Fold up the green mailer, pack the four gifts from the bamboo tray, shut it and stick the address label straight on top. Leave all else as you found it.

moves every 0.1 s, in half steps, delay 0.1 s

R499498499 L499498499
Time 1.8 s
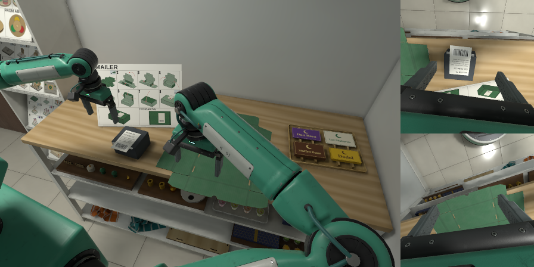C543 R498637359500600499410501544110e551596286 L411648428499600499410500543110e319606424

R499498499 B500496500
B499486498
B499473497
B498460496
B497450494
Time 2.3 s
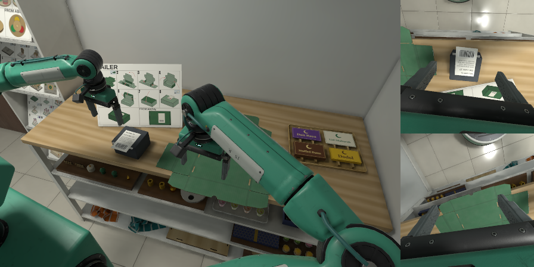C543 R507636354500600499411501545110e561597279 L421648423500600499410500544110e330606420

B497443493
B497440493
B497439493
B497441493
B497447494
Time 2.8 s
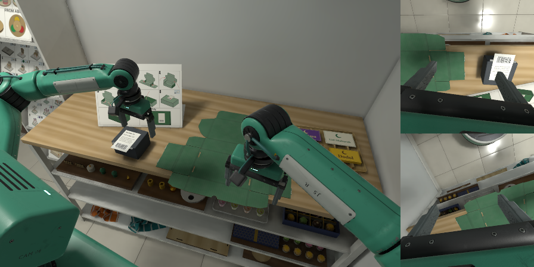C543 R538637335500600499412501547110e588596260 L453648406499600499411500546110e361606406

B498456495
B499468496
B499481498
hold
hold
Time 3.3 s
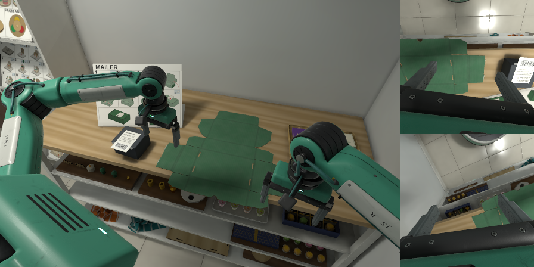C543 R551637326500600499412500548110e601596251 L468648398499600499412499547110e375606399

hold
hold
hold
hold
hold
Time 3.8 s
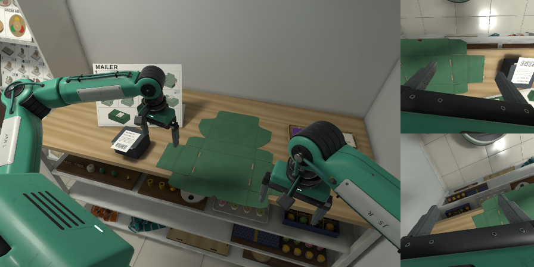C543 R551637326500600499412500548110e601597250 L467648398499600499412500547110e375606399

hold
hold
L501500501501500499500
L507500507504502496500
L512502513509504492500
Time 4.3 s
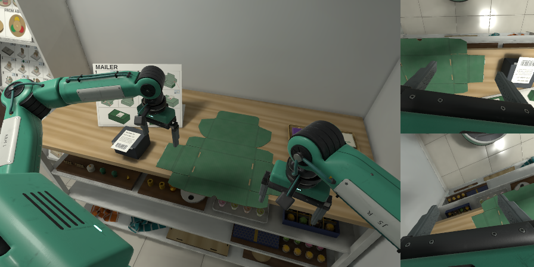C543 R551637326500600499412501548110e601597250 L468648399501600501412500548110e375606399

L518504522512504489500
L523504531515506486500e497502500
L530502538519510482500e497502500
L534500545523512478500e497504500
L539498551528516477500e494504500
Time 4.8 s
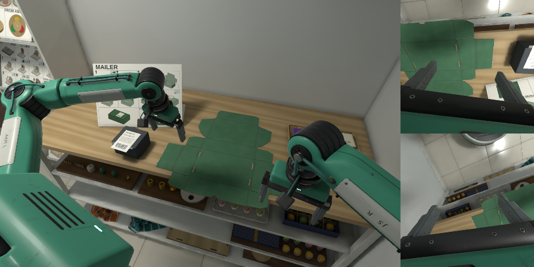C543 R551637326500600499412501548110e601596250 L475649408516598515416505555110e374607399

L543492558535518476500e496508501
L547484563539522475500e493510501
L550476563543526473500e493512501
L550468563548530475500e490514501
L550460557555534477500e493514501
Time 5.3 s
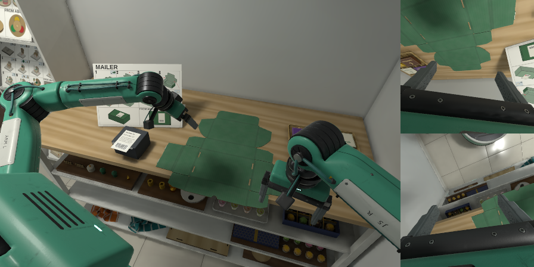C543 R551637326500600499412501548110e601597250 L489645425543580541432499573110e372609399

L553450552560538477500e492510500
L552442539564542481500e492510500
L550436525570544484500e489510500
L548434507574548486500e489512500
L544436489580552489500e489514500
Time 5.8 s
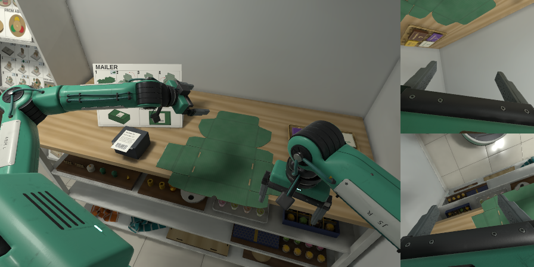C543 R551637326500600499412501548110e601596250 L503630434574540554461459583110e369611399

L541444470585554498500
L536452453592554505500
L531464442599552509500
L527478432608552517500
L523494424615550521500
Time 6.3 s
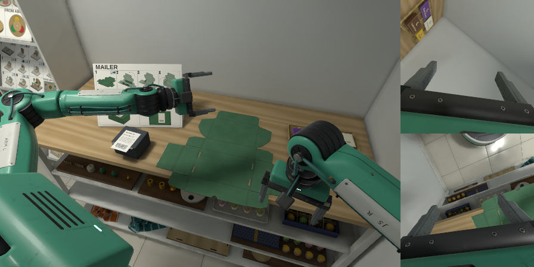C543 R551637326500600499412501548110e601597250 L513619422596507528499404527110e367613399

L518510423618548521500
L511530424619548523500
L501550428621550524500
L493566436618552524500
L482578448614552526500e507498502
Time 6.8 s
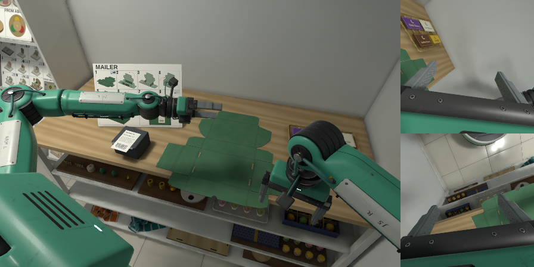C543 R551637326500600499412501548110e601597250 L515630403598518491504437422110e369610398

L473588462611554525500
L465596477607554527500
L458598493601554529500
L449596507598556532500
L441588522591556533500e508494500
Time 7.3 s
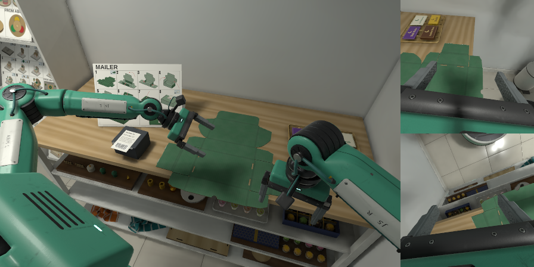C543 R551637326500600499412501548110e601597250 L505655398579558480460525412110e370608398

L438582536584554537500e507496502
L436572546576550538500e510494502
L437560553569548537500e508492500
L436548557565546538500e508494500
L440534559557542538500e508494500
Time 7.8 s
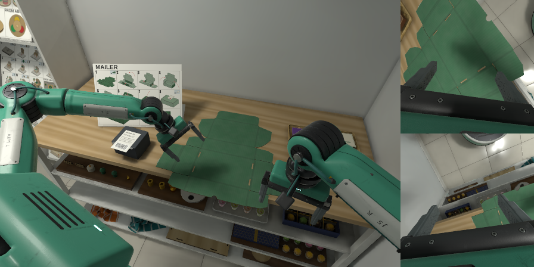C543 R551637326500600499412501548110e601597250 L488674411548587502416547473110e370607398

L443524559551538537500e508492500
L446518556547534536500e508494500
L453510552540528534500e510494502
L459504547533524530500e510496502
L463498540527520527500e507498502
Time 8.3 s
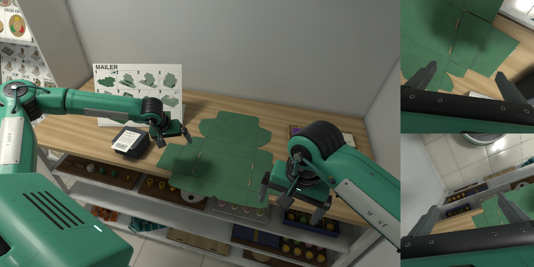C543 R551637326500600499412501548110e601596250 L474679427524593527403520517110e371606398

L469496531523516522500e506498500
L476494525519512518500e506496500
L482494519514510515500e507498502
L488496514510506510500
L494498505
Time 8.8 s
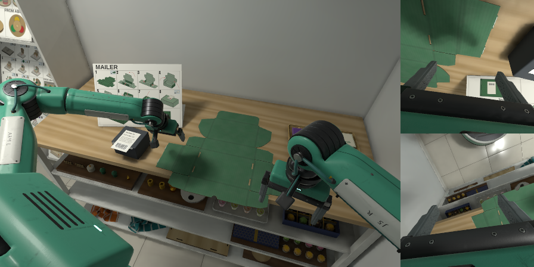C543 R551637326500600499412501548110e601596250 L468679434513591540404501530110e372605398

hold
L497498497500500500500
hold
L499498499
hold
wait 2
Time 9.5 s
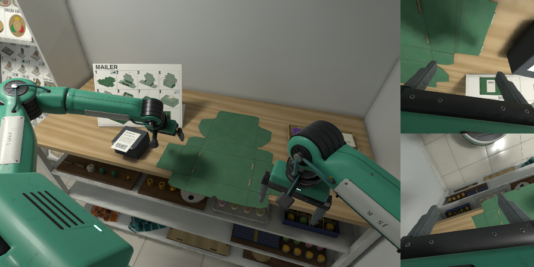C543 R551637326500600499412501548110e601596250 L468678434512591540405500530110e372605398

L500496497
hold
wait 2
R517526545506498497486 L502512517500500500473
R533554589512494495472 L509526536500500500460
R541566609513492493500e501518559 L512534546500500500461
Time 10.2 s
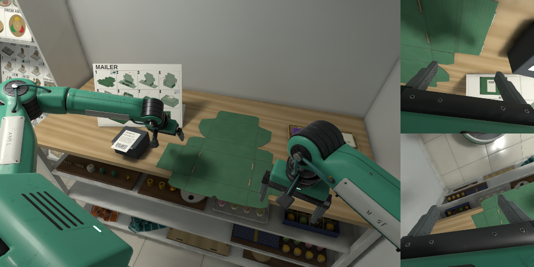C543 R553640332501600502412500547098e601599255 L468680436512591540404500530085e374606399

R543566611516492494481e498518559 L512532546500500500460
R541564606516494494500e498522559 L513526543501500499474
R540564605516494494486e496526561 L511528541501500499471
R540562605516494494500e493528563 L513536543
R540564608516492494486e490532566 L513550543500500500490
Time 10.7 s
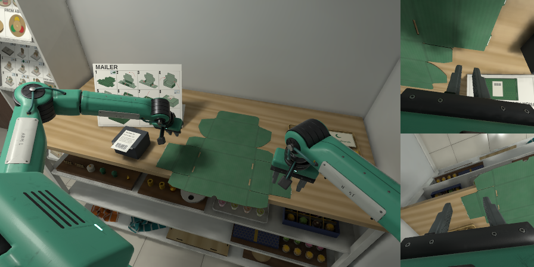C543 R565658362506599514409499541054e600604272 L472689449513591540404500530003e381612402

R541564609516492494500e487534569 L510566534
R540564608516494494487e486538567 L505572523
R540562605516494494500e482538569 L501546510
R540564608517494492486
R540562608517494492500
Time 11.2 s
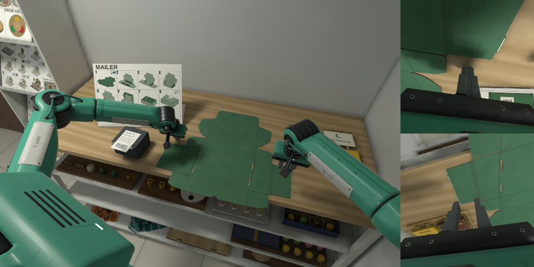C543 R576676392509596527406499535017e596614290 L475704456513591540404500530000e386619404

R539562603516492494487
R537566599516492494500
R533570589514494495500
R523578563
R511578533506500497500
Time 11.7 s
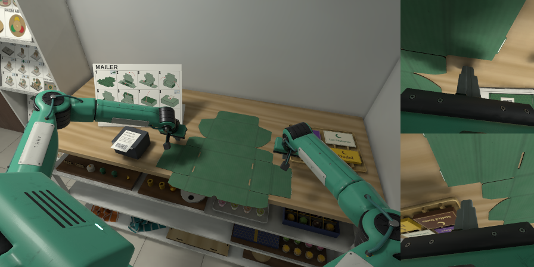C543 R586695418511591539404499530000e588629306 L474704456513591540404500530000e386619404

R505550512
R501516501501500499500
R500498497
hold
hold
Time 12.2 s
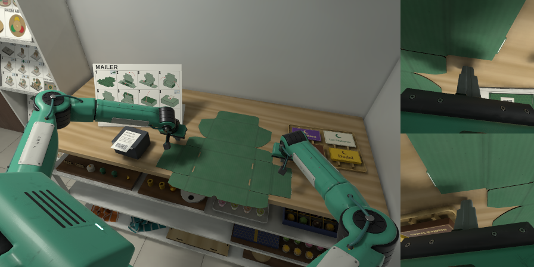C543 R587704421512591540404500529000e587632308 L474704456513591540404500530000e385619404

hold
R499498496
hold
hold
R500498497
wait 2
R500500497 L500502500
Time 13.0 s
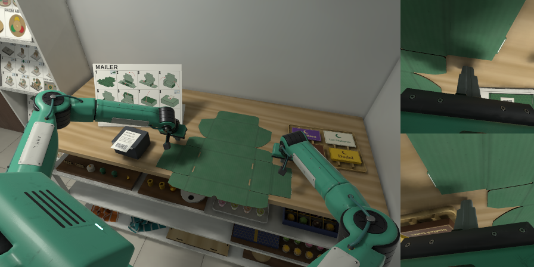C543 R587704421512591540404500529000e587632308 L474704456513591540404500530000e386619404

R503506497 L499508501
R503510497 L497510500
R499508493 L497506494
R496502490 L496502490
R496500487 L498502489
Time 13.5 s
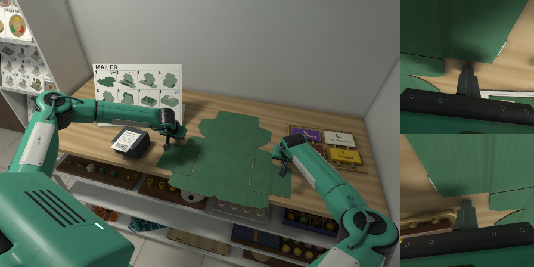C543 R587706420512591540404500530000e587633307 L474706456513591540404500530000e385620404

R498500489 L496500487
R496500490 L496500487
R495500483 L495500480
R493500471500498500500 L491500464500498500500
R493500466 L490500454
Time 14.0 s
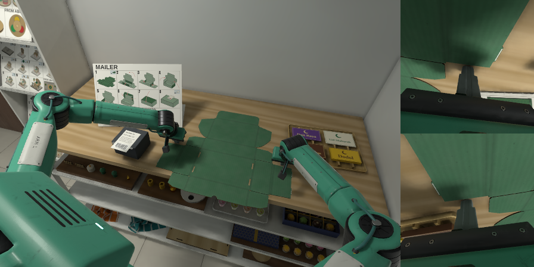C543 R586705417513590541404500529000e590632304 L473706452513590541404500529000e383619404

R493500466499498501500 L490500454500498500500
R496500469499496501500 L492500459500496500500
R495500472 L493500463
R495498472497498500500 L493500463499498501500
R494498473497496500500 L493500460499498501500
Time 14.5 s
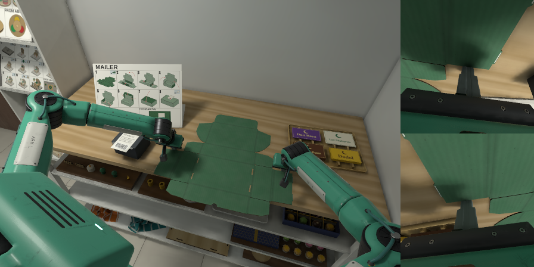C543 R585705409512590541404500527000e594631297 L471706441511590541404500527000e380618403

R495500477 L493500466
L496500481500498500500
R499500493 L497498491
hold
hold
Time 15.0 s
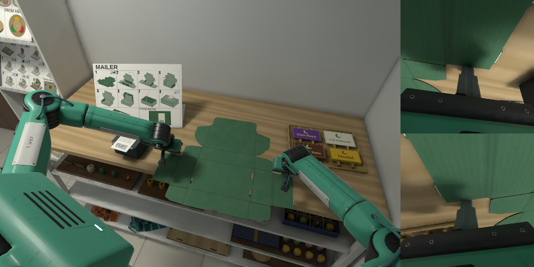C543 R584705406511591541403500525000e595631295 L470706436511590542403500525000e379618403

hold
R482470498503500500500 L505468512493494495500
R458446493509500497500 L510442523486484488500
R426454482516500496500 L512448525478472479500
R398482469520500495500 L512472522470462471500
R385496465523500495500 L515488522464456468500
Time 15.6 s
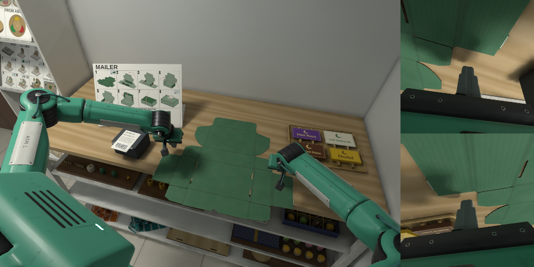C543 R573698403513587548403500526000e597627292 L472697441515594531401513509000e376618402

R387498466523500495500 L516494520464456468500
R385498465523500495500 L516496518466456466500
R385498465521500494500 L516496518466456466500e494530503
R384498463523500495500 L515496519465456465500e493526501
R384498463523500495500 L516494520466456466500e493532501
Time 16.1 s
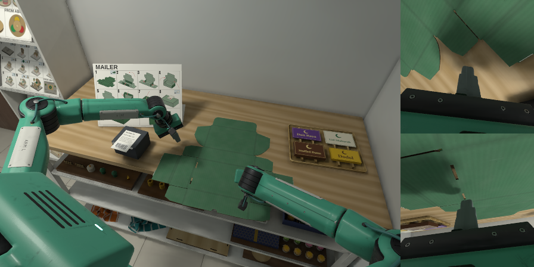C543 R542697394518573565403500526000e595631296 L477696447536593510416537461000e374625402

R387498463523500495500 L518494522466456466500e493540501
R394500465521500494500 L519494521464456468500e494536500
R422520474516500496500 L516494520464456468500e494534500
R454534486509500497500 L516492520466456466500
R482526492504500499500 L518492522466456466500
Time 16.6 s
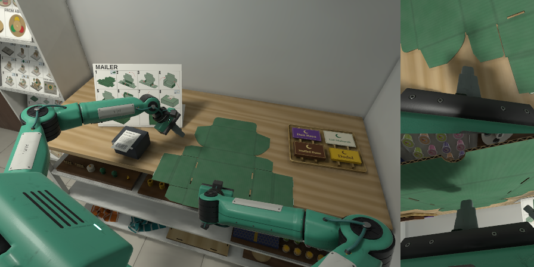C543 R516700386521560577403500526000e586642309 L482694453561579501454537419000e370634402

R496508496 L518492522466456466500
R500504497 L516490523466456466500
R500508497 L516490526466456466500
R501512499 L516492526466456466500
R501512499 L515492525469458469500
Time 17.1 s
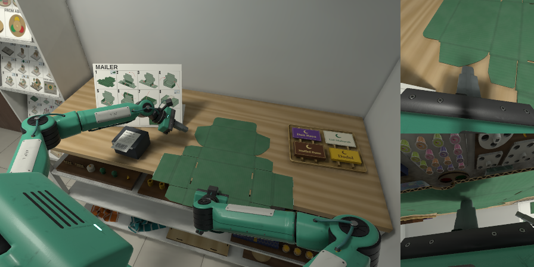C543 R515704386521559578403500526000e585644309 L486693460581558508501513401000e368643401

R502510496 L509494513479474481500
hold
hold
L500498497
hold
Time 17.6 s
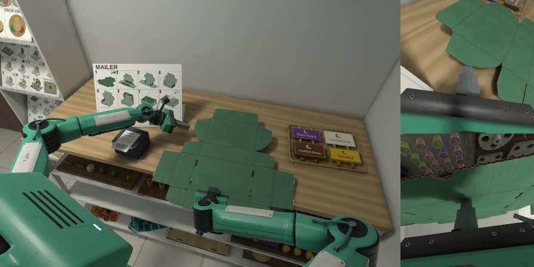C543 R514705386521559578403500526000e585645309 L488692463585550515517499402000e367645400

hold
L502498496
hold
L503496497
hold
hold
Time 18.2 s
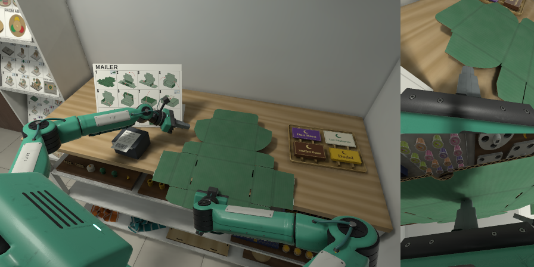C543 R514705386521559578403500526000e585645309 L488692463585550514517499401000e367645400

hold
R503506497
R503508497
hold
hold
hold
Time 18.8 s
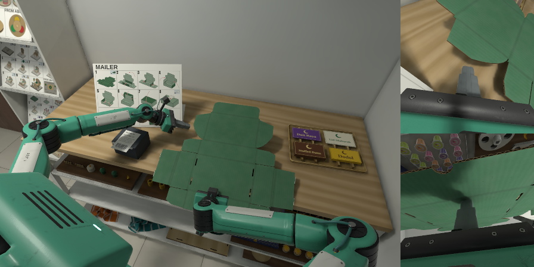C543 R515706386521559578403500526000e585646309 L488692463585550514517499401000e367645400

R502502496
R503504497 L507500496501502499500
L533506494502514493500
L561514492502526490500
L577520492500532489500
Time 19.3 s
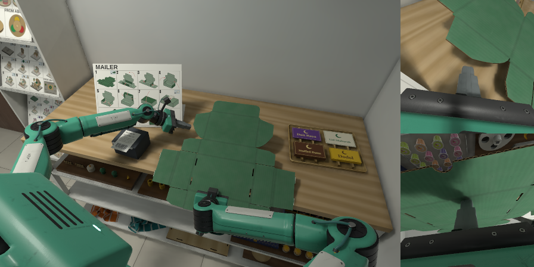C543 R515706386521558578403500526000e585646309 L493693462588547508510500400000e374651401

R503500497 L575516490501534486500
R504480502 L565502491499530482500
R505462509 L551490496499524479500
R510456532 L528488495501514486500
R514464553
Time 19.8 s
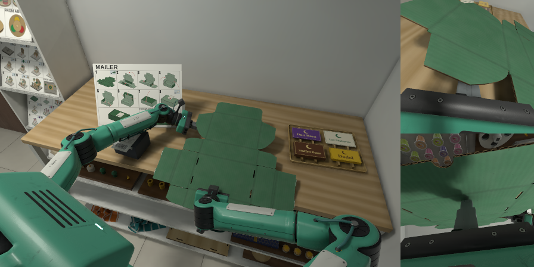C543 R515701388521559578403500526000e585641310 L510695461593533484483500401000e396662402

R515482560 L499496499
R515502557
R511518539
R505528517
R503530503
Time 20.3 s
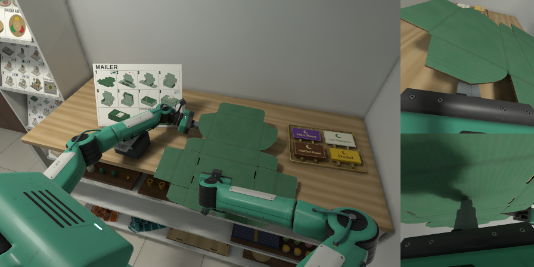C543 R519701402521559578403500526000e583641312 L510695461593533484482500402000e396662402

R501530499 L499490493500500497500
R500528497 L494462481499504493500e486490502
L489434467496508487500e466484502
L485420454496508484500
L485428443498508486500
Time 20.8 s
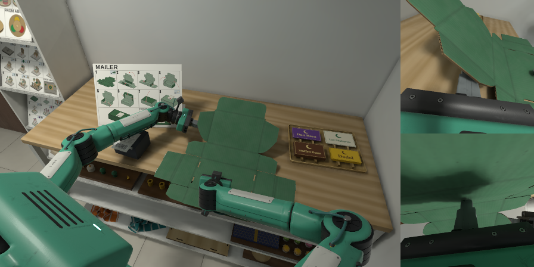C543 R519704403521557579403500526000e582644313 L508686456594526480479500402000e388660402

L484436436498508489500
R503516494 L483448429497508491500
L483456423499504493500
L482466419
L480478417
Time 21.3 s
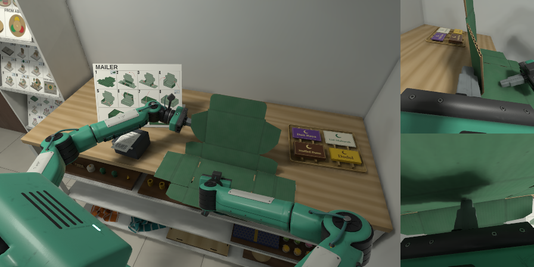C543 R519704403521557579403500526000e582644312 L503671438595517475475501403000e371659399

L480490417e448490485
L480500420
L483506426
L487512436
L488516446
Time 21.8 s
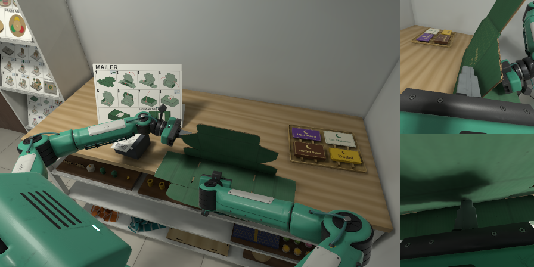C543 R519704402521557579403500526000e582644312 L497670417595517475475501403000e358658394

L489522450
L490522454500502500500
L490526454
L492524459
L495516474
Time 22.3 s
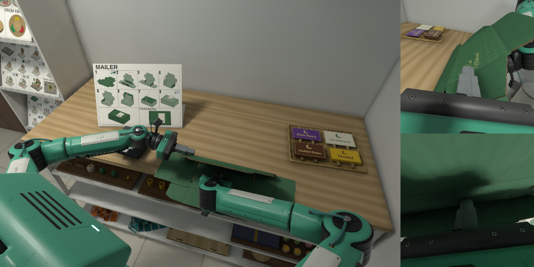C543 R519704402521557579403500526000e582644312 L494677405595517475474501403000e353660391

L499504490
hold
hold
hold
L503480538501504501500
L503462579501508504500e534474525
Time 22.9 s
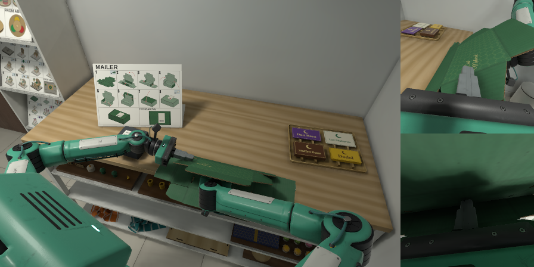C543 R519704402521557579403500526000e582644312 L494678403595517474473501404000e353660391

L492460600506508521500
L475470600511506541500
L460480595516500556500
L453490582519494562500
L464504544512474554500
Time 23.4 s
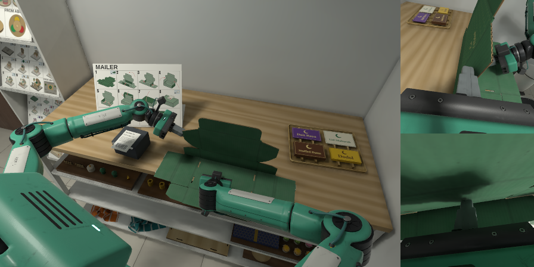C543 R519704403521557579403500526000e582644312 L488670430583549473469500405000e361639399

R502514493 L483516505506456541500
R503498483496504501500 L498524474503448527500e488434492
R505480473496508501500 L509526456501448516500e492430491
R503470459496508501500 L513528444504452510500e507436496
R497476429493506501500 L518534434508458512500
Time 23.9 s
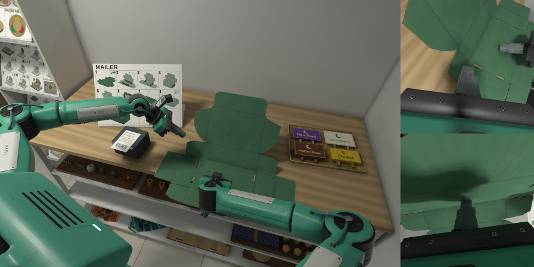C543 R520701399524559577404500530000e584641311 L485676428569573506510499400000e359620397

R494488405490502504500 L522536436514474512500
R493496389488502505500 L527532450521508511500
R492496385489500502500 L531528466528542512500
R490498384489500502500 L531524477529558514500
R492504388490500504500 L529520481528562512500
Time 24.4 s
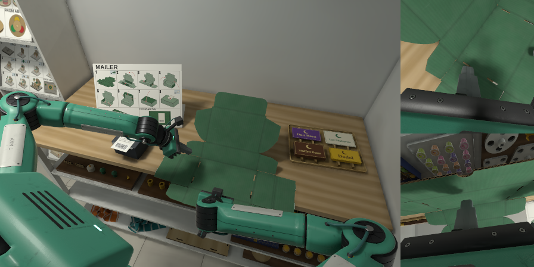C543 R518698372523567571405500531000e590640303 L491685415562576517503520402000e369616400

R495530418491500503500e512516481 L526514484526560511500
R498556453493500501500 L525516485526560511500
R502564493 L525518485526562511500
R508558523 L525518485526562511500
R514548539 L523516487528562510500
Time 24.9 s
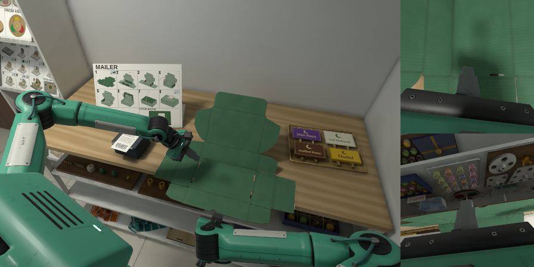C543 R517710359522571567405500531000e591647300 L498690411559581501448539424000e378619403

R515536540 L522516485528562510500
R508518526 L522518485526562511500
L522518485526562511500
L523518487528562510500e552508506
L522518488528560510500e554504505
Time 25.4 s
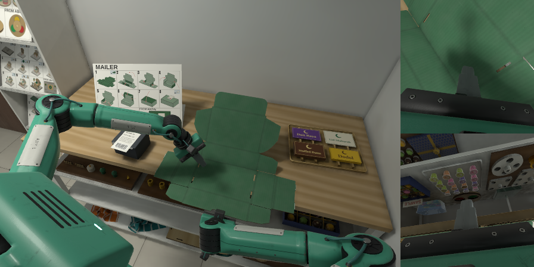C543 R519716366522571567405500531000e591649301 L505695408549587490414546477000e389623405

L520518489526558511500
L517522489524552511500
L512530492518538508500
L507534496511524503500
L503536497
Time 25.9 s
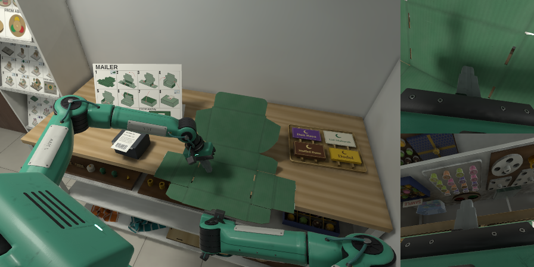C543 R519716366522571567405500531000e591649301 L509702406536592489411538526000e400626405

L500530497501502501500
L499520499
hold
hold
hold
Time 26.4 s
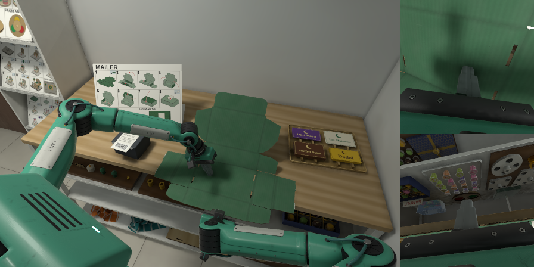C543 R519716366522571567405500531000e591649301 L510706406536593489412538529000e401628406

hold
hold
R501498501
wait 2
R500496500
R501476499 L499520499
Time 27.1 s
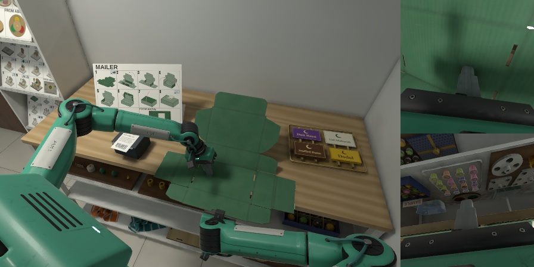C543 R519716366522571567405500531000e591649301 L510706406536593489412538529000e401628406

R502456496
R501446499 L499522499
R501444501
R504444510
R506446519
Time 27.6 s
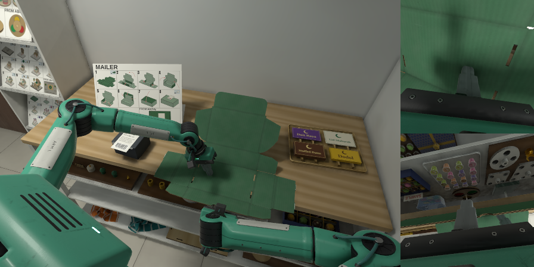C543 R520703366522571567405500531000e592640300 L510706406536593489412538529000e401628406

R510450526
R511454533
R514464542
R515474549
R516486553
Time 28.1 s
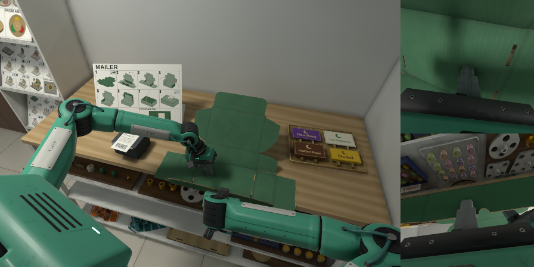C543 R523693375522571567405500531000e592633300 L510706406536593489412538529000e401628406

R516498553
R518510549
R515516543
R511520536e494508511
R509520527e491508511
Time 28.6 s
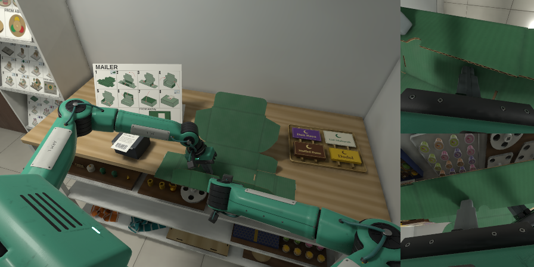C543 R527695387522571567405500531000e591634302 L510706406536593489412538529000e401628406

R505512517e495504507
hold
hold
hold
hold
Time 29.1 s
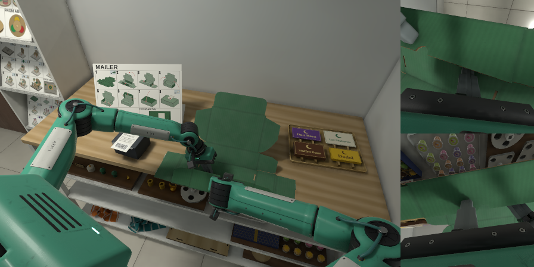C543 R527696389522571567405500531000e590634303 L510706406536593489412538529000e401628406

R517490471
R535480438499500501500
R551482414484500506500
R562494408466500510500
R571506406450500514500
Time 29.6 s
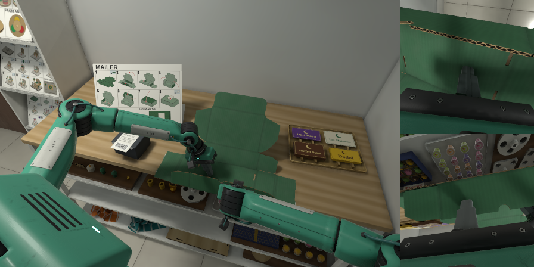C543 R537693373519579558405500530000e599628287 L510706406536592489412538529000e401628406

R573518411438500519500
R569536433434500523500
R561550460435500522500
R551540491448500515500
R539518516466500510500
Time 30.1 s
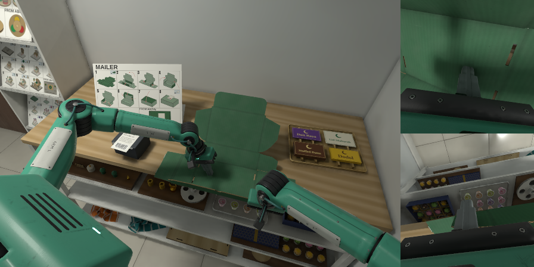C543 R555702358502600508405499530000e602626278 L510706406536593489412538529000e401628406

R530494532483500505500
R522478545493500501500e484486536
R508470553
R492472556
R477476554
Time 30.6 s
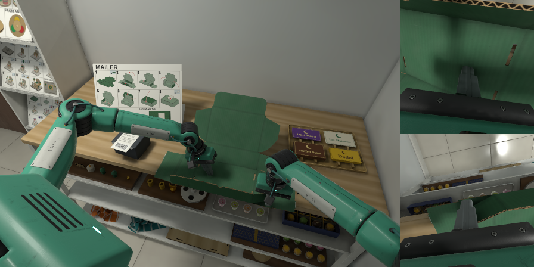C543 R559697370499600499405500530000e598624289 L510706406536593489412538529000e401628406

R464478550
R453484541
R446490533
R443498520
R443504509
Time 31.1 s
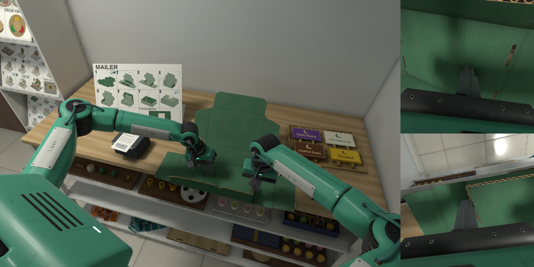C543 R546694380500600499405500530000e591623301 L510706406536593489412538529000e401628406

R449510495
R457514486e491502514
R463516480e495502507
R467516479e495506507
R481512485e500504500
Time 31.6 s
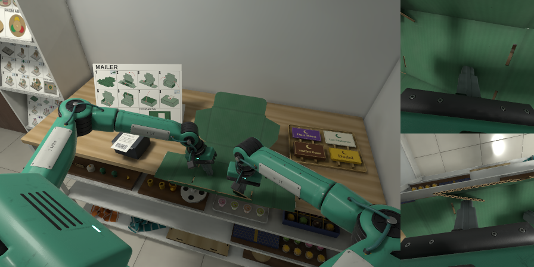C543 R535697377500600500405500530000e589623304 L510706406536592489412538529000e401628406

hold
R500500500
R501492504
R505460514
R515428527501500504500
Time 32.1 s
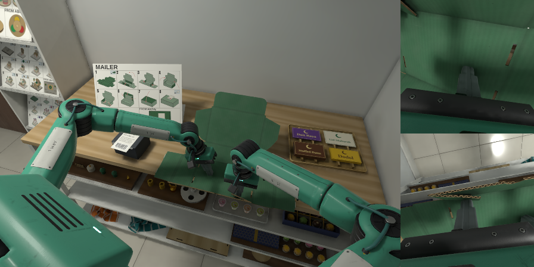C543 R535694378500600500405500530000e589622304 L510706406536592489412538529000e401628406

R544430533505500517500
R574452530510502532500
R601472526514502544500
R609488527517502550500
R606508541519512547500
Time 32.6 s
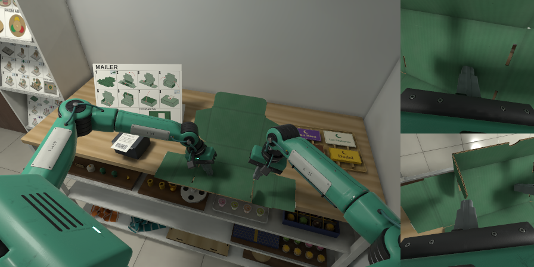C543 R555682386469594510410467529000e597628291 L510706406536593489412538529000e401628406

R596524556521522540500e510560485
R589538570520530536500e499556501
R583548578519536532500
R576554582516536529500
R569552580516534526500
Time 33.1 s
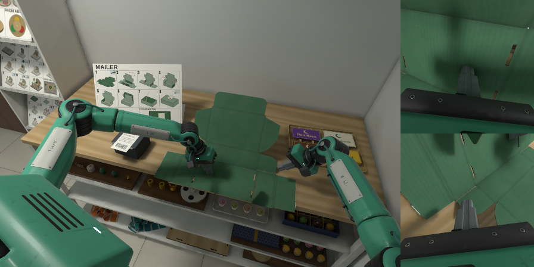C543 R579692404446576537437435542000e596644292 L510706406536593489412538529000e401628406

R540554578511522517500
R507552570
R472540556500504500500
R452522534500502497500
R448496499500496492500
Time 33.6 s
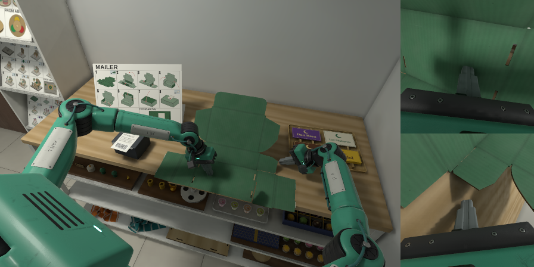C543 R580704420444569546447428544000e586653306 L510706406536593489412538529000e401628406

R455472466499490487500
R462456445499482479500
R458452438500474470500e536442456
R446464444500472459500e525438468
R432478456500472450500e510440490
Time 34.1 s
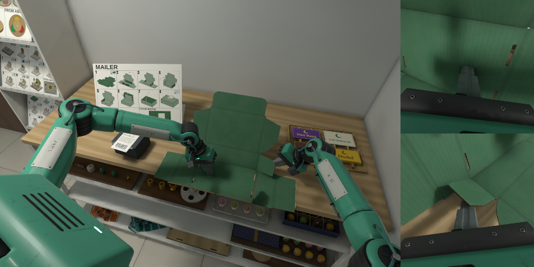C543 R568694407456582537424444532000e595641294 L510706406536593489412538529000e401628406

R423492479498480445500e492438521
R421502500496488443500e470432550
R428510520498498448500e452442572
R442514532497506456500e443464577
R460518537498508469500e445482570
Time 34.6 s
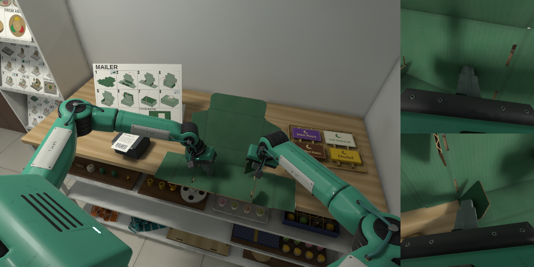C543 R550695408497595532404488527000e588626306 L510706406536592489412538529000e401628406

R475520537501506480500
R485520533500504489500
R489520529500504492500
R492512518500502494500
hold
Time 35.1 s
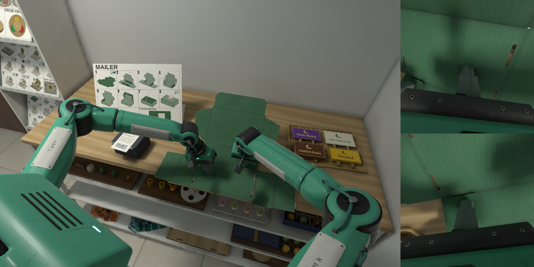C543 R546700416510594532405500531000e578625317 L510706406536592489412538529000e401628406

hold
hold
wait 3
R503502500
hold
hold
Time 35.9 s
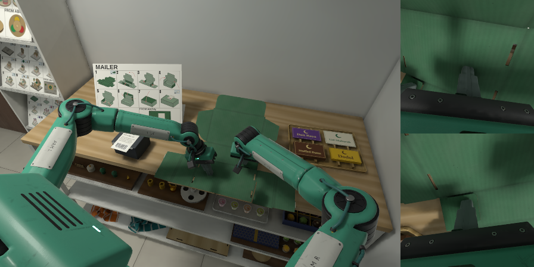C543 R546700416510594532405500530000e578626317 L510706406536592489412538529000e401628406

hold
R495462486500500500518
R493426471500502503534
R496424469492514518500
R501450472482526536513
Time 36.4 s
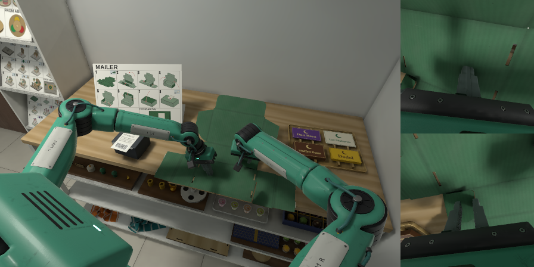C543 R545690412508594532405497532034e582620313 L510706406536592489412538529000e401628406

R505472479476534547500
R506484483474536551509
R506490486475536553500
R506492489477538551509
R506492489475538550500
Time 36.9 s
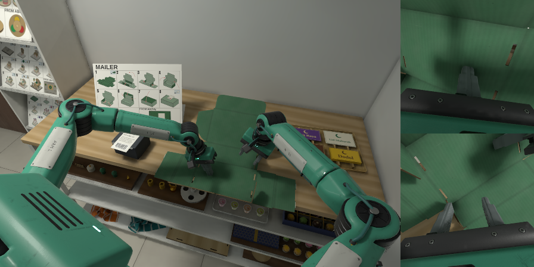C543 R546684407472595514429470563062e585628310 L510706406536592489412538529000e401628406

R506490489475536550509
R507490490477536551500
R507488493477536551509
R507488493475536553500e509536486
R507486493475536550509e511538482
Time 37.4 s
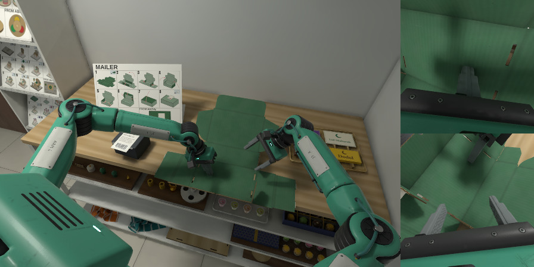C543 R548681405434575510473464589080e588638306 L510706406536593489412538529000e401628406

R512486495475536550500e512544475
R513486496477536551509
R511486498477538551500
R511484498477538551508
R510490499477534549500
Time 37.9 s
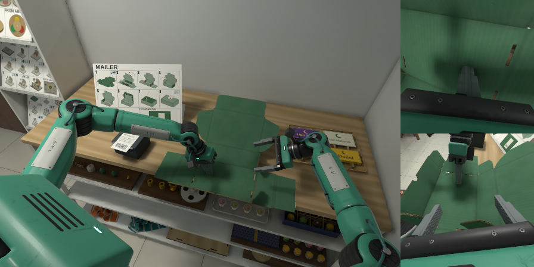C543 R551677404412541525519484597106e593650296 L510706406536593489412538529000e401628406

R507496502479532544503
R494510505483524535500
R484522506491516522500
R481528506
R487530501500502503500
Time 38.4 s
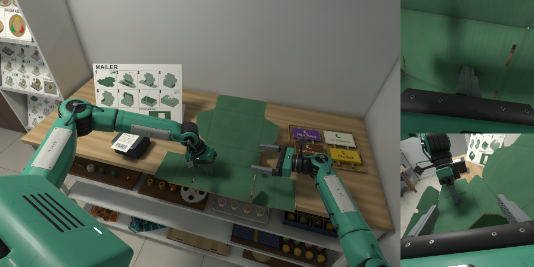C543 R550679405410518540542508590109e594660290 L510706406536593489412538529000e401628406

R490524493
R491514481501500499500
R490508471e511498476
R490510466e512498472
R490512463496500501500e514498474
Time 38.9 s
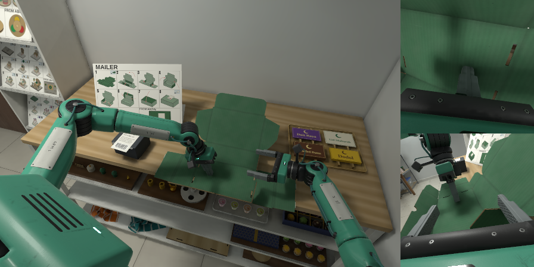C543 R548682401410517541543506590110e596661285 L510706406536593489412538529000e401628406

R490516466e511504474
R490522468499498499500
R493528471504496496500
R495524483502498496500
R496522493
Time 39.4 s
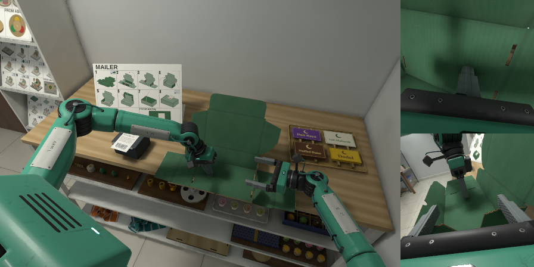C543 R546683393410515541542503591109e598662279 L510706406536592489412538530000e401628406

hold
hold
hold
R500520500
R500520503500500497490
R503522506
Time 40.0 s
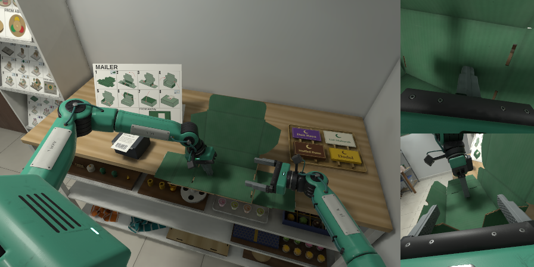C543 R545684393410516541542504591108e598662279 L510706406537592489412538530000e401628406

R501522507501500499485
R501524510
R498526510502500496491
R500530508502500496500
R500530508502500496494
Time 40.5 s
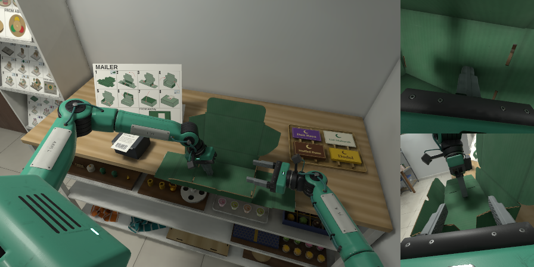C543 R545685395410516540541501591076e597663281 L510706406536592489412538530000e401628406

R500534508502500496500
R501534507502500496497
R503536506
hold
R504536502496502496500
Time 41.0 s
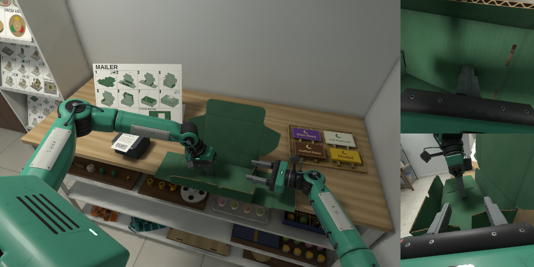C543 R545686396409515540540497592061e596664283 L510706406537592489412538530000e401628406

R504536502
hold
R504534502494502497503
hold
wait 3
R504536502499502496500 L490482498499500501500
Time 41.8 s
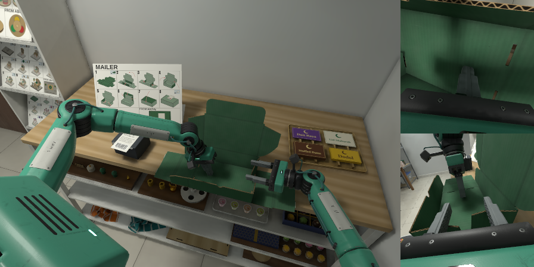C543 R545686396409515540540497592061e596664283 L510706406537592489412538530000e401628406

R506536503502502493500 L479446503497500500500
L451426521495498488500
L424434535492498477500e379498490
L403446549490498468500e356520480
L402458553489498467500e361534471
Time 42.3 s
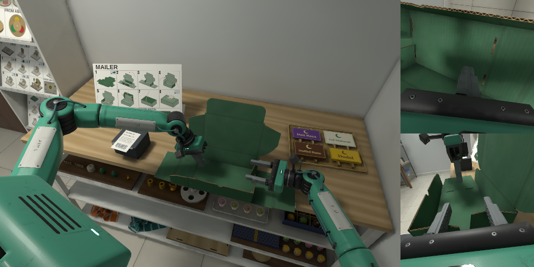C543 R544686397410515540539493592061e596665283 L497691411547587486417549527000e377627403

L407476567491484467500e374538464
L425492581493468471500e401532464
L453514596495454477500e439524475
L482532601498448486500e482514492
L515544584499464493500e522516509
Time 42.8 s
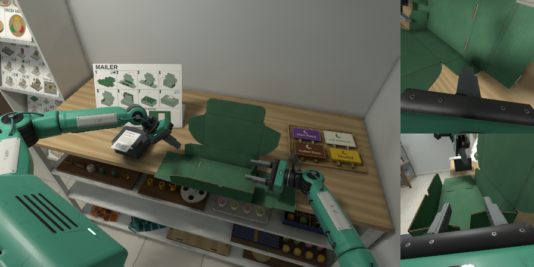C543 R544686397410515540539493592061e596665283 L478689432571571498429571503000e355634396

L539550562500484497500e550520522
L556542525e556518522
L560524494501500501500e550504519
L537508455505508509500e529482511
L511500427511518517500
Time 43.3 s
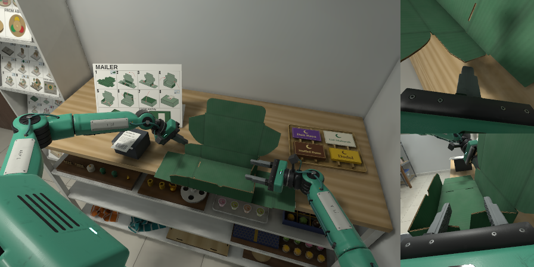C543 R544686397410515540539492592061e596665283 L488698440572570506431572496000e366636401

L509496415519526529500
L523502416527532541500
L545506428532530549500
L559504446535522555500
L566502466533508554500
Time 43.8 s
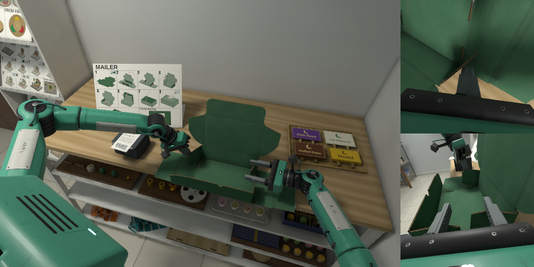C543 R544686397410515540539493592061e596665283 L493698420546588509414542528000e384620404

L570500484531496548500e663440496
L562502502524492535500
L552502518516494523500
L542504524511494515500
L535504523507496510500
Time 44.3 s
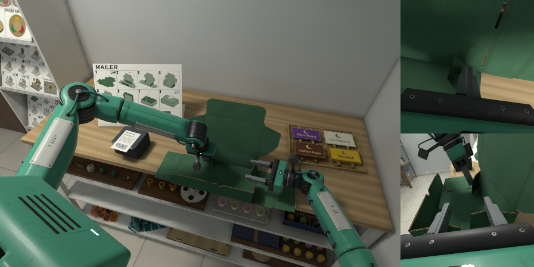C543 R544686397409515540539493592061e596665283 L508698420514594530405504531000e416612402

R508534500 L521504514
L508502506501500501500
hold
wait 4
L501504504
L501504507
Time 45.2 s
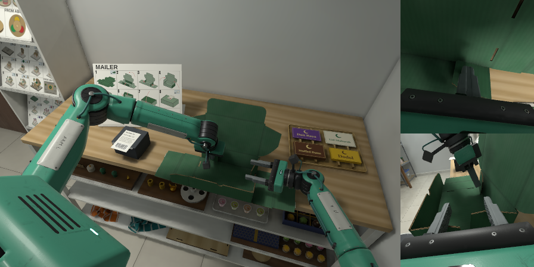C543 R544686397410515540539493592061e596665283 L512698422511594533405500530000e420612401

hold
hold
L500498500
L495466488
L488432473499500501500
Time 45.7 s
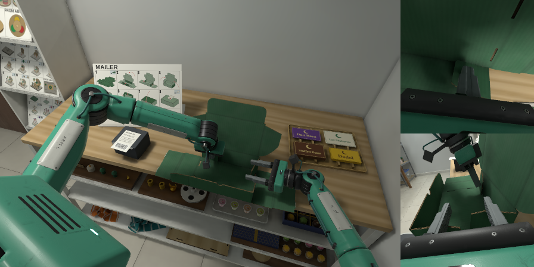C543 R545686397410515540539493592061e596665283 L511696421511594533405500530000e419611401

L462428456487500504500
L431450446473500509500e436470502
L408470438463500513500e422484504
L396484432458500514500e415500505
L401496425468500510500e415502502
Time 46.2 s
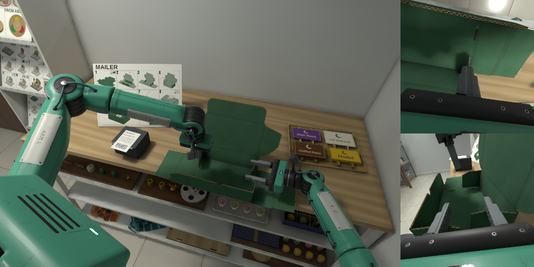C543 R545686397409515540539493592061e596665283 L492683406503599510405500530000e401604401

L411504419481500506500e422500498
L425524419490500504500e438504498
L440546433
L467574468
L494590503
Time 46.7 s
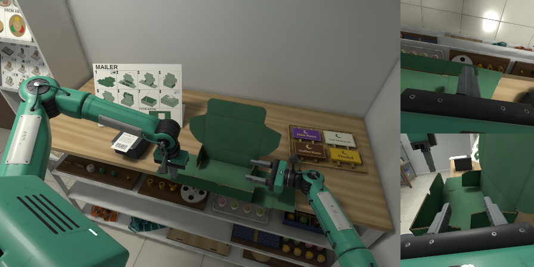C543 R544686397410515540539493592061e596665283 L474692389501600501405500530000e387607401

L511562533
L518518549e517508503
L528496551
L538496544
L550496533
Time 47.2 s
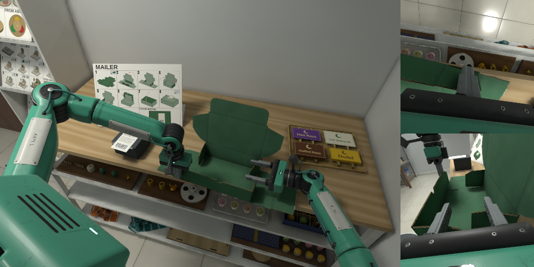C543 R545687397410515540539493592061e596665283 L480699400500600500405500530000e393612403

L556496522
R506526495497502497497 L559498505
L560498494
R502522493 L556498481
L548502472
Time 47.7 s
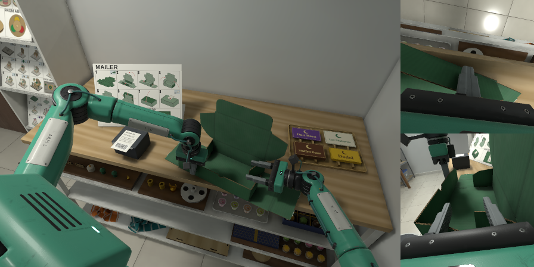C543 R545688397410516541541495591059e596665283 L495698401500600500405500530000e407613403

L534502466
L523502463e533492494
L516502461e527490494
L513500464e519498496
L508502476
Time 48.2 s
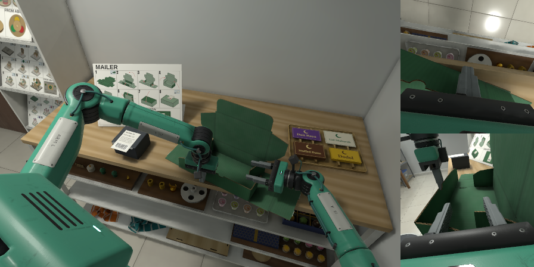C543 R545688397411516542541495591058e596665283 L502699391500600501405500530000e415612402

hold
hold
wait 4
L499498499
L497498497
hold
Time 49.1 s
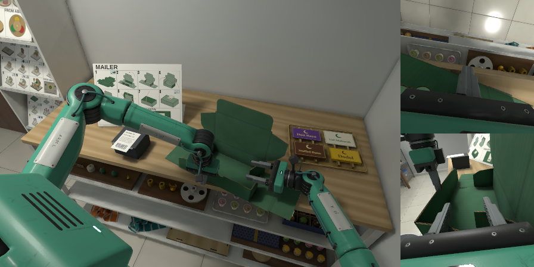C543 R545688397411516541541495591058e596665283 L502699390500600501405500530000e415612402

hold
hold
L496484501500484500500
L490468504500466500500
L487460504500456500500
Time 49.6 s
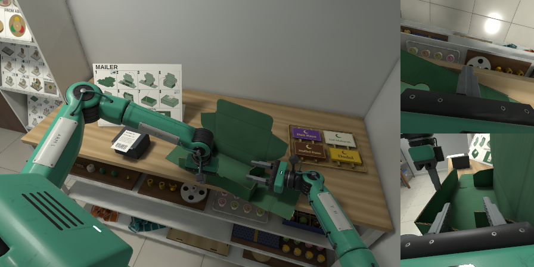C543 R545688397410516541541495591058e596665283 L501696391500600501402500518000e413610402

L486460505500452500510
L481462512499446499508
L477462522500438497513e470472495
L473468533500432497500e470472495
L472476537500432497512e469478496
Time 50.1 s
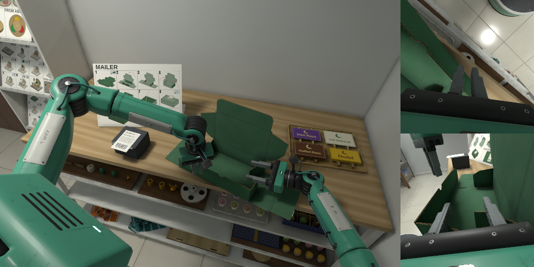C543 R545688397410516541541495591058e596665283 L495686395501600501407502465016e406602400

L470480541502432496500
L469484543502434496507
L464494552503440497500
L462512557501452499500
L471534543500474500500
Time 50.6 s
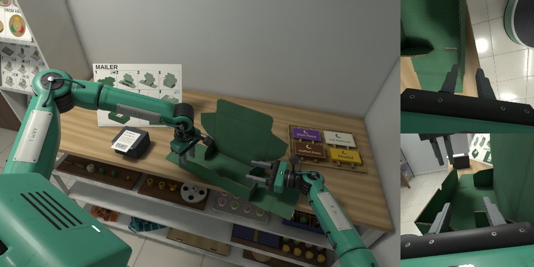C543 R545688397410516541541495591058e596665283 L486684409503600504441505419033e396600400

L482554525500492500500e498524507
L494562511
L499560501500500500467
L500538497
hold
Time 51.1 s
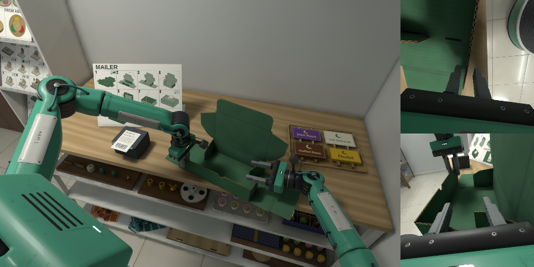C543 R545688397410516541541495591058e596665283 L484698412503600504444505417005e397606402

hold
hold
hold
L501500501506508497500
L501500501506514497500
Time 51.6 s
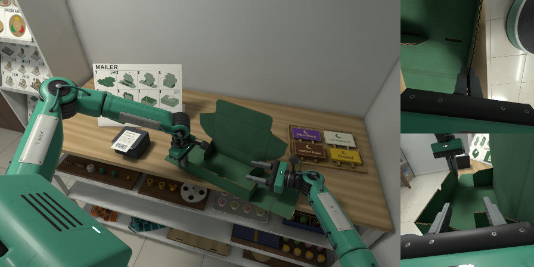C543 R545688397410517541541495591059e596665283 L484698412502600502442503418003e397607402

L503500500504520499500
R501522499 L504500499506526500500
L506500497506532500500
L507500496506538500500
L509498495506542500500
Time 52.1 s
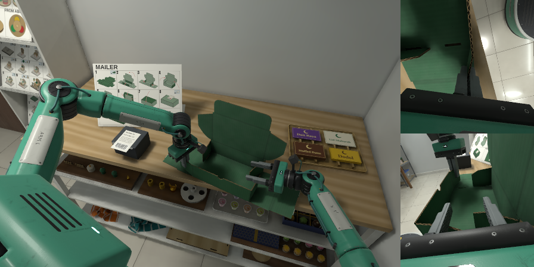C543 R545688397410517540540496592058e596665283 L485698411502600502424503436002e397608402

L509498492507544502500e510496499
L510500490507546502500e510496499
L512500489506548500500e511500500
R504524502501502499503 L513500488506548500500
R503524500501502499503 L515498486506546500500
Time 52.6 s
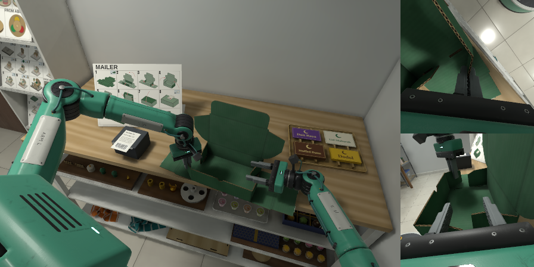C543 R545687397410516540539496592058e596665283 L487697409502600503404502473002e400609403

L513498485504546502500
R503526500502502496500 L513500482504546502500
L515500481504546502500
L516500479503548503500
L515500478503546503500
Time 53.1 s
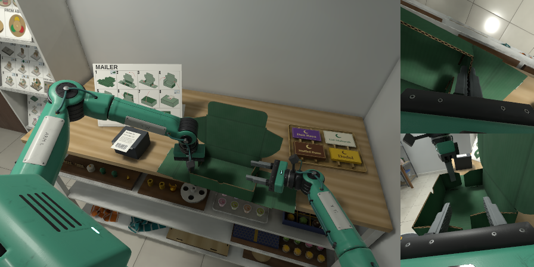C543 R545687397409516539539495592059e596665283 L491697404501600504401501515002e403610403

L514500476503546503500e517498498
L515500478503548503500e517498498
L516500482501550501500e516502499
L516500485501552501500
L513500485503552503500
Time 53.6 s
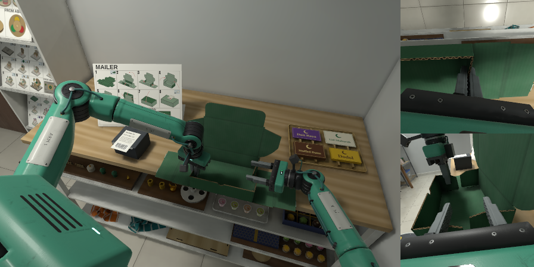C543 R545687397409516539539495592059e596665283 L495697399501600504418498558002e407610402

L510500488501544501500
L507500490501532501500
L503500494503516500500
L501500499501506499500
hold
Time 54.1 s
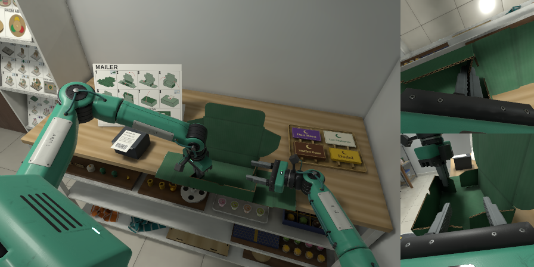C543 R545687396410516540539495592059e596665283 L497697397501600505435497576002e409611403

hold
R501528501502502496500 L499500501501500499512
R503528503504502496500 L499494501501500499513
L500460500
L497426497500504500511
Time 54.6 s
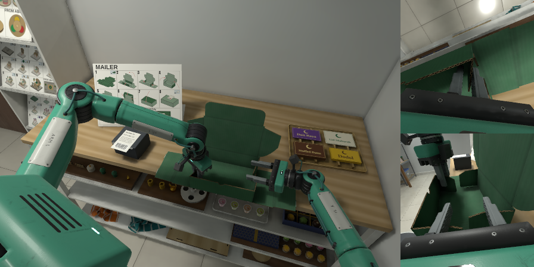C543 R545687397410515540539492592058e595665283 L497694397501600505435497576015e408610402

L478428488501520501500e471462492
L458454479503540503513e456470494
L445480470501554504500e448490499
L438496465501562504514e443500501
L435502465501566504500e439504499
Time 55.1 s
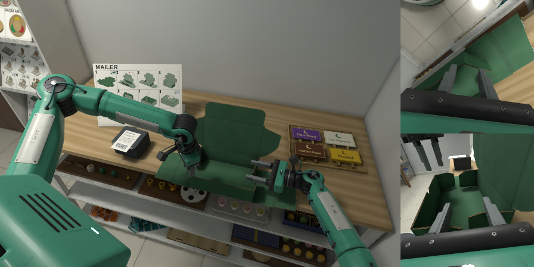C543 R545687397410515540539492592058e595665283 L485683391502600506468495595054e396604401

L439508467501560504500e445508499
L458530476500542503500e469516502
L481550488500520503500
L494560497
L503558503500502500503
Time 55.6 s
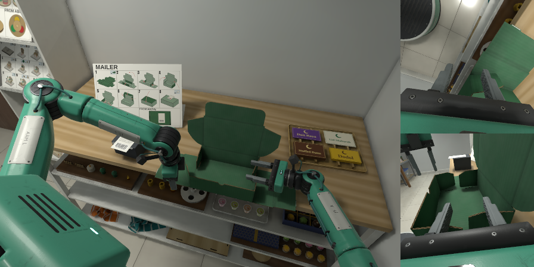C543 R545687397410515540539492592058e595665283 L476692385501600506501494600053e389608402

L512542519
L523522533500500500500
L535508538
L547502533
R503528497 L554498526
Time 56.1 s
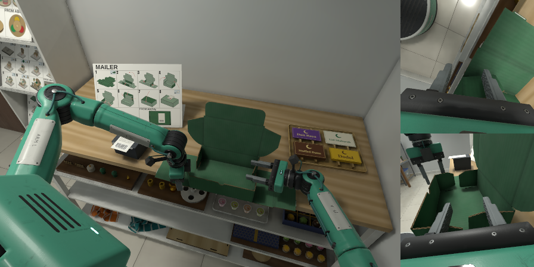C543 R545687397410515540539492592058e595665283 L483698393501600506501494600056e395613404

L559498514e557498499
L561498501
L557498491500500500497
L543500487
L529500487501500499495
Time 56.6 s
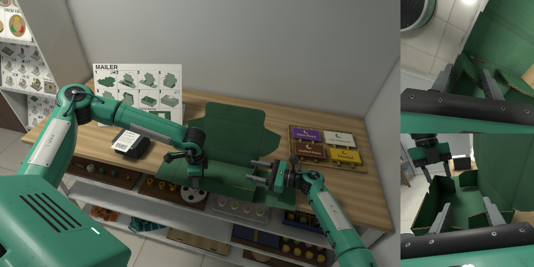C543 R545687397410515540539492592058e595665283 L497698393501600505501495600053e409614403

L520500487
L519500485500500500490
L518502484
L516502482500500500487
L512502481
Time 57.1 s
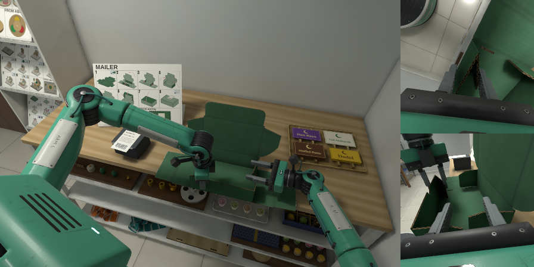C543 R545687397410515540539492592058e595665283 L502698389501600506501494600026e415614402

L508502482499500499490
L503502489499500499484
hold
L501500499
hold
hold
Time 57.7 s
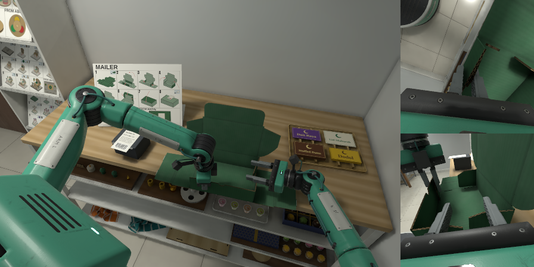C543 R545687397410516540539493592059e596665283 L503698386502600505502495600015e416614402

L503502500503500500490
hold
hold
R503528500500502497497 L503500503503496500500
hold
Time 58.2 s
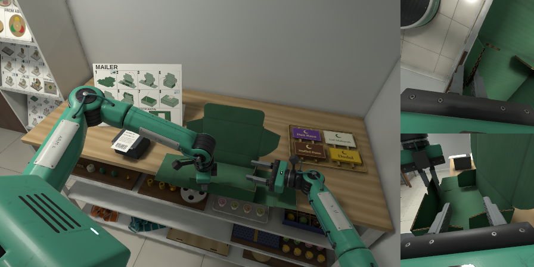C543 R545687397410516540539493592055e596665283 L503698386502600503503497600014e416615402

hold
hold
hold
R503522506513498491515 L501502504506496500511
R503518509525496488500 L501494504
R501520507519498491500 L500460506
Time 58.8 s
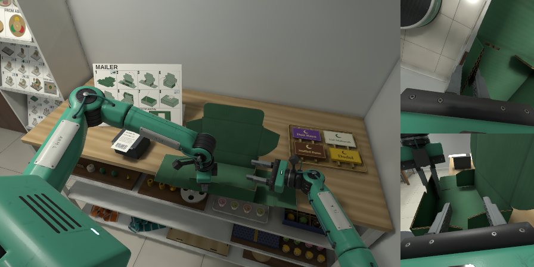C543 R546687398410516540538484591068e595666284 L503698386501600504502496600025e416614402

L496422501504494499495e486452491
L476422495505476493500
L455446493505456487490
L441472492503444483500
L435486492502436482485
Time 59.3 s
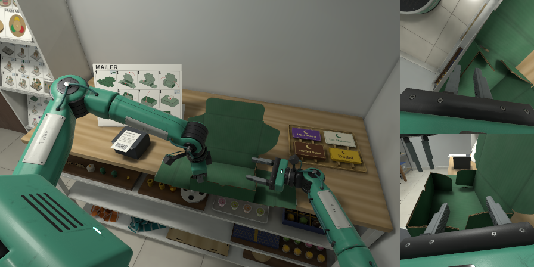C543 R546687398410516540538483591069e595666284 L495682385508599509473493596025e403604401

L434494490502434482500e427482494
R499522499504500496497 L432496492504434480500
R499524496503500497500 L432506497508436479500
R500524497500502500500 L426522509514438479497
R500524497 L420550522523442481500
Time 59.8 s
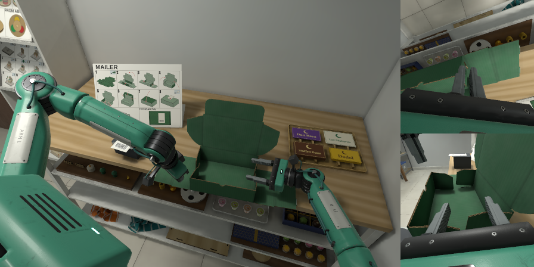C543 R546687398410516540538484591064e595666284 L476683384517595524422498563002e383602399

L417574534532444481495
L422584537535450481500
L428586534533458483500
L455584528529474487500e509572516
L478582526527488491500e526566517
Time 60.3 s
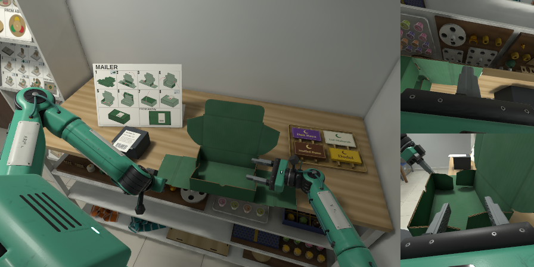C543 R546687398410516540538484591064e595666284 L457705393516581557403500526000e377618402

L500570538524496494500
L509552548520500495500
L509528533511500498500
L502508511
L501500501
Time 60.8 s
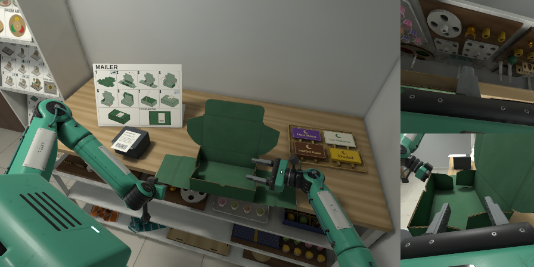C543 R546687398410516540538484591064e595666284 L458716401517571568403500525000e381628404

hold
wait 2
R499522493489502502500
R498522489476506506500
R498522489480504505500
R500522494493502501500
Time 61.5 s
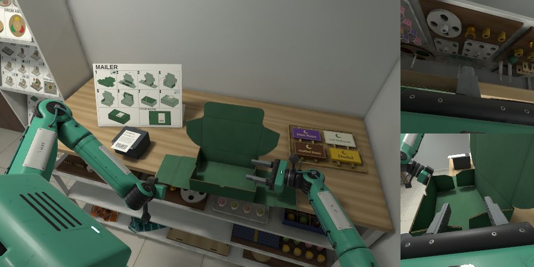C543 R545687397410517540540496591063e596665283 L458716401517571568403500525000e381628404

hold
hold
R501522499504500496505 L501470499
R503520500509498495500 L504438496
R501522499 L510426493
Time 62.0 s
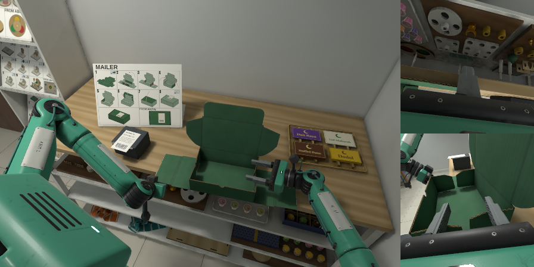C543 R545687397410516540540493591066e596665283 L458710401518571568403500525000e380624404

L516428494
L526430495
L534434493e528454495
L543438490
L550442489
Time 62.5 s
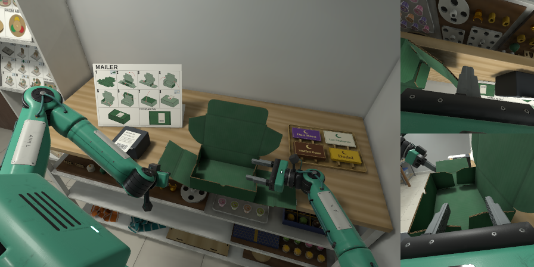C543 R545687397410516540540492591066e595665283 L465692399517571568403500525000e383612402

L556448487
L560456488
L564466490
L567472493
L560472497496500501500
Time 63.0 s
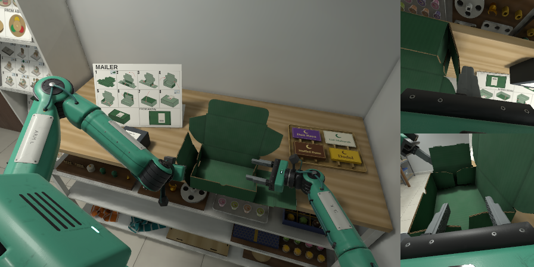C543 R545687397410516541540492591066e595665283 L481681396517571568403500524000e398605402

L551470505493500501513
L539476524487500504500
L528488542481500504526
R495522494496500498500 L522500550479500503500
R495520494494500500500 L525508550479502503523
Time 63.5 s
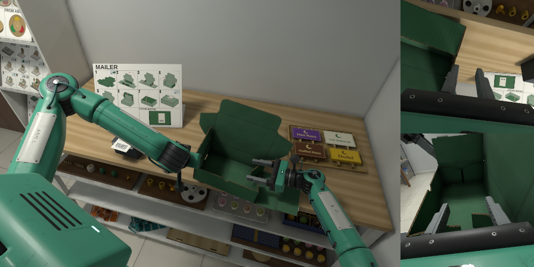C543 R546687397410517540540494592067e596665283 L491676404514580559403499524032e400603401

L525516550481502504500
L527522546484500501518
L528528539487500501500e515520505
R494516497504500499500e499504501 L531534531492502500507e525520504
L523540516
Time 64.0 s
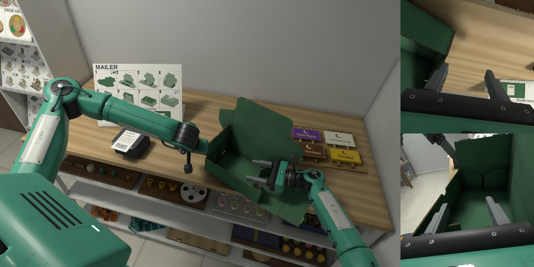C543 R546688397410518540540497592068e596664283 L497682416511586550403499524074e403608402

L514542503499502499495
L506546497501502499500
L501550501504500499488
R499512499 L500550500507500499500
L494560500507500502484
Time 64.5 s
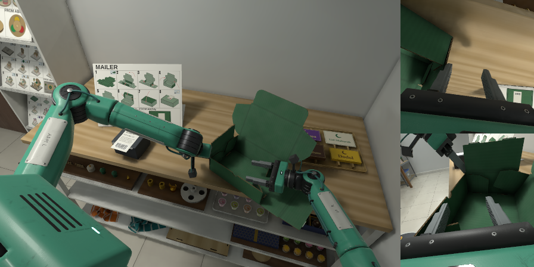C543 R545688397410517540540496592068e596664283 L499693417514584553403500524056e405614404

L493542501506500500500
L487534501504500499472
L489520502503500500500
L493500501
hold
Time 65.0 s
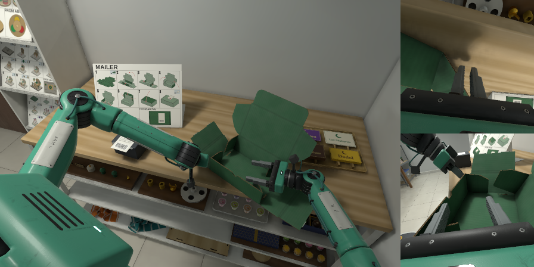C543 R545688397410518540540496592068e596664283 L497699417514582556403500524011e405618404

hold
L499500499500500500489
hold
hold
hold
L497458494497498500500
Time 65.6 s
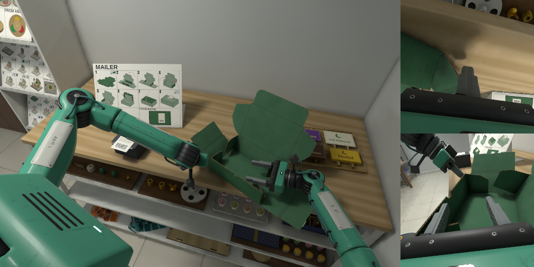C543 R545688397410518540540496592068e596664283 L497699417514582556403500524000e405618404

L499422487496492498510
L514426479485472495509
L531458474471454492515
L543476473466444490500e555502495
L543486473466444490514e560508494
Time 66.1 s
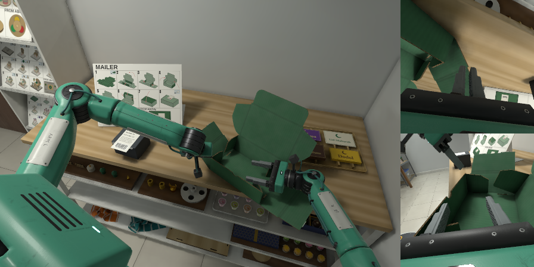C543 R545688397410517540540496592068e596664283 L501685413505589545400506499016e411612403

L543486473466444490500
L545486472466444490508
L545486472466444490500
L546490473468446489505
L548504475471450489500
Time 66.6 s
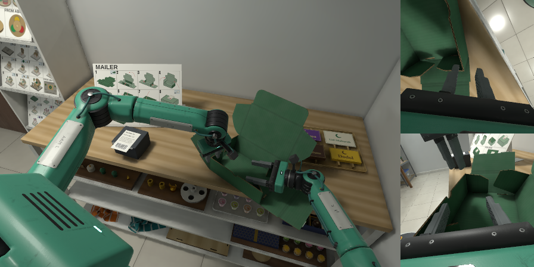C543 R545688397410518540540496592068e596664283 L514681405497599515416505446036e424617401

L548524478476460492500
L533546486485476495500
L516560494
L504566499
L500558500501502499464
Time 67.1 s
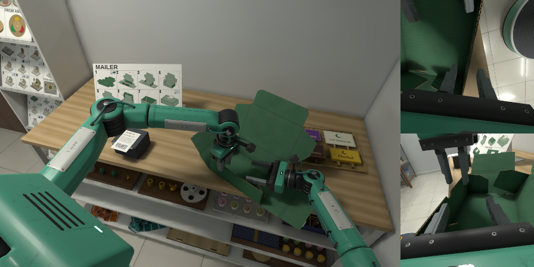C543 R545688397410518540540496592068e596664283 L523692401499600499432499427036e430626400

L497536500
hold
hold
R499508499
R499490499
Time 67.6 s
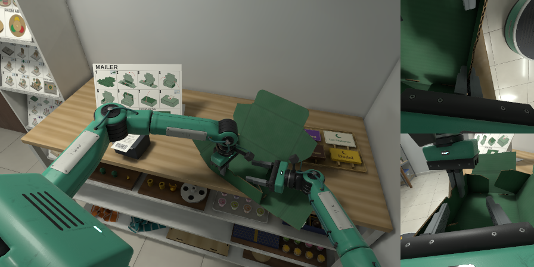C543 R545688397410517540540497592068e596664283 L522698401499600499431499427003e431629400

R499466499
R499438499 L500498500501498499500
R497430497
R497454497
L496500498
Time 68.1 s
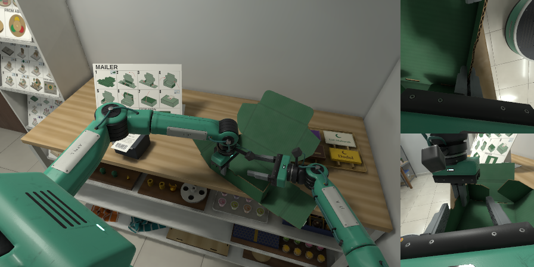C543 R546676397410517540540495592068e598659282 L523698401500600500432500427003e430629400

hold
hold
R497498500
hold
L496498498
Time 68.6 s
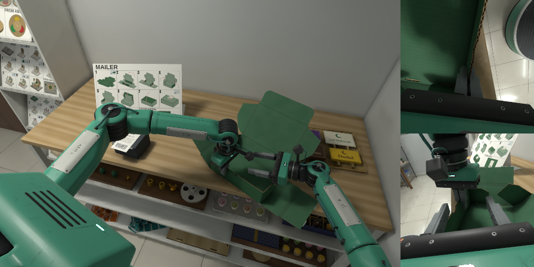C543 R546676397410517540540495592068e598659282 L523698401500600500432500427003e430629400

L494498497
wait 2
L497498500
hold
L494498497501498499500
L489500494503496497500
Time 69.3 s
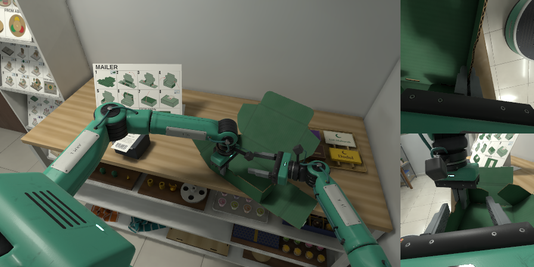C543 R546676397410517540540495592068e598659282 L522698401500600500432500427003e429628401

L482498489507492493500
L474498486513488491500
L467498479517484487500e457480510
L460500474520480484500
L459498470523478484500
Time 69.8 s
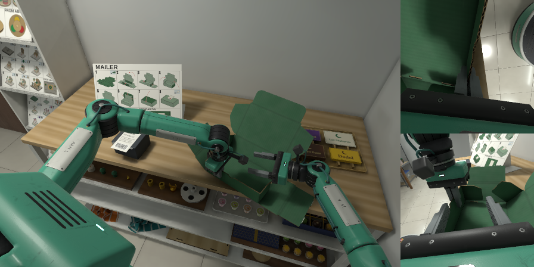C543 R546676397410517540540495592068e598659282 L516698397509599512441515420003e419624403

L459500470523478487500
L463500472523478487500
L466502475523478490500
L471502478522482491500
L478500482516488494500
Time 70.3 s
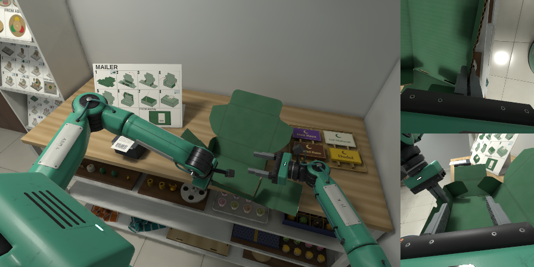C543 R546676397410517540540495592068e598659282 L506699390516592536462540416003e415621404

L485500487510492496500
L490498493506496497500
L494498497503498500525
hold
hold
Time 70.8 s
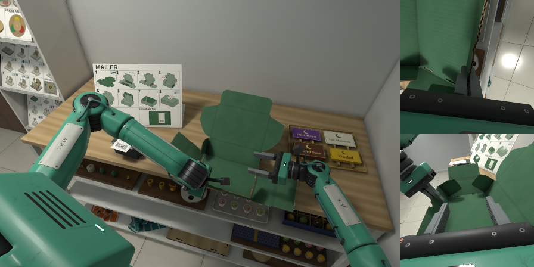C543 R546676397410517540540495592068e598659282 L504699388517588544468547418019e415621403

hold
L495480488
L487446471e496466496
L488426473494500503494e489454494
L496426496484500506500
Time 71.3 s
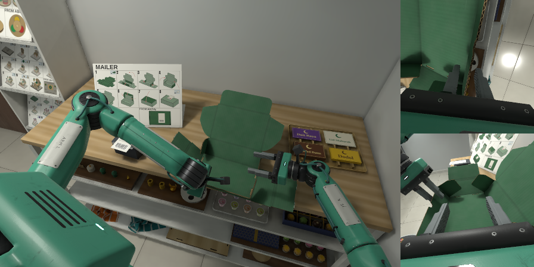C543 R546676397410517540540495592068e598659282 L502692384516589543468546418028e414614403

L510448534470500512482
L524474573457500515500
L532500593451498518491
L533518595454500518500
L528548577466500513500
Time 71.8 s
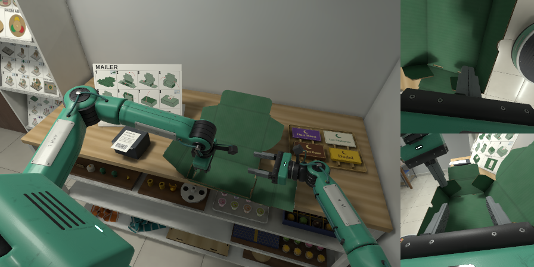C543 R546676397410517540540495592068e598659282 L508684400503599511464511407000e415619403

L518584549
L506596527
L501576513
L498554504
L499542499
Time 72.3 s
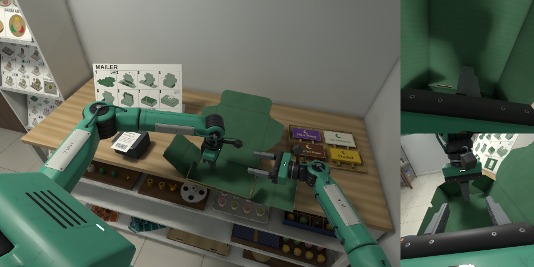C543 R546676397410517540540495592068e598659282 L512703410500600500464499407000e420631403

L499528499500500500500
L499518499
hold
hold
hold
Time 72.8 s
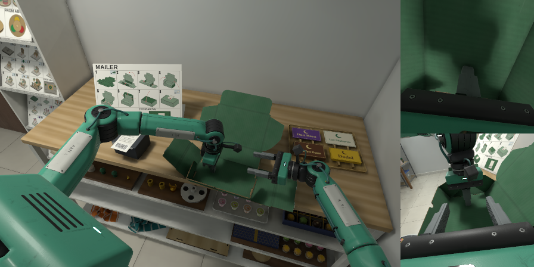C543 R546676396410517540540495592068e598659282 L512706410500600500464500407000e421633403

hold
hold
R499496501
hold
R497498500
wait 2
R509496519494508503525
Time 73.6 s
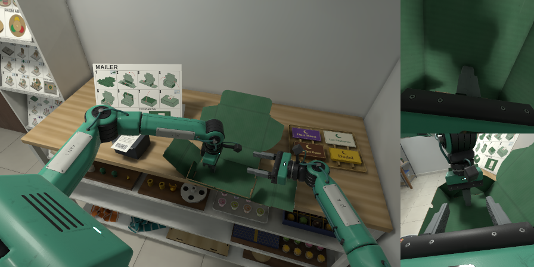C543 R545676397410517540540495592068e598659282 L512706410500600500464500407000e421633403

R517496536487514507540
R517508539487514507533
R514524530490510504500e489502521
R508532517494506503500e490510515
R501530504e493512507
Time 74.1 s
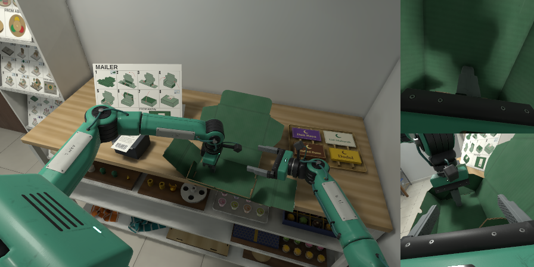C543 R549679404414517547549505587109e596659286 L512706410500600500464500407000e421632403

R496526493
R494516484
R491510476499500501500
R490512471
R488520473503498497500
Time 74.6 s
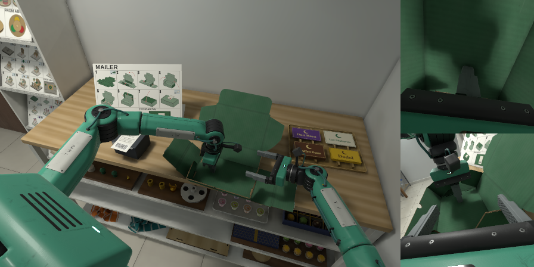C543 R548683400414516548549504587109e597661282 L512706410500600500464500407000e421632403

R488526475507498493500
R492522486503498494500
hold
R496520496
hold
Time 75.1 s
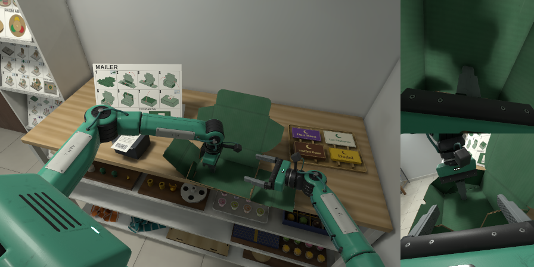C543 R546684397414517547548501588108e598662279 L512706410500600500464500407000e421633403

hold
R499520499
R499522499501500499490
R500524500
R500524503501500499488
R498528504
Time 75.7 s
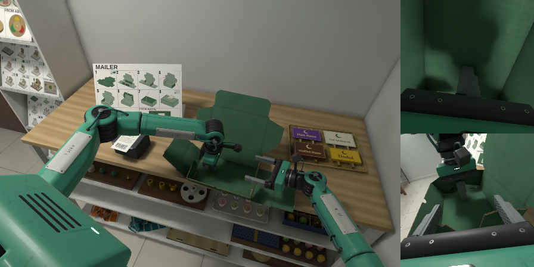C543 R546684397413516547548500588087e598663280 L512706410500600500464500407000e421633403

R498528504500500497491
R496534504500500497500
R496534504500500497494
R497538506
R498536504499502496497
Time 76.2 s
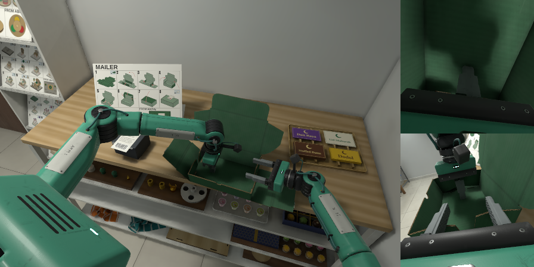C543 R546685398413516547547498588067e597664281 L512706410500600500464500407000e421633403

R500538503497502497500
R501536501
hold
hold
hold
R504540502499502496491 L499466499
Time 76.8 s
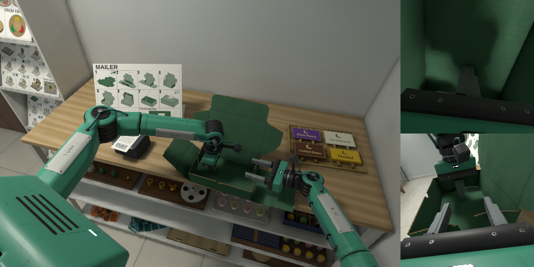C543 R545686399413516547547497588061e596665282 L512706410500600500464500407000e421633403

R503542503500500494500 L497416500499504501500
L487386507503514500500
L471394513508528500500
L457424521513544502500
L445456526517556503500e443466504
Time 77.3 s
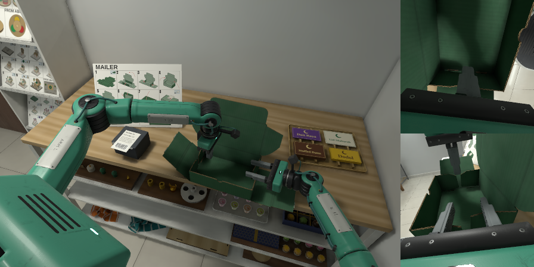C543 R545687399413516546546494589048e596665282 L506682412500600506446505416000e414620404

L439472532517562503500e435472503
L439474532517562503500
L442474532517562503500
L442476532518562505500
L439480534521560505500
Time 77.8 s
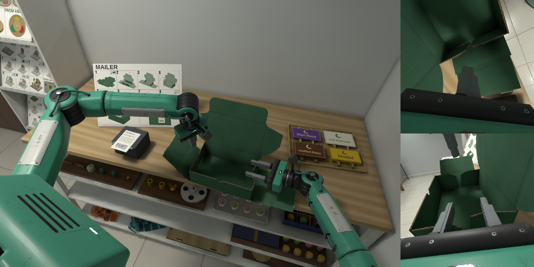C543 R545687399413516546546494589048e596665282 L490674421506598521409514462000e394615404

L436486540524560508500
L435492547526558511500
R506534500496504498500 L434496553529556514500
L437500553531556515500
L440508550529552514500e424506480
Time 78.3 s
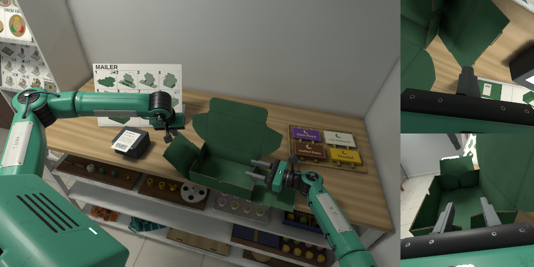C543 R545687399413515547546494588048e596666282 L472672433514591540402506519000e373615401

L459538535521536508500
L485564516511518503500
L511566500
L532548490501502501500
L549514482
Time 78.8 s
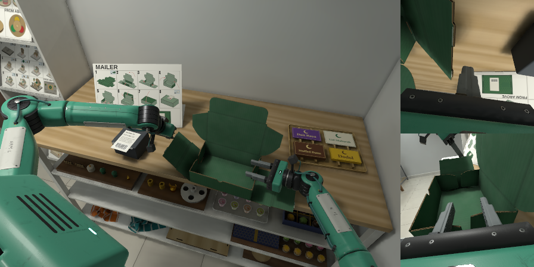C543 R545687399413515547546494588048e596666282 L469685437518587546407500536000e369621400

L560484477
L569472474
L572480472e568480511
L573480473
L569482474
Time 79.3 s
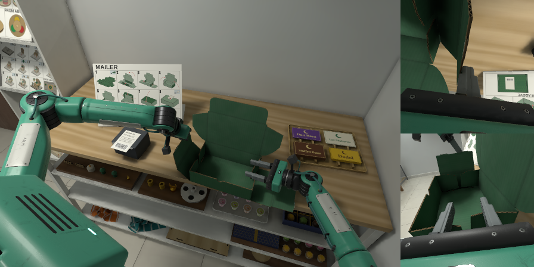C543 R545687399413516547547494588048e596666282 L485678431518587547407500537000e384617403

L567488476
L562496478500500500517
L542502486
L523498492500500500540
L513504496500500500526
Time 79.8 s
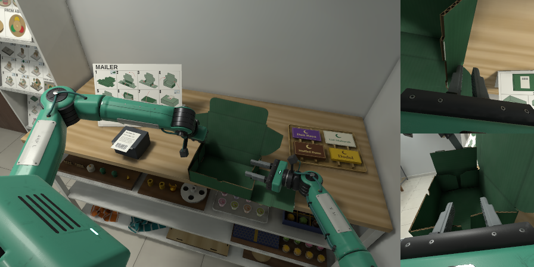C543 R545687399413515547547494588048e596666282 L498676426518587547407499536037e396615404

L510508496499500499519
L507508499
hold
hold
hold
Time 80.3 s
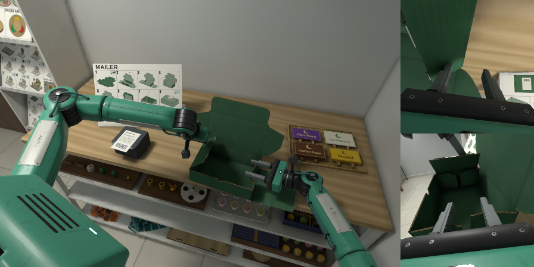C543 R545687399413516547547494588049e596666282 L498678426518587547407500536056e397616404

R506536497 L514522495500500500510
R506538497 L523540492500500500519
L519548494
L511546498501500499495
L504544499504500499500
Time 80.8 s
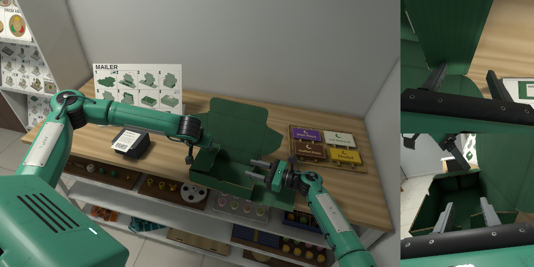C543 R545687399413516547547494588048e596666282 L501686424518586547407500536072e401620405

L503542500504500499485
R507538496 L501542501506500497500
L497544503507500499482
L493544504506502500500
L488536505506500500472e496512501
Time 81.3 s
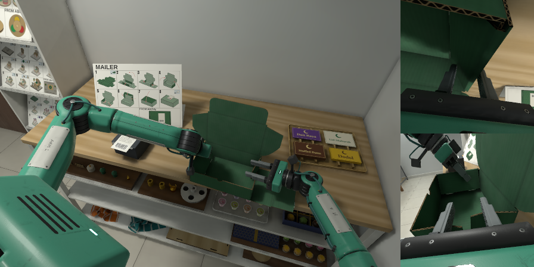C543 R545687399413515547546494588048e596666282 L501697424521583552407500536039e401626405

L490522504
L486514508500498503478
L487514507
hold
hold
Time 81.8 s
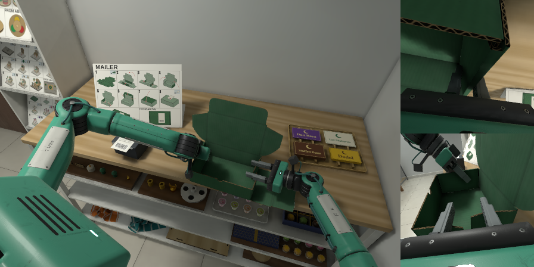C543 R545687399413515547547494588048e596666282 L501697424524581553407503537019e400626406

hold
hold
hold
hold
L487504507
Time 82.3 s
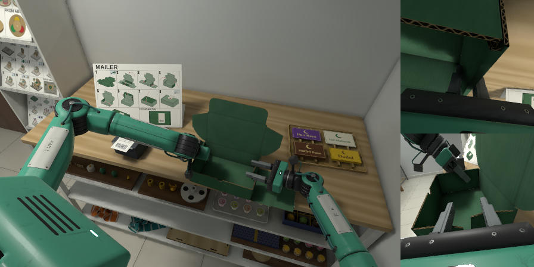C543 R545687399413515547546494588048e596666282 L501697424524581553407503537018e400626406

L487498507
L490496507
hold
hold
hold
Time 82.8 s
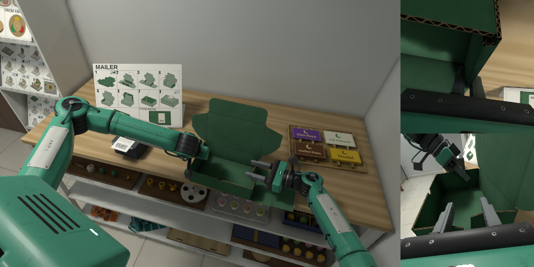C543 R545687399413515547546494588048e596666282 L500697425521582553407501536009e400626405

hold
L496510501500500503510
L497518500499500501495
L500514500500500500482
L501504501
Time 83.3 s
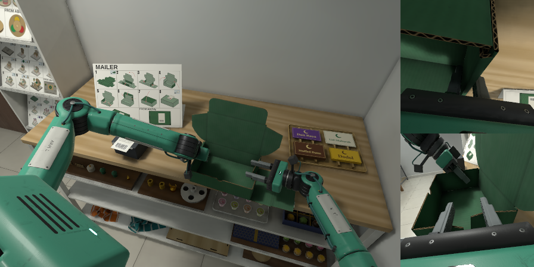C543 R545687399413515547546494588048e596666282 L500699424521582553407500536009e400627406

hold
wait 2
L497512503500500500509
L497522503
L497532503
L496532504
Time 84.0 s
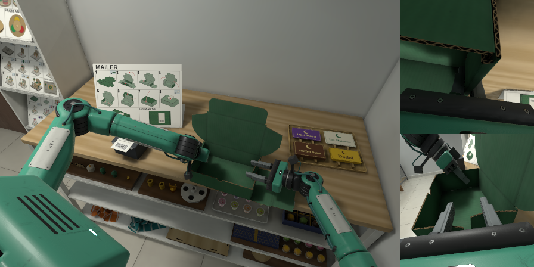C543 R545687399413515547546494588048e596666282 L500701424521582553407500536010e401628406

L497532506
L495536507501500501509
L495536507
hold
hold
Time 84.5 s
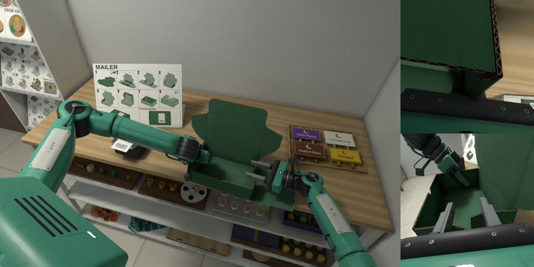C543 R545687399413516547546494588048e596666282 L500703424520584550407500536010e401629406

hold
hold
hold
R495526507 L497526508509500497490
R487512509 L497522508
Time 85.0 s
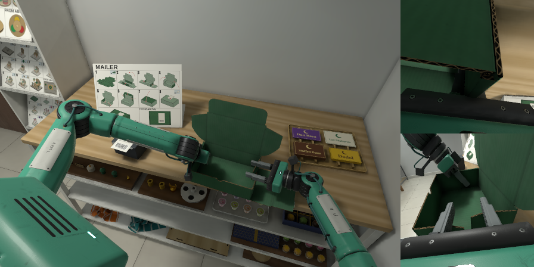C543 R545687399413516547547494588048e596666282 L500703424520584550407500536010e401629406

R495486507 L497520508
R511460498496504496483e516464488
R535454476485518484500e537428458
R553470457470532471470
R564478449463538466500
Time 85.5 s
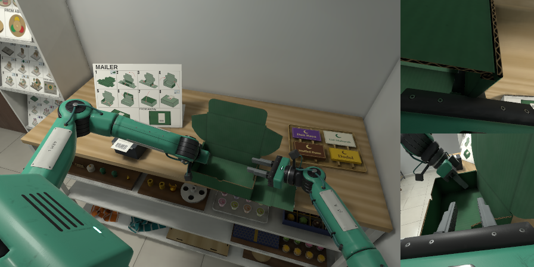C543 R549681396420528553554498584023e603651273 L500703424520584550407500536009e400628406

R561482449463536463489
R560484447465532459500
R557488447469524455494
R547498454481500450500
R531508463489476447500e494448500
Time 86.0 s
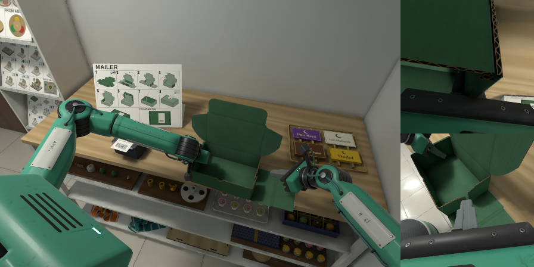C543 R565677381455569556575495566000e607624260 L500703424520584550407500536009e400628406

R517516471495462447500
R507518478500456450500
R505520479500452453500
R505518482500450456500
R502518485502450458500
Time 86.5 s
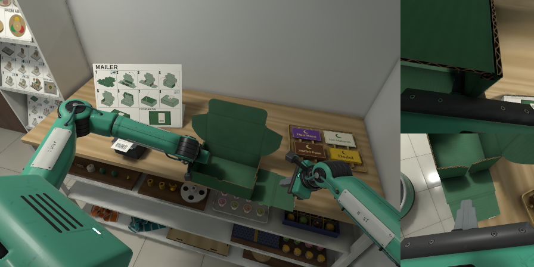C543 R570681374473587542536469588000e605618262 L500703424520584550407500536009e400629406

R502518485504450458500e495488513
R503518486504450458500
R503516486503450459500
R503518486503450459500
R502518487504450458500
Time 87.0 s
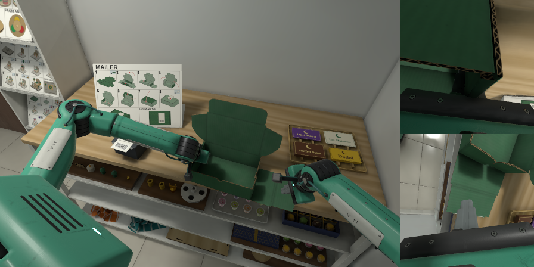C543 R571686370489593536478462590000e605616264 L500703424520584550407500536009e400629406

R503516489504450458500
R505516487503450456500e499490501
R503516486503452459500e497490503
R502518487504450458500e499492499
R503522486504452458500
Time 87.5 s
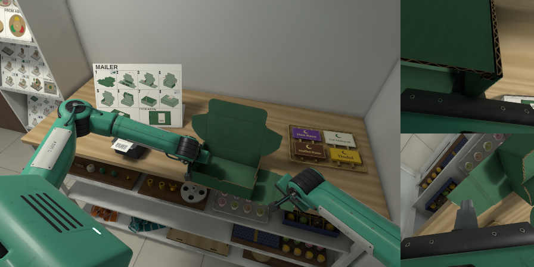C543 R573690366508591540428478565000e605614263 L500703424520584550407500536009e400629406

R505528482507454458500
R507550475514466465500
R508572473519478474500e515562467
R509578489520490484500e514578476
R511576506520498489500
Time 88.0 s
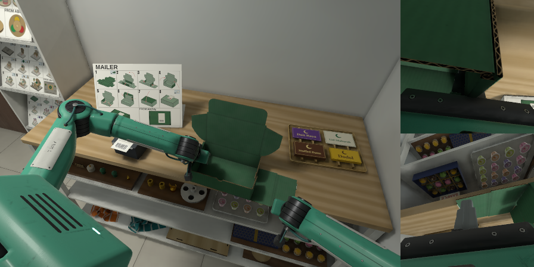C543 R575704360522581555407499537000e607625257 L500703424520584550407500536009e400628406

R514564530519500491500
R517548545517500492500
R511526533512500495500
hold
hold
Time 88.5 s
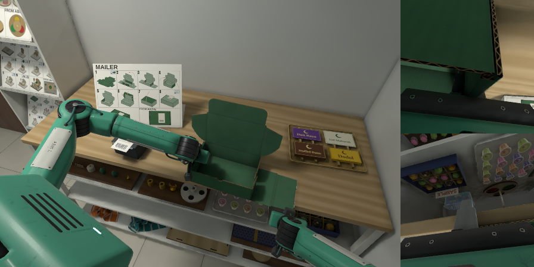C543 R578717367526571566407500537000e607635261 L500703424520584550407500536009e400628406

hold
hold
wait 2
R498500504
hold
hold
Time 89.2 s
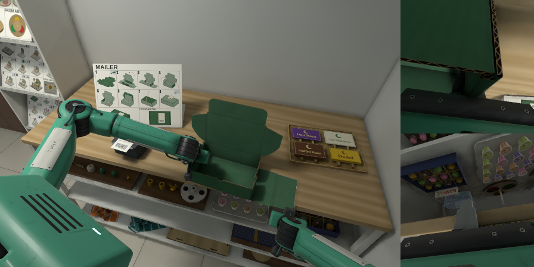C543 R578717367526571566407500537000e607635261 L500703424520584550407500536009e400629406

hold
R499466501
R496434504
R488422505
R480424508e497460503
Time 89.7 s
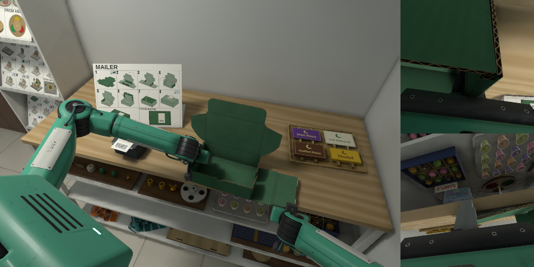C543 R578706368526570566407500537000e607630259 L500703424520584550407501536009e400629406

R473426512e495458513 L497520508
R464432517
R457436521
R448442524
R442448526
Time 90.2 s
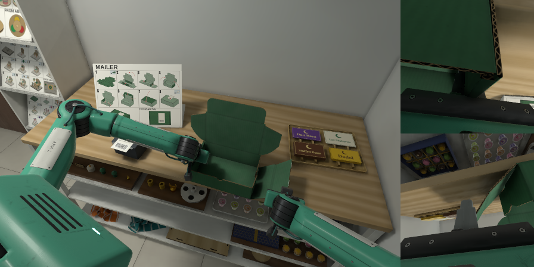C543 R568688371526571566407500537000e606621265 L500703424520584550407501536009e400629406

R438456530
R438466533e478472564
R441470536499500501510
R455472539493500504507
R473474544488500505513
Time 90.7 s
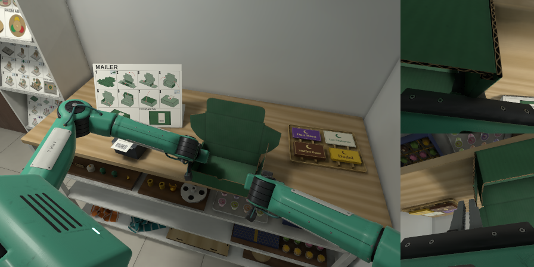C543 R553678380526573564407500537004e600613280 L499703424520584550406502534009e400629406

R492480553484500506500
R506492560481500509535
R505506564481500512500
R502516569483500511524
R509522563486500508500
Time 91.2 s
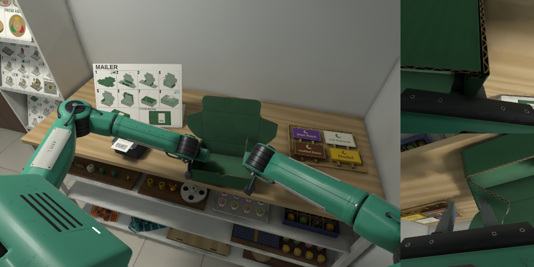C543 R555677395521584551407501537063e594610292 L499703425518584551406500533011e401628406

R508524553490500507509
R506518533
hold
L499520496507506496500
hold
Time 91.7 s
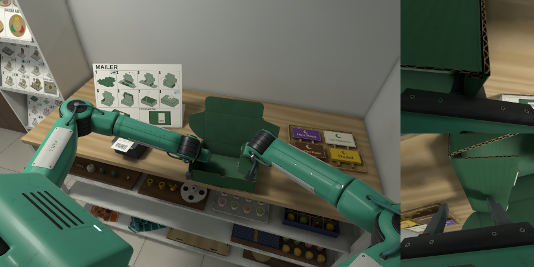C543 R556680402518586547407499537071e591612298 L499703425518584551406499534011e401628406

R500500500499500499500
hold
hold
R491518505500490500503
R484532509501480499500
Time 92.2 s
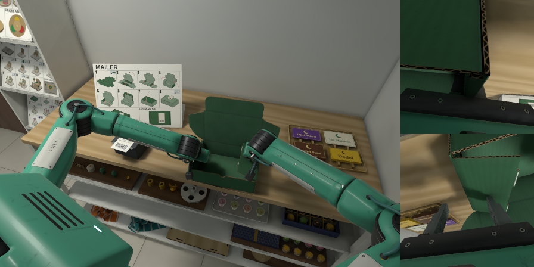C543 R555682402517587547406500534074e591613298 L499703425518584551406499534011e401628406

R487540509501484499500e498518510
R494538505504492499493
R498536504
R500538503504500499481
R501538504507500496500
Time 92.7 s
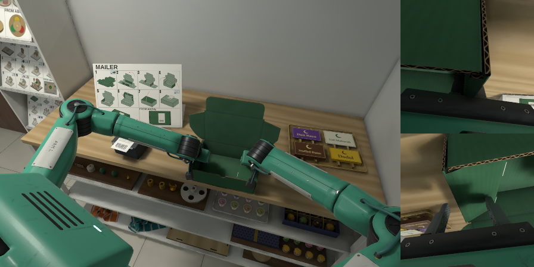C543 R554691404514585551404500526055e591618299 L500703425517584551406498534011e402628406

R506536503509500497484
R507536502506500497500
R513532502503500497471
R510518502501500499500
R511504500501502499475
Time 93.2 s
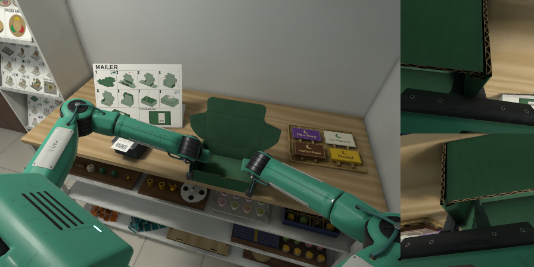C543 R555699405514582555403499526023e592623299 L500703425517584551406498534010e402628406

hold
R508504500
hold
hold
hold
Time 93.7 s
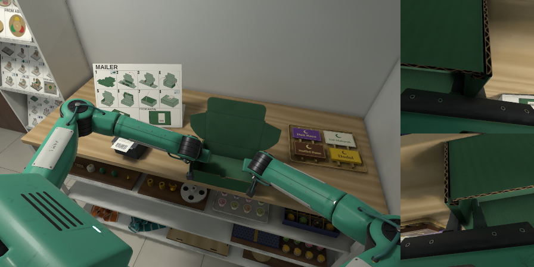C543 R555698404513582556404497527017e593623298 L500703425517584551406498534010e402628406

hold
hold
hold
hold
hold
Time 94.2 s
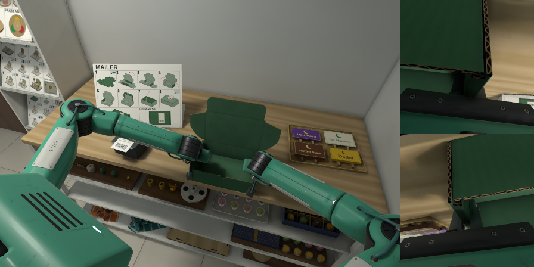C543 R556698404516582555404500528009e592623299 L500703425517584551406498534010e402628406

R499500501
R499496501
hold
hold
hold
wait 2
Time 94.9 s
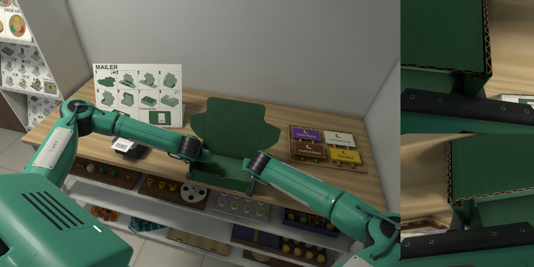C543 R556698404517582555404501528009e592622299 L500703425517584551406499533010e402628406

R499508501500496503509
R499516501500498503500
R500522500
R500526500500500500509
R500530500
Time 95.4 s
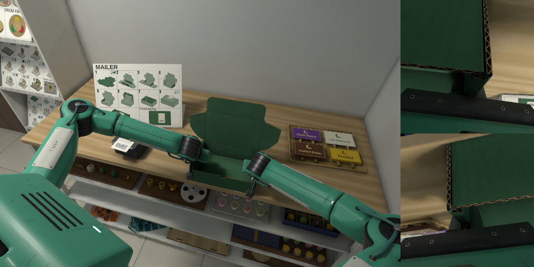C543 R556701405516582555404500528010e592625299 L500703425517584551406498533010e402628406

R501526501
R503532500500500500500
R504538502
hold
R504536504
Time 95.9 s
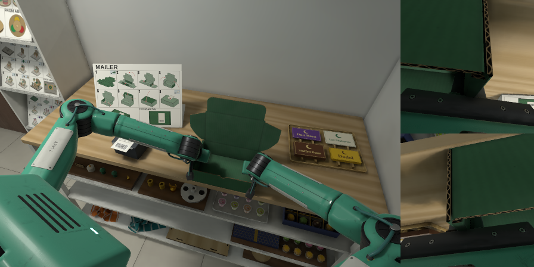C543 R556703404515584553404500528010e592625300 L500703425517584551406498533010e402628406

R504534504
hold
hold
R501516504507502499490 L497508500507498493500
R503500506 L500496503507490493500
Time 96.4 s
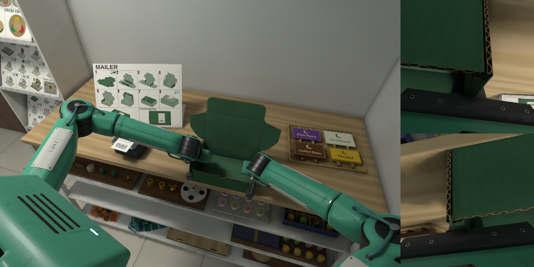C543 R556703404515584552404500529010e592625300 L500703425516584552405499532010e402628406

R518488513 L514484512507492496500
R536478521507502496500e502490496 L533476521
R553482527 L551480529
R560490529501504499500 L558490533
R543508520 L542508524500502500500
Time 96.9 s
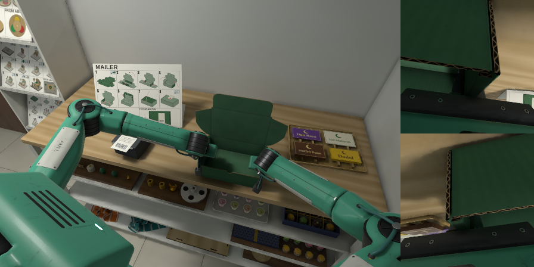C543 R566700410516582555404499529009e592624299 L510700431516582555404500529009e411628405

R521516511 L519518512
R504512502 L503512503
L497504500
hold
hold
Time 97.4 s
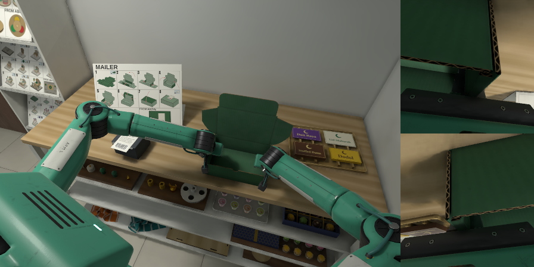C543 R569702412517583554405500530009e592625300 L512702433517583554404500529009e413630405

R500498500500500500500 L500498500500500500500
hold
R499498499
L497498497
R497498497501500499524 L497498497501500499524
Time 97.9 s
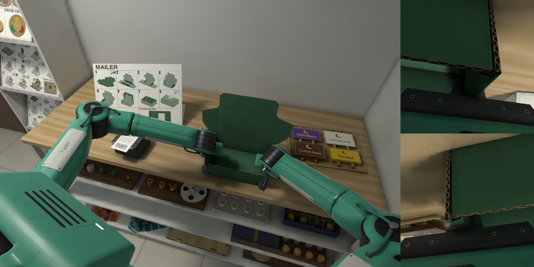C543 R569702412516583554405500530009e592625300 L512702433516583554404500529009e414630405

hold
hold
hold
hold
R499472493 L496472490501500501500
R498434483501502499500 L494434479
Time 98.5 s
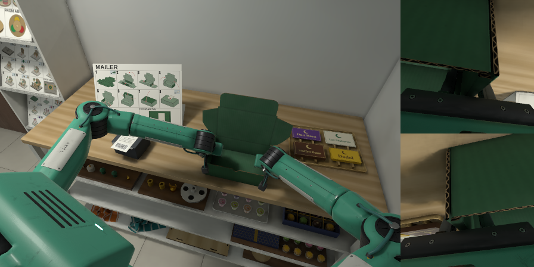C543 R569700411517583554405500530033e592624299 L512700432516583554404500529033e413629405

R501402472501504499503 L483404470494496497500
R508392465500506503508 L469394466485488492503
R521416437496514504500 L449416466472478488500
R531458401493522507506 L433454464457468483500
R537482378491526508500e536482407 L425476460448462480500
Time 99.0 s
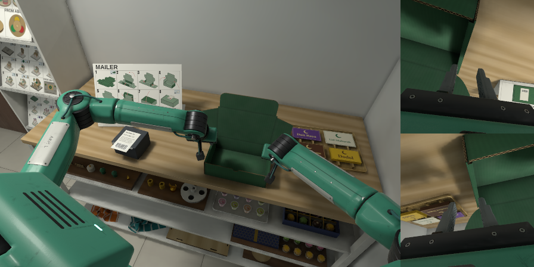C543 R573679396520584550408498540047e598613285 L502678424517590540402513513036e400620405

R537488373491526508506e532488405 L424482459447460478505
R535488373491526508500e528498403 L424484459447460478500
R535488370491526508506e524502396 L422482460444460478500
R536486368491526508500 L424480459444462478500
R536486368490526507506 L425478460444460478504
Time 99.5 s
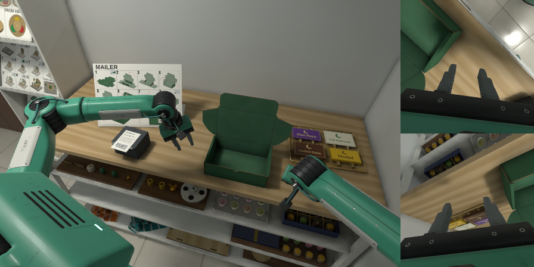C543 R583675362525589539421495561059e605612255 L482673413529596501410527467041e373626402

R533488371490526507500 L428478460447460478500
R535488373491526508505 L429478462447462478500e402524462
R536488368491528508500 L426476462444462478500e400522454
R536486368491528508506 L428472463447462478504
R535488370490526507500 L436474466447462484500
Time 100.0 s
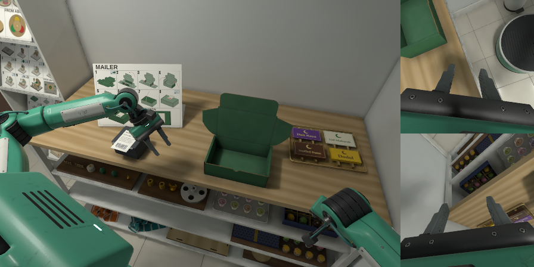C543 R592671327526593527438495578076e605621224 L463666403552580471434516426049e346632391

R536488368490526507506 L446476468442462488500
R536486371491526508500 L461478470441466498500
R536486368490528510506 L474480475439468505500
R535488370490528510500 L485480478439472510500
R533488371490526507500e452572425 L489482480437474512500
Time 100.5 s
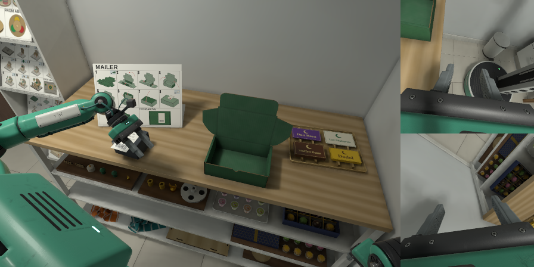C543 R601668293524596513459498591088e594637196 L454660396565559452462470412049e334635382

R523490407493518504500e465550451 L492482480439474513500e496500493
R509496459e486518485 L495482480437474515500e495498491
L498482483437476515500
R500498500 L498484486439478516500
L499480484439476516500
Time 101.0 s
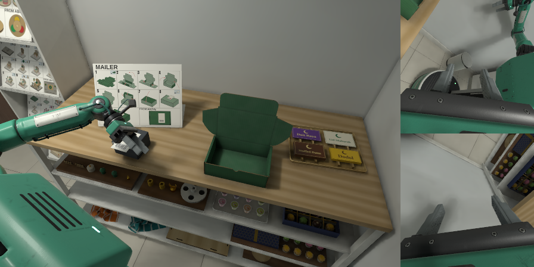C543 R604667281523597509466500594088e590644189 L453656391571537439489421439049e331636380

L501480483439476516500
L501480483439478516500
L501480486439478516500
L500482489439476516500
L500484489439476516500
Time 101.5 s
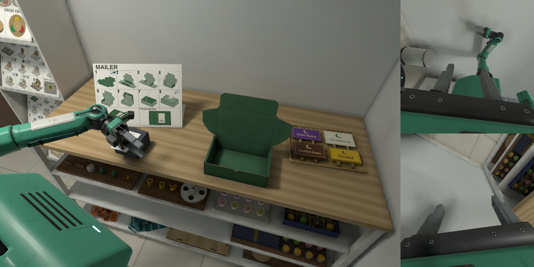C543 R604666281523597508466500594088e590644189 L453651388580514442512401493049e327637376

L500482489437476515500
L502482490440478515500
L500488494459484511500
L499494496
L499498499497500500500
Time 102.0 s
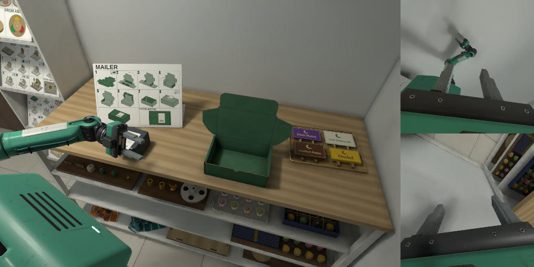C543 R604666281523597508466500594088e590644189 L454647386588501452521410537049e322637371

hold
hold
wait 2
R497498494
hold
hold
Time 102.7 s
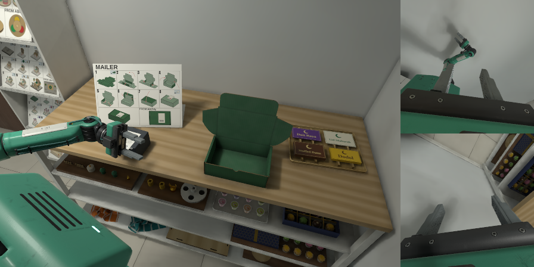C543 R604666281523597508466500594088e589645189 L454647386588500452521410537049e322637371

hold
B501500502
B508499510
B519498525
B531498540
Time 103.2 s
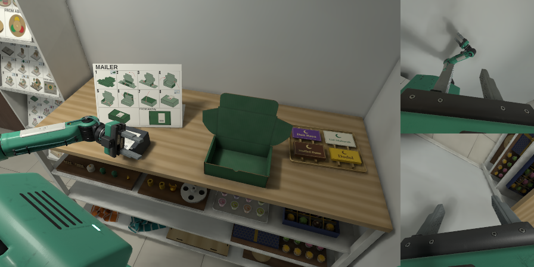C543 R605666289523597510463499593088e594645197 L451647389589500455519409538049e321637370

B540498552
B547497561
B552497568
B555498572
B553498570
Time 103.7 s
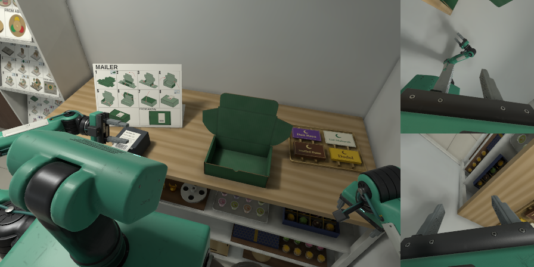C543 R607667349520597514442500582088e617645256 L434647410597500477510410541049e311637361

L496498496 B549497565
B542497555
B534498544
B522499530
B511499515
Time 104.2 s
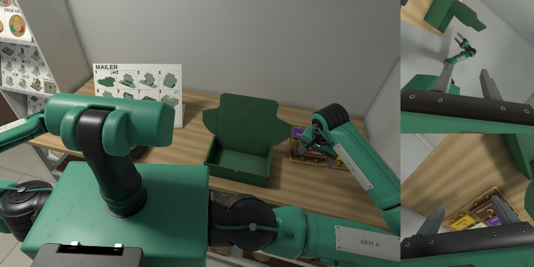C543 R597667396517597517428500569088e624645306 L416648424600500496502410543049e304637351

hold
hold
hold
hold
hold
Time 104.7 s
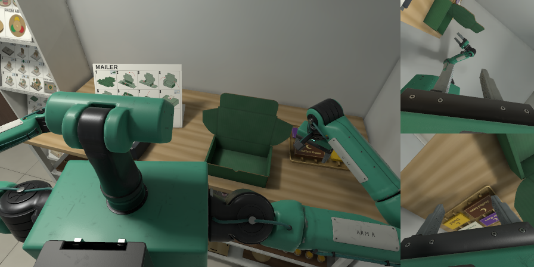C543 R597666397517597518428500569088e625645308 L415647424600500496502410543049e304637351

hold
hold
R538512514498518504500
R574524533497538508500
R589532540497546511500
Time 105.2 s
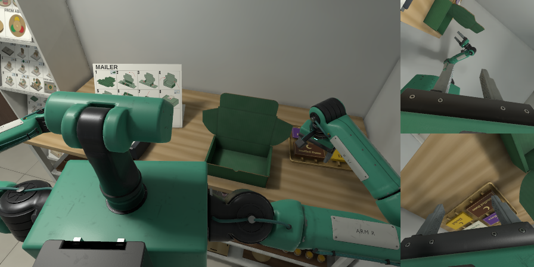C543 R604669400516598514438499578088e625643309 L415647424600500496502410543049e304637351

R589530540498546510497
R588528539498544510500
R586528537498544510500
R588530539498546510500
R586528540498544510500
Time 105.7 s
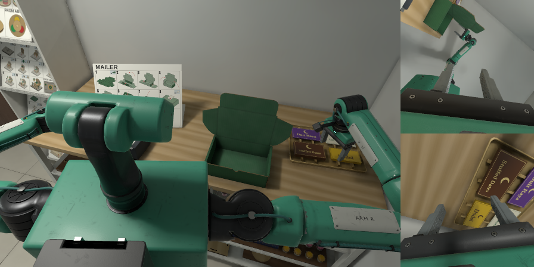C543 R628678411509599505476497597085e626638317 L415647424600500496502410543049e304637351

R589528540498546510500
R589528540498546510500
R585528539497544508500
R578526537498542507500e493468569
R549514523501526504500e494478544
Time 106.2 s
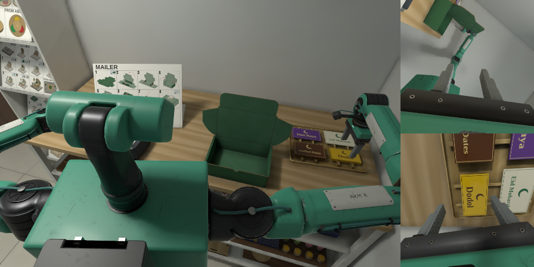C543 R651686422500600500517500599085e626630333 L415647424600500496502410543049e304637351

R518500508e498488518
R501496499501502499500
hold
R499502499
R497526500
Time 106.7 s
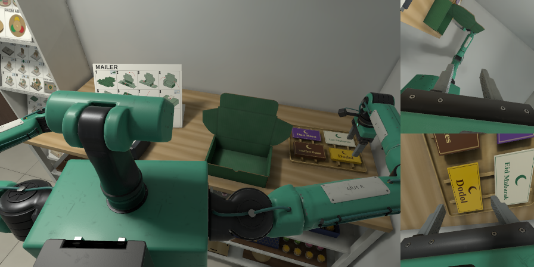C543 R653687423500600500522500598085e626628335 L415647424600500496502410543049e304637351

R494550500500502500500
R496552498
R497542500
R497534500
R499530499500500500496
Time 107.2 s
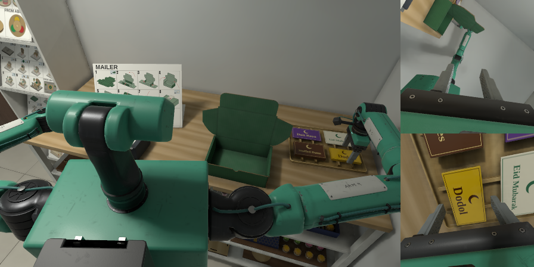C543 R653700424500600500522500597085e625630336 L415647424600500496502410543049e304637351

R499518499
hold
R499496499501500499496
hold
R500498497500500500496
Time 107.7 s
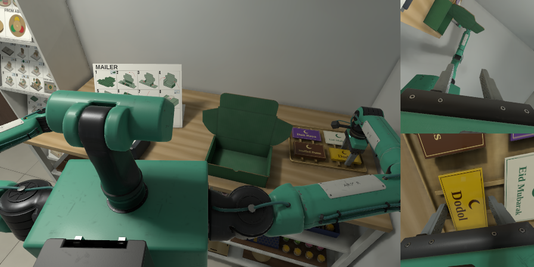C543 R653702424500600500523500597077e625630336 L415647424600500496502410543049e304637351

R499498499
R499498499500500500496
hold
R499496499500500500496
hold
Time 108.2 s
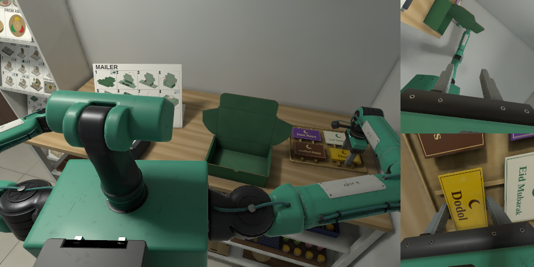C543 R653702424500600500523500597065e625630337 L415647424600500496502410543049e304637351

R499498499500500500496
hold
R499498496500500500496
hold
R499498499
R499492499
R499462499
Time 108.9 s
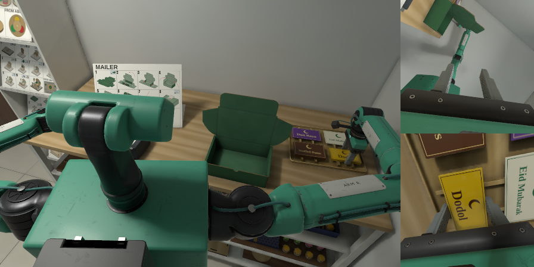C543 R653702424500600500523500597064e625630336 L415647424600500496502410543049e304637351

R493430495
R468420483
R440432468500502500500
R415454456500504500500
R400472448
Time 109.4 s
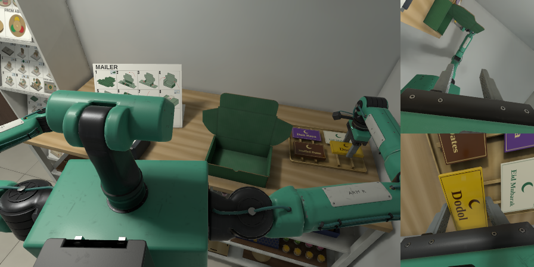C543 R644686419500600500523499597064e626633326 L415647424600500496502410543049e304637351

R395482445500502503500
R393482444500504503500
R393482444e496526457
R392484445499504501500e496526469
R390484449e497520476
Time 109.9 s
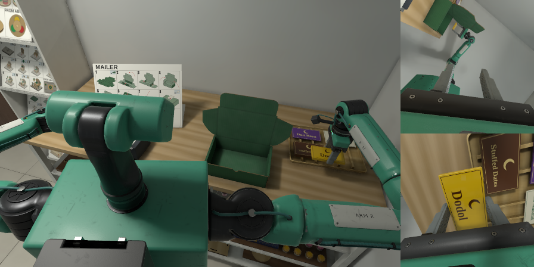C543 R617681405501600501526499597064e626640312 L415647424600500496502410543049e304637351

R387484452500502503500e496512487
R385488467498502504500e501496507
R382492484e504478534
R379496508499502501500e507460564
R383500527
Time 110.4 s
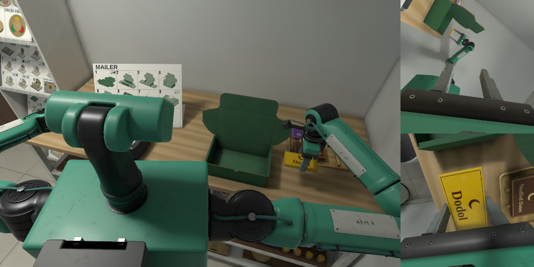C543 R586678397501600500528499596064e626638317 L415647424600500496502410543049e304637352

R385504535
R385504538
R384504539
R384504539e470434623
R384504539
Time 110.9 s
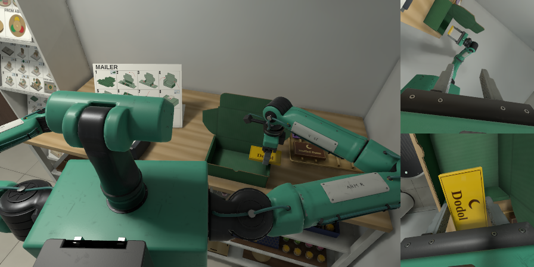C543 R556679407501600500529500596064e622621348 L415647424600500496502410543049e304637351

R392502537
R430504521500500503500
R474502505
R497500497
hold
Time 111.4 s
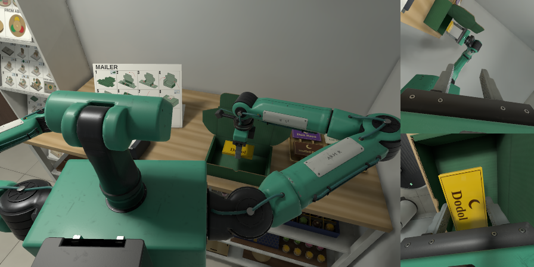C543 R538680414500600500529500596064e616614364 L415647424600500496502410543049e304637351

hold
hold
R500500500
R500500500
R500498500
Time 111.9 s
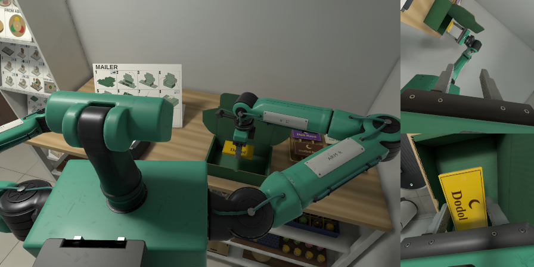C543 R538680414500600500529500596064e615614364 L415647424600500496502410543049e304637351

hold
hold
hold
R501530501
R503564503
R503576506e495520518
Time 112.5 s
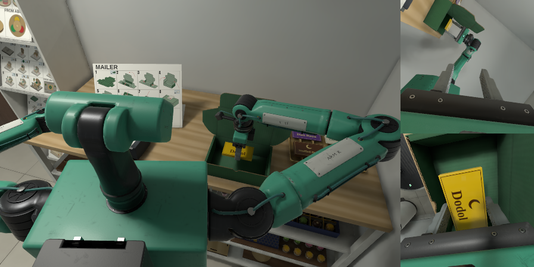C543 R538687415500600500529500596064e615617366 L415647424600500496502410543049e304637351

R503572506e497520517
R501562501e494516517
R501550499
R500536500
R500524497
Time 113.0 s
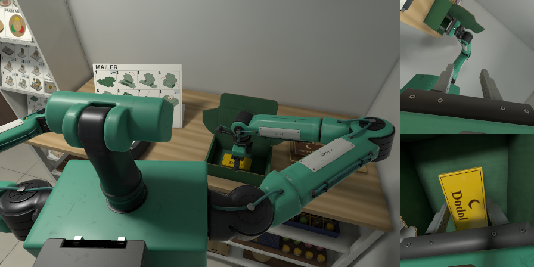C543 R538703416500600500529500596064e614621369 L415647424600500496502410543049e304637351

R501512499
R501504499500500500513
hold
R500498497
hold
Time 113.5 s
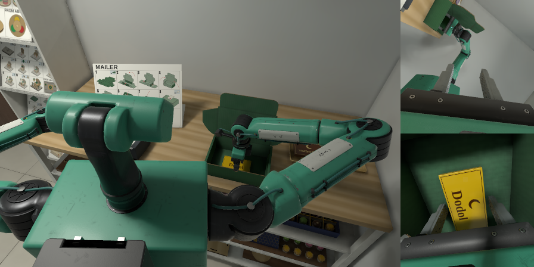C543 R539705416500600500529500596077e614622370 L415647424600500496502410543049e304637351

hold
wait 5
R505444493
R512390489
R522374482e519468450
R539388477500500500504e522478439
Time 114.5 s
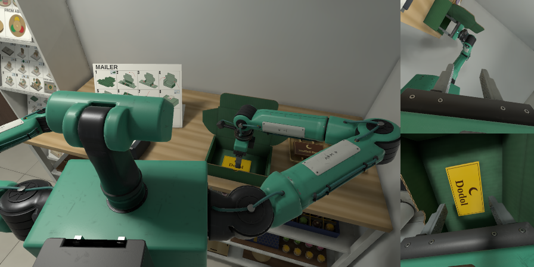C543 R541687414500600500529500596077e617617362 L415647424600500496502410543049e304637351

R572428469e536508409
R605470457
R621492451
R624498451499500499505
R622500452
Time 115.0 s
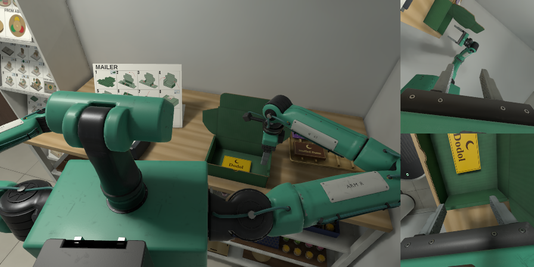C543 R567678403499600500529500596086e626629331 L415647424600500496502410543049e304637351

R622502458
R622504485
R614508517500498497500
R594512557500496497500
R573514588499496499503
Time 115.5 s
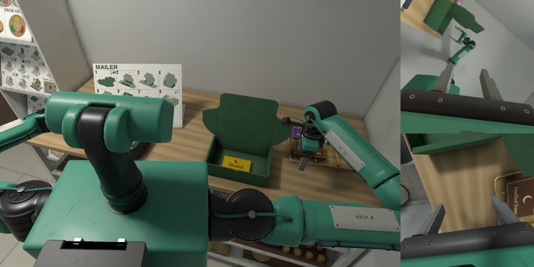C543 R597679404499600500528500596086e626637317 L415647424600500496502409542049e304637351

R558514604
R551514608501496499500e492452592
R550514609503496497500
R551512608
R551514608500496497500
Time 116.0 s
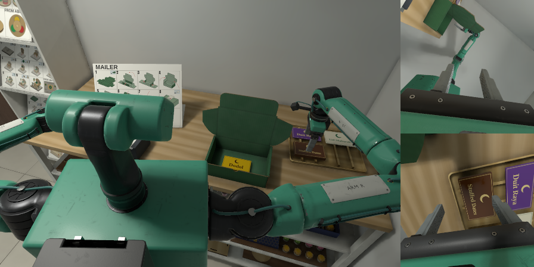C543 R612684433499600500525501597089e624626341 L415647424600500496502410543049e304637351

R550512609e468468609
R548514611503496497500e460474613
R544512601e456484606
R527506562
R509500522501498499500
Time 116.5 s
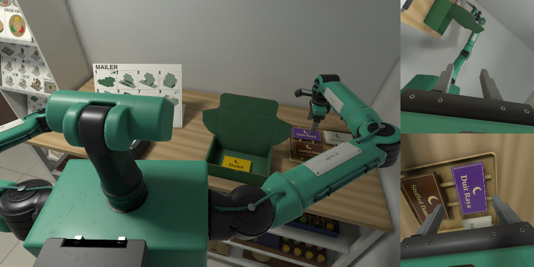C543 R623688459500600499523501597089e615620366 L415648424600500496502410543049e304637351

hold
hold
hold
R500500500
R500500500
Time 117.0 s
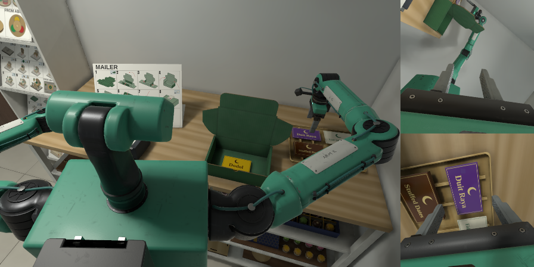C543 R624687459500600500522500598089e615620367 L415647424600500496502410543049e304637351

hold
R499498499
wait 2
R500526497
R499552496
R499556496
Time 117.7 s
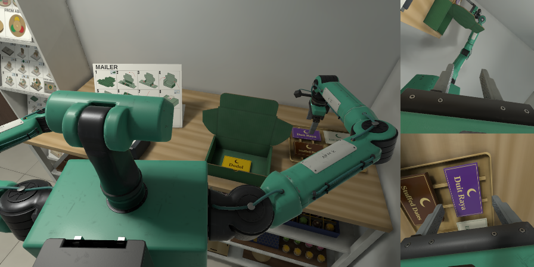C543 R623693459500600500522500598089e615622367 L415647424600500496502410543049e304637351

R500544497
R499536499
R499530499500500500496
R499516499
R499504499501500499496
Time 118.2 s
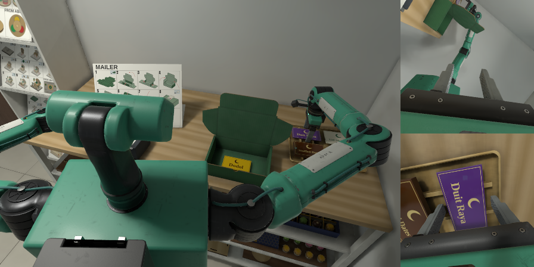C543 R624703459500600500522500598085e615626369 L415647424600500496502410543049e304637351

hold
R500496497500500500496
hold
R499498499500500500496
hold
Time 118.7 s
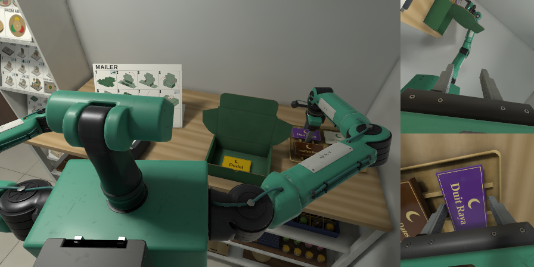C543 R624703459500600500522500598073e615626369 L415647424600500496502410543049e304637351

R499498499501500501496
R500498497
R500498497500502500496
hold
R499498499500500500496
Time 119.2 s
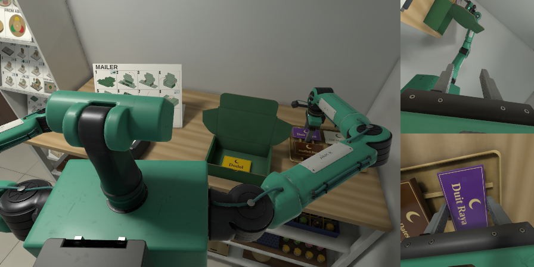C543 R623703459500600500523500597069e615626369 L415647424600500496502410543049e304637351

hold
R500492497
R500462497
R496430493
R483420467
R471434437500502500500e525478436
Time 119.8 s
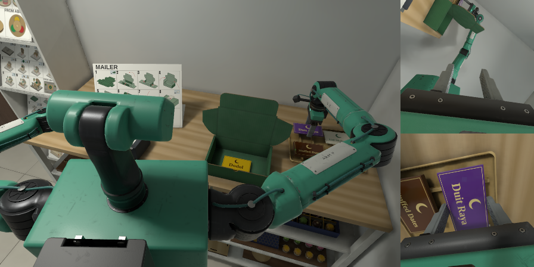C543 R622692456500600500523500597069e617623364 L415647424600500496502410543049e304637351

R462454412
R453472396499502501500
R449482389499504501500
R449484389499504501500
R450484391
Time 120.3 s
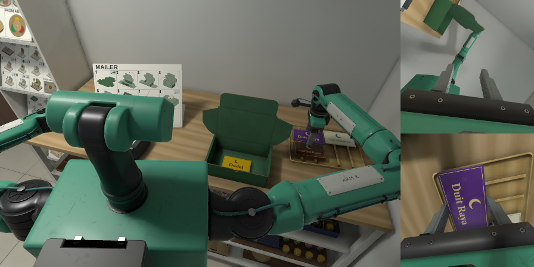C543 R610683429500600501525499597069e625627337 L415647424600500496502410543049e304637351

R450484391499504501500
R448482390
R442484393
R426486408499502501500
R409490434497504503500e496516481
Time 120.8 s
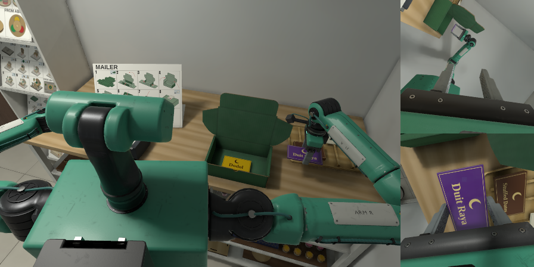C543 R595679402501600502528498596069e626638315 L415647424600500496502409542049e304637351

R393494473e503488530
R386500510
R381504531
R383504538e488432617
R384504539e478430624
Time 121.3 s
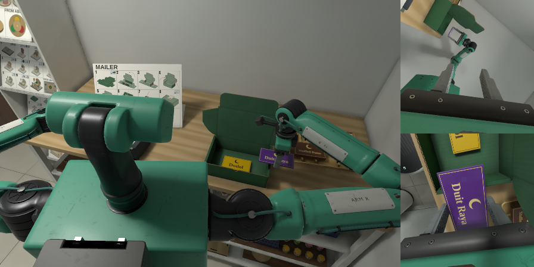C543 R565679404501600500529500596069e625628334 L415647424600500496502410543049e304637352

R384504539e468432625
R384504539e456438629
R391504538e449450621
R430502521e463470575
R473500506
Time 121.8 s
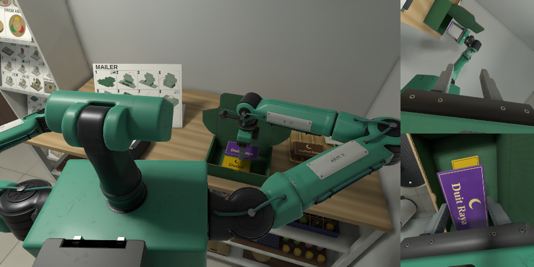C543 R538680414501600500529500596069e615613364 L415648424600500496502410543049e304637351

hold
hold
hold
R500500500
R501516501
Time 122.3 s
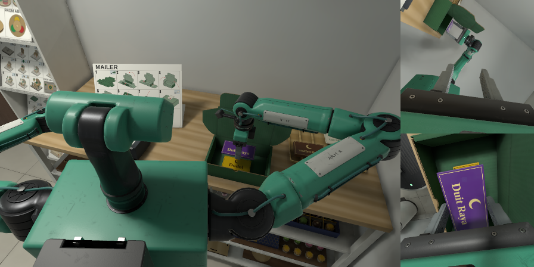C543 R538680414500600500529500596069e615613364 L415647424600500496502410543049e304637351

R503544503
R504566504
R503570506
R501562504
R501548501e494508514
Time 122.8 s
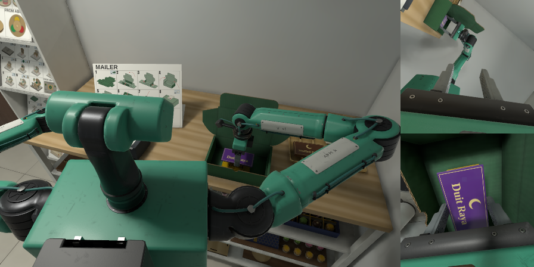C543 R539696416500600500529500596069e615619368 L415647424600500496502410543049e304637351

R501536499e492506512
R500528497
R500518497
R501506499
R501500499500500500514
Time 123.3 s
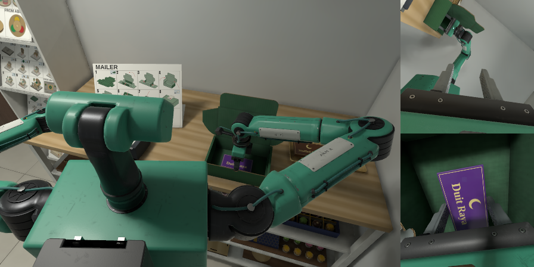C543 R539703416500600500529500596069e614620369 L415647424600500496502410543049e304637351

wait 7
R500498497
hold
hold
hold
R505444493
R512392489
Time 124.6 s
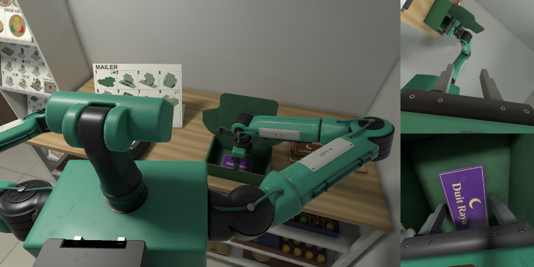C543 R539702416500600500529500596083e615619367 L415647424600500496502410543049e304637351

R528380480e520474446
R549400474500500500505e525486430
R581440466
R608476457499500499504
R621496451
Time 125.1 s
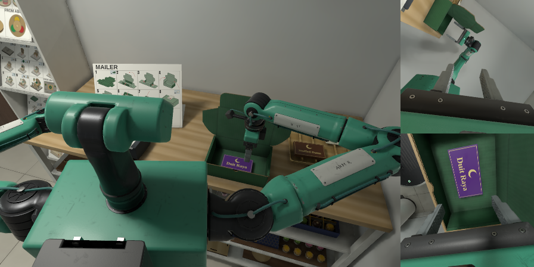C543 R552678409500600501529500596092e623622344 L415647424600500496502410543049e304637351

R624500451499500499504
R621500454
R620500459
R618506483
R616512513500498497500
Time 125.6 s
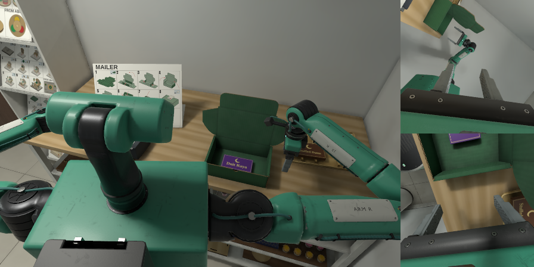C543 R584678398499600500529500596096e626639315 L415647424600500496502409543049e304637351

R601516551500496497500
R583520578499494499503
R570522593500494497500
R564522596501496499500
R563520597501496499500e492454586
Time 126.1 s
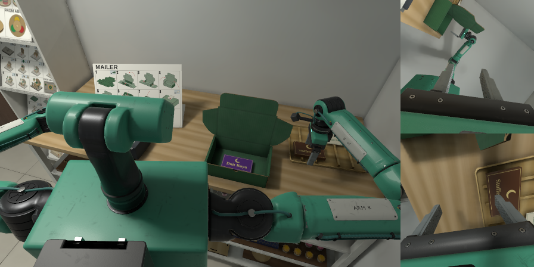C543 R608683416499600500525500597099e626632327 L415647424600500496502410543049e304637352

R557518591501494499500e490456586
R536510557e491472555
hold
R503496500503500497500
hold
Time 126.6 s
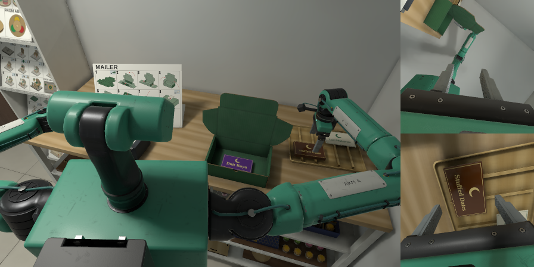C543 R618687431499600500522500598099e625627338 L415647424600500496502410543049e304637351

R499504499
R497528500
R499552499499502499500
R500554497
R500542497
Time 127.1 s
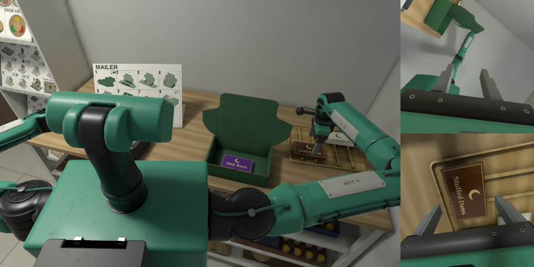C543 R618694431500600500523500597099e625628340 L415647424600500496502410543049e304637351

R500536497
R499532499501500499496
R499518499
R499504499500500500496
hold
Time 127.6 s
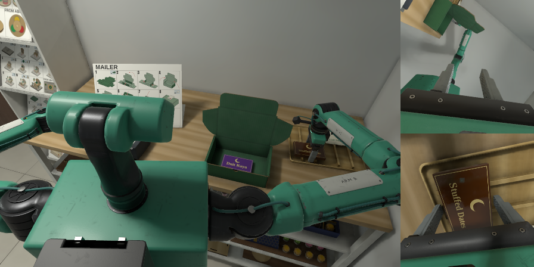C543 R618702431501600500523500597091e625629340 L415647424600500496502410543049e304637351

R500498497500500500496
hold
R500498497500500500496
hold
R499496499500500500496
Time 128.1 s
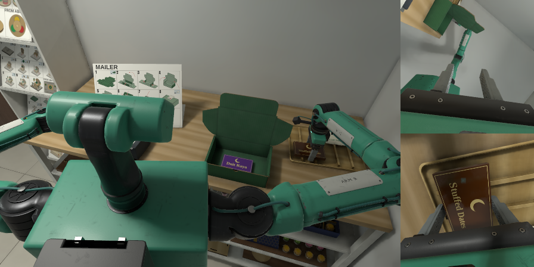C543 R618703431501600500523500597084e625629340 L415647424600500496502410543049e304637351

hold
R499498499500500500496
hold
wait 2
R499492499
R499462499
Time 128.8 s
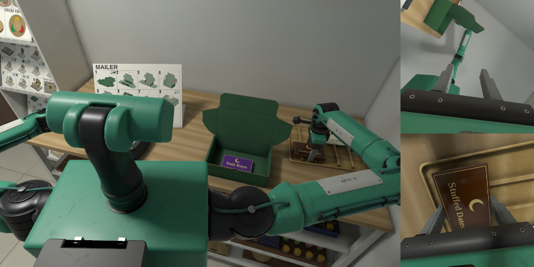C543 R617702431501600499523500597080e625629340 L415647424600500496502410543049e304637351

R496428493
R480418470503502500500
R461428443500504500500
R448448420
R438464407499504501500
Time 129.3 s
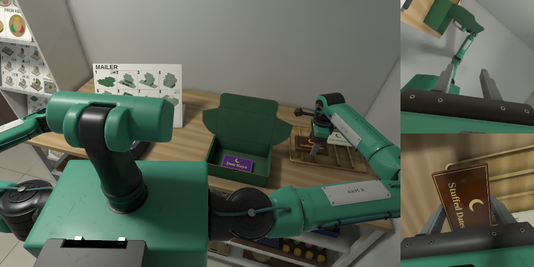C543 R610685421501600500525499597080e626632329 L415647424600500496502410543049e304637351

R436474401
R430476404499504501500
R412480420499506501500
R399484444e497508491
R387492482e503482538
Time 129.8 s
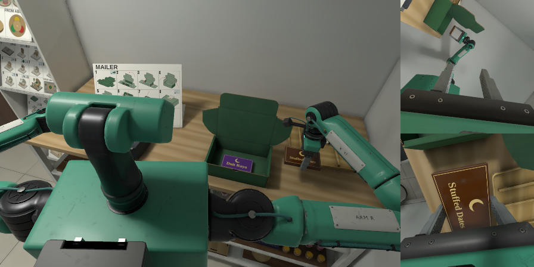C543 R589679399501600501529499596080e626639315 L415647424600500496502409542049e304637351

R385498514
R381504531
R383504538e490428613
R380504541
R382502541
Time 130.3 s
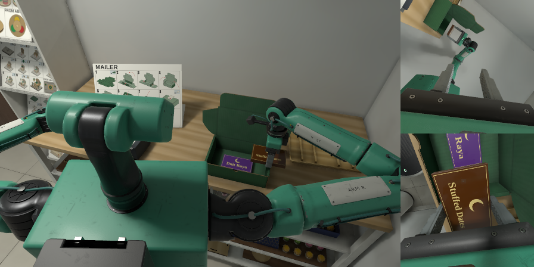C543 R559680407502600500529500596080e624623342 L415647424600500496502410543049e304637352

R382504541
R391506538e449448618
R430504521e463468575
R476500506e485486525
hold
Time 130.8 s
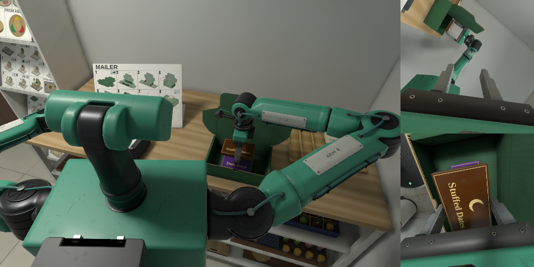C543 R538681415502600500529500596080e615612365 L415648424600500496502410543049e304637351

R500498497
R500504500
R500536503500500503500
R503568506
R504576504
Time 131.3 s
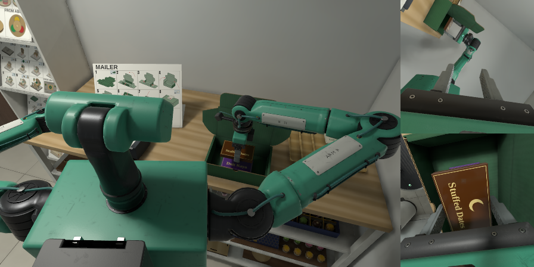C543 R538689415500600500529500596080e615615366 L415647424600500496502410543049e304637351

R503566503
R501548499
R500532497e495506510
R499514499
R501504499500500500513
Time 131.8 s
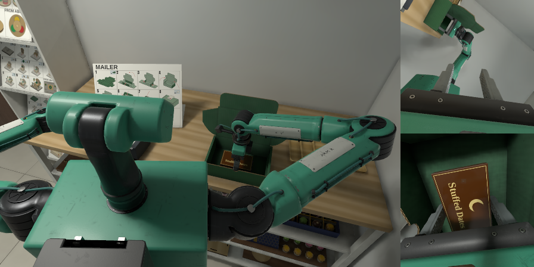C543 R538701416500600500529500596080e614619369 L415647424600500496502410543049e304638351

hold
hold
hold
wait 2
R505448493
R512400489
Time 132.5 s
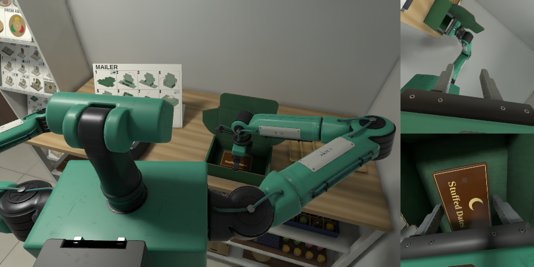C543 R539697416500600500529500596093e615618367 L415647424600500496502410543049e304638351

R529388481e522474444
R552408474500500500504
R579444465
R605480457499500501505
R615498453
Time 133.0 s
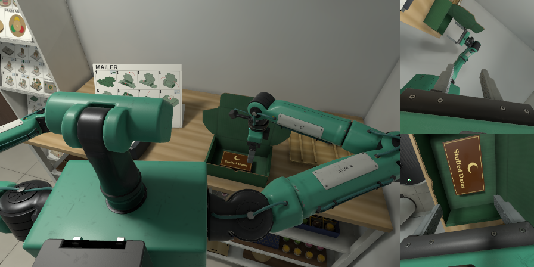C543 R555678408499600500529500596099e623622344 L415647424600500496502410543049e304637351

R615500453499502499503
R614500455
R613502458
R616504472
R616506490500498497500
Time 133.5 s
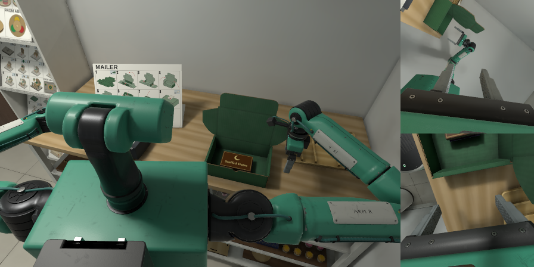C543 R586678398498600500529500596102e626639316 L415647424600500496502410543049e304637351

R608508520
R600510543499498499500
R592512562499498499500
R587512570500498497500
R585512571500496497500
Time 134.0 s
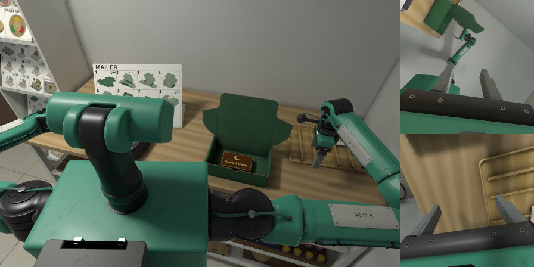C543 R612681410498600500527501596102e626636319 L415647424600500496502410543049e304637351

R585512571
R584512573e496462569
R582512574503498497500e490456575
R584512573503496497500
R585510571 L499500499
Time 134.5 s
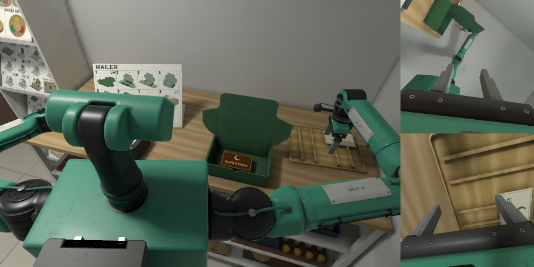C543 R635685430498600500525501597102e625627338 L415647424600500496502410543049e304637351

R582512571500498497500
R581512572500496497500
R578510569
R573510564
R551506543502498496500
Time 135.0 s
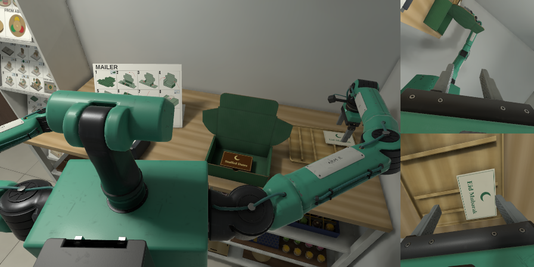C543 R656688449498600499523501597102e616623367 L415647424600500496502410543049e304637351

R519502518
R504496502
hold
hold
R499500499500500500500
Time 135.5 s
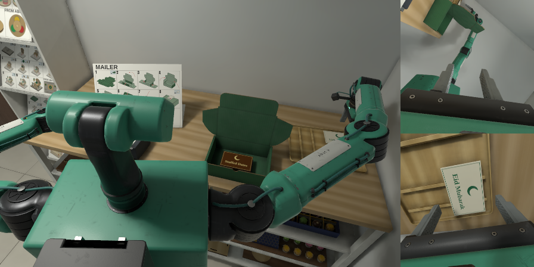C543 R659689452499600500522500598102e614624371 L415647424600500496502409542049e304637351

R499506499
R496530496
R495548491501502499500
R496548493
R499540496
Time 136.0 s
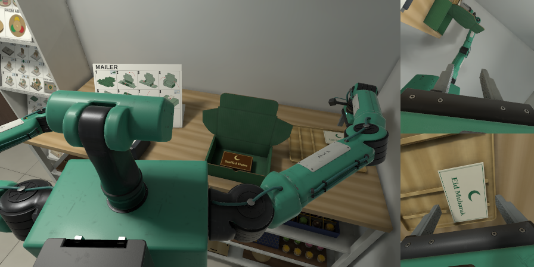C543 R659698451500600500523500597102e615628370 L415647424600500496502410543049e304637351

R497532500
R499526499500500500496
R499514499
R499502496500500500496
hold
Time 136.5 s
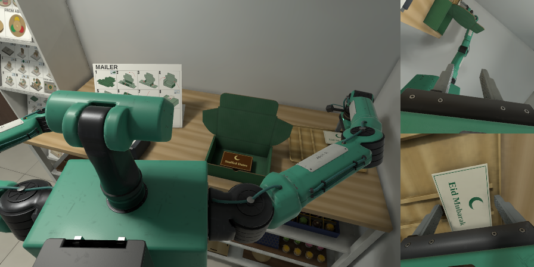C543 R658703451500600501523499597095e614630371 L415647424600500496502409542049e304637351

R500502497497500500496
hold
R499502496499500499496
hold
R499502496499500501496
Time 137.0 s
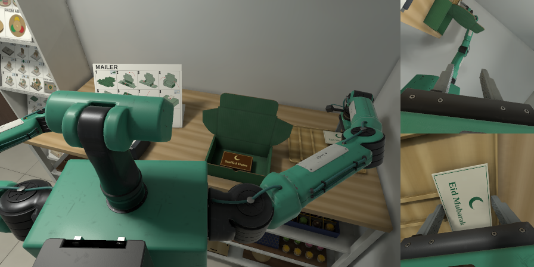C543 R658703451501600501523499597087e614630370 L415647424600500496502410543049e304637351

hold
R499502496497500500496
hold
hold
hold
R499490496
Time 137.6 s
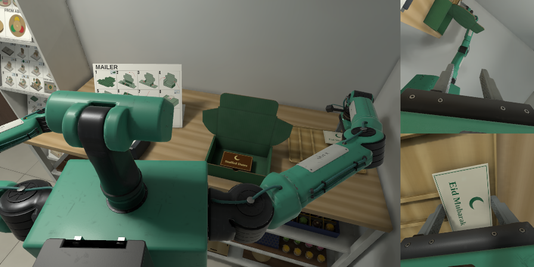C543 R658703451500600501523499597084e614630370 L415647424600500496502410543049e304637351

R499456496e496478501
R490424490e505460485
R464420468
R440438444500502500500
R422460428
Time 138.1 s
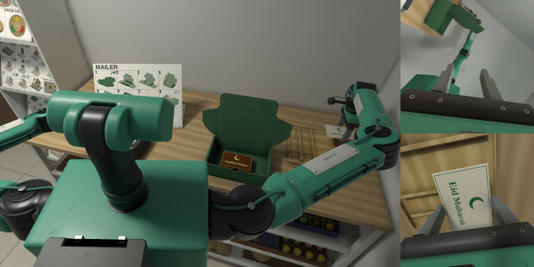C543 R651688445501600500523500597084e620622357 L415647424600500496502410543049e304637351

R411478422500502503500
R405484419
R405484419498504504500
R404484417
R406484416499504501500
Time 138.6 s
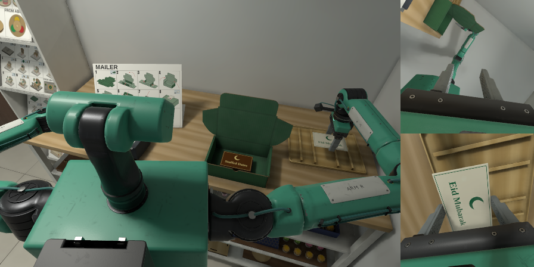C543 R627683424500600501526499597084e626630330 L415647424600500496502410543049e304637351

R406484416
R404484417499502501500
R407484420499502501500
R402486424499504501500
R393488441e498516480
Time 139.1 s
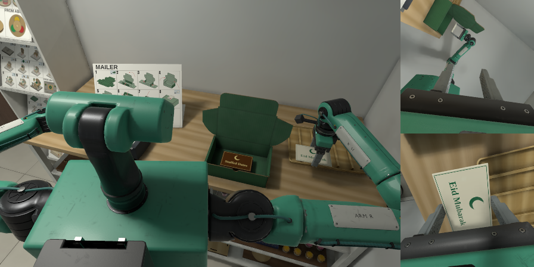C543 R602679402501600501528499596084e626640314 L415647424600500496502410543049e304637352

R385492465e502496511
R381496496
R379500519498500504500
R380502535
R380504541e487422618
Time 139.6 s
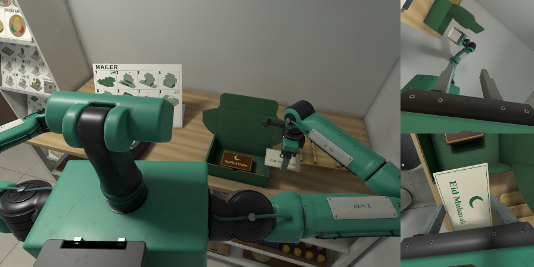C543 R571679402500600500529500596084e626631329 L415647424600500496502410543049e304637352

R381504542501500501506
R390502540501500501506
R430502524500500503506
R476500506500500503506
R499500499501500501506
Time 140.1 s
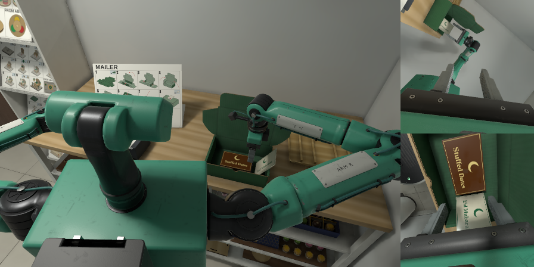C543 R549680410500600500529500596072e621617351 L415648424600500496502410543049e304637352

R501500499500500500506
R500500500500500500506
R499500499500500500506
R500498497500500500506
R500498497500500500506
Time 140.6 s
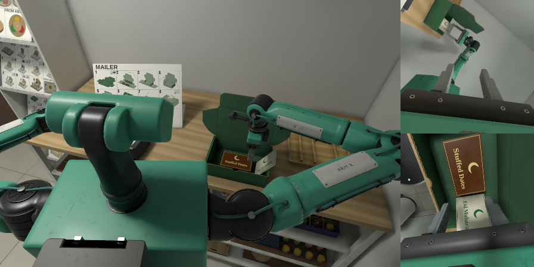C543 R549680410500600500529500596064e621617351 L415647424600500496502410543049e304637351

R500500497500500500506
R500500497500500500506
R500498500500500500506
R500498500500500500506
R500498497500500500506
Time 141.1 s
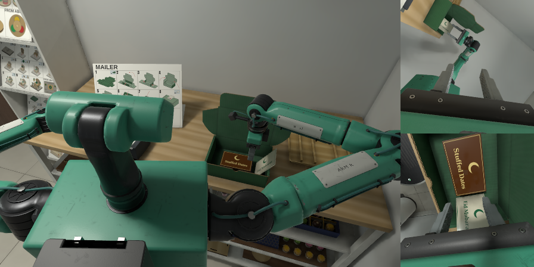C543 R549680410500600500529500596052e621617352 L415647424600500496502410543049e304637351

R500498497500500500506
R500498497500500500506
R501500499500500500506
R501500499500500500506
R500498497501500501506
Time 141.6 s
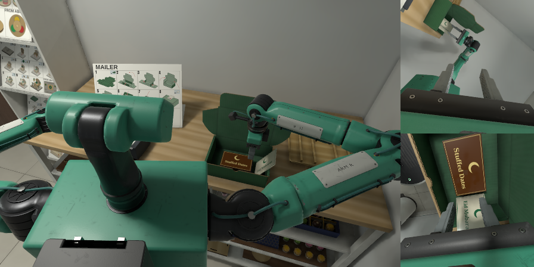C543 R549680410500600500529500596044e621617352 L415647424600500496502410543049e304637351

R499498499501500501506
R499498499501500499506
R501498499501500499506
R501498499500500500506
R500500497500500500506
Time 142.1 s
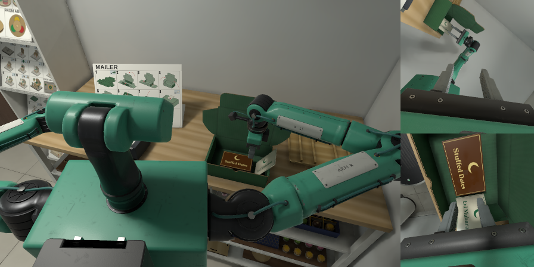C543 R549680410500600500529500596032e621618351 L415647424600500496502410543049e304637351

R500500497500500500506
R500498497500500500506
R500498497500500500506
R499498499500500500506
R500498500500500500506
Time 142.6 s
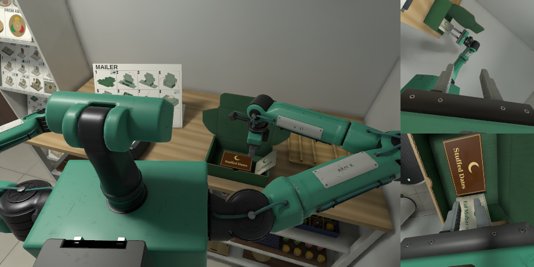C543 R549680410500600500529500596024e621617351 L415647424600500496502410543049e304637351

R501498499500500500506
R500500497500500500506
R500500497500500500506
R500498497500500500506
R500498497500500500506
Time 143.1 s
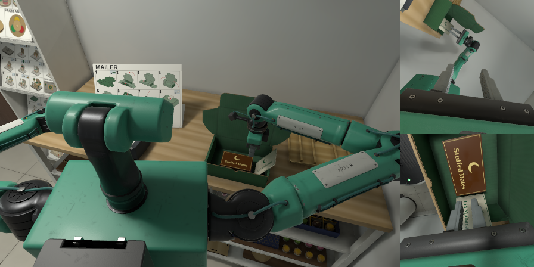C543 R549680410500600500529500596012e621618351 L415647424600500496502410543049e304637351

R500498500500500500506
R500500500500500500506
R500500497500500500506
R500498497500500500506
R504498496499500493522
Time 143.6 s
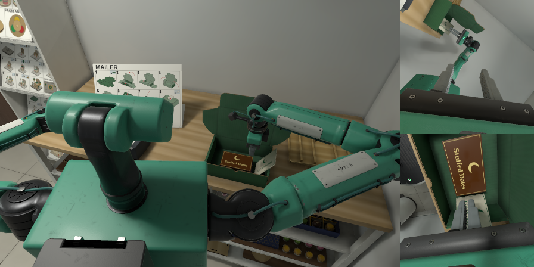C543 R549680410500600500529500596004e621617352 L415647424600500496502410543049e304637351

R516498494491502473500
R526498492485504454536
R529496493481504447500e450446584
R529494490481504444531
R529490490482504446500
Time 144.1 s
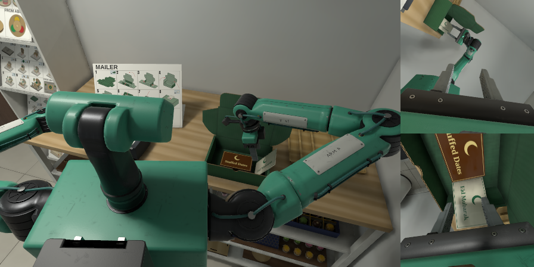C543 R556679409538592486532501595073e611607368 L415648424600500496502410543049e304637351

R529490490482504446532
R529490490482504446500
R524490491485504451500
R513492496490502471500
R507500496
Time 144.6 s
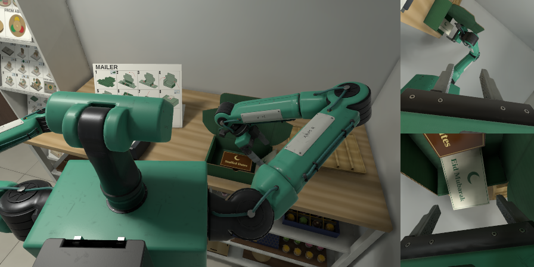C543 R562677407572564473535500594105e598602385 L415648424600500496502410543049e304637351

R514510492
R520516489e510504490
R523518490
R522518491
R523520490
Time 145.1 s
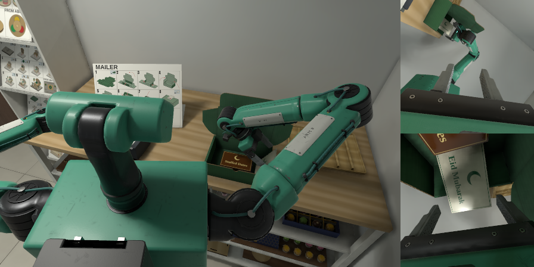C543 R566681405572564473535500594105e601604382 L415647424600500496502410543049e304637351

R520516492500500500496
R512508495
R503502497500500500496
hold
R500498497501500499496
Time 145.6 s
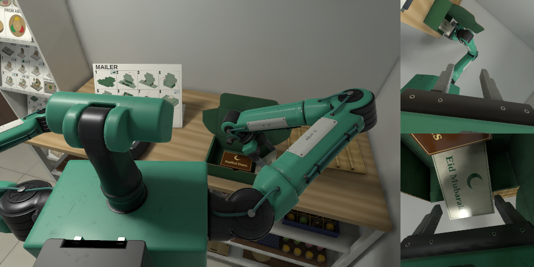C543 R569684404572564473535501594098e603606381 L415647424600500496502410543049e304637351

hold
R501498499501500501496
hold
R501500499500500500496
hold
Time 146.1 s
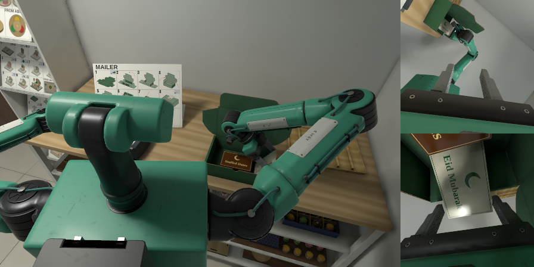C543 R569683404572564473535500594086e603606381 L415647424600500496502410543049e304637351

R500498497500500500496
R500498497
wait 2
R501500499500500500496
hold
R499488499
R499456499
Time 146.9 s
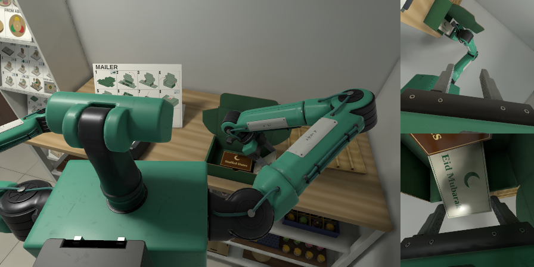C543 R569683404572564473535500594085e603606381 L415647424600500496502410543049e304637351

R494436500503500506500e507466475
R487456504509500527500e526480451
R480490508517498547500e546510432
R478522509519498556500e555536427
R474538513520498560500
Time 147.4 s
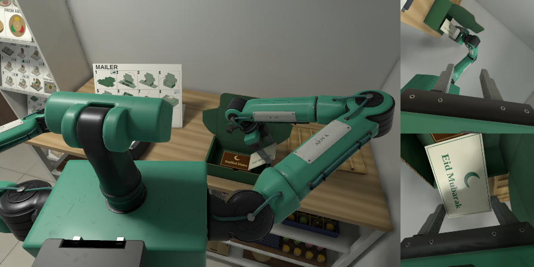C543 R565675406554582480534500594085e612605366 L415647424600500496502410543049e304637351

R470546514519496559500
R470548514518496557500
R476542509515498549500
R483536505513498540500e525558447
R486536505511498536500
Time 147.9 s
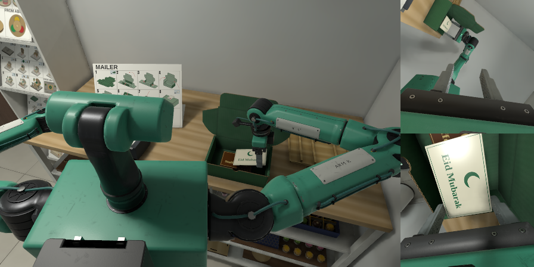C543 R558687409508600495531502595085e622621349 L415647424600500496502410543049e304637351

R490532504509498530500
R493516501505500517500
R496504498503500506500
hold
hold
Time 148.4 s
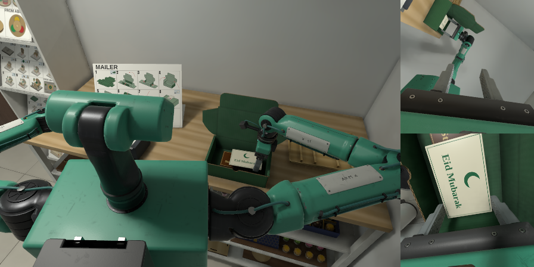C543 R556693410491600500530503595085e624626343 L415647424600500496502410543049e304637352

R501510499503500509500
R500522500505500517500
R500528500506500519500
R500526500505498517500
R500514500502498511500
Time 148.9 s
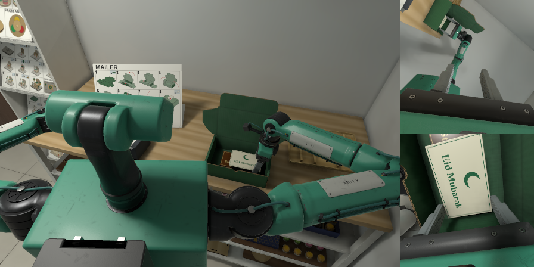C543 R556697411479598504529503596085e625629337 L415647424600500496502410543049e304637351

R500504497501500504514
hold
hold
hold
hold
hold
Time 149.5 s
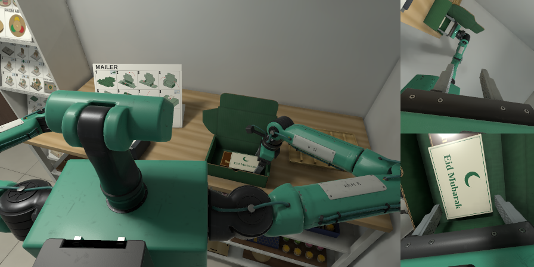C543 R556699411476597504529503596099e625630336 L415647424600500496502410543049e304637352

R464454506
R433410510501500501497
R425390507e484452556
R441392492500500500484
R489408456
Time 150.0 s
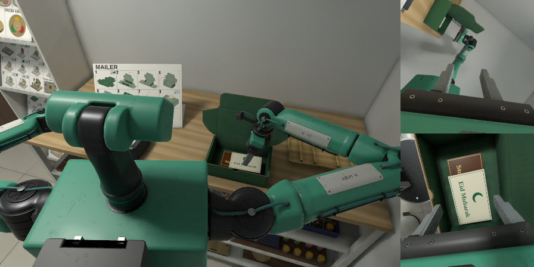C543 R542678412477597505529502596079e623622346 L415648424600500496502410543049e304637352

R537434425499500501500
R539466442
R518490475
hold
hold
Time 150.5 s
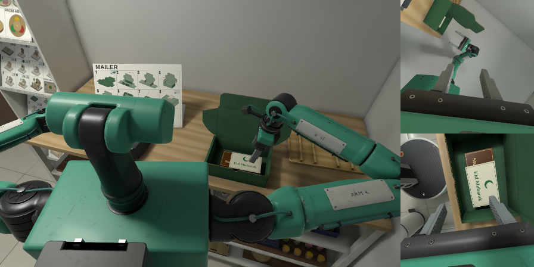C543 R547669402476597504529503596079e625626334 L415647424600500496502410543049e304637351

hold
hold
R502498496
R502498496
hold
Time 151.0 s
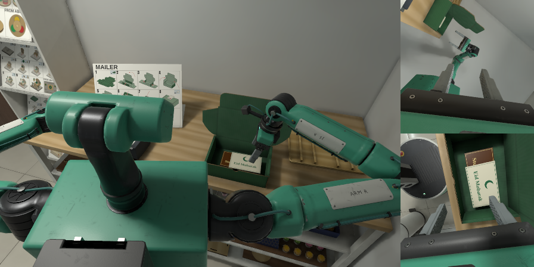C543 R548669401476597504529503596079e626627333 L415647424600500496502410543049e304637352

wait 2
R499498499 B500500499
R496498501 B500500497
R494500505500498500500 B499500495
R493500510500496500500 B499501493
R488498511500496500500 B499501492
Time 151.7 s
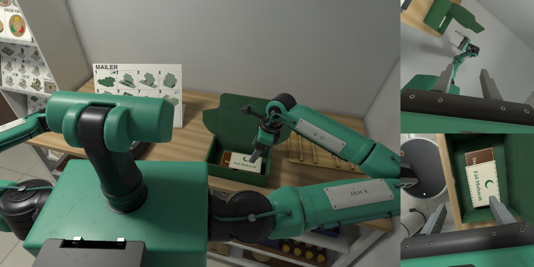C543 R548669401476597504529503596079e625625333 L416647424600500495502410543049e305637353

R485498514501496501500 B499501490
R485498516501496501500 B499500488
R484498518500494500500 B498501485
R482498519501492499500 B498501484
R478498520501492499500 B498501483
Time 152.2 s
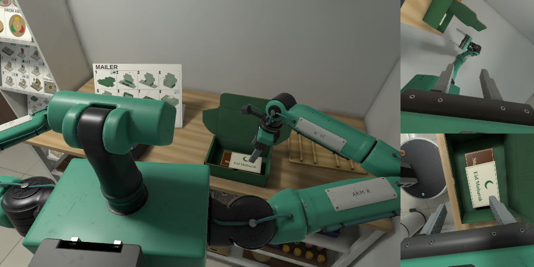C543 R547669401476597504528503596079e625621332 L422647426600500490504410542049e307637360

R476498525500494500500e490470539 B498501482
R476500527500492500500e488472543 B498501480
R473498527500492500500e487478548 B498501479
R473498527501492501500e486480546 B497502478
R472498529501490501500 B497502477
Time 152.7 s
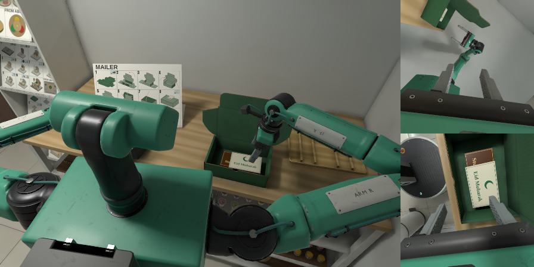C543 R547669402476597504529503596079e623615331 L430647427598500483508410542049e310637371

R472498529500490500500 B498501477
R471498530500490500500 B498501477
R472500531500490500500 B497502476
R471498530503492500500 B497502476
R469498529503492500500 B497501476
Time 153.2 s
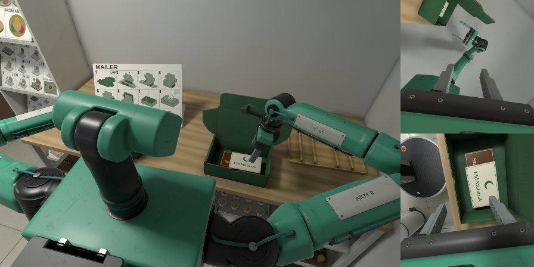C543 R547669402476597504529503596079e620610328 L440647429597500474511410541049e316637383

R471498530500490500500 B497501476
R472498531500490500500 B497502476
R473498530500492500500e481486547 B498502477
R473500527500492500500e483486543 B498501478
R473498527501492501500e484488539 B498501479
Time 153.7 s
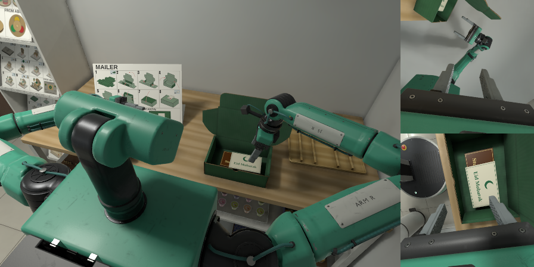C543 R547669402476597504529503596079e616607326 L450647429594500465515410540049e322637394

R475498526501492501500 B497501480
R478498523501492499500 B498501481
R478498520501492499500 B498501482
R481500521500494500500 B498501484
R482500519500494500500 B498501485
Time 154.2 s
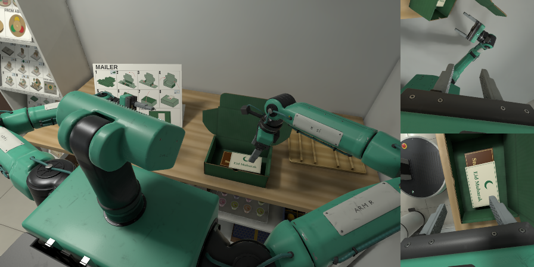C543 R547669402476597504529503596079e613605324 L458647428591500459518410539049e328637403

R485498514501494501500 B499501487
R487498512501496501500 B499501489
R488498511500498500500 B499501491
R491498508500498500500 B499500492
R494498505500498500500 B499500494
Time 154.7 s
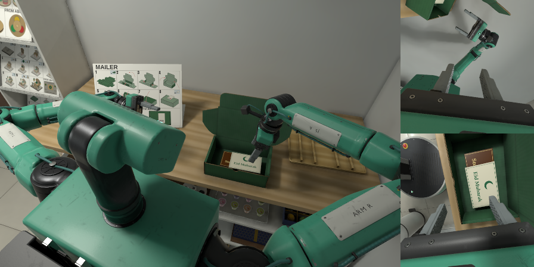C543 R547669402476597504529503596079e612605322 L462647428589500455519410538049e332637408

R497498503500498500500 B499500496
hold
hold
R513514502508500523500 L535490514476496509500
R525528507517500547500 L571480530453492519500
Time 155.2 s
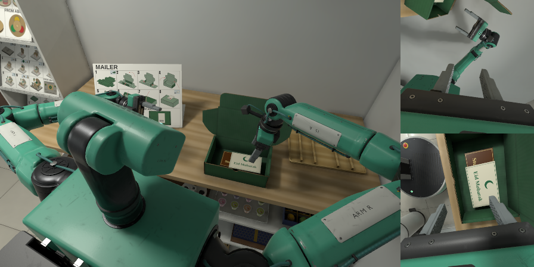C543 R548670402470595506528503596079e613608320 L465647429590499456521413545049e334637410

R537536507519502556500 L592478535444492522500
R535534506519502556500 L588478536444492522500
R531530507519502556500 L581478537444490522500
R531528507519502556500e512580457 L579478536444490522500e562480552
R532528505519502556500e505578470 L582478536443490520500
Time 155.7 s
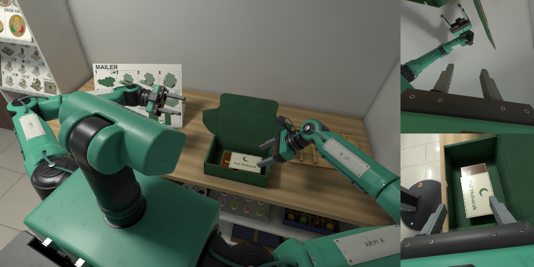C543 R556679404426564521528502596079e621632304 L489641439593498463531454583049e351636426

R532524505519500550500e501572480 L584480537444490522500
R521516502513500532500 L584480537444490522500
L574480533448490521500
L545486519467494511500
R496496498500500500500
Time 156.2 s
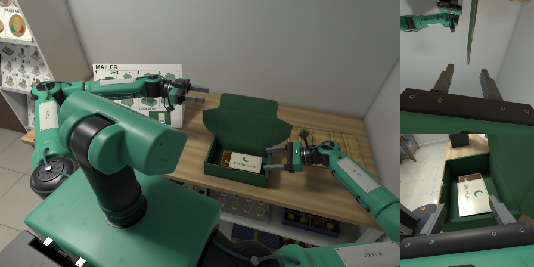C543 R561683405413542526528500596079e621642300 L509637448596500471529502596049e367628436

hold
hold
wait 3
R497498500 L499498499
hold
hold
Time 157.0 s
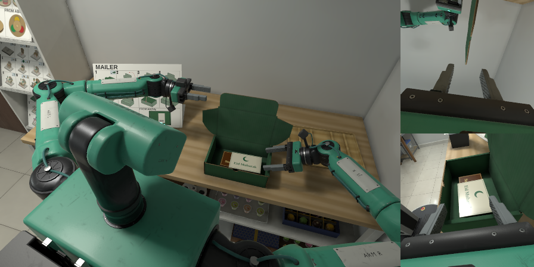C543 R561682405413542526528500596079e621642300 L509637448596500471529502596049e367629436

hold
R496518498 L526498490
R494534497 L554498482499500501500
R497536497 L567498478
R497524497500502500500 L560498480500500500496
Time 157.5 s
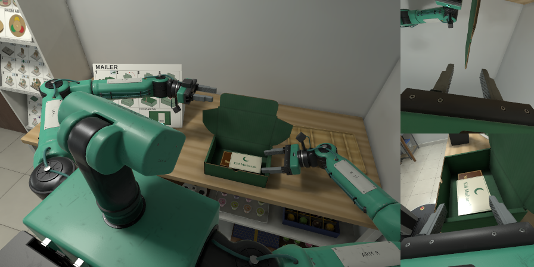C543 R560687406413542526529500596080e620644301 L518637445596500471529503596049e375629439

R497522497 L537498487
L513500496500500500496
hold
L499500501500500500496
hold
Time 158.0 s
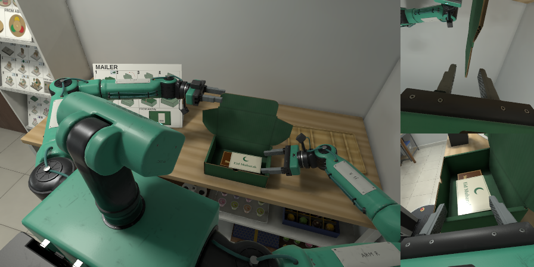C543 R560687406413541527529500596080e620644301 L523637444596500471529502596037e379629440

L501500499500500500496
L501498499
L500498500500500500496
R499522496
L500500500500500500496
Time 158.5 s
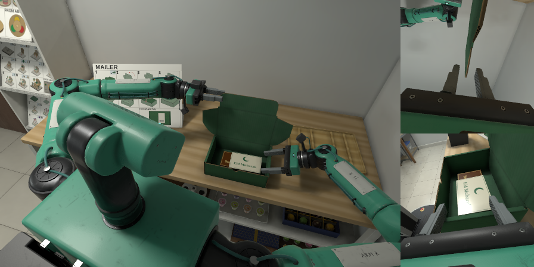C543 R560687406413541527529500596080e620645301 L523637444596500471529502596029e379629440

hold
L501498499500500500496
hold
L501498499500500500496
hold
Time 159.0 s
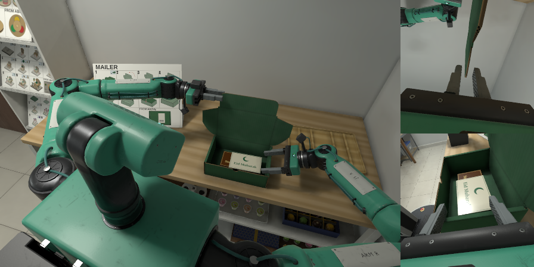C543 R560687406413541527529500596080e620645301 L523637444596500471529502596017e379629440

L500500500500500500496
hold
L500500500500500500497
hold
L501498499500500500497
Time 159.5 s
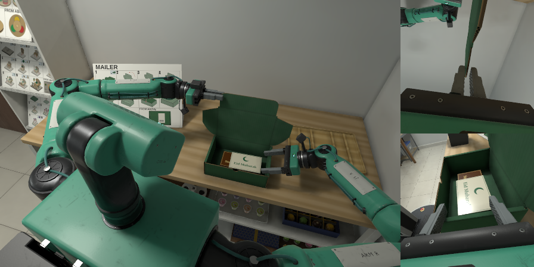C543 R560687406413541527529500596080e620645301 L523637444596500471529502596010e379629440

hold
L500498497504500499497
L498502489529500493500
L494504479554500485500
L492508474564500481500
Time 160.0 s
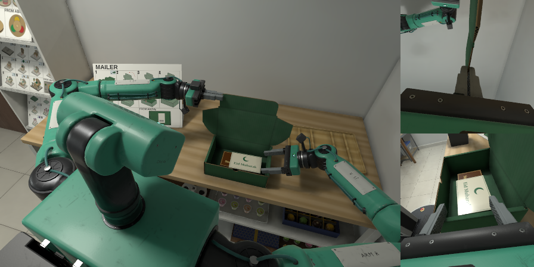C543 R560687406413541527529500596080e620645301 L522637441596500471529481594002e378632440

L492512474567500481500
L494516476569498480506
L494520479569498480500
L495522480569500480500
L496524484569500480500
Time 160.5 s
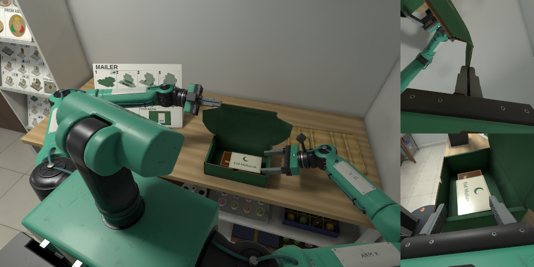C543 R560687406413541526529501596080e620645301 L520641435596500471519425564002e375642439

L496526487567500481500
L498530489567500481500
L499532493567500481500
L499532496569500480500
L500532500569498480500
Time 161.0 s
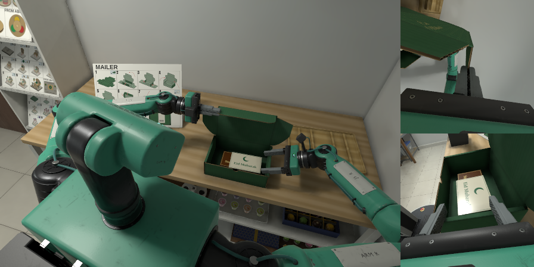C543 R560687406413541526529501596080e620645301 L519648432596500470502400507003e374654437

L501532504567498481500
L503530509567500481500
L504528510567500481500e509538492
L504528513567498481500
L505526517567498481500
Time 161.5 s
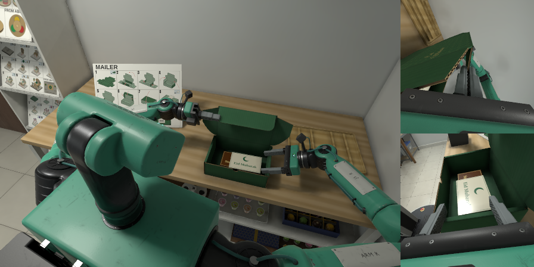C543 R560687406413541526529501596080e620645301 L520656434596500471484416447003e376666434

L505522520567500481500
L505520520561500484500
L504512513539500489500
hold
hold
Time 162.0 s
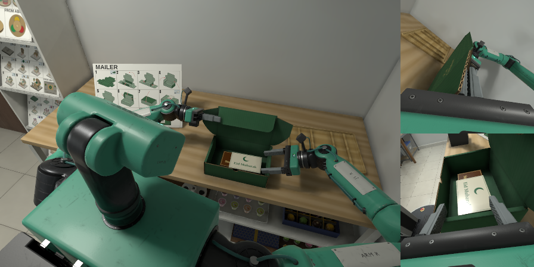C543 R560687406413541526529501596080e620645301 L521660437595500470474448418002e379674431

hold
hold
L497494491477498508500
L495486486453498514500
L495482483443500518500
L495480483441500516500
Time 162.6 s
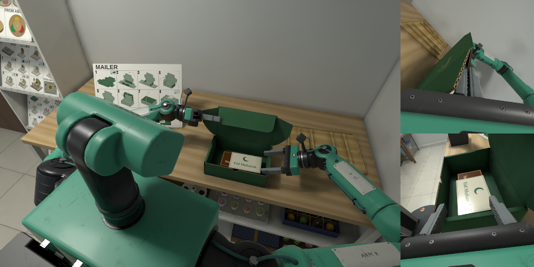C543 R560687406413541526529501596080e620645301 L520658435596500471481426436002e377669433

L495478483444500516500
L496478487448500515515
L499486493467500509500
hold
hold
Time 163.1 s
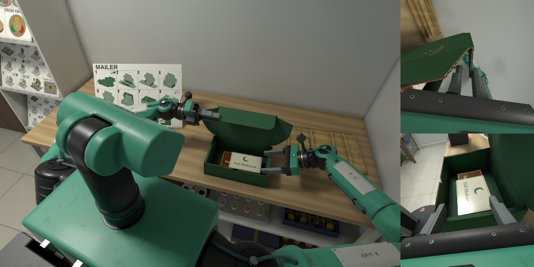C543 R560687406413541527529501596080e620645301 L519654432596500471490406466017e375662435

L499496499500500500526
L493484495
L482474495501500501506
L453484508503500500500
L424502527509500497508
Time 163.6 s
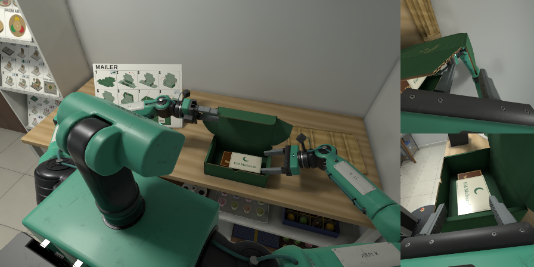C543 R560687406413541527529501596080e620645301 L514650433596500472490407465044e370660433

R497522497 L416526551523502492500
L424546568541502489507e459536464
L439558573554502488500
L455554569560504488504
L478544561561506492500
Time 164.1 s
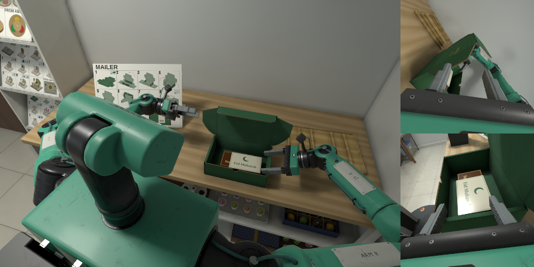C543 R560687406413541527529500596080e620645301 L496661450595502470481428433063e360668425

L499534552564508498500
L514524544566508501500
L520522542566508501503
L527522541565508502500
L540520534559508502500
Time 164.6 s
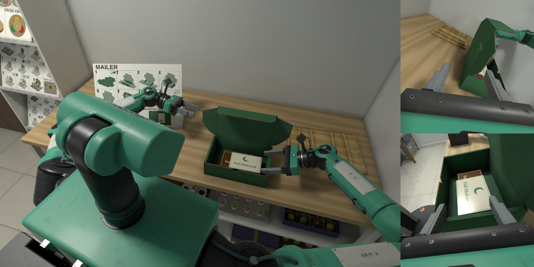C543 R560687406413541527529500596080e620645301 L499669462593520469473480406066e369669430

L559512511540506501500
L570506490517502501500
L550500486506500500500
hold
L500498500
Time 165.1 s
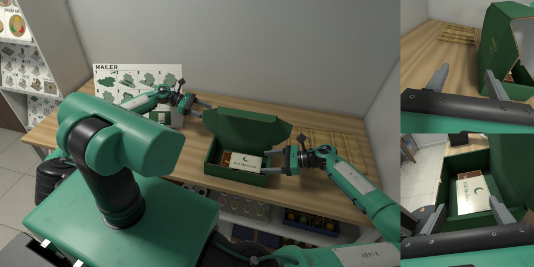C543 R560687406413541527529500596080e620645301 L511671462592526471470498405066e380670434

hold
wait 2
L503500500
hold
hold
L500500500
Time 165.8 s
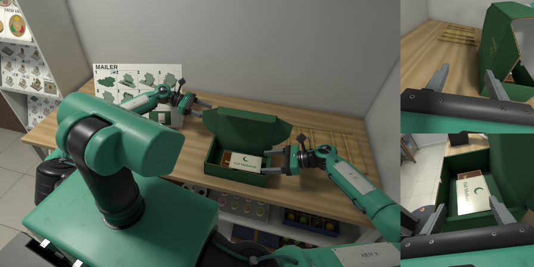C543 R560687406413541527529500596080e620645301 L511671463592526471471498404066e380670434

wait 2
L498500474e487494498
L496500452
L495498445
L499498446
L509498448
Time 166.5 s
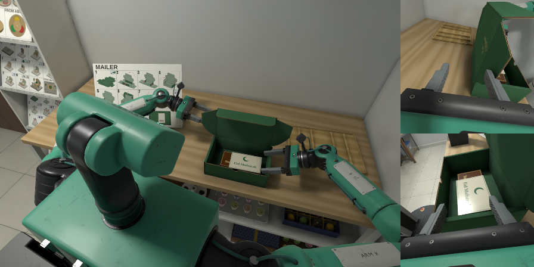C543 R560687406413541527529501596080e620645301 L510671452592526471471498404066e374669432

L519498450
L530498453
L541500462500500500497
L548498472
L552498479499500499496
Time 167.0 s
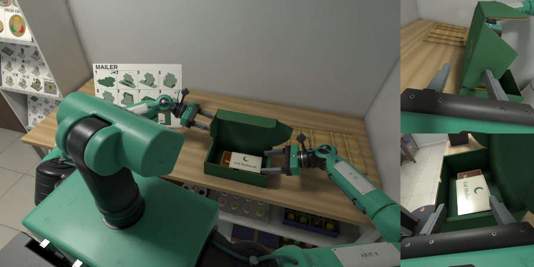C543 R560687406413541527529500596080e620645301 L518671442592526471471498404063e378668434

L552500485
L550502489500500500496
L538500497
L527500502499500501496
L513500505
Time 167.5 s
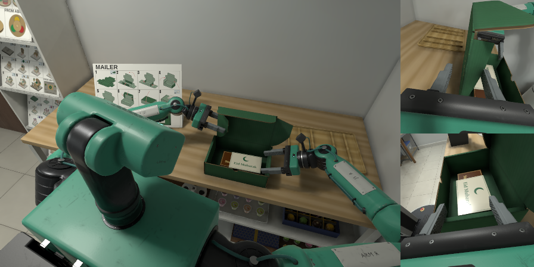C543 R560687406413541527529501596080e620645301 L528670440592526471470497405051e387669436

L507500505500500500496
hold
L503500500500500500496
hold
L500500500500498500496
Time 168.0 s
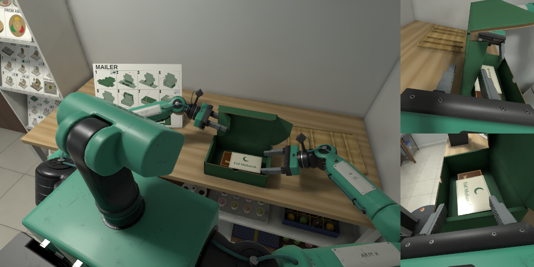C543 R560687406413541527529501596080e620645301 L529670440592526470470497405043e388669436

hold
L500500500501500501496
hold
L503500500500500500496
hold
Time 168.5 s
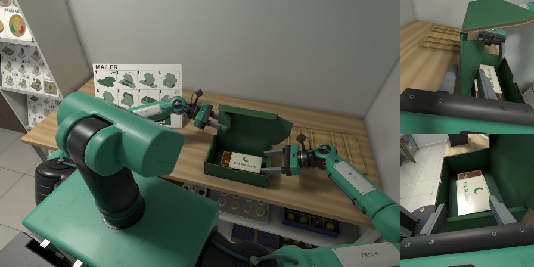C543 R560687406413541527529501596080e620645301 L529670440592526471470498405032e388669436

L500500500500500500496
L500500500
L500500500500500500490
L500500500500498500490
L500500500500498500491
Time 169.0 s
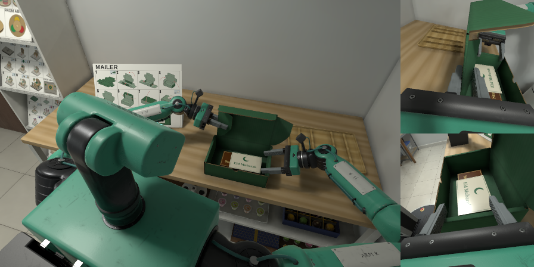C543 R560687406413541527529501596080e620645301 L529670440592526471470497405019e388669436

L500500500500500500491
L500500500500500500495
L500500500500500500495
L501500501500500500495
hold
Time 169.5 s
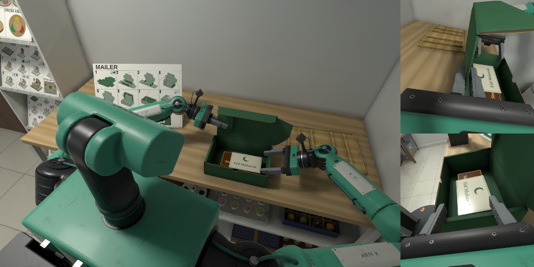C543 R560687406413541527529501596080e620645301 L529670440592526470469497405008e388669436

hold
hold
hold
L501500501501496499514
hold
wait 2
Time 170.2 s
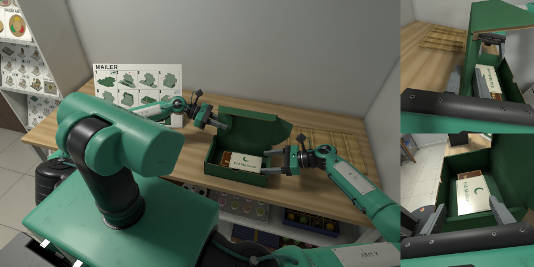C543 R560687406413541527529501596080e620645301 L529670440592526471470498405022e388669436

L497500500500500500525
L487500498
L470500500501500501516
L443500506
R507512496 L423500508501500501509e431490482
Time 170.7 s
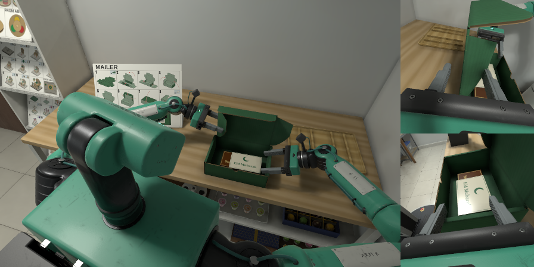C543 R560687406413541527529501596080e620645301 L522671441592526471470498405059e382669435

R527482494501500499500 L417506490501500504500
R560454494501500501492 L427512459504500510508
R592446502504500507500e502484496 L455516419508500517500
R611460511505500512495e498496515 L485524399509500519503
R616472526504500513500e494506541 L522542412506502516500
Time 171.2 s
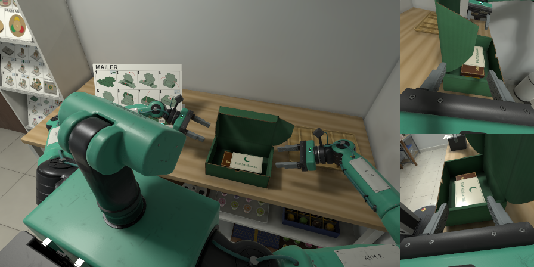C543 R579678406411536528530500595066e621642300 L507675427589538473471500404079e366660431

R604476545504500513500e489510568 L543554441504502510500
R573476579502500511500e478510602 L537552469
R541476606500500508500e462512633 L519542485
R513476617500500506500e449506648 L506536495
R490480607500500506500 L503530497
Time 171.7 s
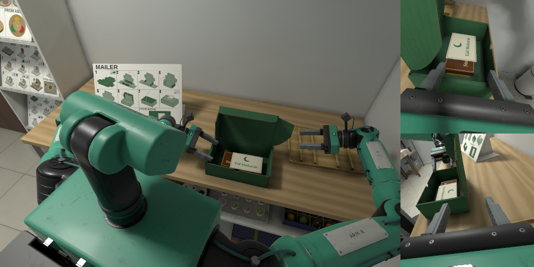C543 R597672428408527528529502596066e613644327 L515686418587541473471500404079e373663434

R455488575
R435498541 L500522497503500503500
R455502517
R486500505
hold
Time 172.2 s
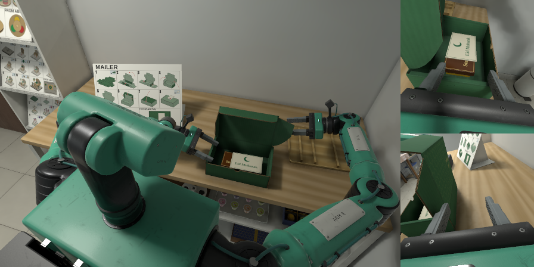C543 R588671439407526528529502596066e609645337 L515687418587541473471499404079e374664433

hold
hold
R497498476
R492498453499500501500
R485498446
R476498451
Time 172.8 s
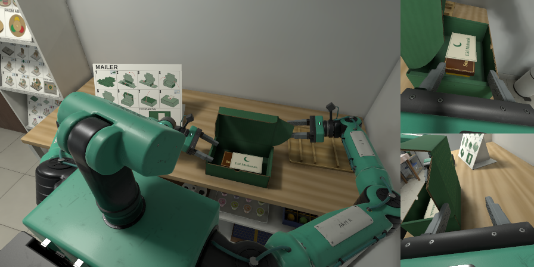C543 R586671432407526528530503595066e613645327 L515687418587541473471499404079e374664433

R466498458e519494455
R459498467
R450496481
R445498491500498500497
R443498504
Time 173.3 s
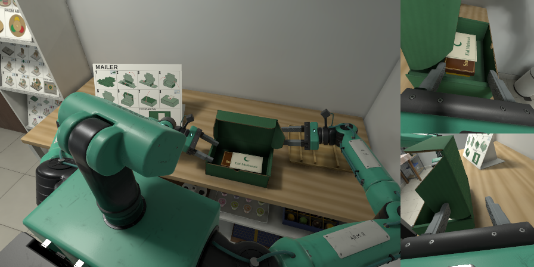C543 R575670424407526527529503596063e617644318 L515687418587541473471499404079e374664433

R446500512500500500489
R450500517
R454500521500500500474 L499520499
R467500520
R480500516500502500469e494498520
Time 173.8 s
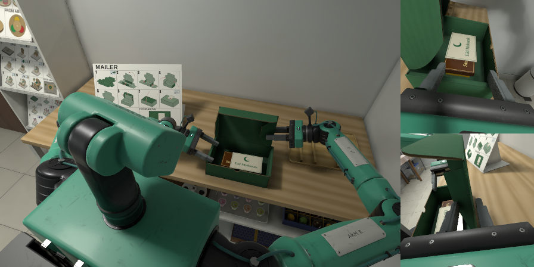C543 R564670428407526527528503596026e615645322 L515687418587541473471499404079e374664434

R491500511e497492511
R497500506e497500511
Re498504504
hold
hold
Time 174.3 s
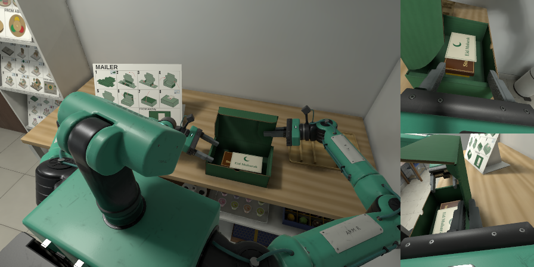C543 R563670430407525526528503596007e615645323 L515687418587541473471498404079e374664434

hold
hold
R497500500500500500500
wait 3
R499498501500502500515
hold
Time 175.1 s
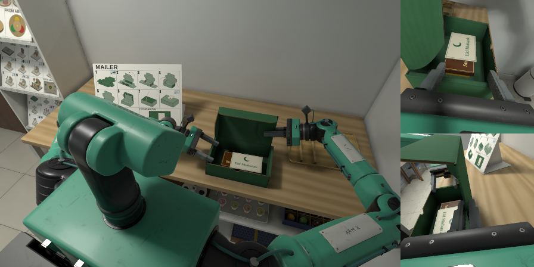C543 R563670430407525525527502596007e615645324 L515687418587541473471498404079e374664434

hold
hold
R501500499500502500525
R507500493501502499500
R523500487501500499516
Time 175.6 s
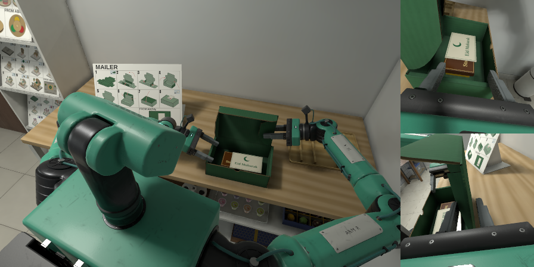C543 R563670429407525526528502596048e615645322 L515687418587541473471498404079e374664434

R550500478501500499500
R572508474500498497490
R580526480500492492500
R568544497498484486474 L490506501
R540562517498478480500e470500580 L472472505506498503500
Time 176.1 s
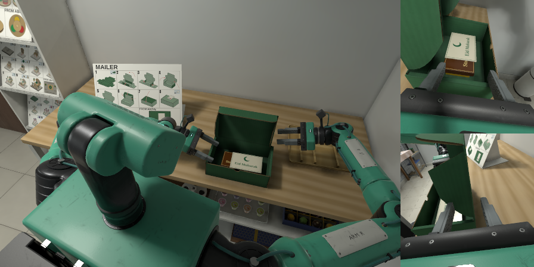C543 R580674424407529523524500597039e615646323 L515687418587541473471498404079e373664433

R514570530497476476471 L454428510
R499570534497476476500 L449390512503498500500
R481562529498480480500 L457384518504500507504
R450546525499488487500 L470386536506500519500
R427528518 L482392552509500533503e531414528
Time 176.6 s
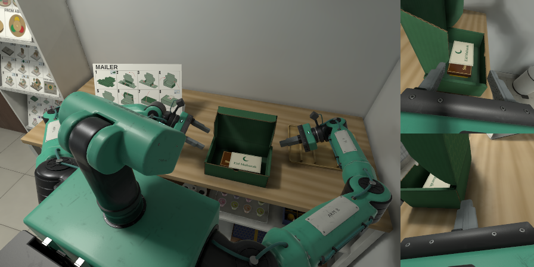C543 R581692432411546504505500600000e605648342 L504665423585546475472500404083e366649434

R420520514 L492398559510502543500
R430514507 L506412554508504547500
R452508495 L528440539501506551500
R475502488 L544466521497508552500
L548484507495508545500
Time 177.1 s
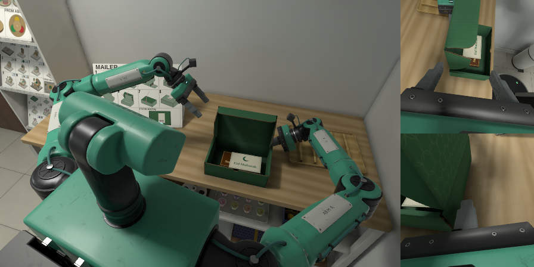C543 R564696435412547503504500600000e605649341 L506643437558578476470493405086e390627443

R497498494 L545490502494506541500
L542494502493506539500
L542492504493508537500
R499498499 L542492504493508537500
L542492504493506537500
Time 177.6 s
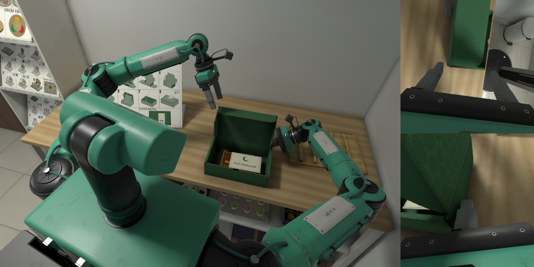C543 R564696434412547504504500600000e606649341 L519640439524591467469475408086e420615443

L542490502494506538500
L544494500494508535500e623458459
L551498496495506530500e621452448
L560504491496504523500
L571518483500502511500
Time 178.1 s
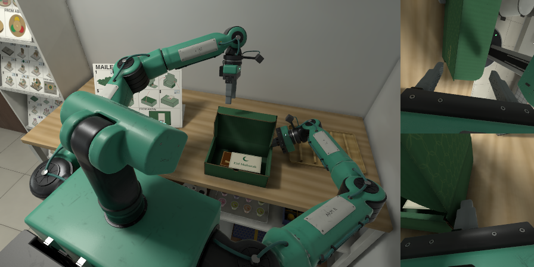C543 R564696434412547504504500600000e606649341 L532639439492592461474460412086e452605431

L577530477
L577532475
L563526477
L533516486
hold
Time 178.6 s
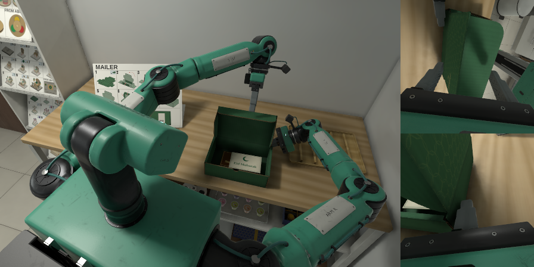C543 R564696434412547504504500600000e606649341 L552645433488591461475459412086e472610420

hold
L494498500500500500500
L497498497
hold
hold
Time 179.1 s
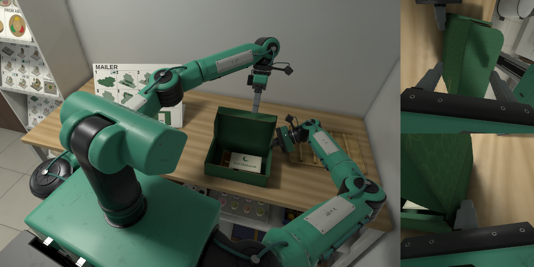C543 R564696434412547504504500600000e606649341 L552646434488591461475459412086e473610419

hold
L493498498
R494498500 L492498497
L492498497
hold
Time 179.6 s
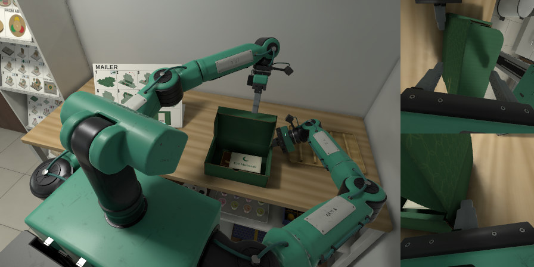C543 R564696434412547504504500600000e606649341 L552646433488591461475459412086e472610420

R499496499
hold
L494504497
L492518497
L489530497500500500493
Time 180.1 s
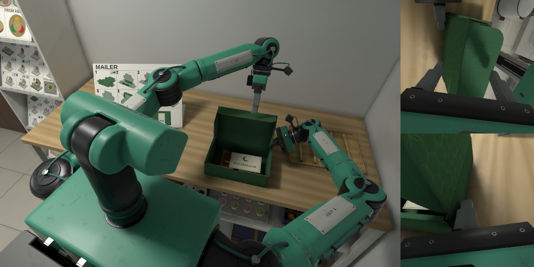C543 R564696434412547504504500600000e606649341 L551646433488591461475459412086e471611421

L490534493
L491530487497500500491
L491528481496500501500
L491526478496500501490
L490524477494500500500
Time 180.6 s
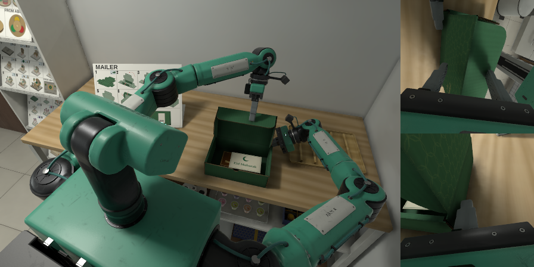C543 R564696434412547504504500600000e606649341 L550655430488590459475457413063e467615425

L490522477496500501488
L490520477
L490520474504500499500
L488518470519500494500
L489518464532500490500e463468516
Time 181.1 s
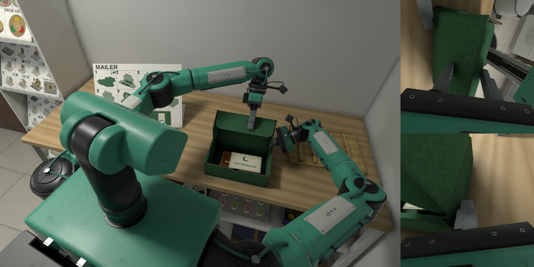C543 R564696434412547504504500600000e606649341 L548661424488590459475457413051e461616430

L489518464537500487500e463462513
L489518464539500489500
L489520467537500490500
L490522468536500489500
L491526473536500489500
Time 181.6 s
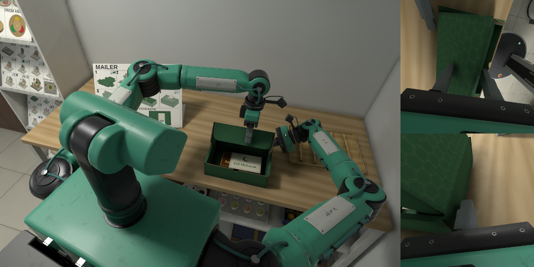C543 R564696434412547504504500600000e606649341 L545667415498600493472493404051e453606431

L491528473537500490500
L492530474537500490500
L492530477534502490500
L494528481532502490500
L494528484529500490500
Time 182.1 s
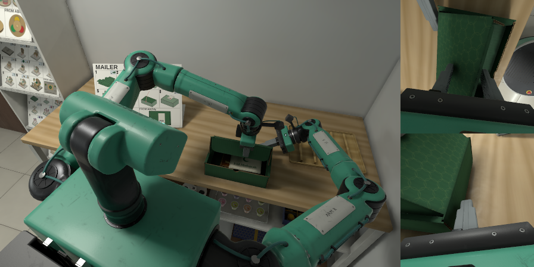C543 R564696434412547504504500600000e606649341 L543675409508596527473528408051e455598427

L495528486527500491500
L495528486521500494508
L495526483503500500500
L494522481483500505509
L491518481470500509500
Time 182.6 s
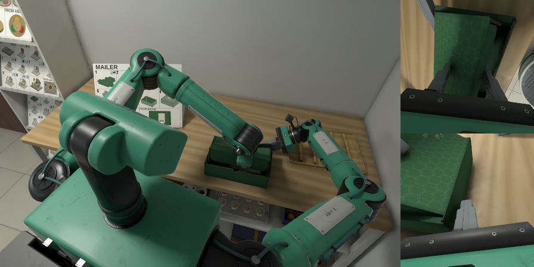C543 R564696434412547504504500600000e606649341 L542682405512590542475543413069e459598425

R504498502 L491516484466500510505
R528494501 L492518486467500509500
R555486498 L493520487470500509505
R575474487e500484506 L493522487471500507500
R584462476 L496520490476500506500
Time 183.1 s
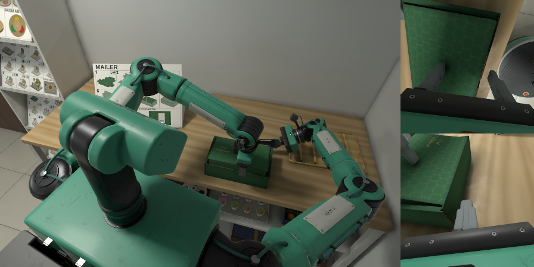C543 R572694434412547504504500600000e606648341 L541687401504599515472515405081e456609430

R587456471 L495510494486500505500
R575462472 L496502496
R542478483
L497500500499500499500
R496498498500498500500 L497500500
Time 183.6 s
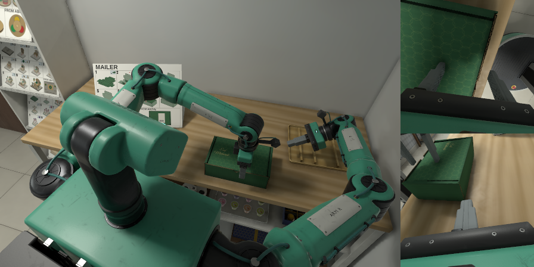C543 R590686428412547504504500600000e607644340 L541689400501600506472506404081e456611431

R496498498
hold
hold
R500498500500502500500 L500500503 B498498502
R506498500 L503500506500502500500 B495496505
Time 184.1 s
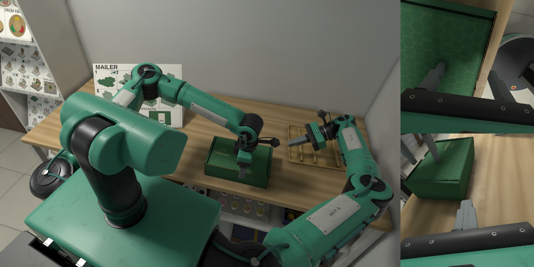C543 R590686428412547504504500600000e607644340 L541689400502600506472506404080e456612431

R508498500500504500500 L505502509500504500500 B492494508
R510498502 L507500510500504500500 B491493510
R511498503500504500500 L508500512500504500500 B491493511
R508498503500504500500 L507500510500504500500 B491493509
R506498503 L503500509 B493495507
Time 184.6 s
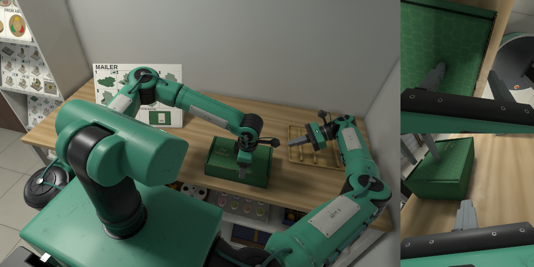C543 R591687428411546503504500600000e606645340 L541689400501600506472507404080e453612425

L501500504 B496497505
hold
hold
hold
hold
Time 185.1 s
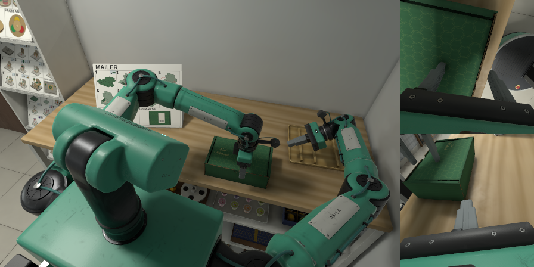C543 R590687428411546503503500600000e606645341 L541689400502600506472507404080e453613424

R492448488497506497500 L496462496
R487406477492516491510 L493426493
R483412467484532485507 L477412496504502499500
R481446465474544481504 L460422510510504496493
R481472468470552479500 L432454538519504491500
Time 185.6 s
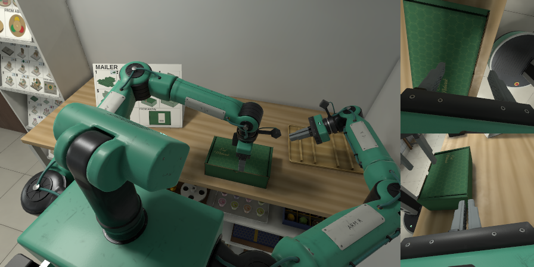C543 R587671423419556514525511596009e616633323 L536673400503599510471510405073e447603424

R481486471468552478503e524448429 L407486562527504488495
R480490470468552478500e515442440 L394502571530504488500
R481488468468552478504 L396502567530506488495
R484490465468552478500 L396504567532506490500e386488510
R484488465470552479504 L396502567532506490494e384490504
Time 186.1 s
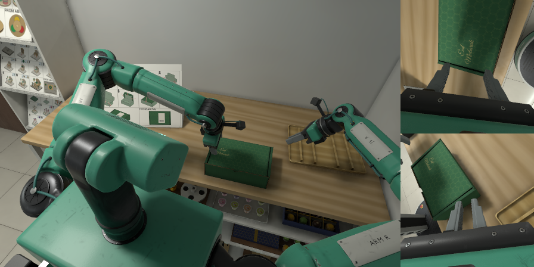C543 R583669414444578528570526567016e620619306 L510672418515592536469539413063e417597428

R483488464468552478500 L394502568533506489500e378502501
R483488464468552478504 L394502568532504487495e376514495
R482490463467552476500 L394504568530504488500e369526491
R483490461468552478505 L394502565530506488495e368536481
R482488460468552478500 L393500567533506489500e362544469
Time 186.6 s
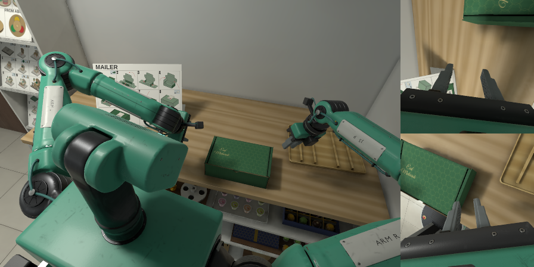C543 R579667405476595522596520517029e617602304 L482673437528576559471565430047e381601426

R482486457465552477503 L391500565532504490496e360552458
R482486457465554477500 L389500557529502490500e358560444
R483488461470550479500e477474537 L386498551524502491500e354584428
R490492474482530487500e492500527 L382496541521502494500e356596410
R496496490493510495500 L381496531517500495496e368586390
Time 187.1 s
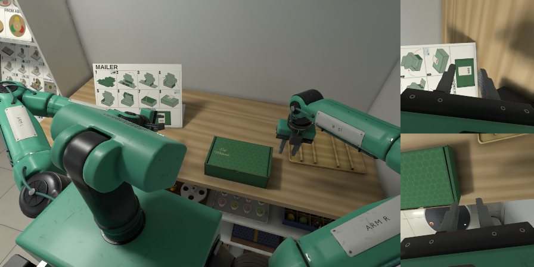C543 R575664395500600501596500472032e611592310 L452673452537556574476583449043e342621408

L378496518513498496500
L374496508509498497500
L374494502504496499500
L373494498
L374494494500496500500e453560355
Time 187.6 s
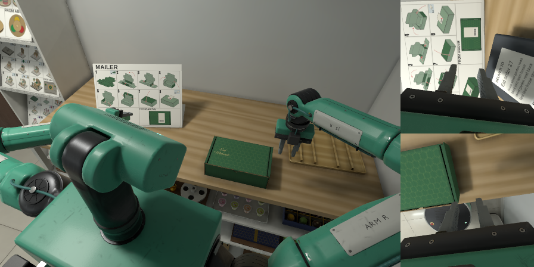C543 R575664395500600500596500472032e611592311 L419673455537550578479586454039e315639370

L376494492500494500500
L376494492
L377494494501496501500e489516385
L376492492501494501500e497502399
L387492493e499490416
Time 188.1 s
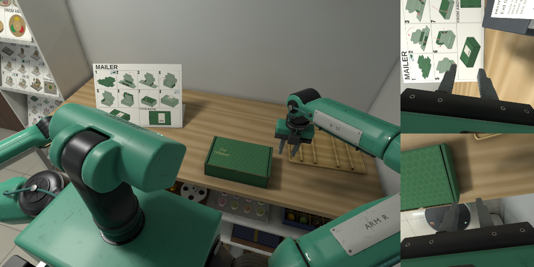C543 R575664395500600500596500472032e611592311 L385671454533550580481587454039e310647335

L429496494
hold
hold
hold
hold
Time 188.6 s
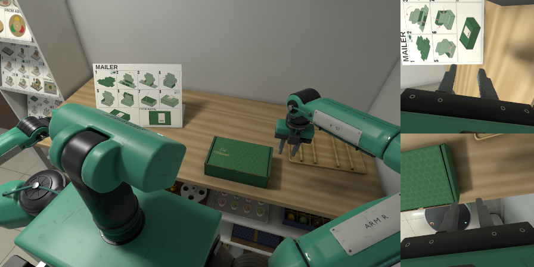C543 R575664395500600500596500472032e611592311 L376671454533550580481587454039e310645329

L500496497500498500500
R502498496
R503500494
hold
hold
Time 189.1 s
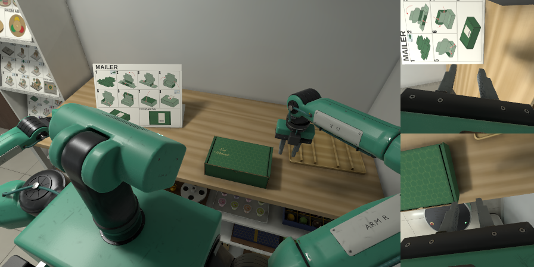C543 R575664394500600500596500472032e611592310 L376671453532550580482587454039e310645329

hold
R499498499
R497498500 B500499500
R496498501 B499497500
R494500503 B499496499
R493500504 B499495499
R490498510 B498494499
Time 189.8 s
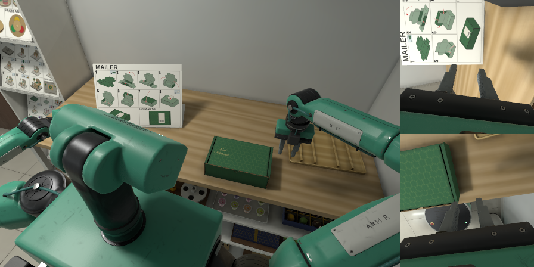C543 R575664394500600500596500472032e612592311 L377671453532550580482587454039e312645328

R485498511 B498492499
R484498509500498500500 B498491499
R485500511 B497490499
R484500515 B497490498
R478498515 B497489498
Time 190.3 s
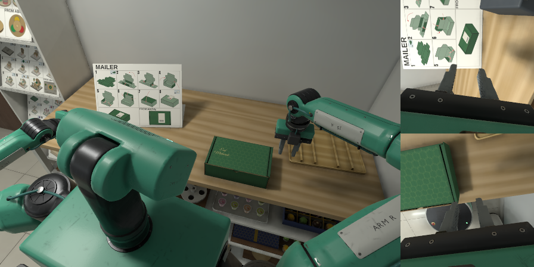C543 R575664395500600500596499472032e613591312 L381671450533550580481587454039e316645326

R475498517 B496487498
R477498519 B496487498
R478498518 B496486498
R474500519500498500500 B496485498
R472500520 B496485497
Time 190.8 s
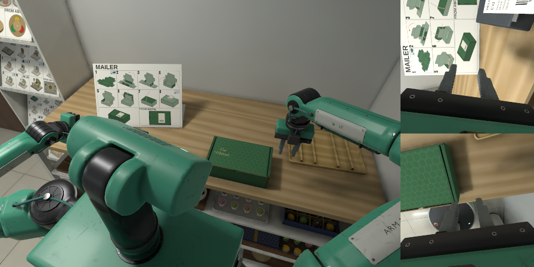C543 R575664395501600500596499471032e616590313 L388671446533550580481587454039e322645322

R474498522 B496485497
R472498523501498501500 B496484498
R471498522e478494532 B496484498
R472500523 B495484497
R472498523 B495484497
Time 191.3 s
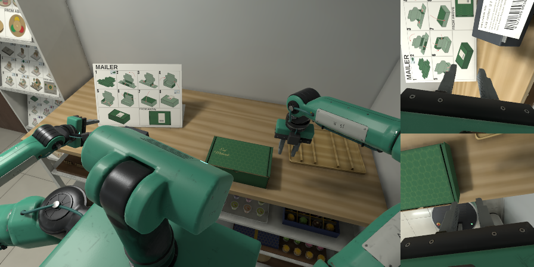C543 R575664395500600500596500472032e617589314 L397671441534550580481587454039e329646318

R471498522 B496483498
R471498522500498500500 B496484498
R474500522 B496484497
R472498520 B496485497
R474498519 B496485498
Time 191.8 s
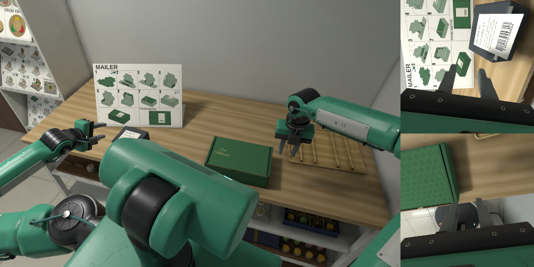C543 R575664395500600500596500472032e619589315 L405671436535550579480587454039e336646313

R475498520 B496486498
R477498519 B496487498
R478500518500498500500 B496487498
R477498516 L500498497 B497488498
R481498512 B497489498
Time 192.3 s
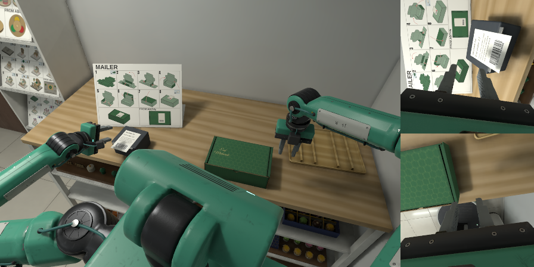C543 R575664395500600499596499472032e620589316 L412671431535550579480587454039e342646309

R483498513 B497490499
R485498511 B498491499
R487498509 B498492499
R490500507 B498493499
R491500505503498500500 B498495499
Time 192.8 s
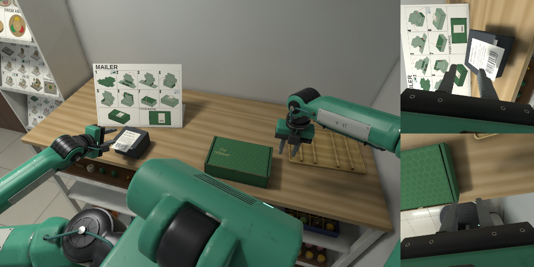C543 R575664395500600499596499472032e620590316 L417671428536550579480587454039e346646307

R494498503 B499496499
R496498501500500500500e491496505 B500497499
hold
R500498500
hold
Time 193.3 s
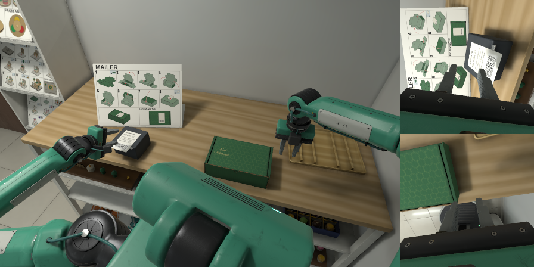C543 R575664395500600500596500472032e620589316 L419671428536550579479587454039e347646306

hold
hold
hold
L490512477500498500500
L478526455500496500500
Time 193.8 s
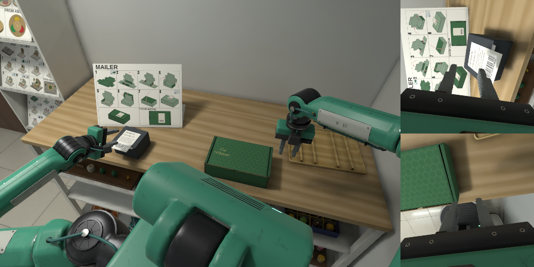C543 R575664395500600500596500472032e620589316 L418672426536550579480586454039e347646304

L472530447501494501500
L476528451501494501500
L486518470500496500500
L498506489e502506490
L501500499e500506503
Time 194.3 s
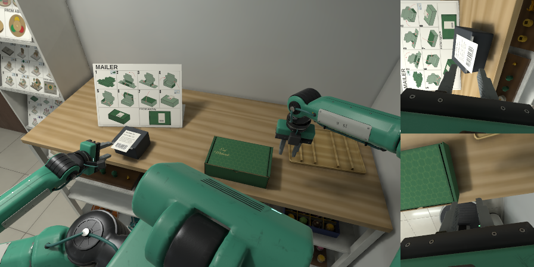C543 R575664395500600500596500472032e620589316 L413678417532550580481587454039e349647291

Le500504503
hold
hold
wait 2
L503496497
L506496497
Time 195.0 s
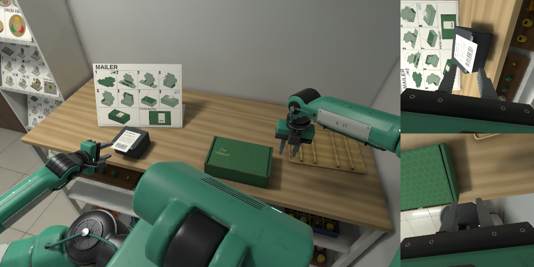C543 R575664395500600500596500472032e620589316 L413678417532550580481587454039e349648291

hold
hold
L503500500500500500495
L511518517
L517534536500500500495
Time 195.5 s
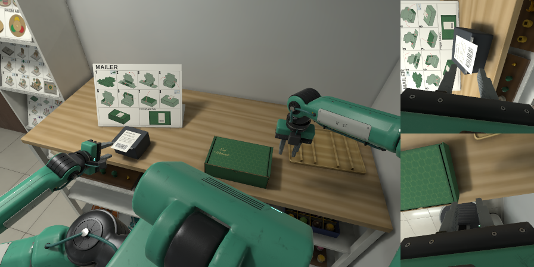C543 R575664395500600500596500472032e620589316 L414679417532550580481587454034e349649294

L518536540
L516526532
L513514523
L509508519
L504504510
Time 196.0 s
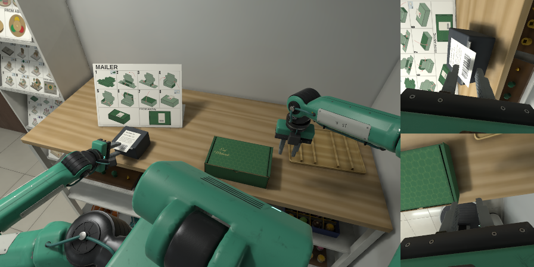C543 R575664395500600500596500472032e620589316 L418687427532550580481587454031e348653306

L501500501500500500497
hold
L502496496500500500470
hold
L501498499
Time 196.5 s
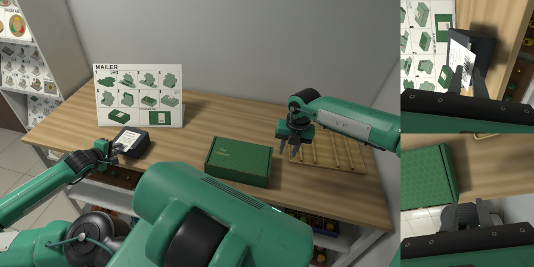C543 R575664395500600500596500472032e620589316 L418687428532550580481587454004e348653307

hold
hold
hold
L501488499e497492508
L500468497e497488508
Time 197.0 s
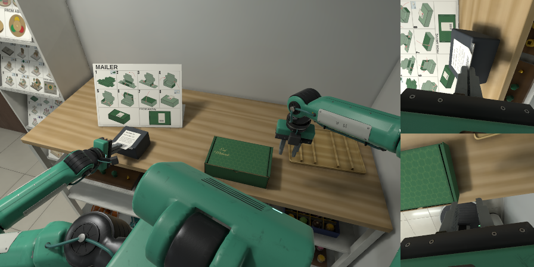C543 R575664395500600500596500472032e620589316 L418685428533548581483588455001e348654307

L498446486
L491432470
L485428454
L478434441e504490434
L469444420e512494401
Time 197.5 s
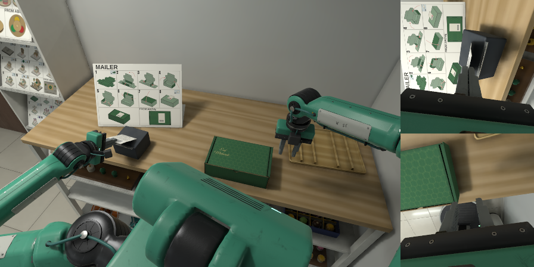C543 R575664395500600500596500472032e620589316 L416670421532550580481586453000e348649296

L464458408e523492386
L477476437e516490420
L492490477e505494473
Le499502499
L501500501
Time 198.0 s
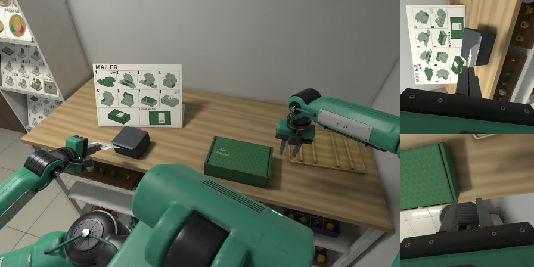C543 R575664394500600500596500472032e620589316 L410663407532550580481586453000e351647280

hold
hold
hold
hold
L500498497
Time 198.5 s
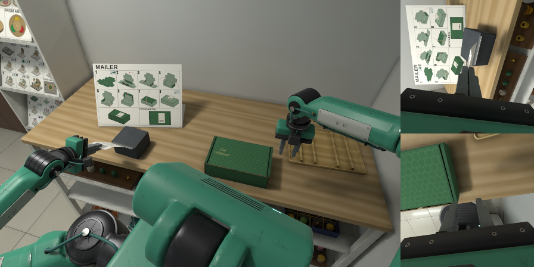C543 R575664395500600500596500472032e620589316 L410663407532550580481586453000e351648280

hold
hold
hold
R486498538 L550494519
R471498581 L600492543500498500500e474512631
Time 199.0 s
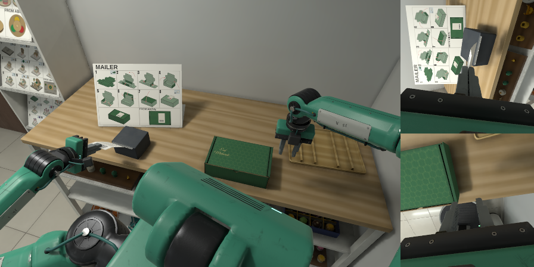C543 R574663397500600500596500472032e618590318 L414663408533550580481587454000e350647284

R465502601 L618494557e478514665
R465502598500502500500 L618490554501498499500
R467496594 L620486547
R470494585 L619484546501498499500
R480498552503500500500 L617488547
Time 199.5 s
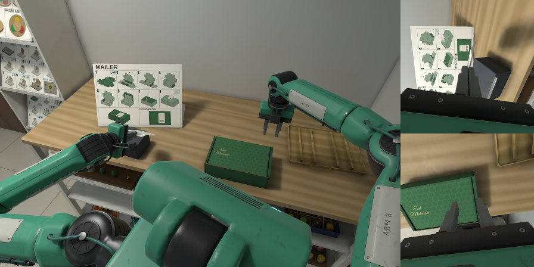C543 R565664424500600499596500471032e597600337 L446661423531550581482587453000e349644331

L620488547500498500500
L622488540
L628490532
L627494519501498499500e602440637
L626496503
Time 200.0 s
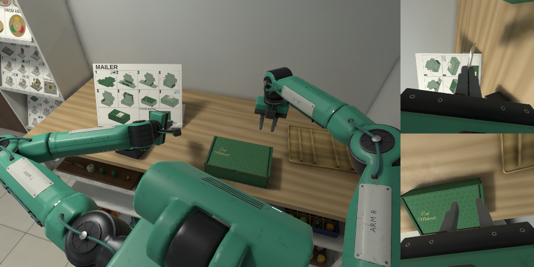C543 R564664427500600500596500471032e595601339 L479659434529550581483586453000e371627373

L627496484500498500500
L626500465500498500500
L621504451500498500500e641466585
L614506438500498500500
L610506431500498500500
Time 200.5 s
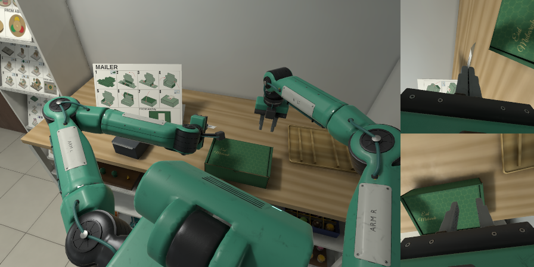C543 R564664427500600500596500471032e594601339 L511660425527550582484587452000e407617399

L607506428500498500500
L606506426500498500500e654490534
L602510433500498500500e648494521
L588518468e611508511
R500498497 L568524503e572518504
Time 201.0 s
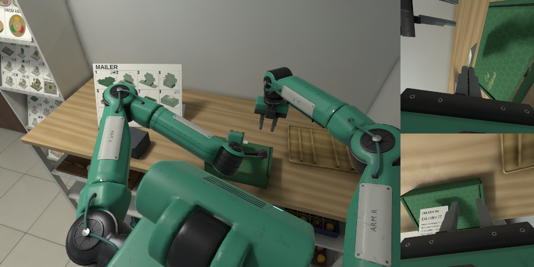C543 R564664427500600500596500471032e594601339 L538664409525550583485587452000e445616407

L536518513
hold
L499498499
hold
hold
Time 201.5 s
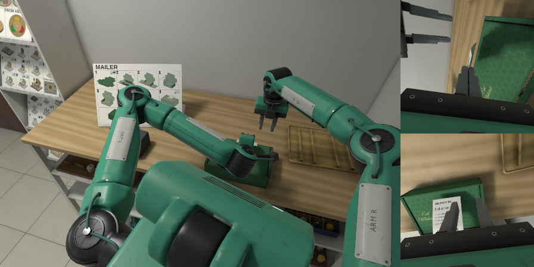C543 R564664427500600500596500471032e594601339 L543666410526550583485587452000e449617407

hold
R501500499 L500498500
R503498500 L500498500
L500498500
hold
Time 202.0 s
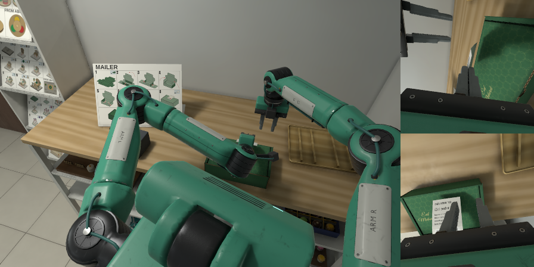C543 R564664427500600500596500471032e594601339 L543666411526550583485587452000e449618407

hold
hold
L500514494
R494502497 L499530493
R466520493 L498532486
R437538491 L495528480
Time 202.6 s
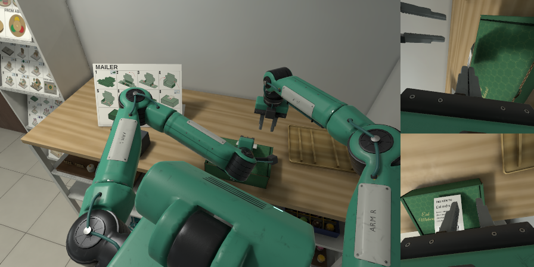C543 R561666427500600500596500471032e593602339 L543671410526550583485587452000e450621407

R430548489 L494528479
R438550489 L494530479
R458556487 L496530481e516514499
R479558486 L499532484e520500498
R492550488 L500534489e520492498
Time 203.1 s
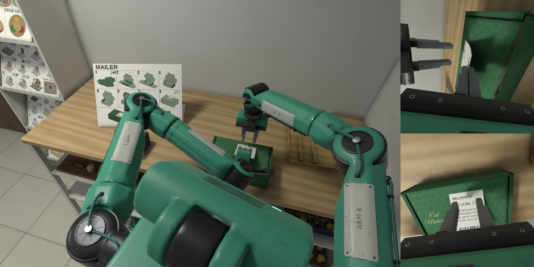C543 R547681424500600500596500471032e589607343 L541680405526550583485587452000e453624408

R497536491 L500532492e516500499
R500528494 L499518493e510504499
R500522497
R500510497
hold
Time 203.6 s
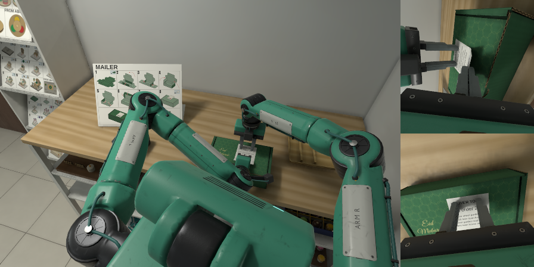C543 R547687424500600500596500471032e589610344 L541684404526550583485587453000e456623407

hold
L500498497500500500513
hold
hold
hold
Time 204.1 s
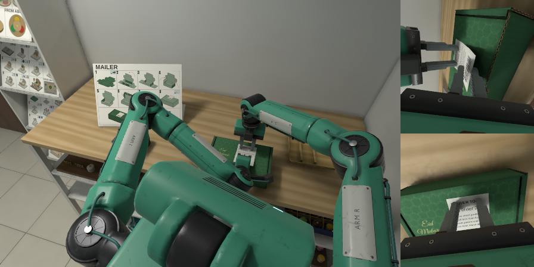C543 R547688424500600500596500471032e589610344 L541684404526550583485587453013e456623407

L497496491
L492490474e507488499
L489488459500500500495e526468492
L487490444e540450487
L485504443500500500490e549462485
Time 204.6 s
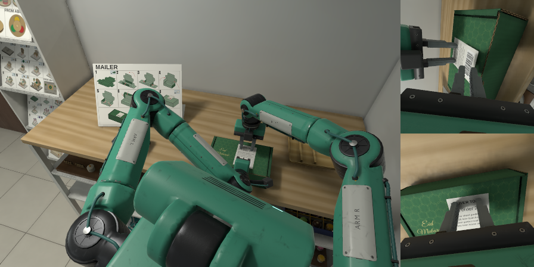C543 R547688424500600501596500471032e589610343 L539683396526550583485587453006e461617406

L486530447e556480487
L491548467e548500491
L497556491e530522497
L504546510e508526503
L506526519e500512503
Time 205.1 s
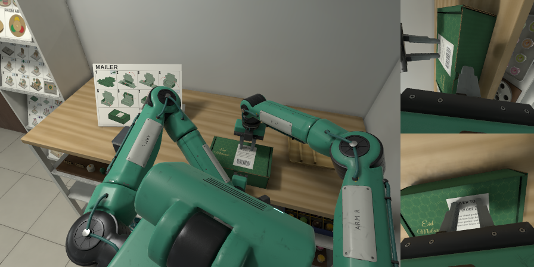C543 R547688424500600501596500471032e589610343 L537694391526549583485587453000e471618404

L504512516
hold
hold
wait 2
R499504496
R496504484
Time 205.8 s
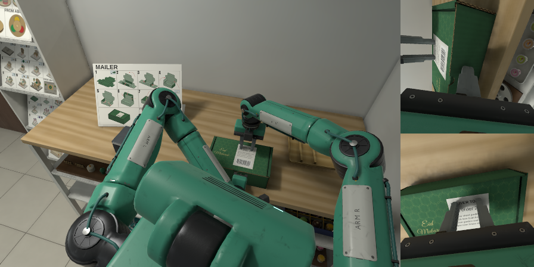C543 R547688424500600501596500471032e589610344 L538696393526550583485587453000e470618404

R491504470
R487502460499500501500
R487502460
R490502463
R490502463
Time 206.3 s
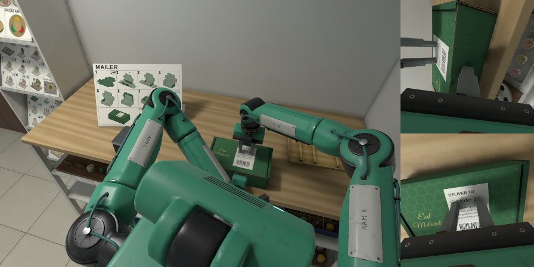C543 R545688417500600501596500471032e594606341 L537696393526550583485587452000e470618404

R489502461
R489502461
R489500461
R489500464
R490500466
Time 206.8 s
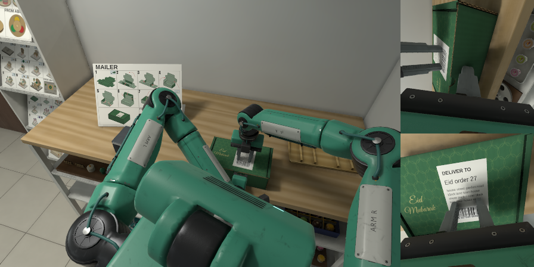C543 R542688407500600501596500471032e597602338 L538695393526550583485587453000e470618404

R490500468
R494500479
hold
hold
R500500497
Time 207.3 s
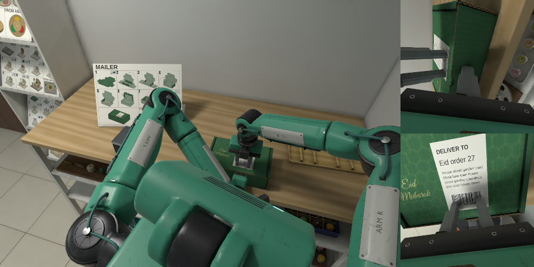C543 R541688402500600500596500471032e598600337 L538695393526550583485587453000e470618404

R502494496 L497494497500500500510
R506464495 L478468491496500501507
R516432491500502500509 L454440486493500501511
R543426473 L423438503483500505500
R574442456500500500512 L404450526476500509520
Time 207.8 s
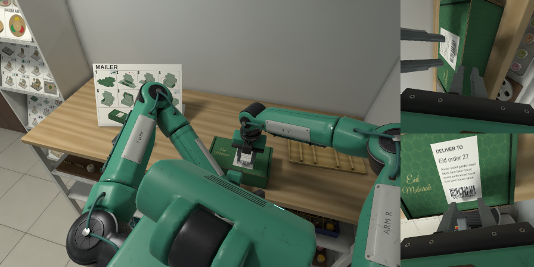C543 R545677399500600500595500470041e603594332 L528686392525556579483583447019e456610405

R592454450 L395456540471500510500e307450480
R598458447499500501508 L392456543468500510516e298460458
R598458444 L392456543468500510500e301480442
R598458444500500500508 L391456541468498510516e317500429
R598460444 L389456543468498510500e339514420
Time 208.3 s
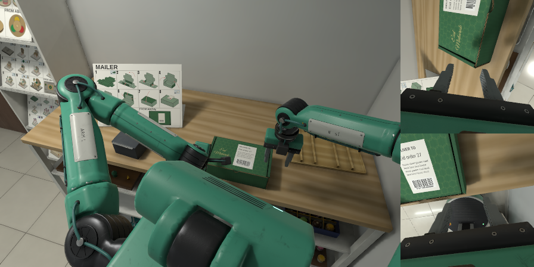C543 R571666386499600501595501470066e624588312 L499675404518578560477562425067e403602393

R591464448499500499500 L399460539471500510500
R558478468 L440474523481500506500
R523492487 L478490509
hold
hold
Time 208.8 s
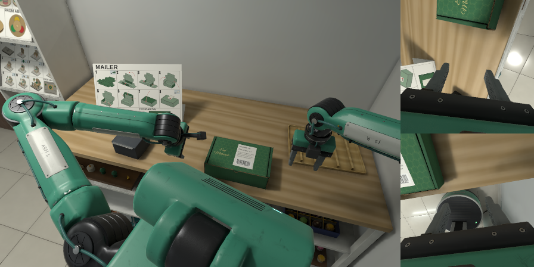C543 R583661379500600500596500470066e632588301 L485669410515587547474550417066e385607382

hold
hold
R499498496
R499498496 L500498497
hold
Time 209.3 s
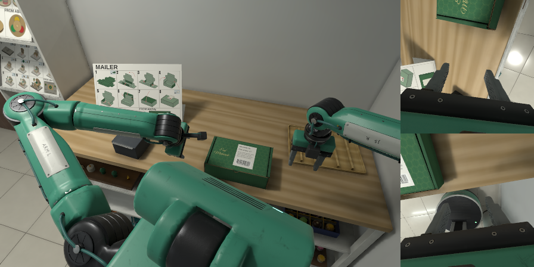C543 R583661378500600500595500470066e631587301 L485669409515587548474550417066e385607383

hold
hold
hold
hold
hold
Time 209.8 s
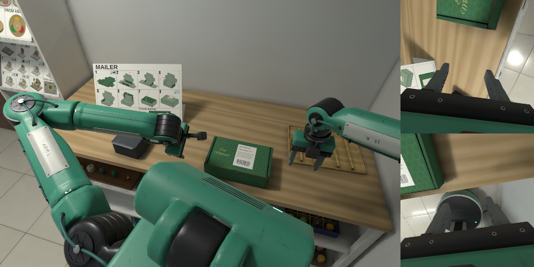C543 R583661378500600500595500470066e631587301 L485669409515587548475550417066e385607383

hold
hold
hold
hold
hold
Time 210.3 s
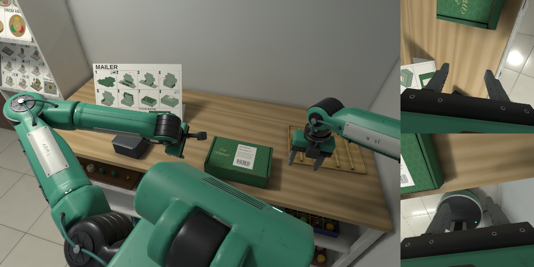C543 R583661378500600500595500470066e631587301 L485669409515587548475550417066e385607383

done
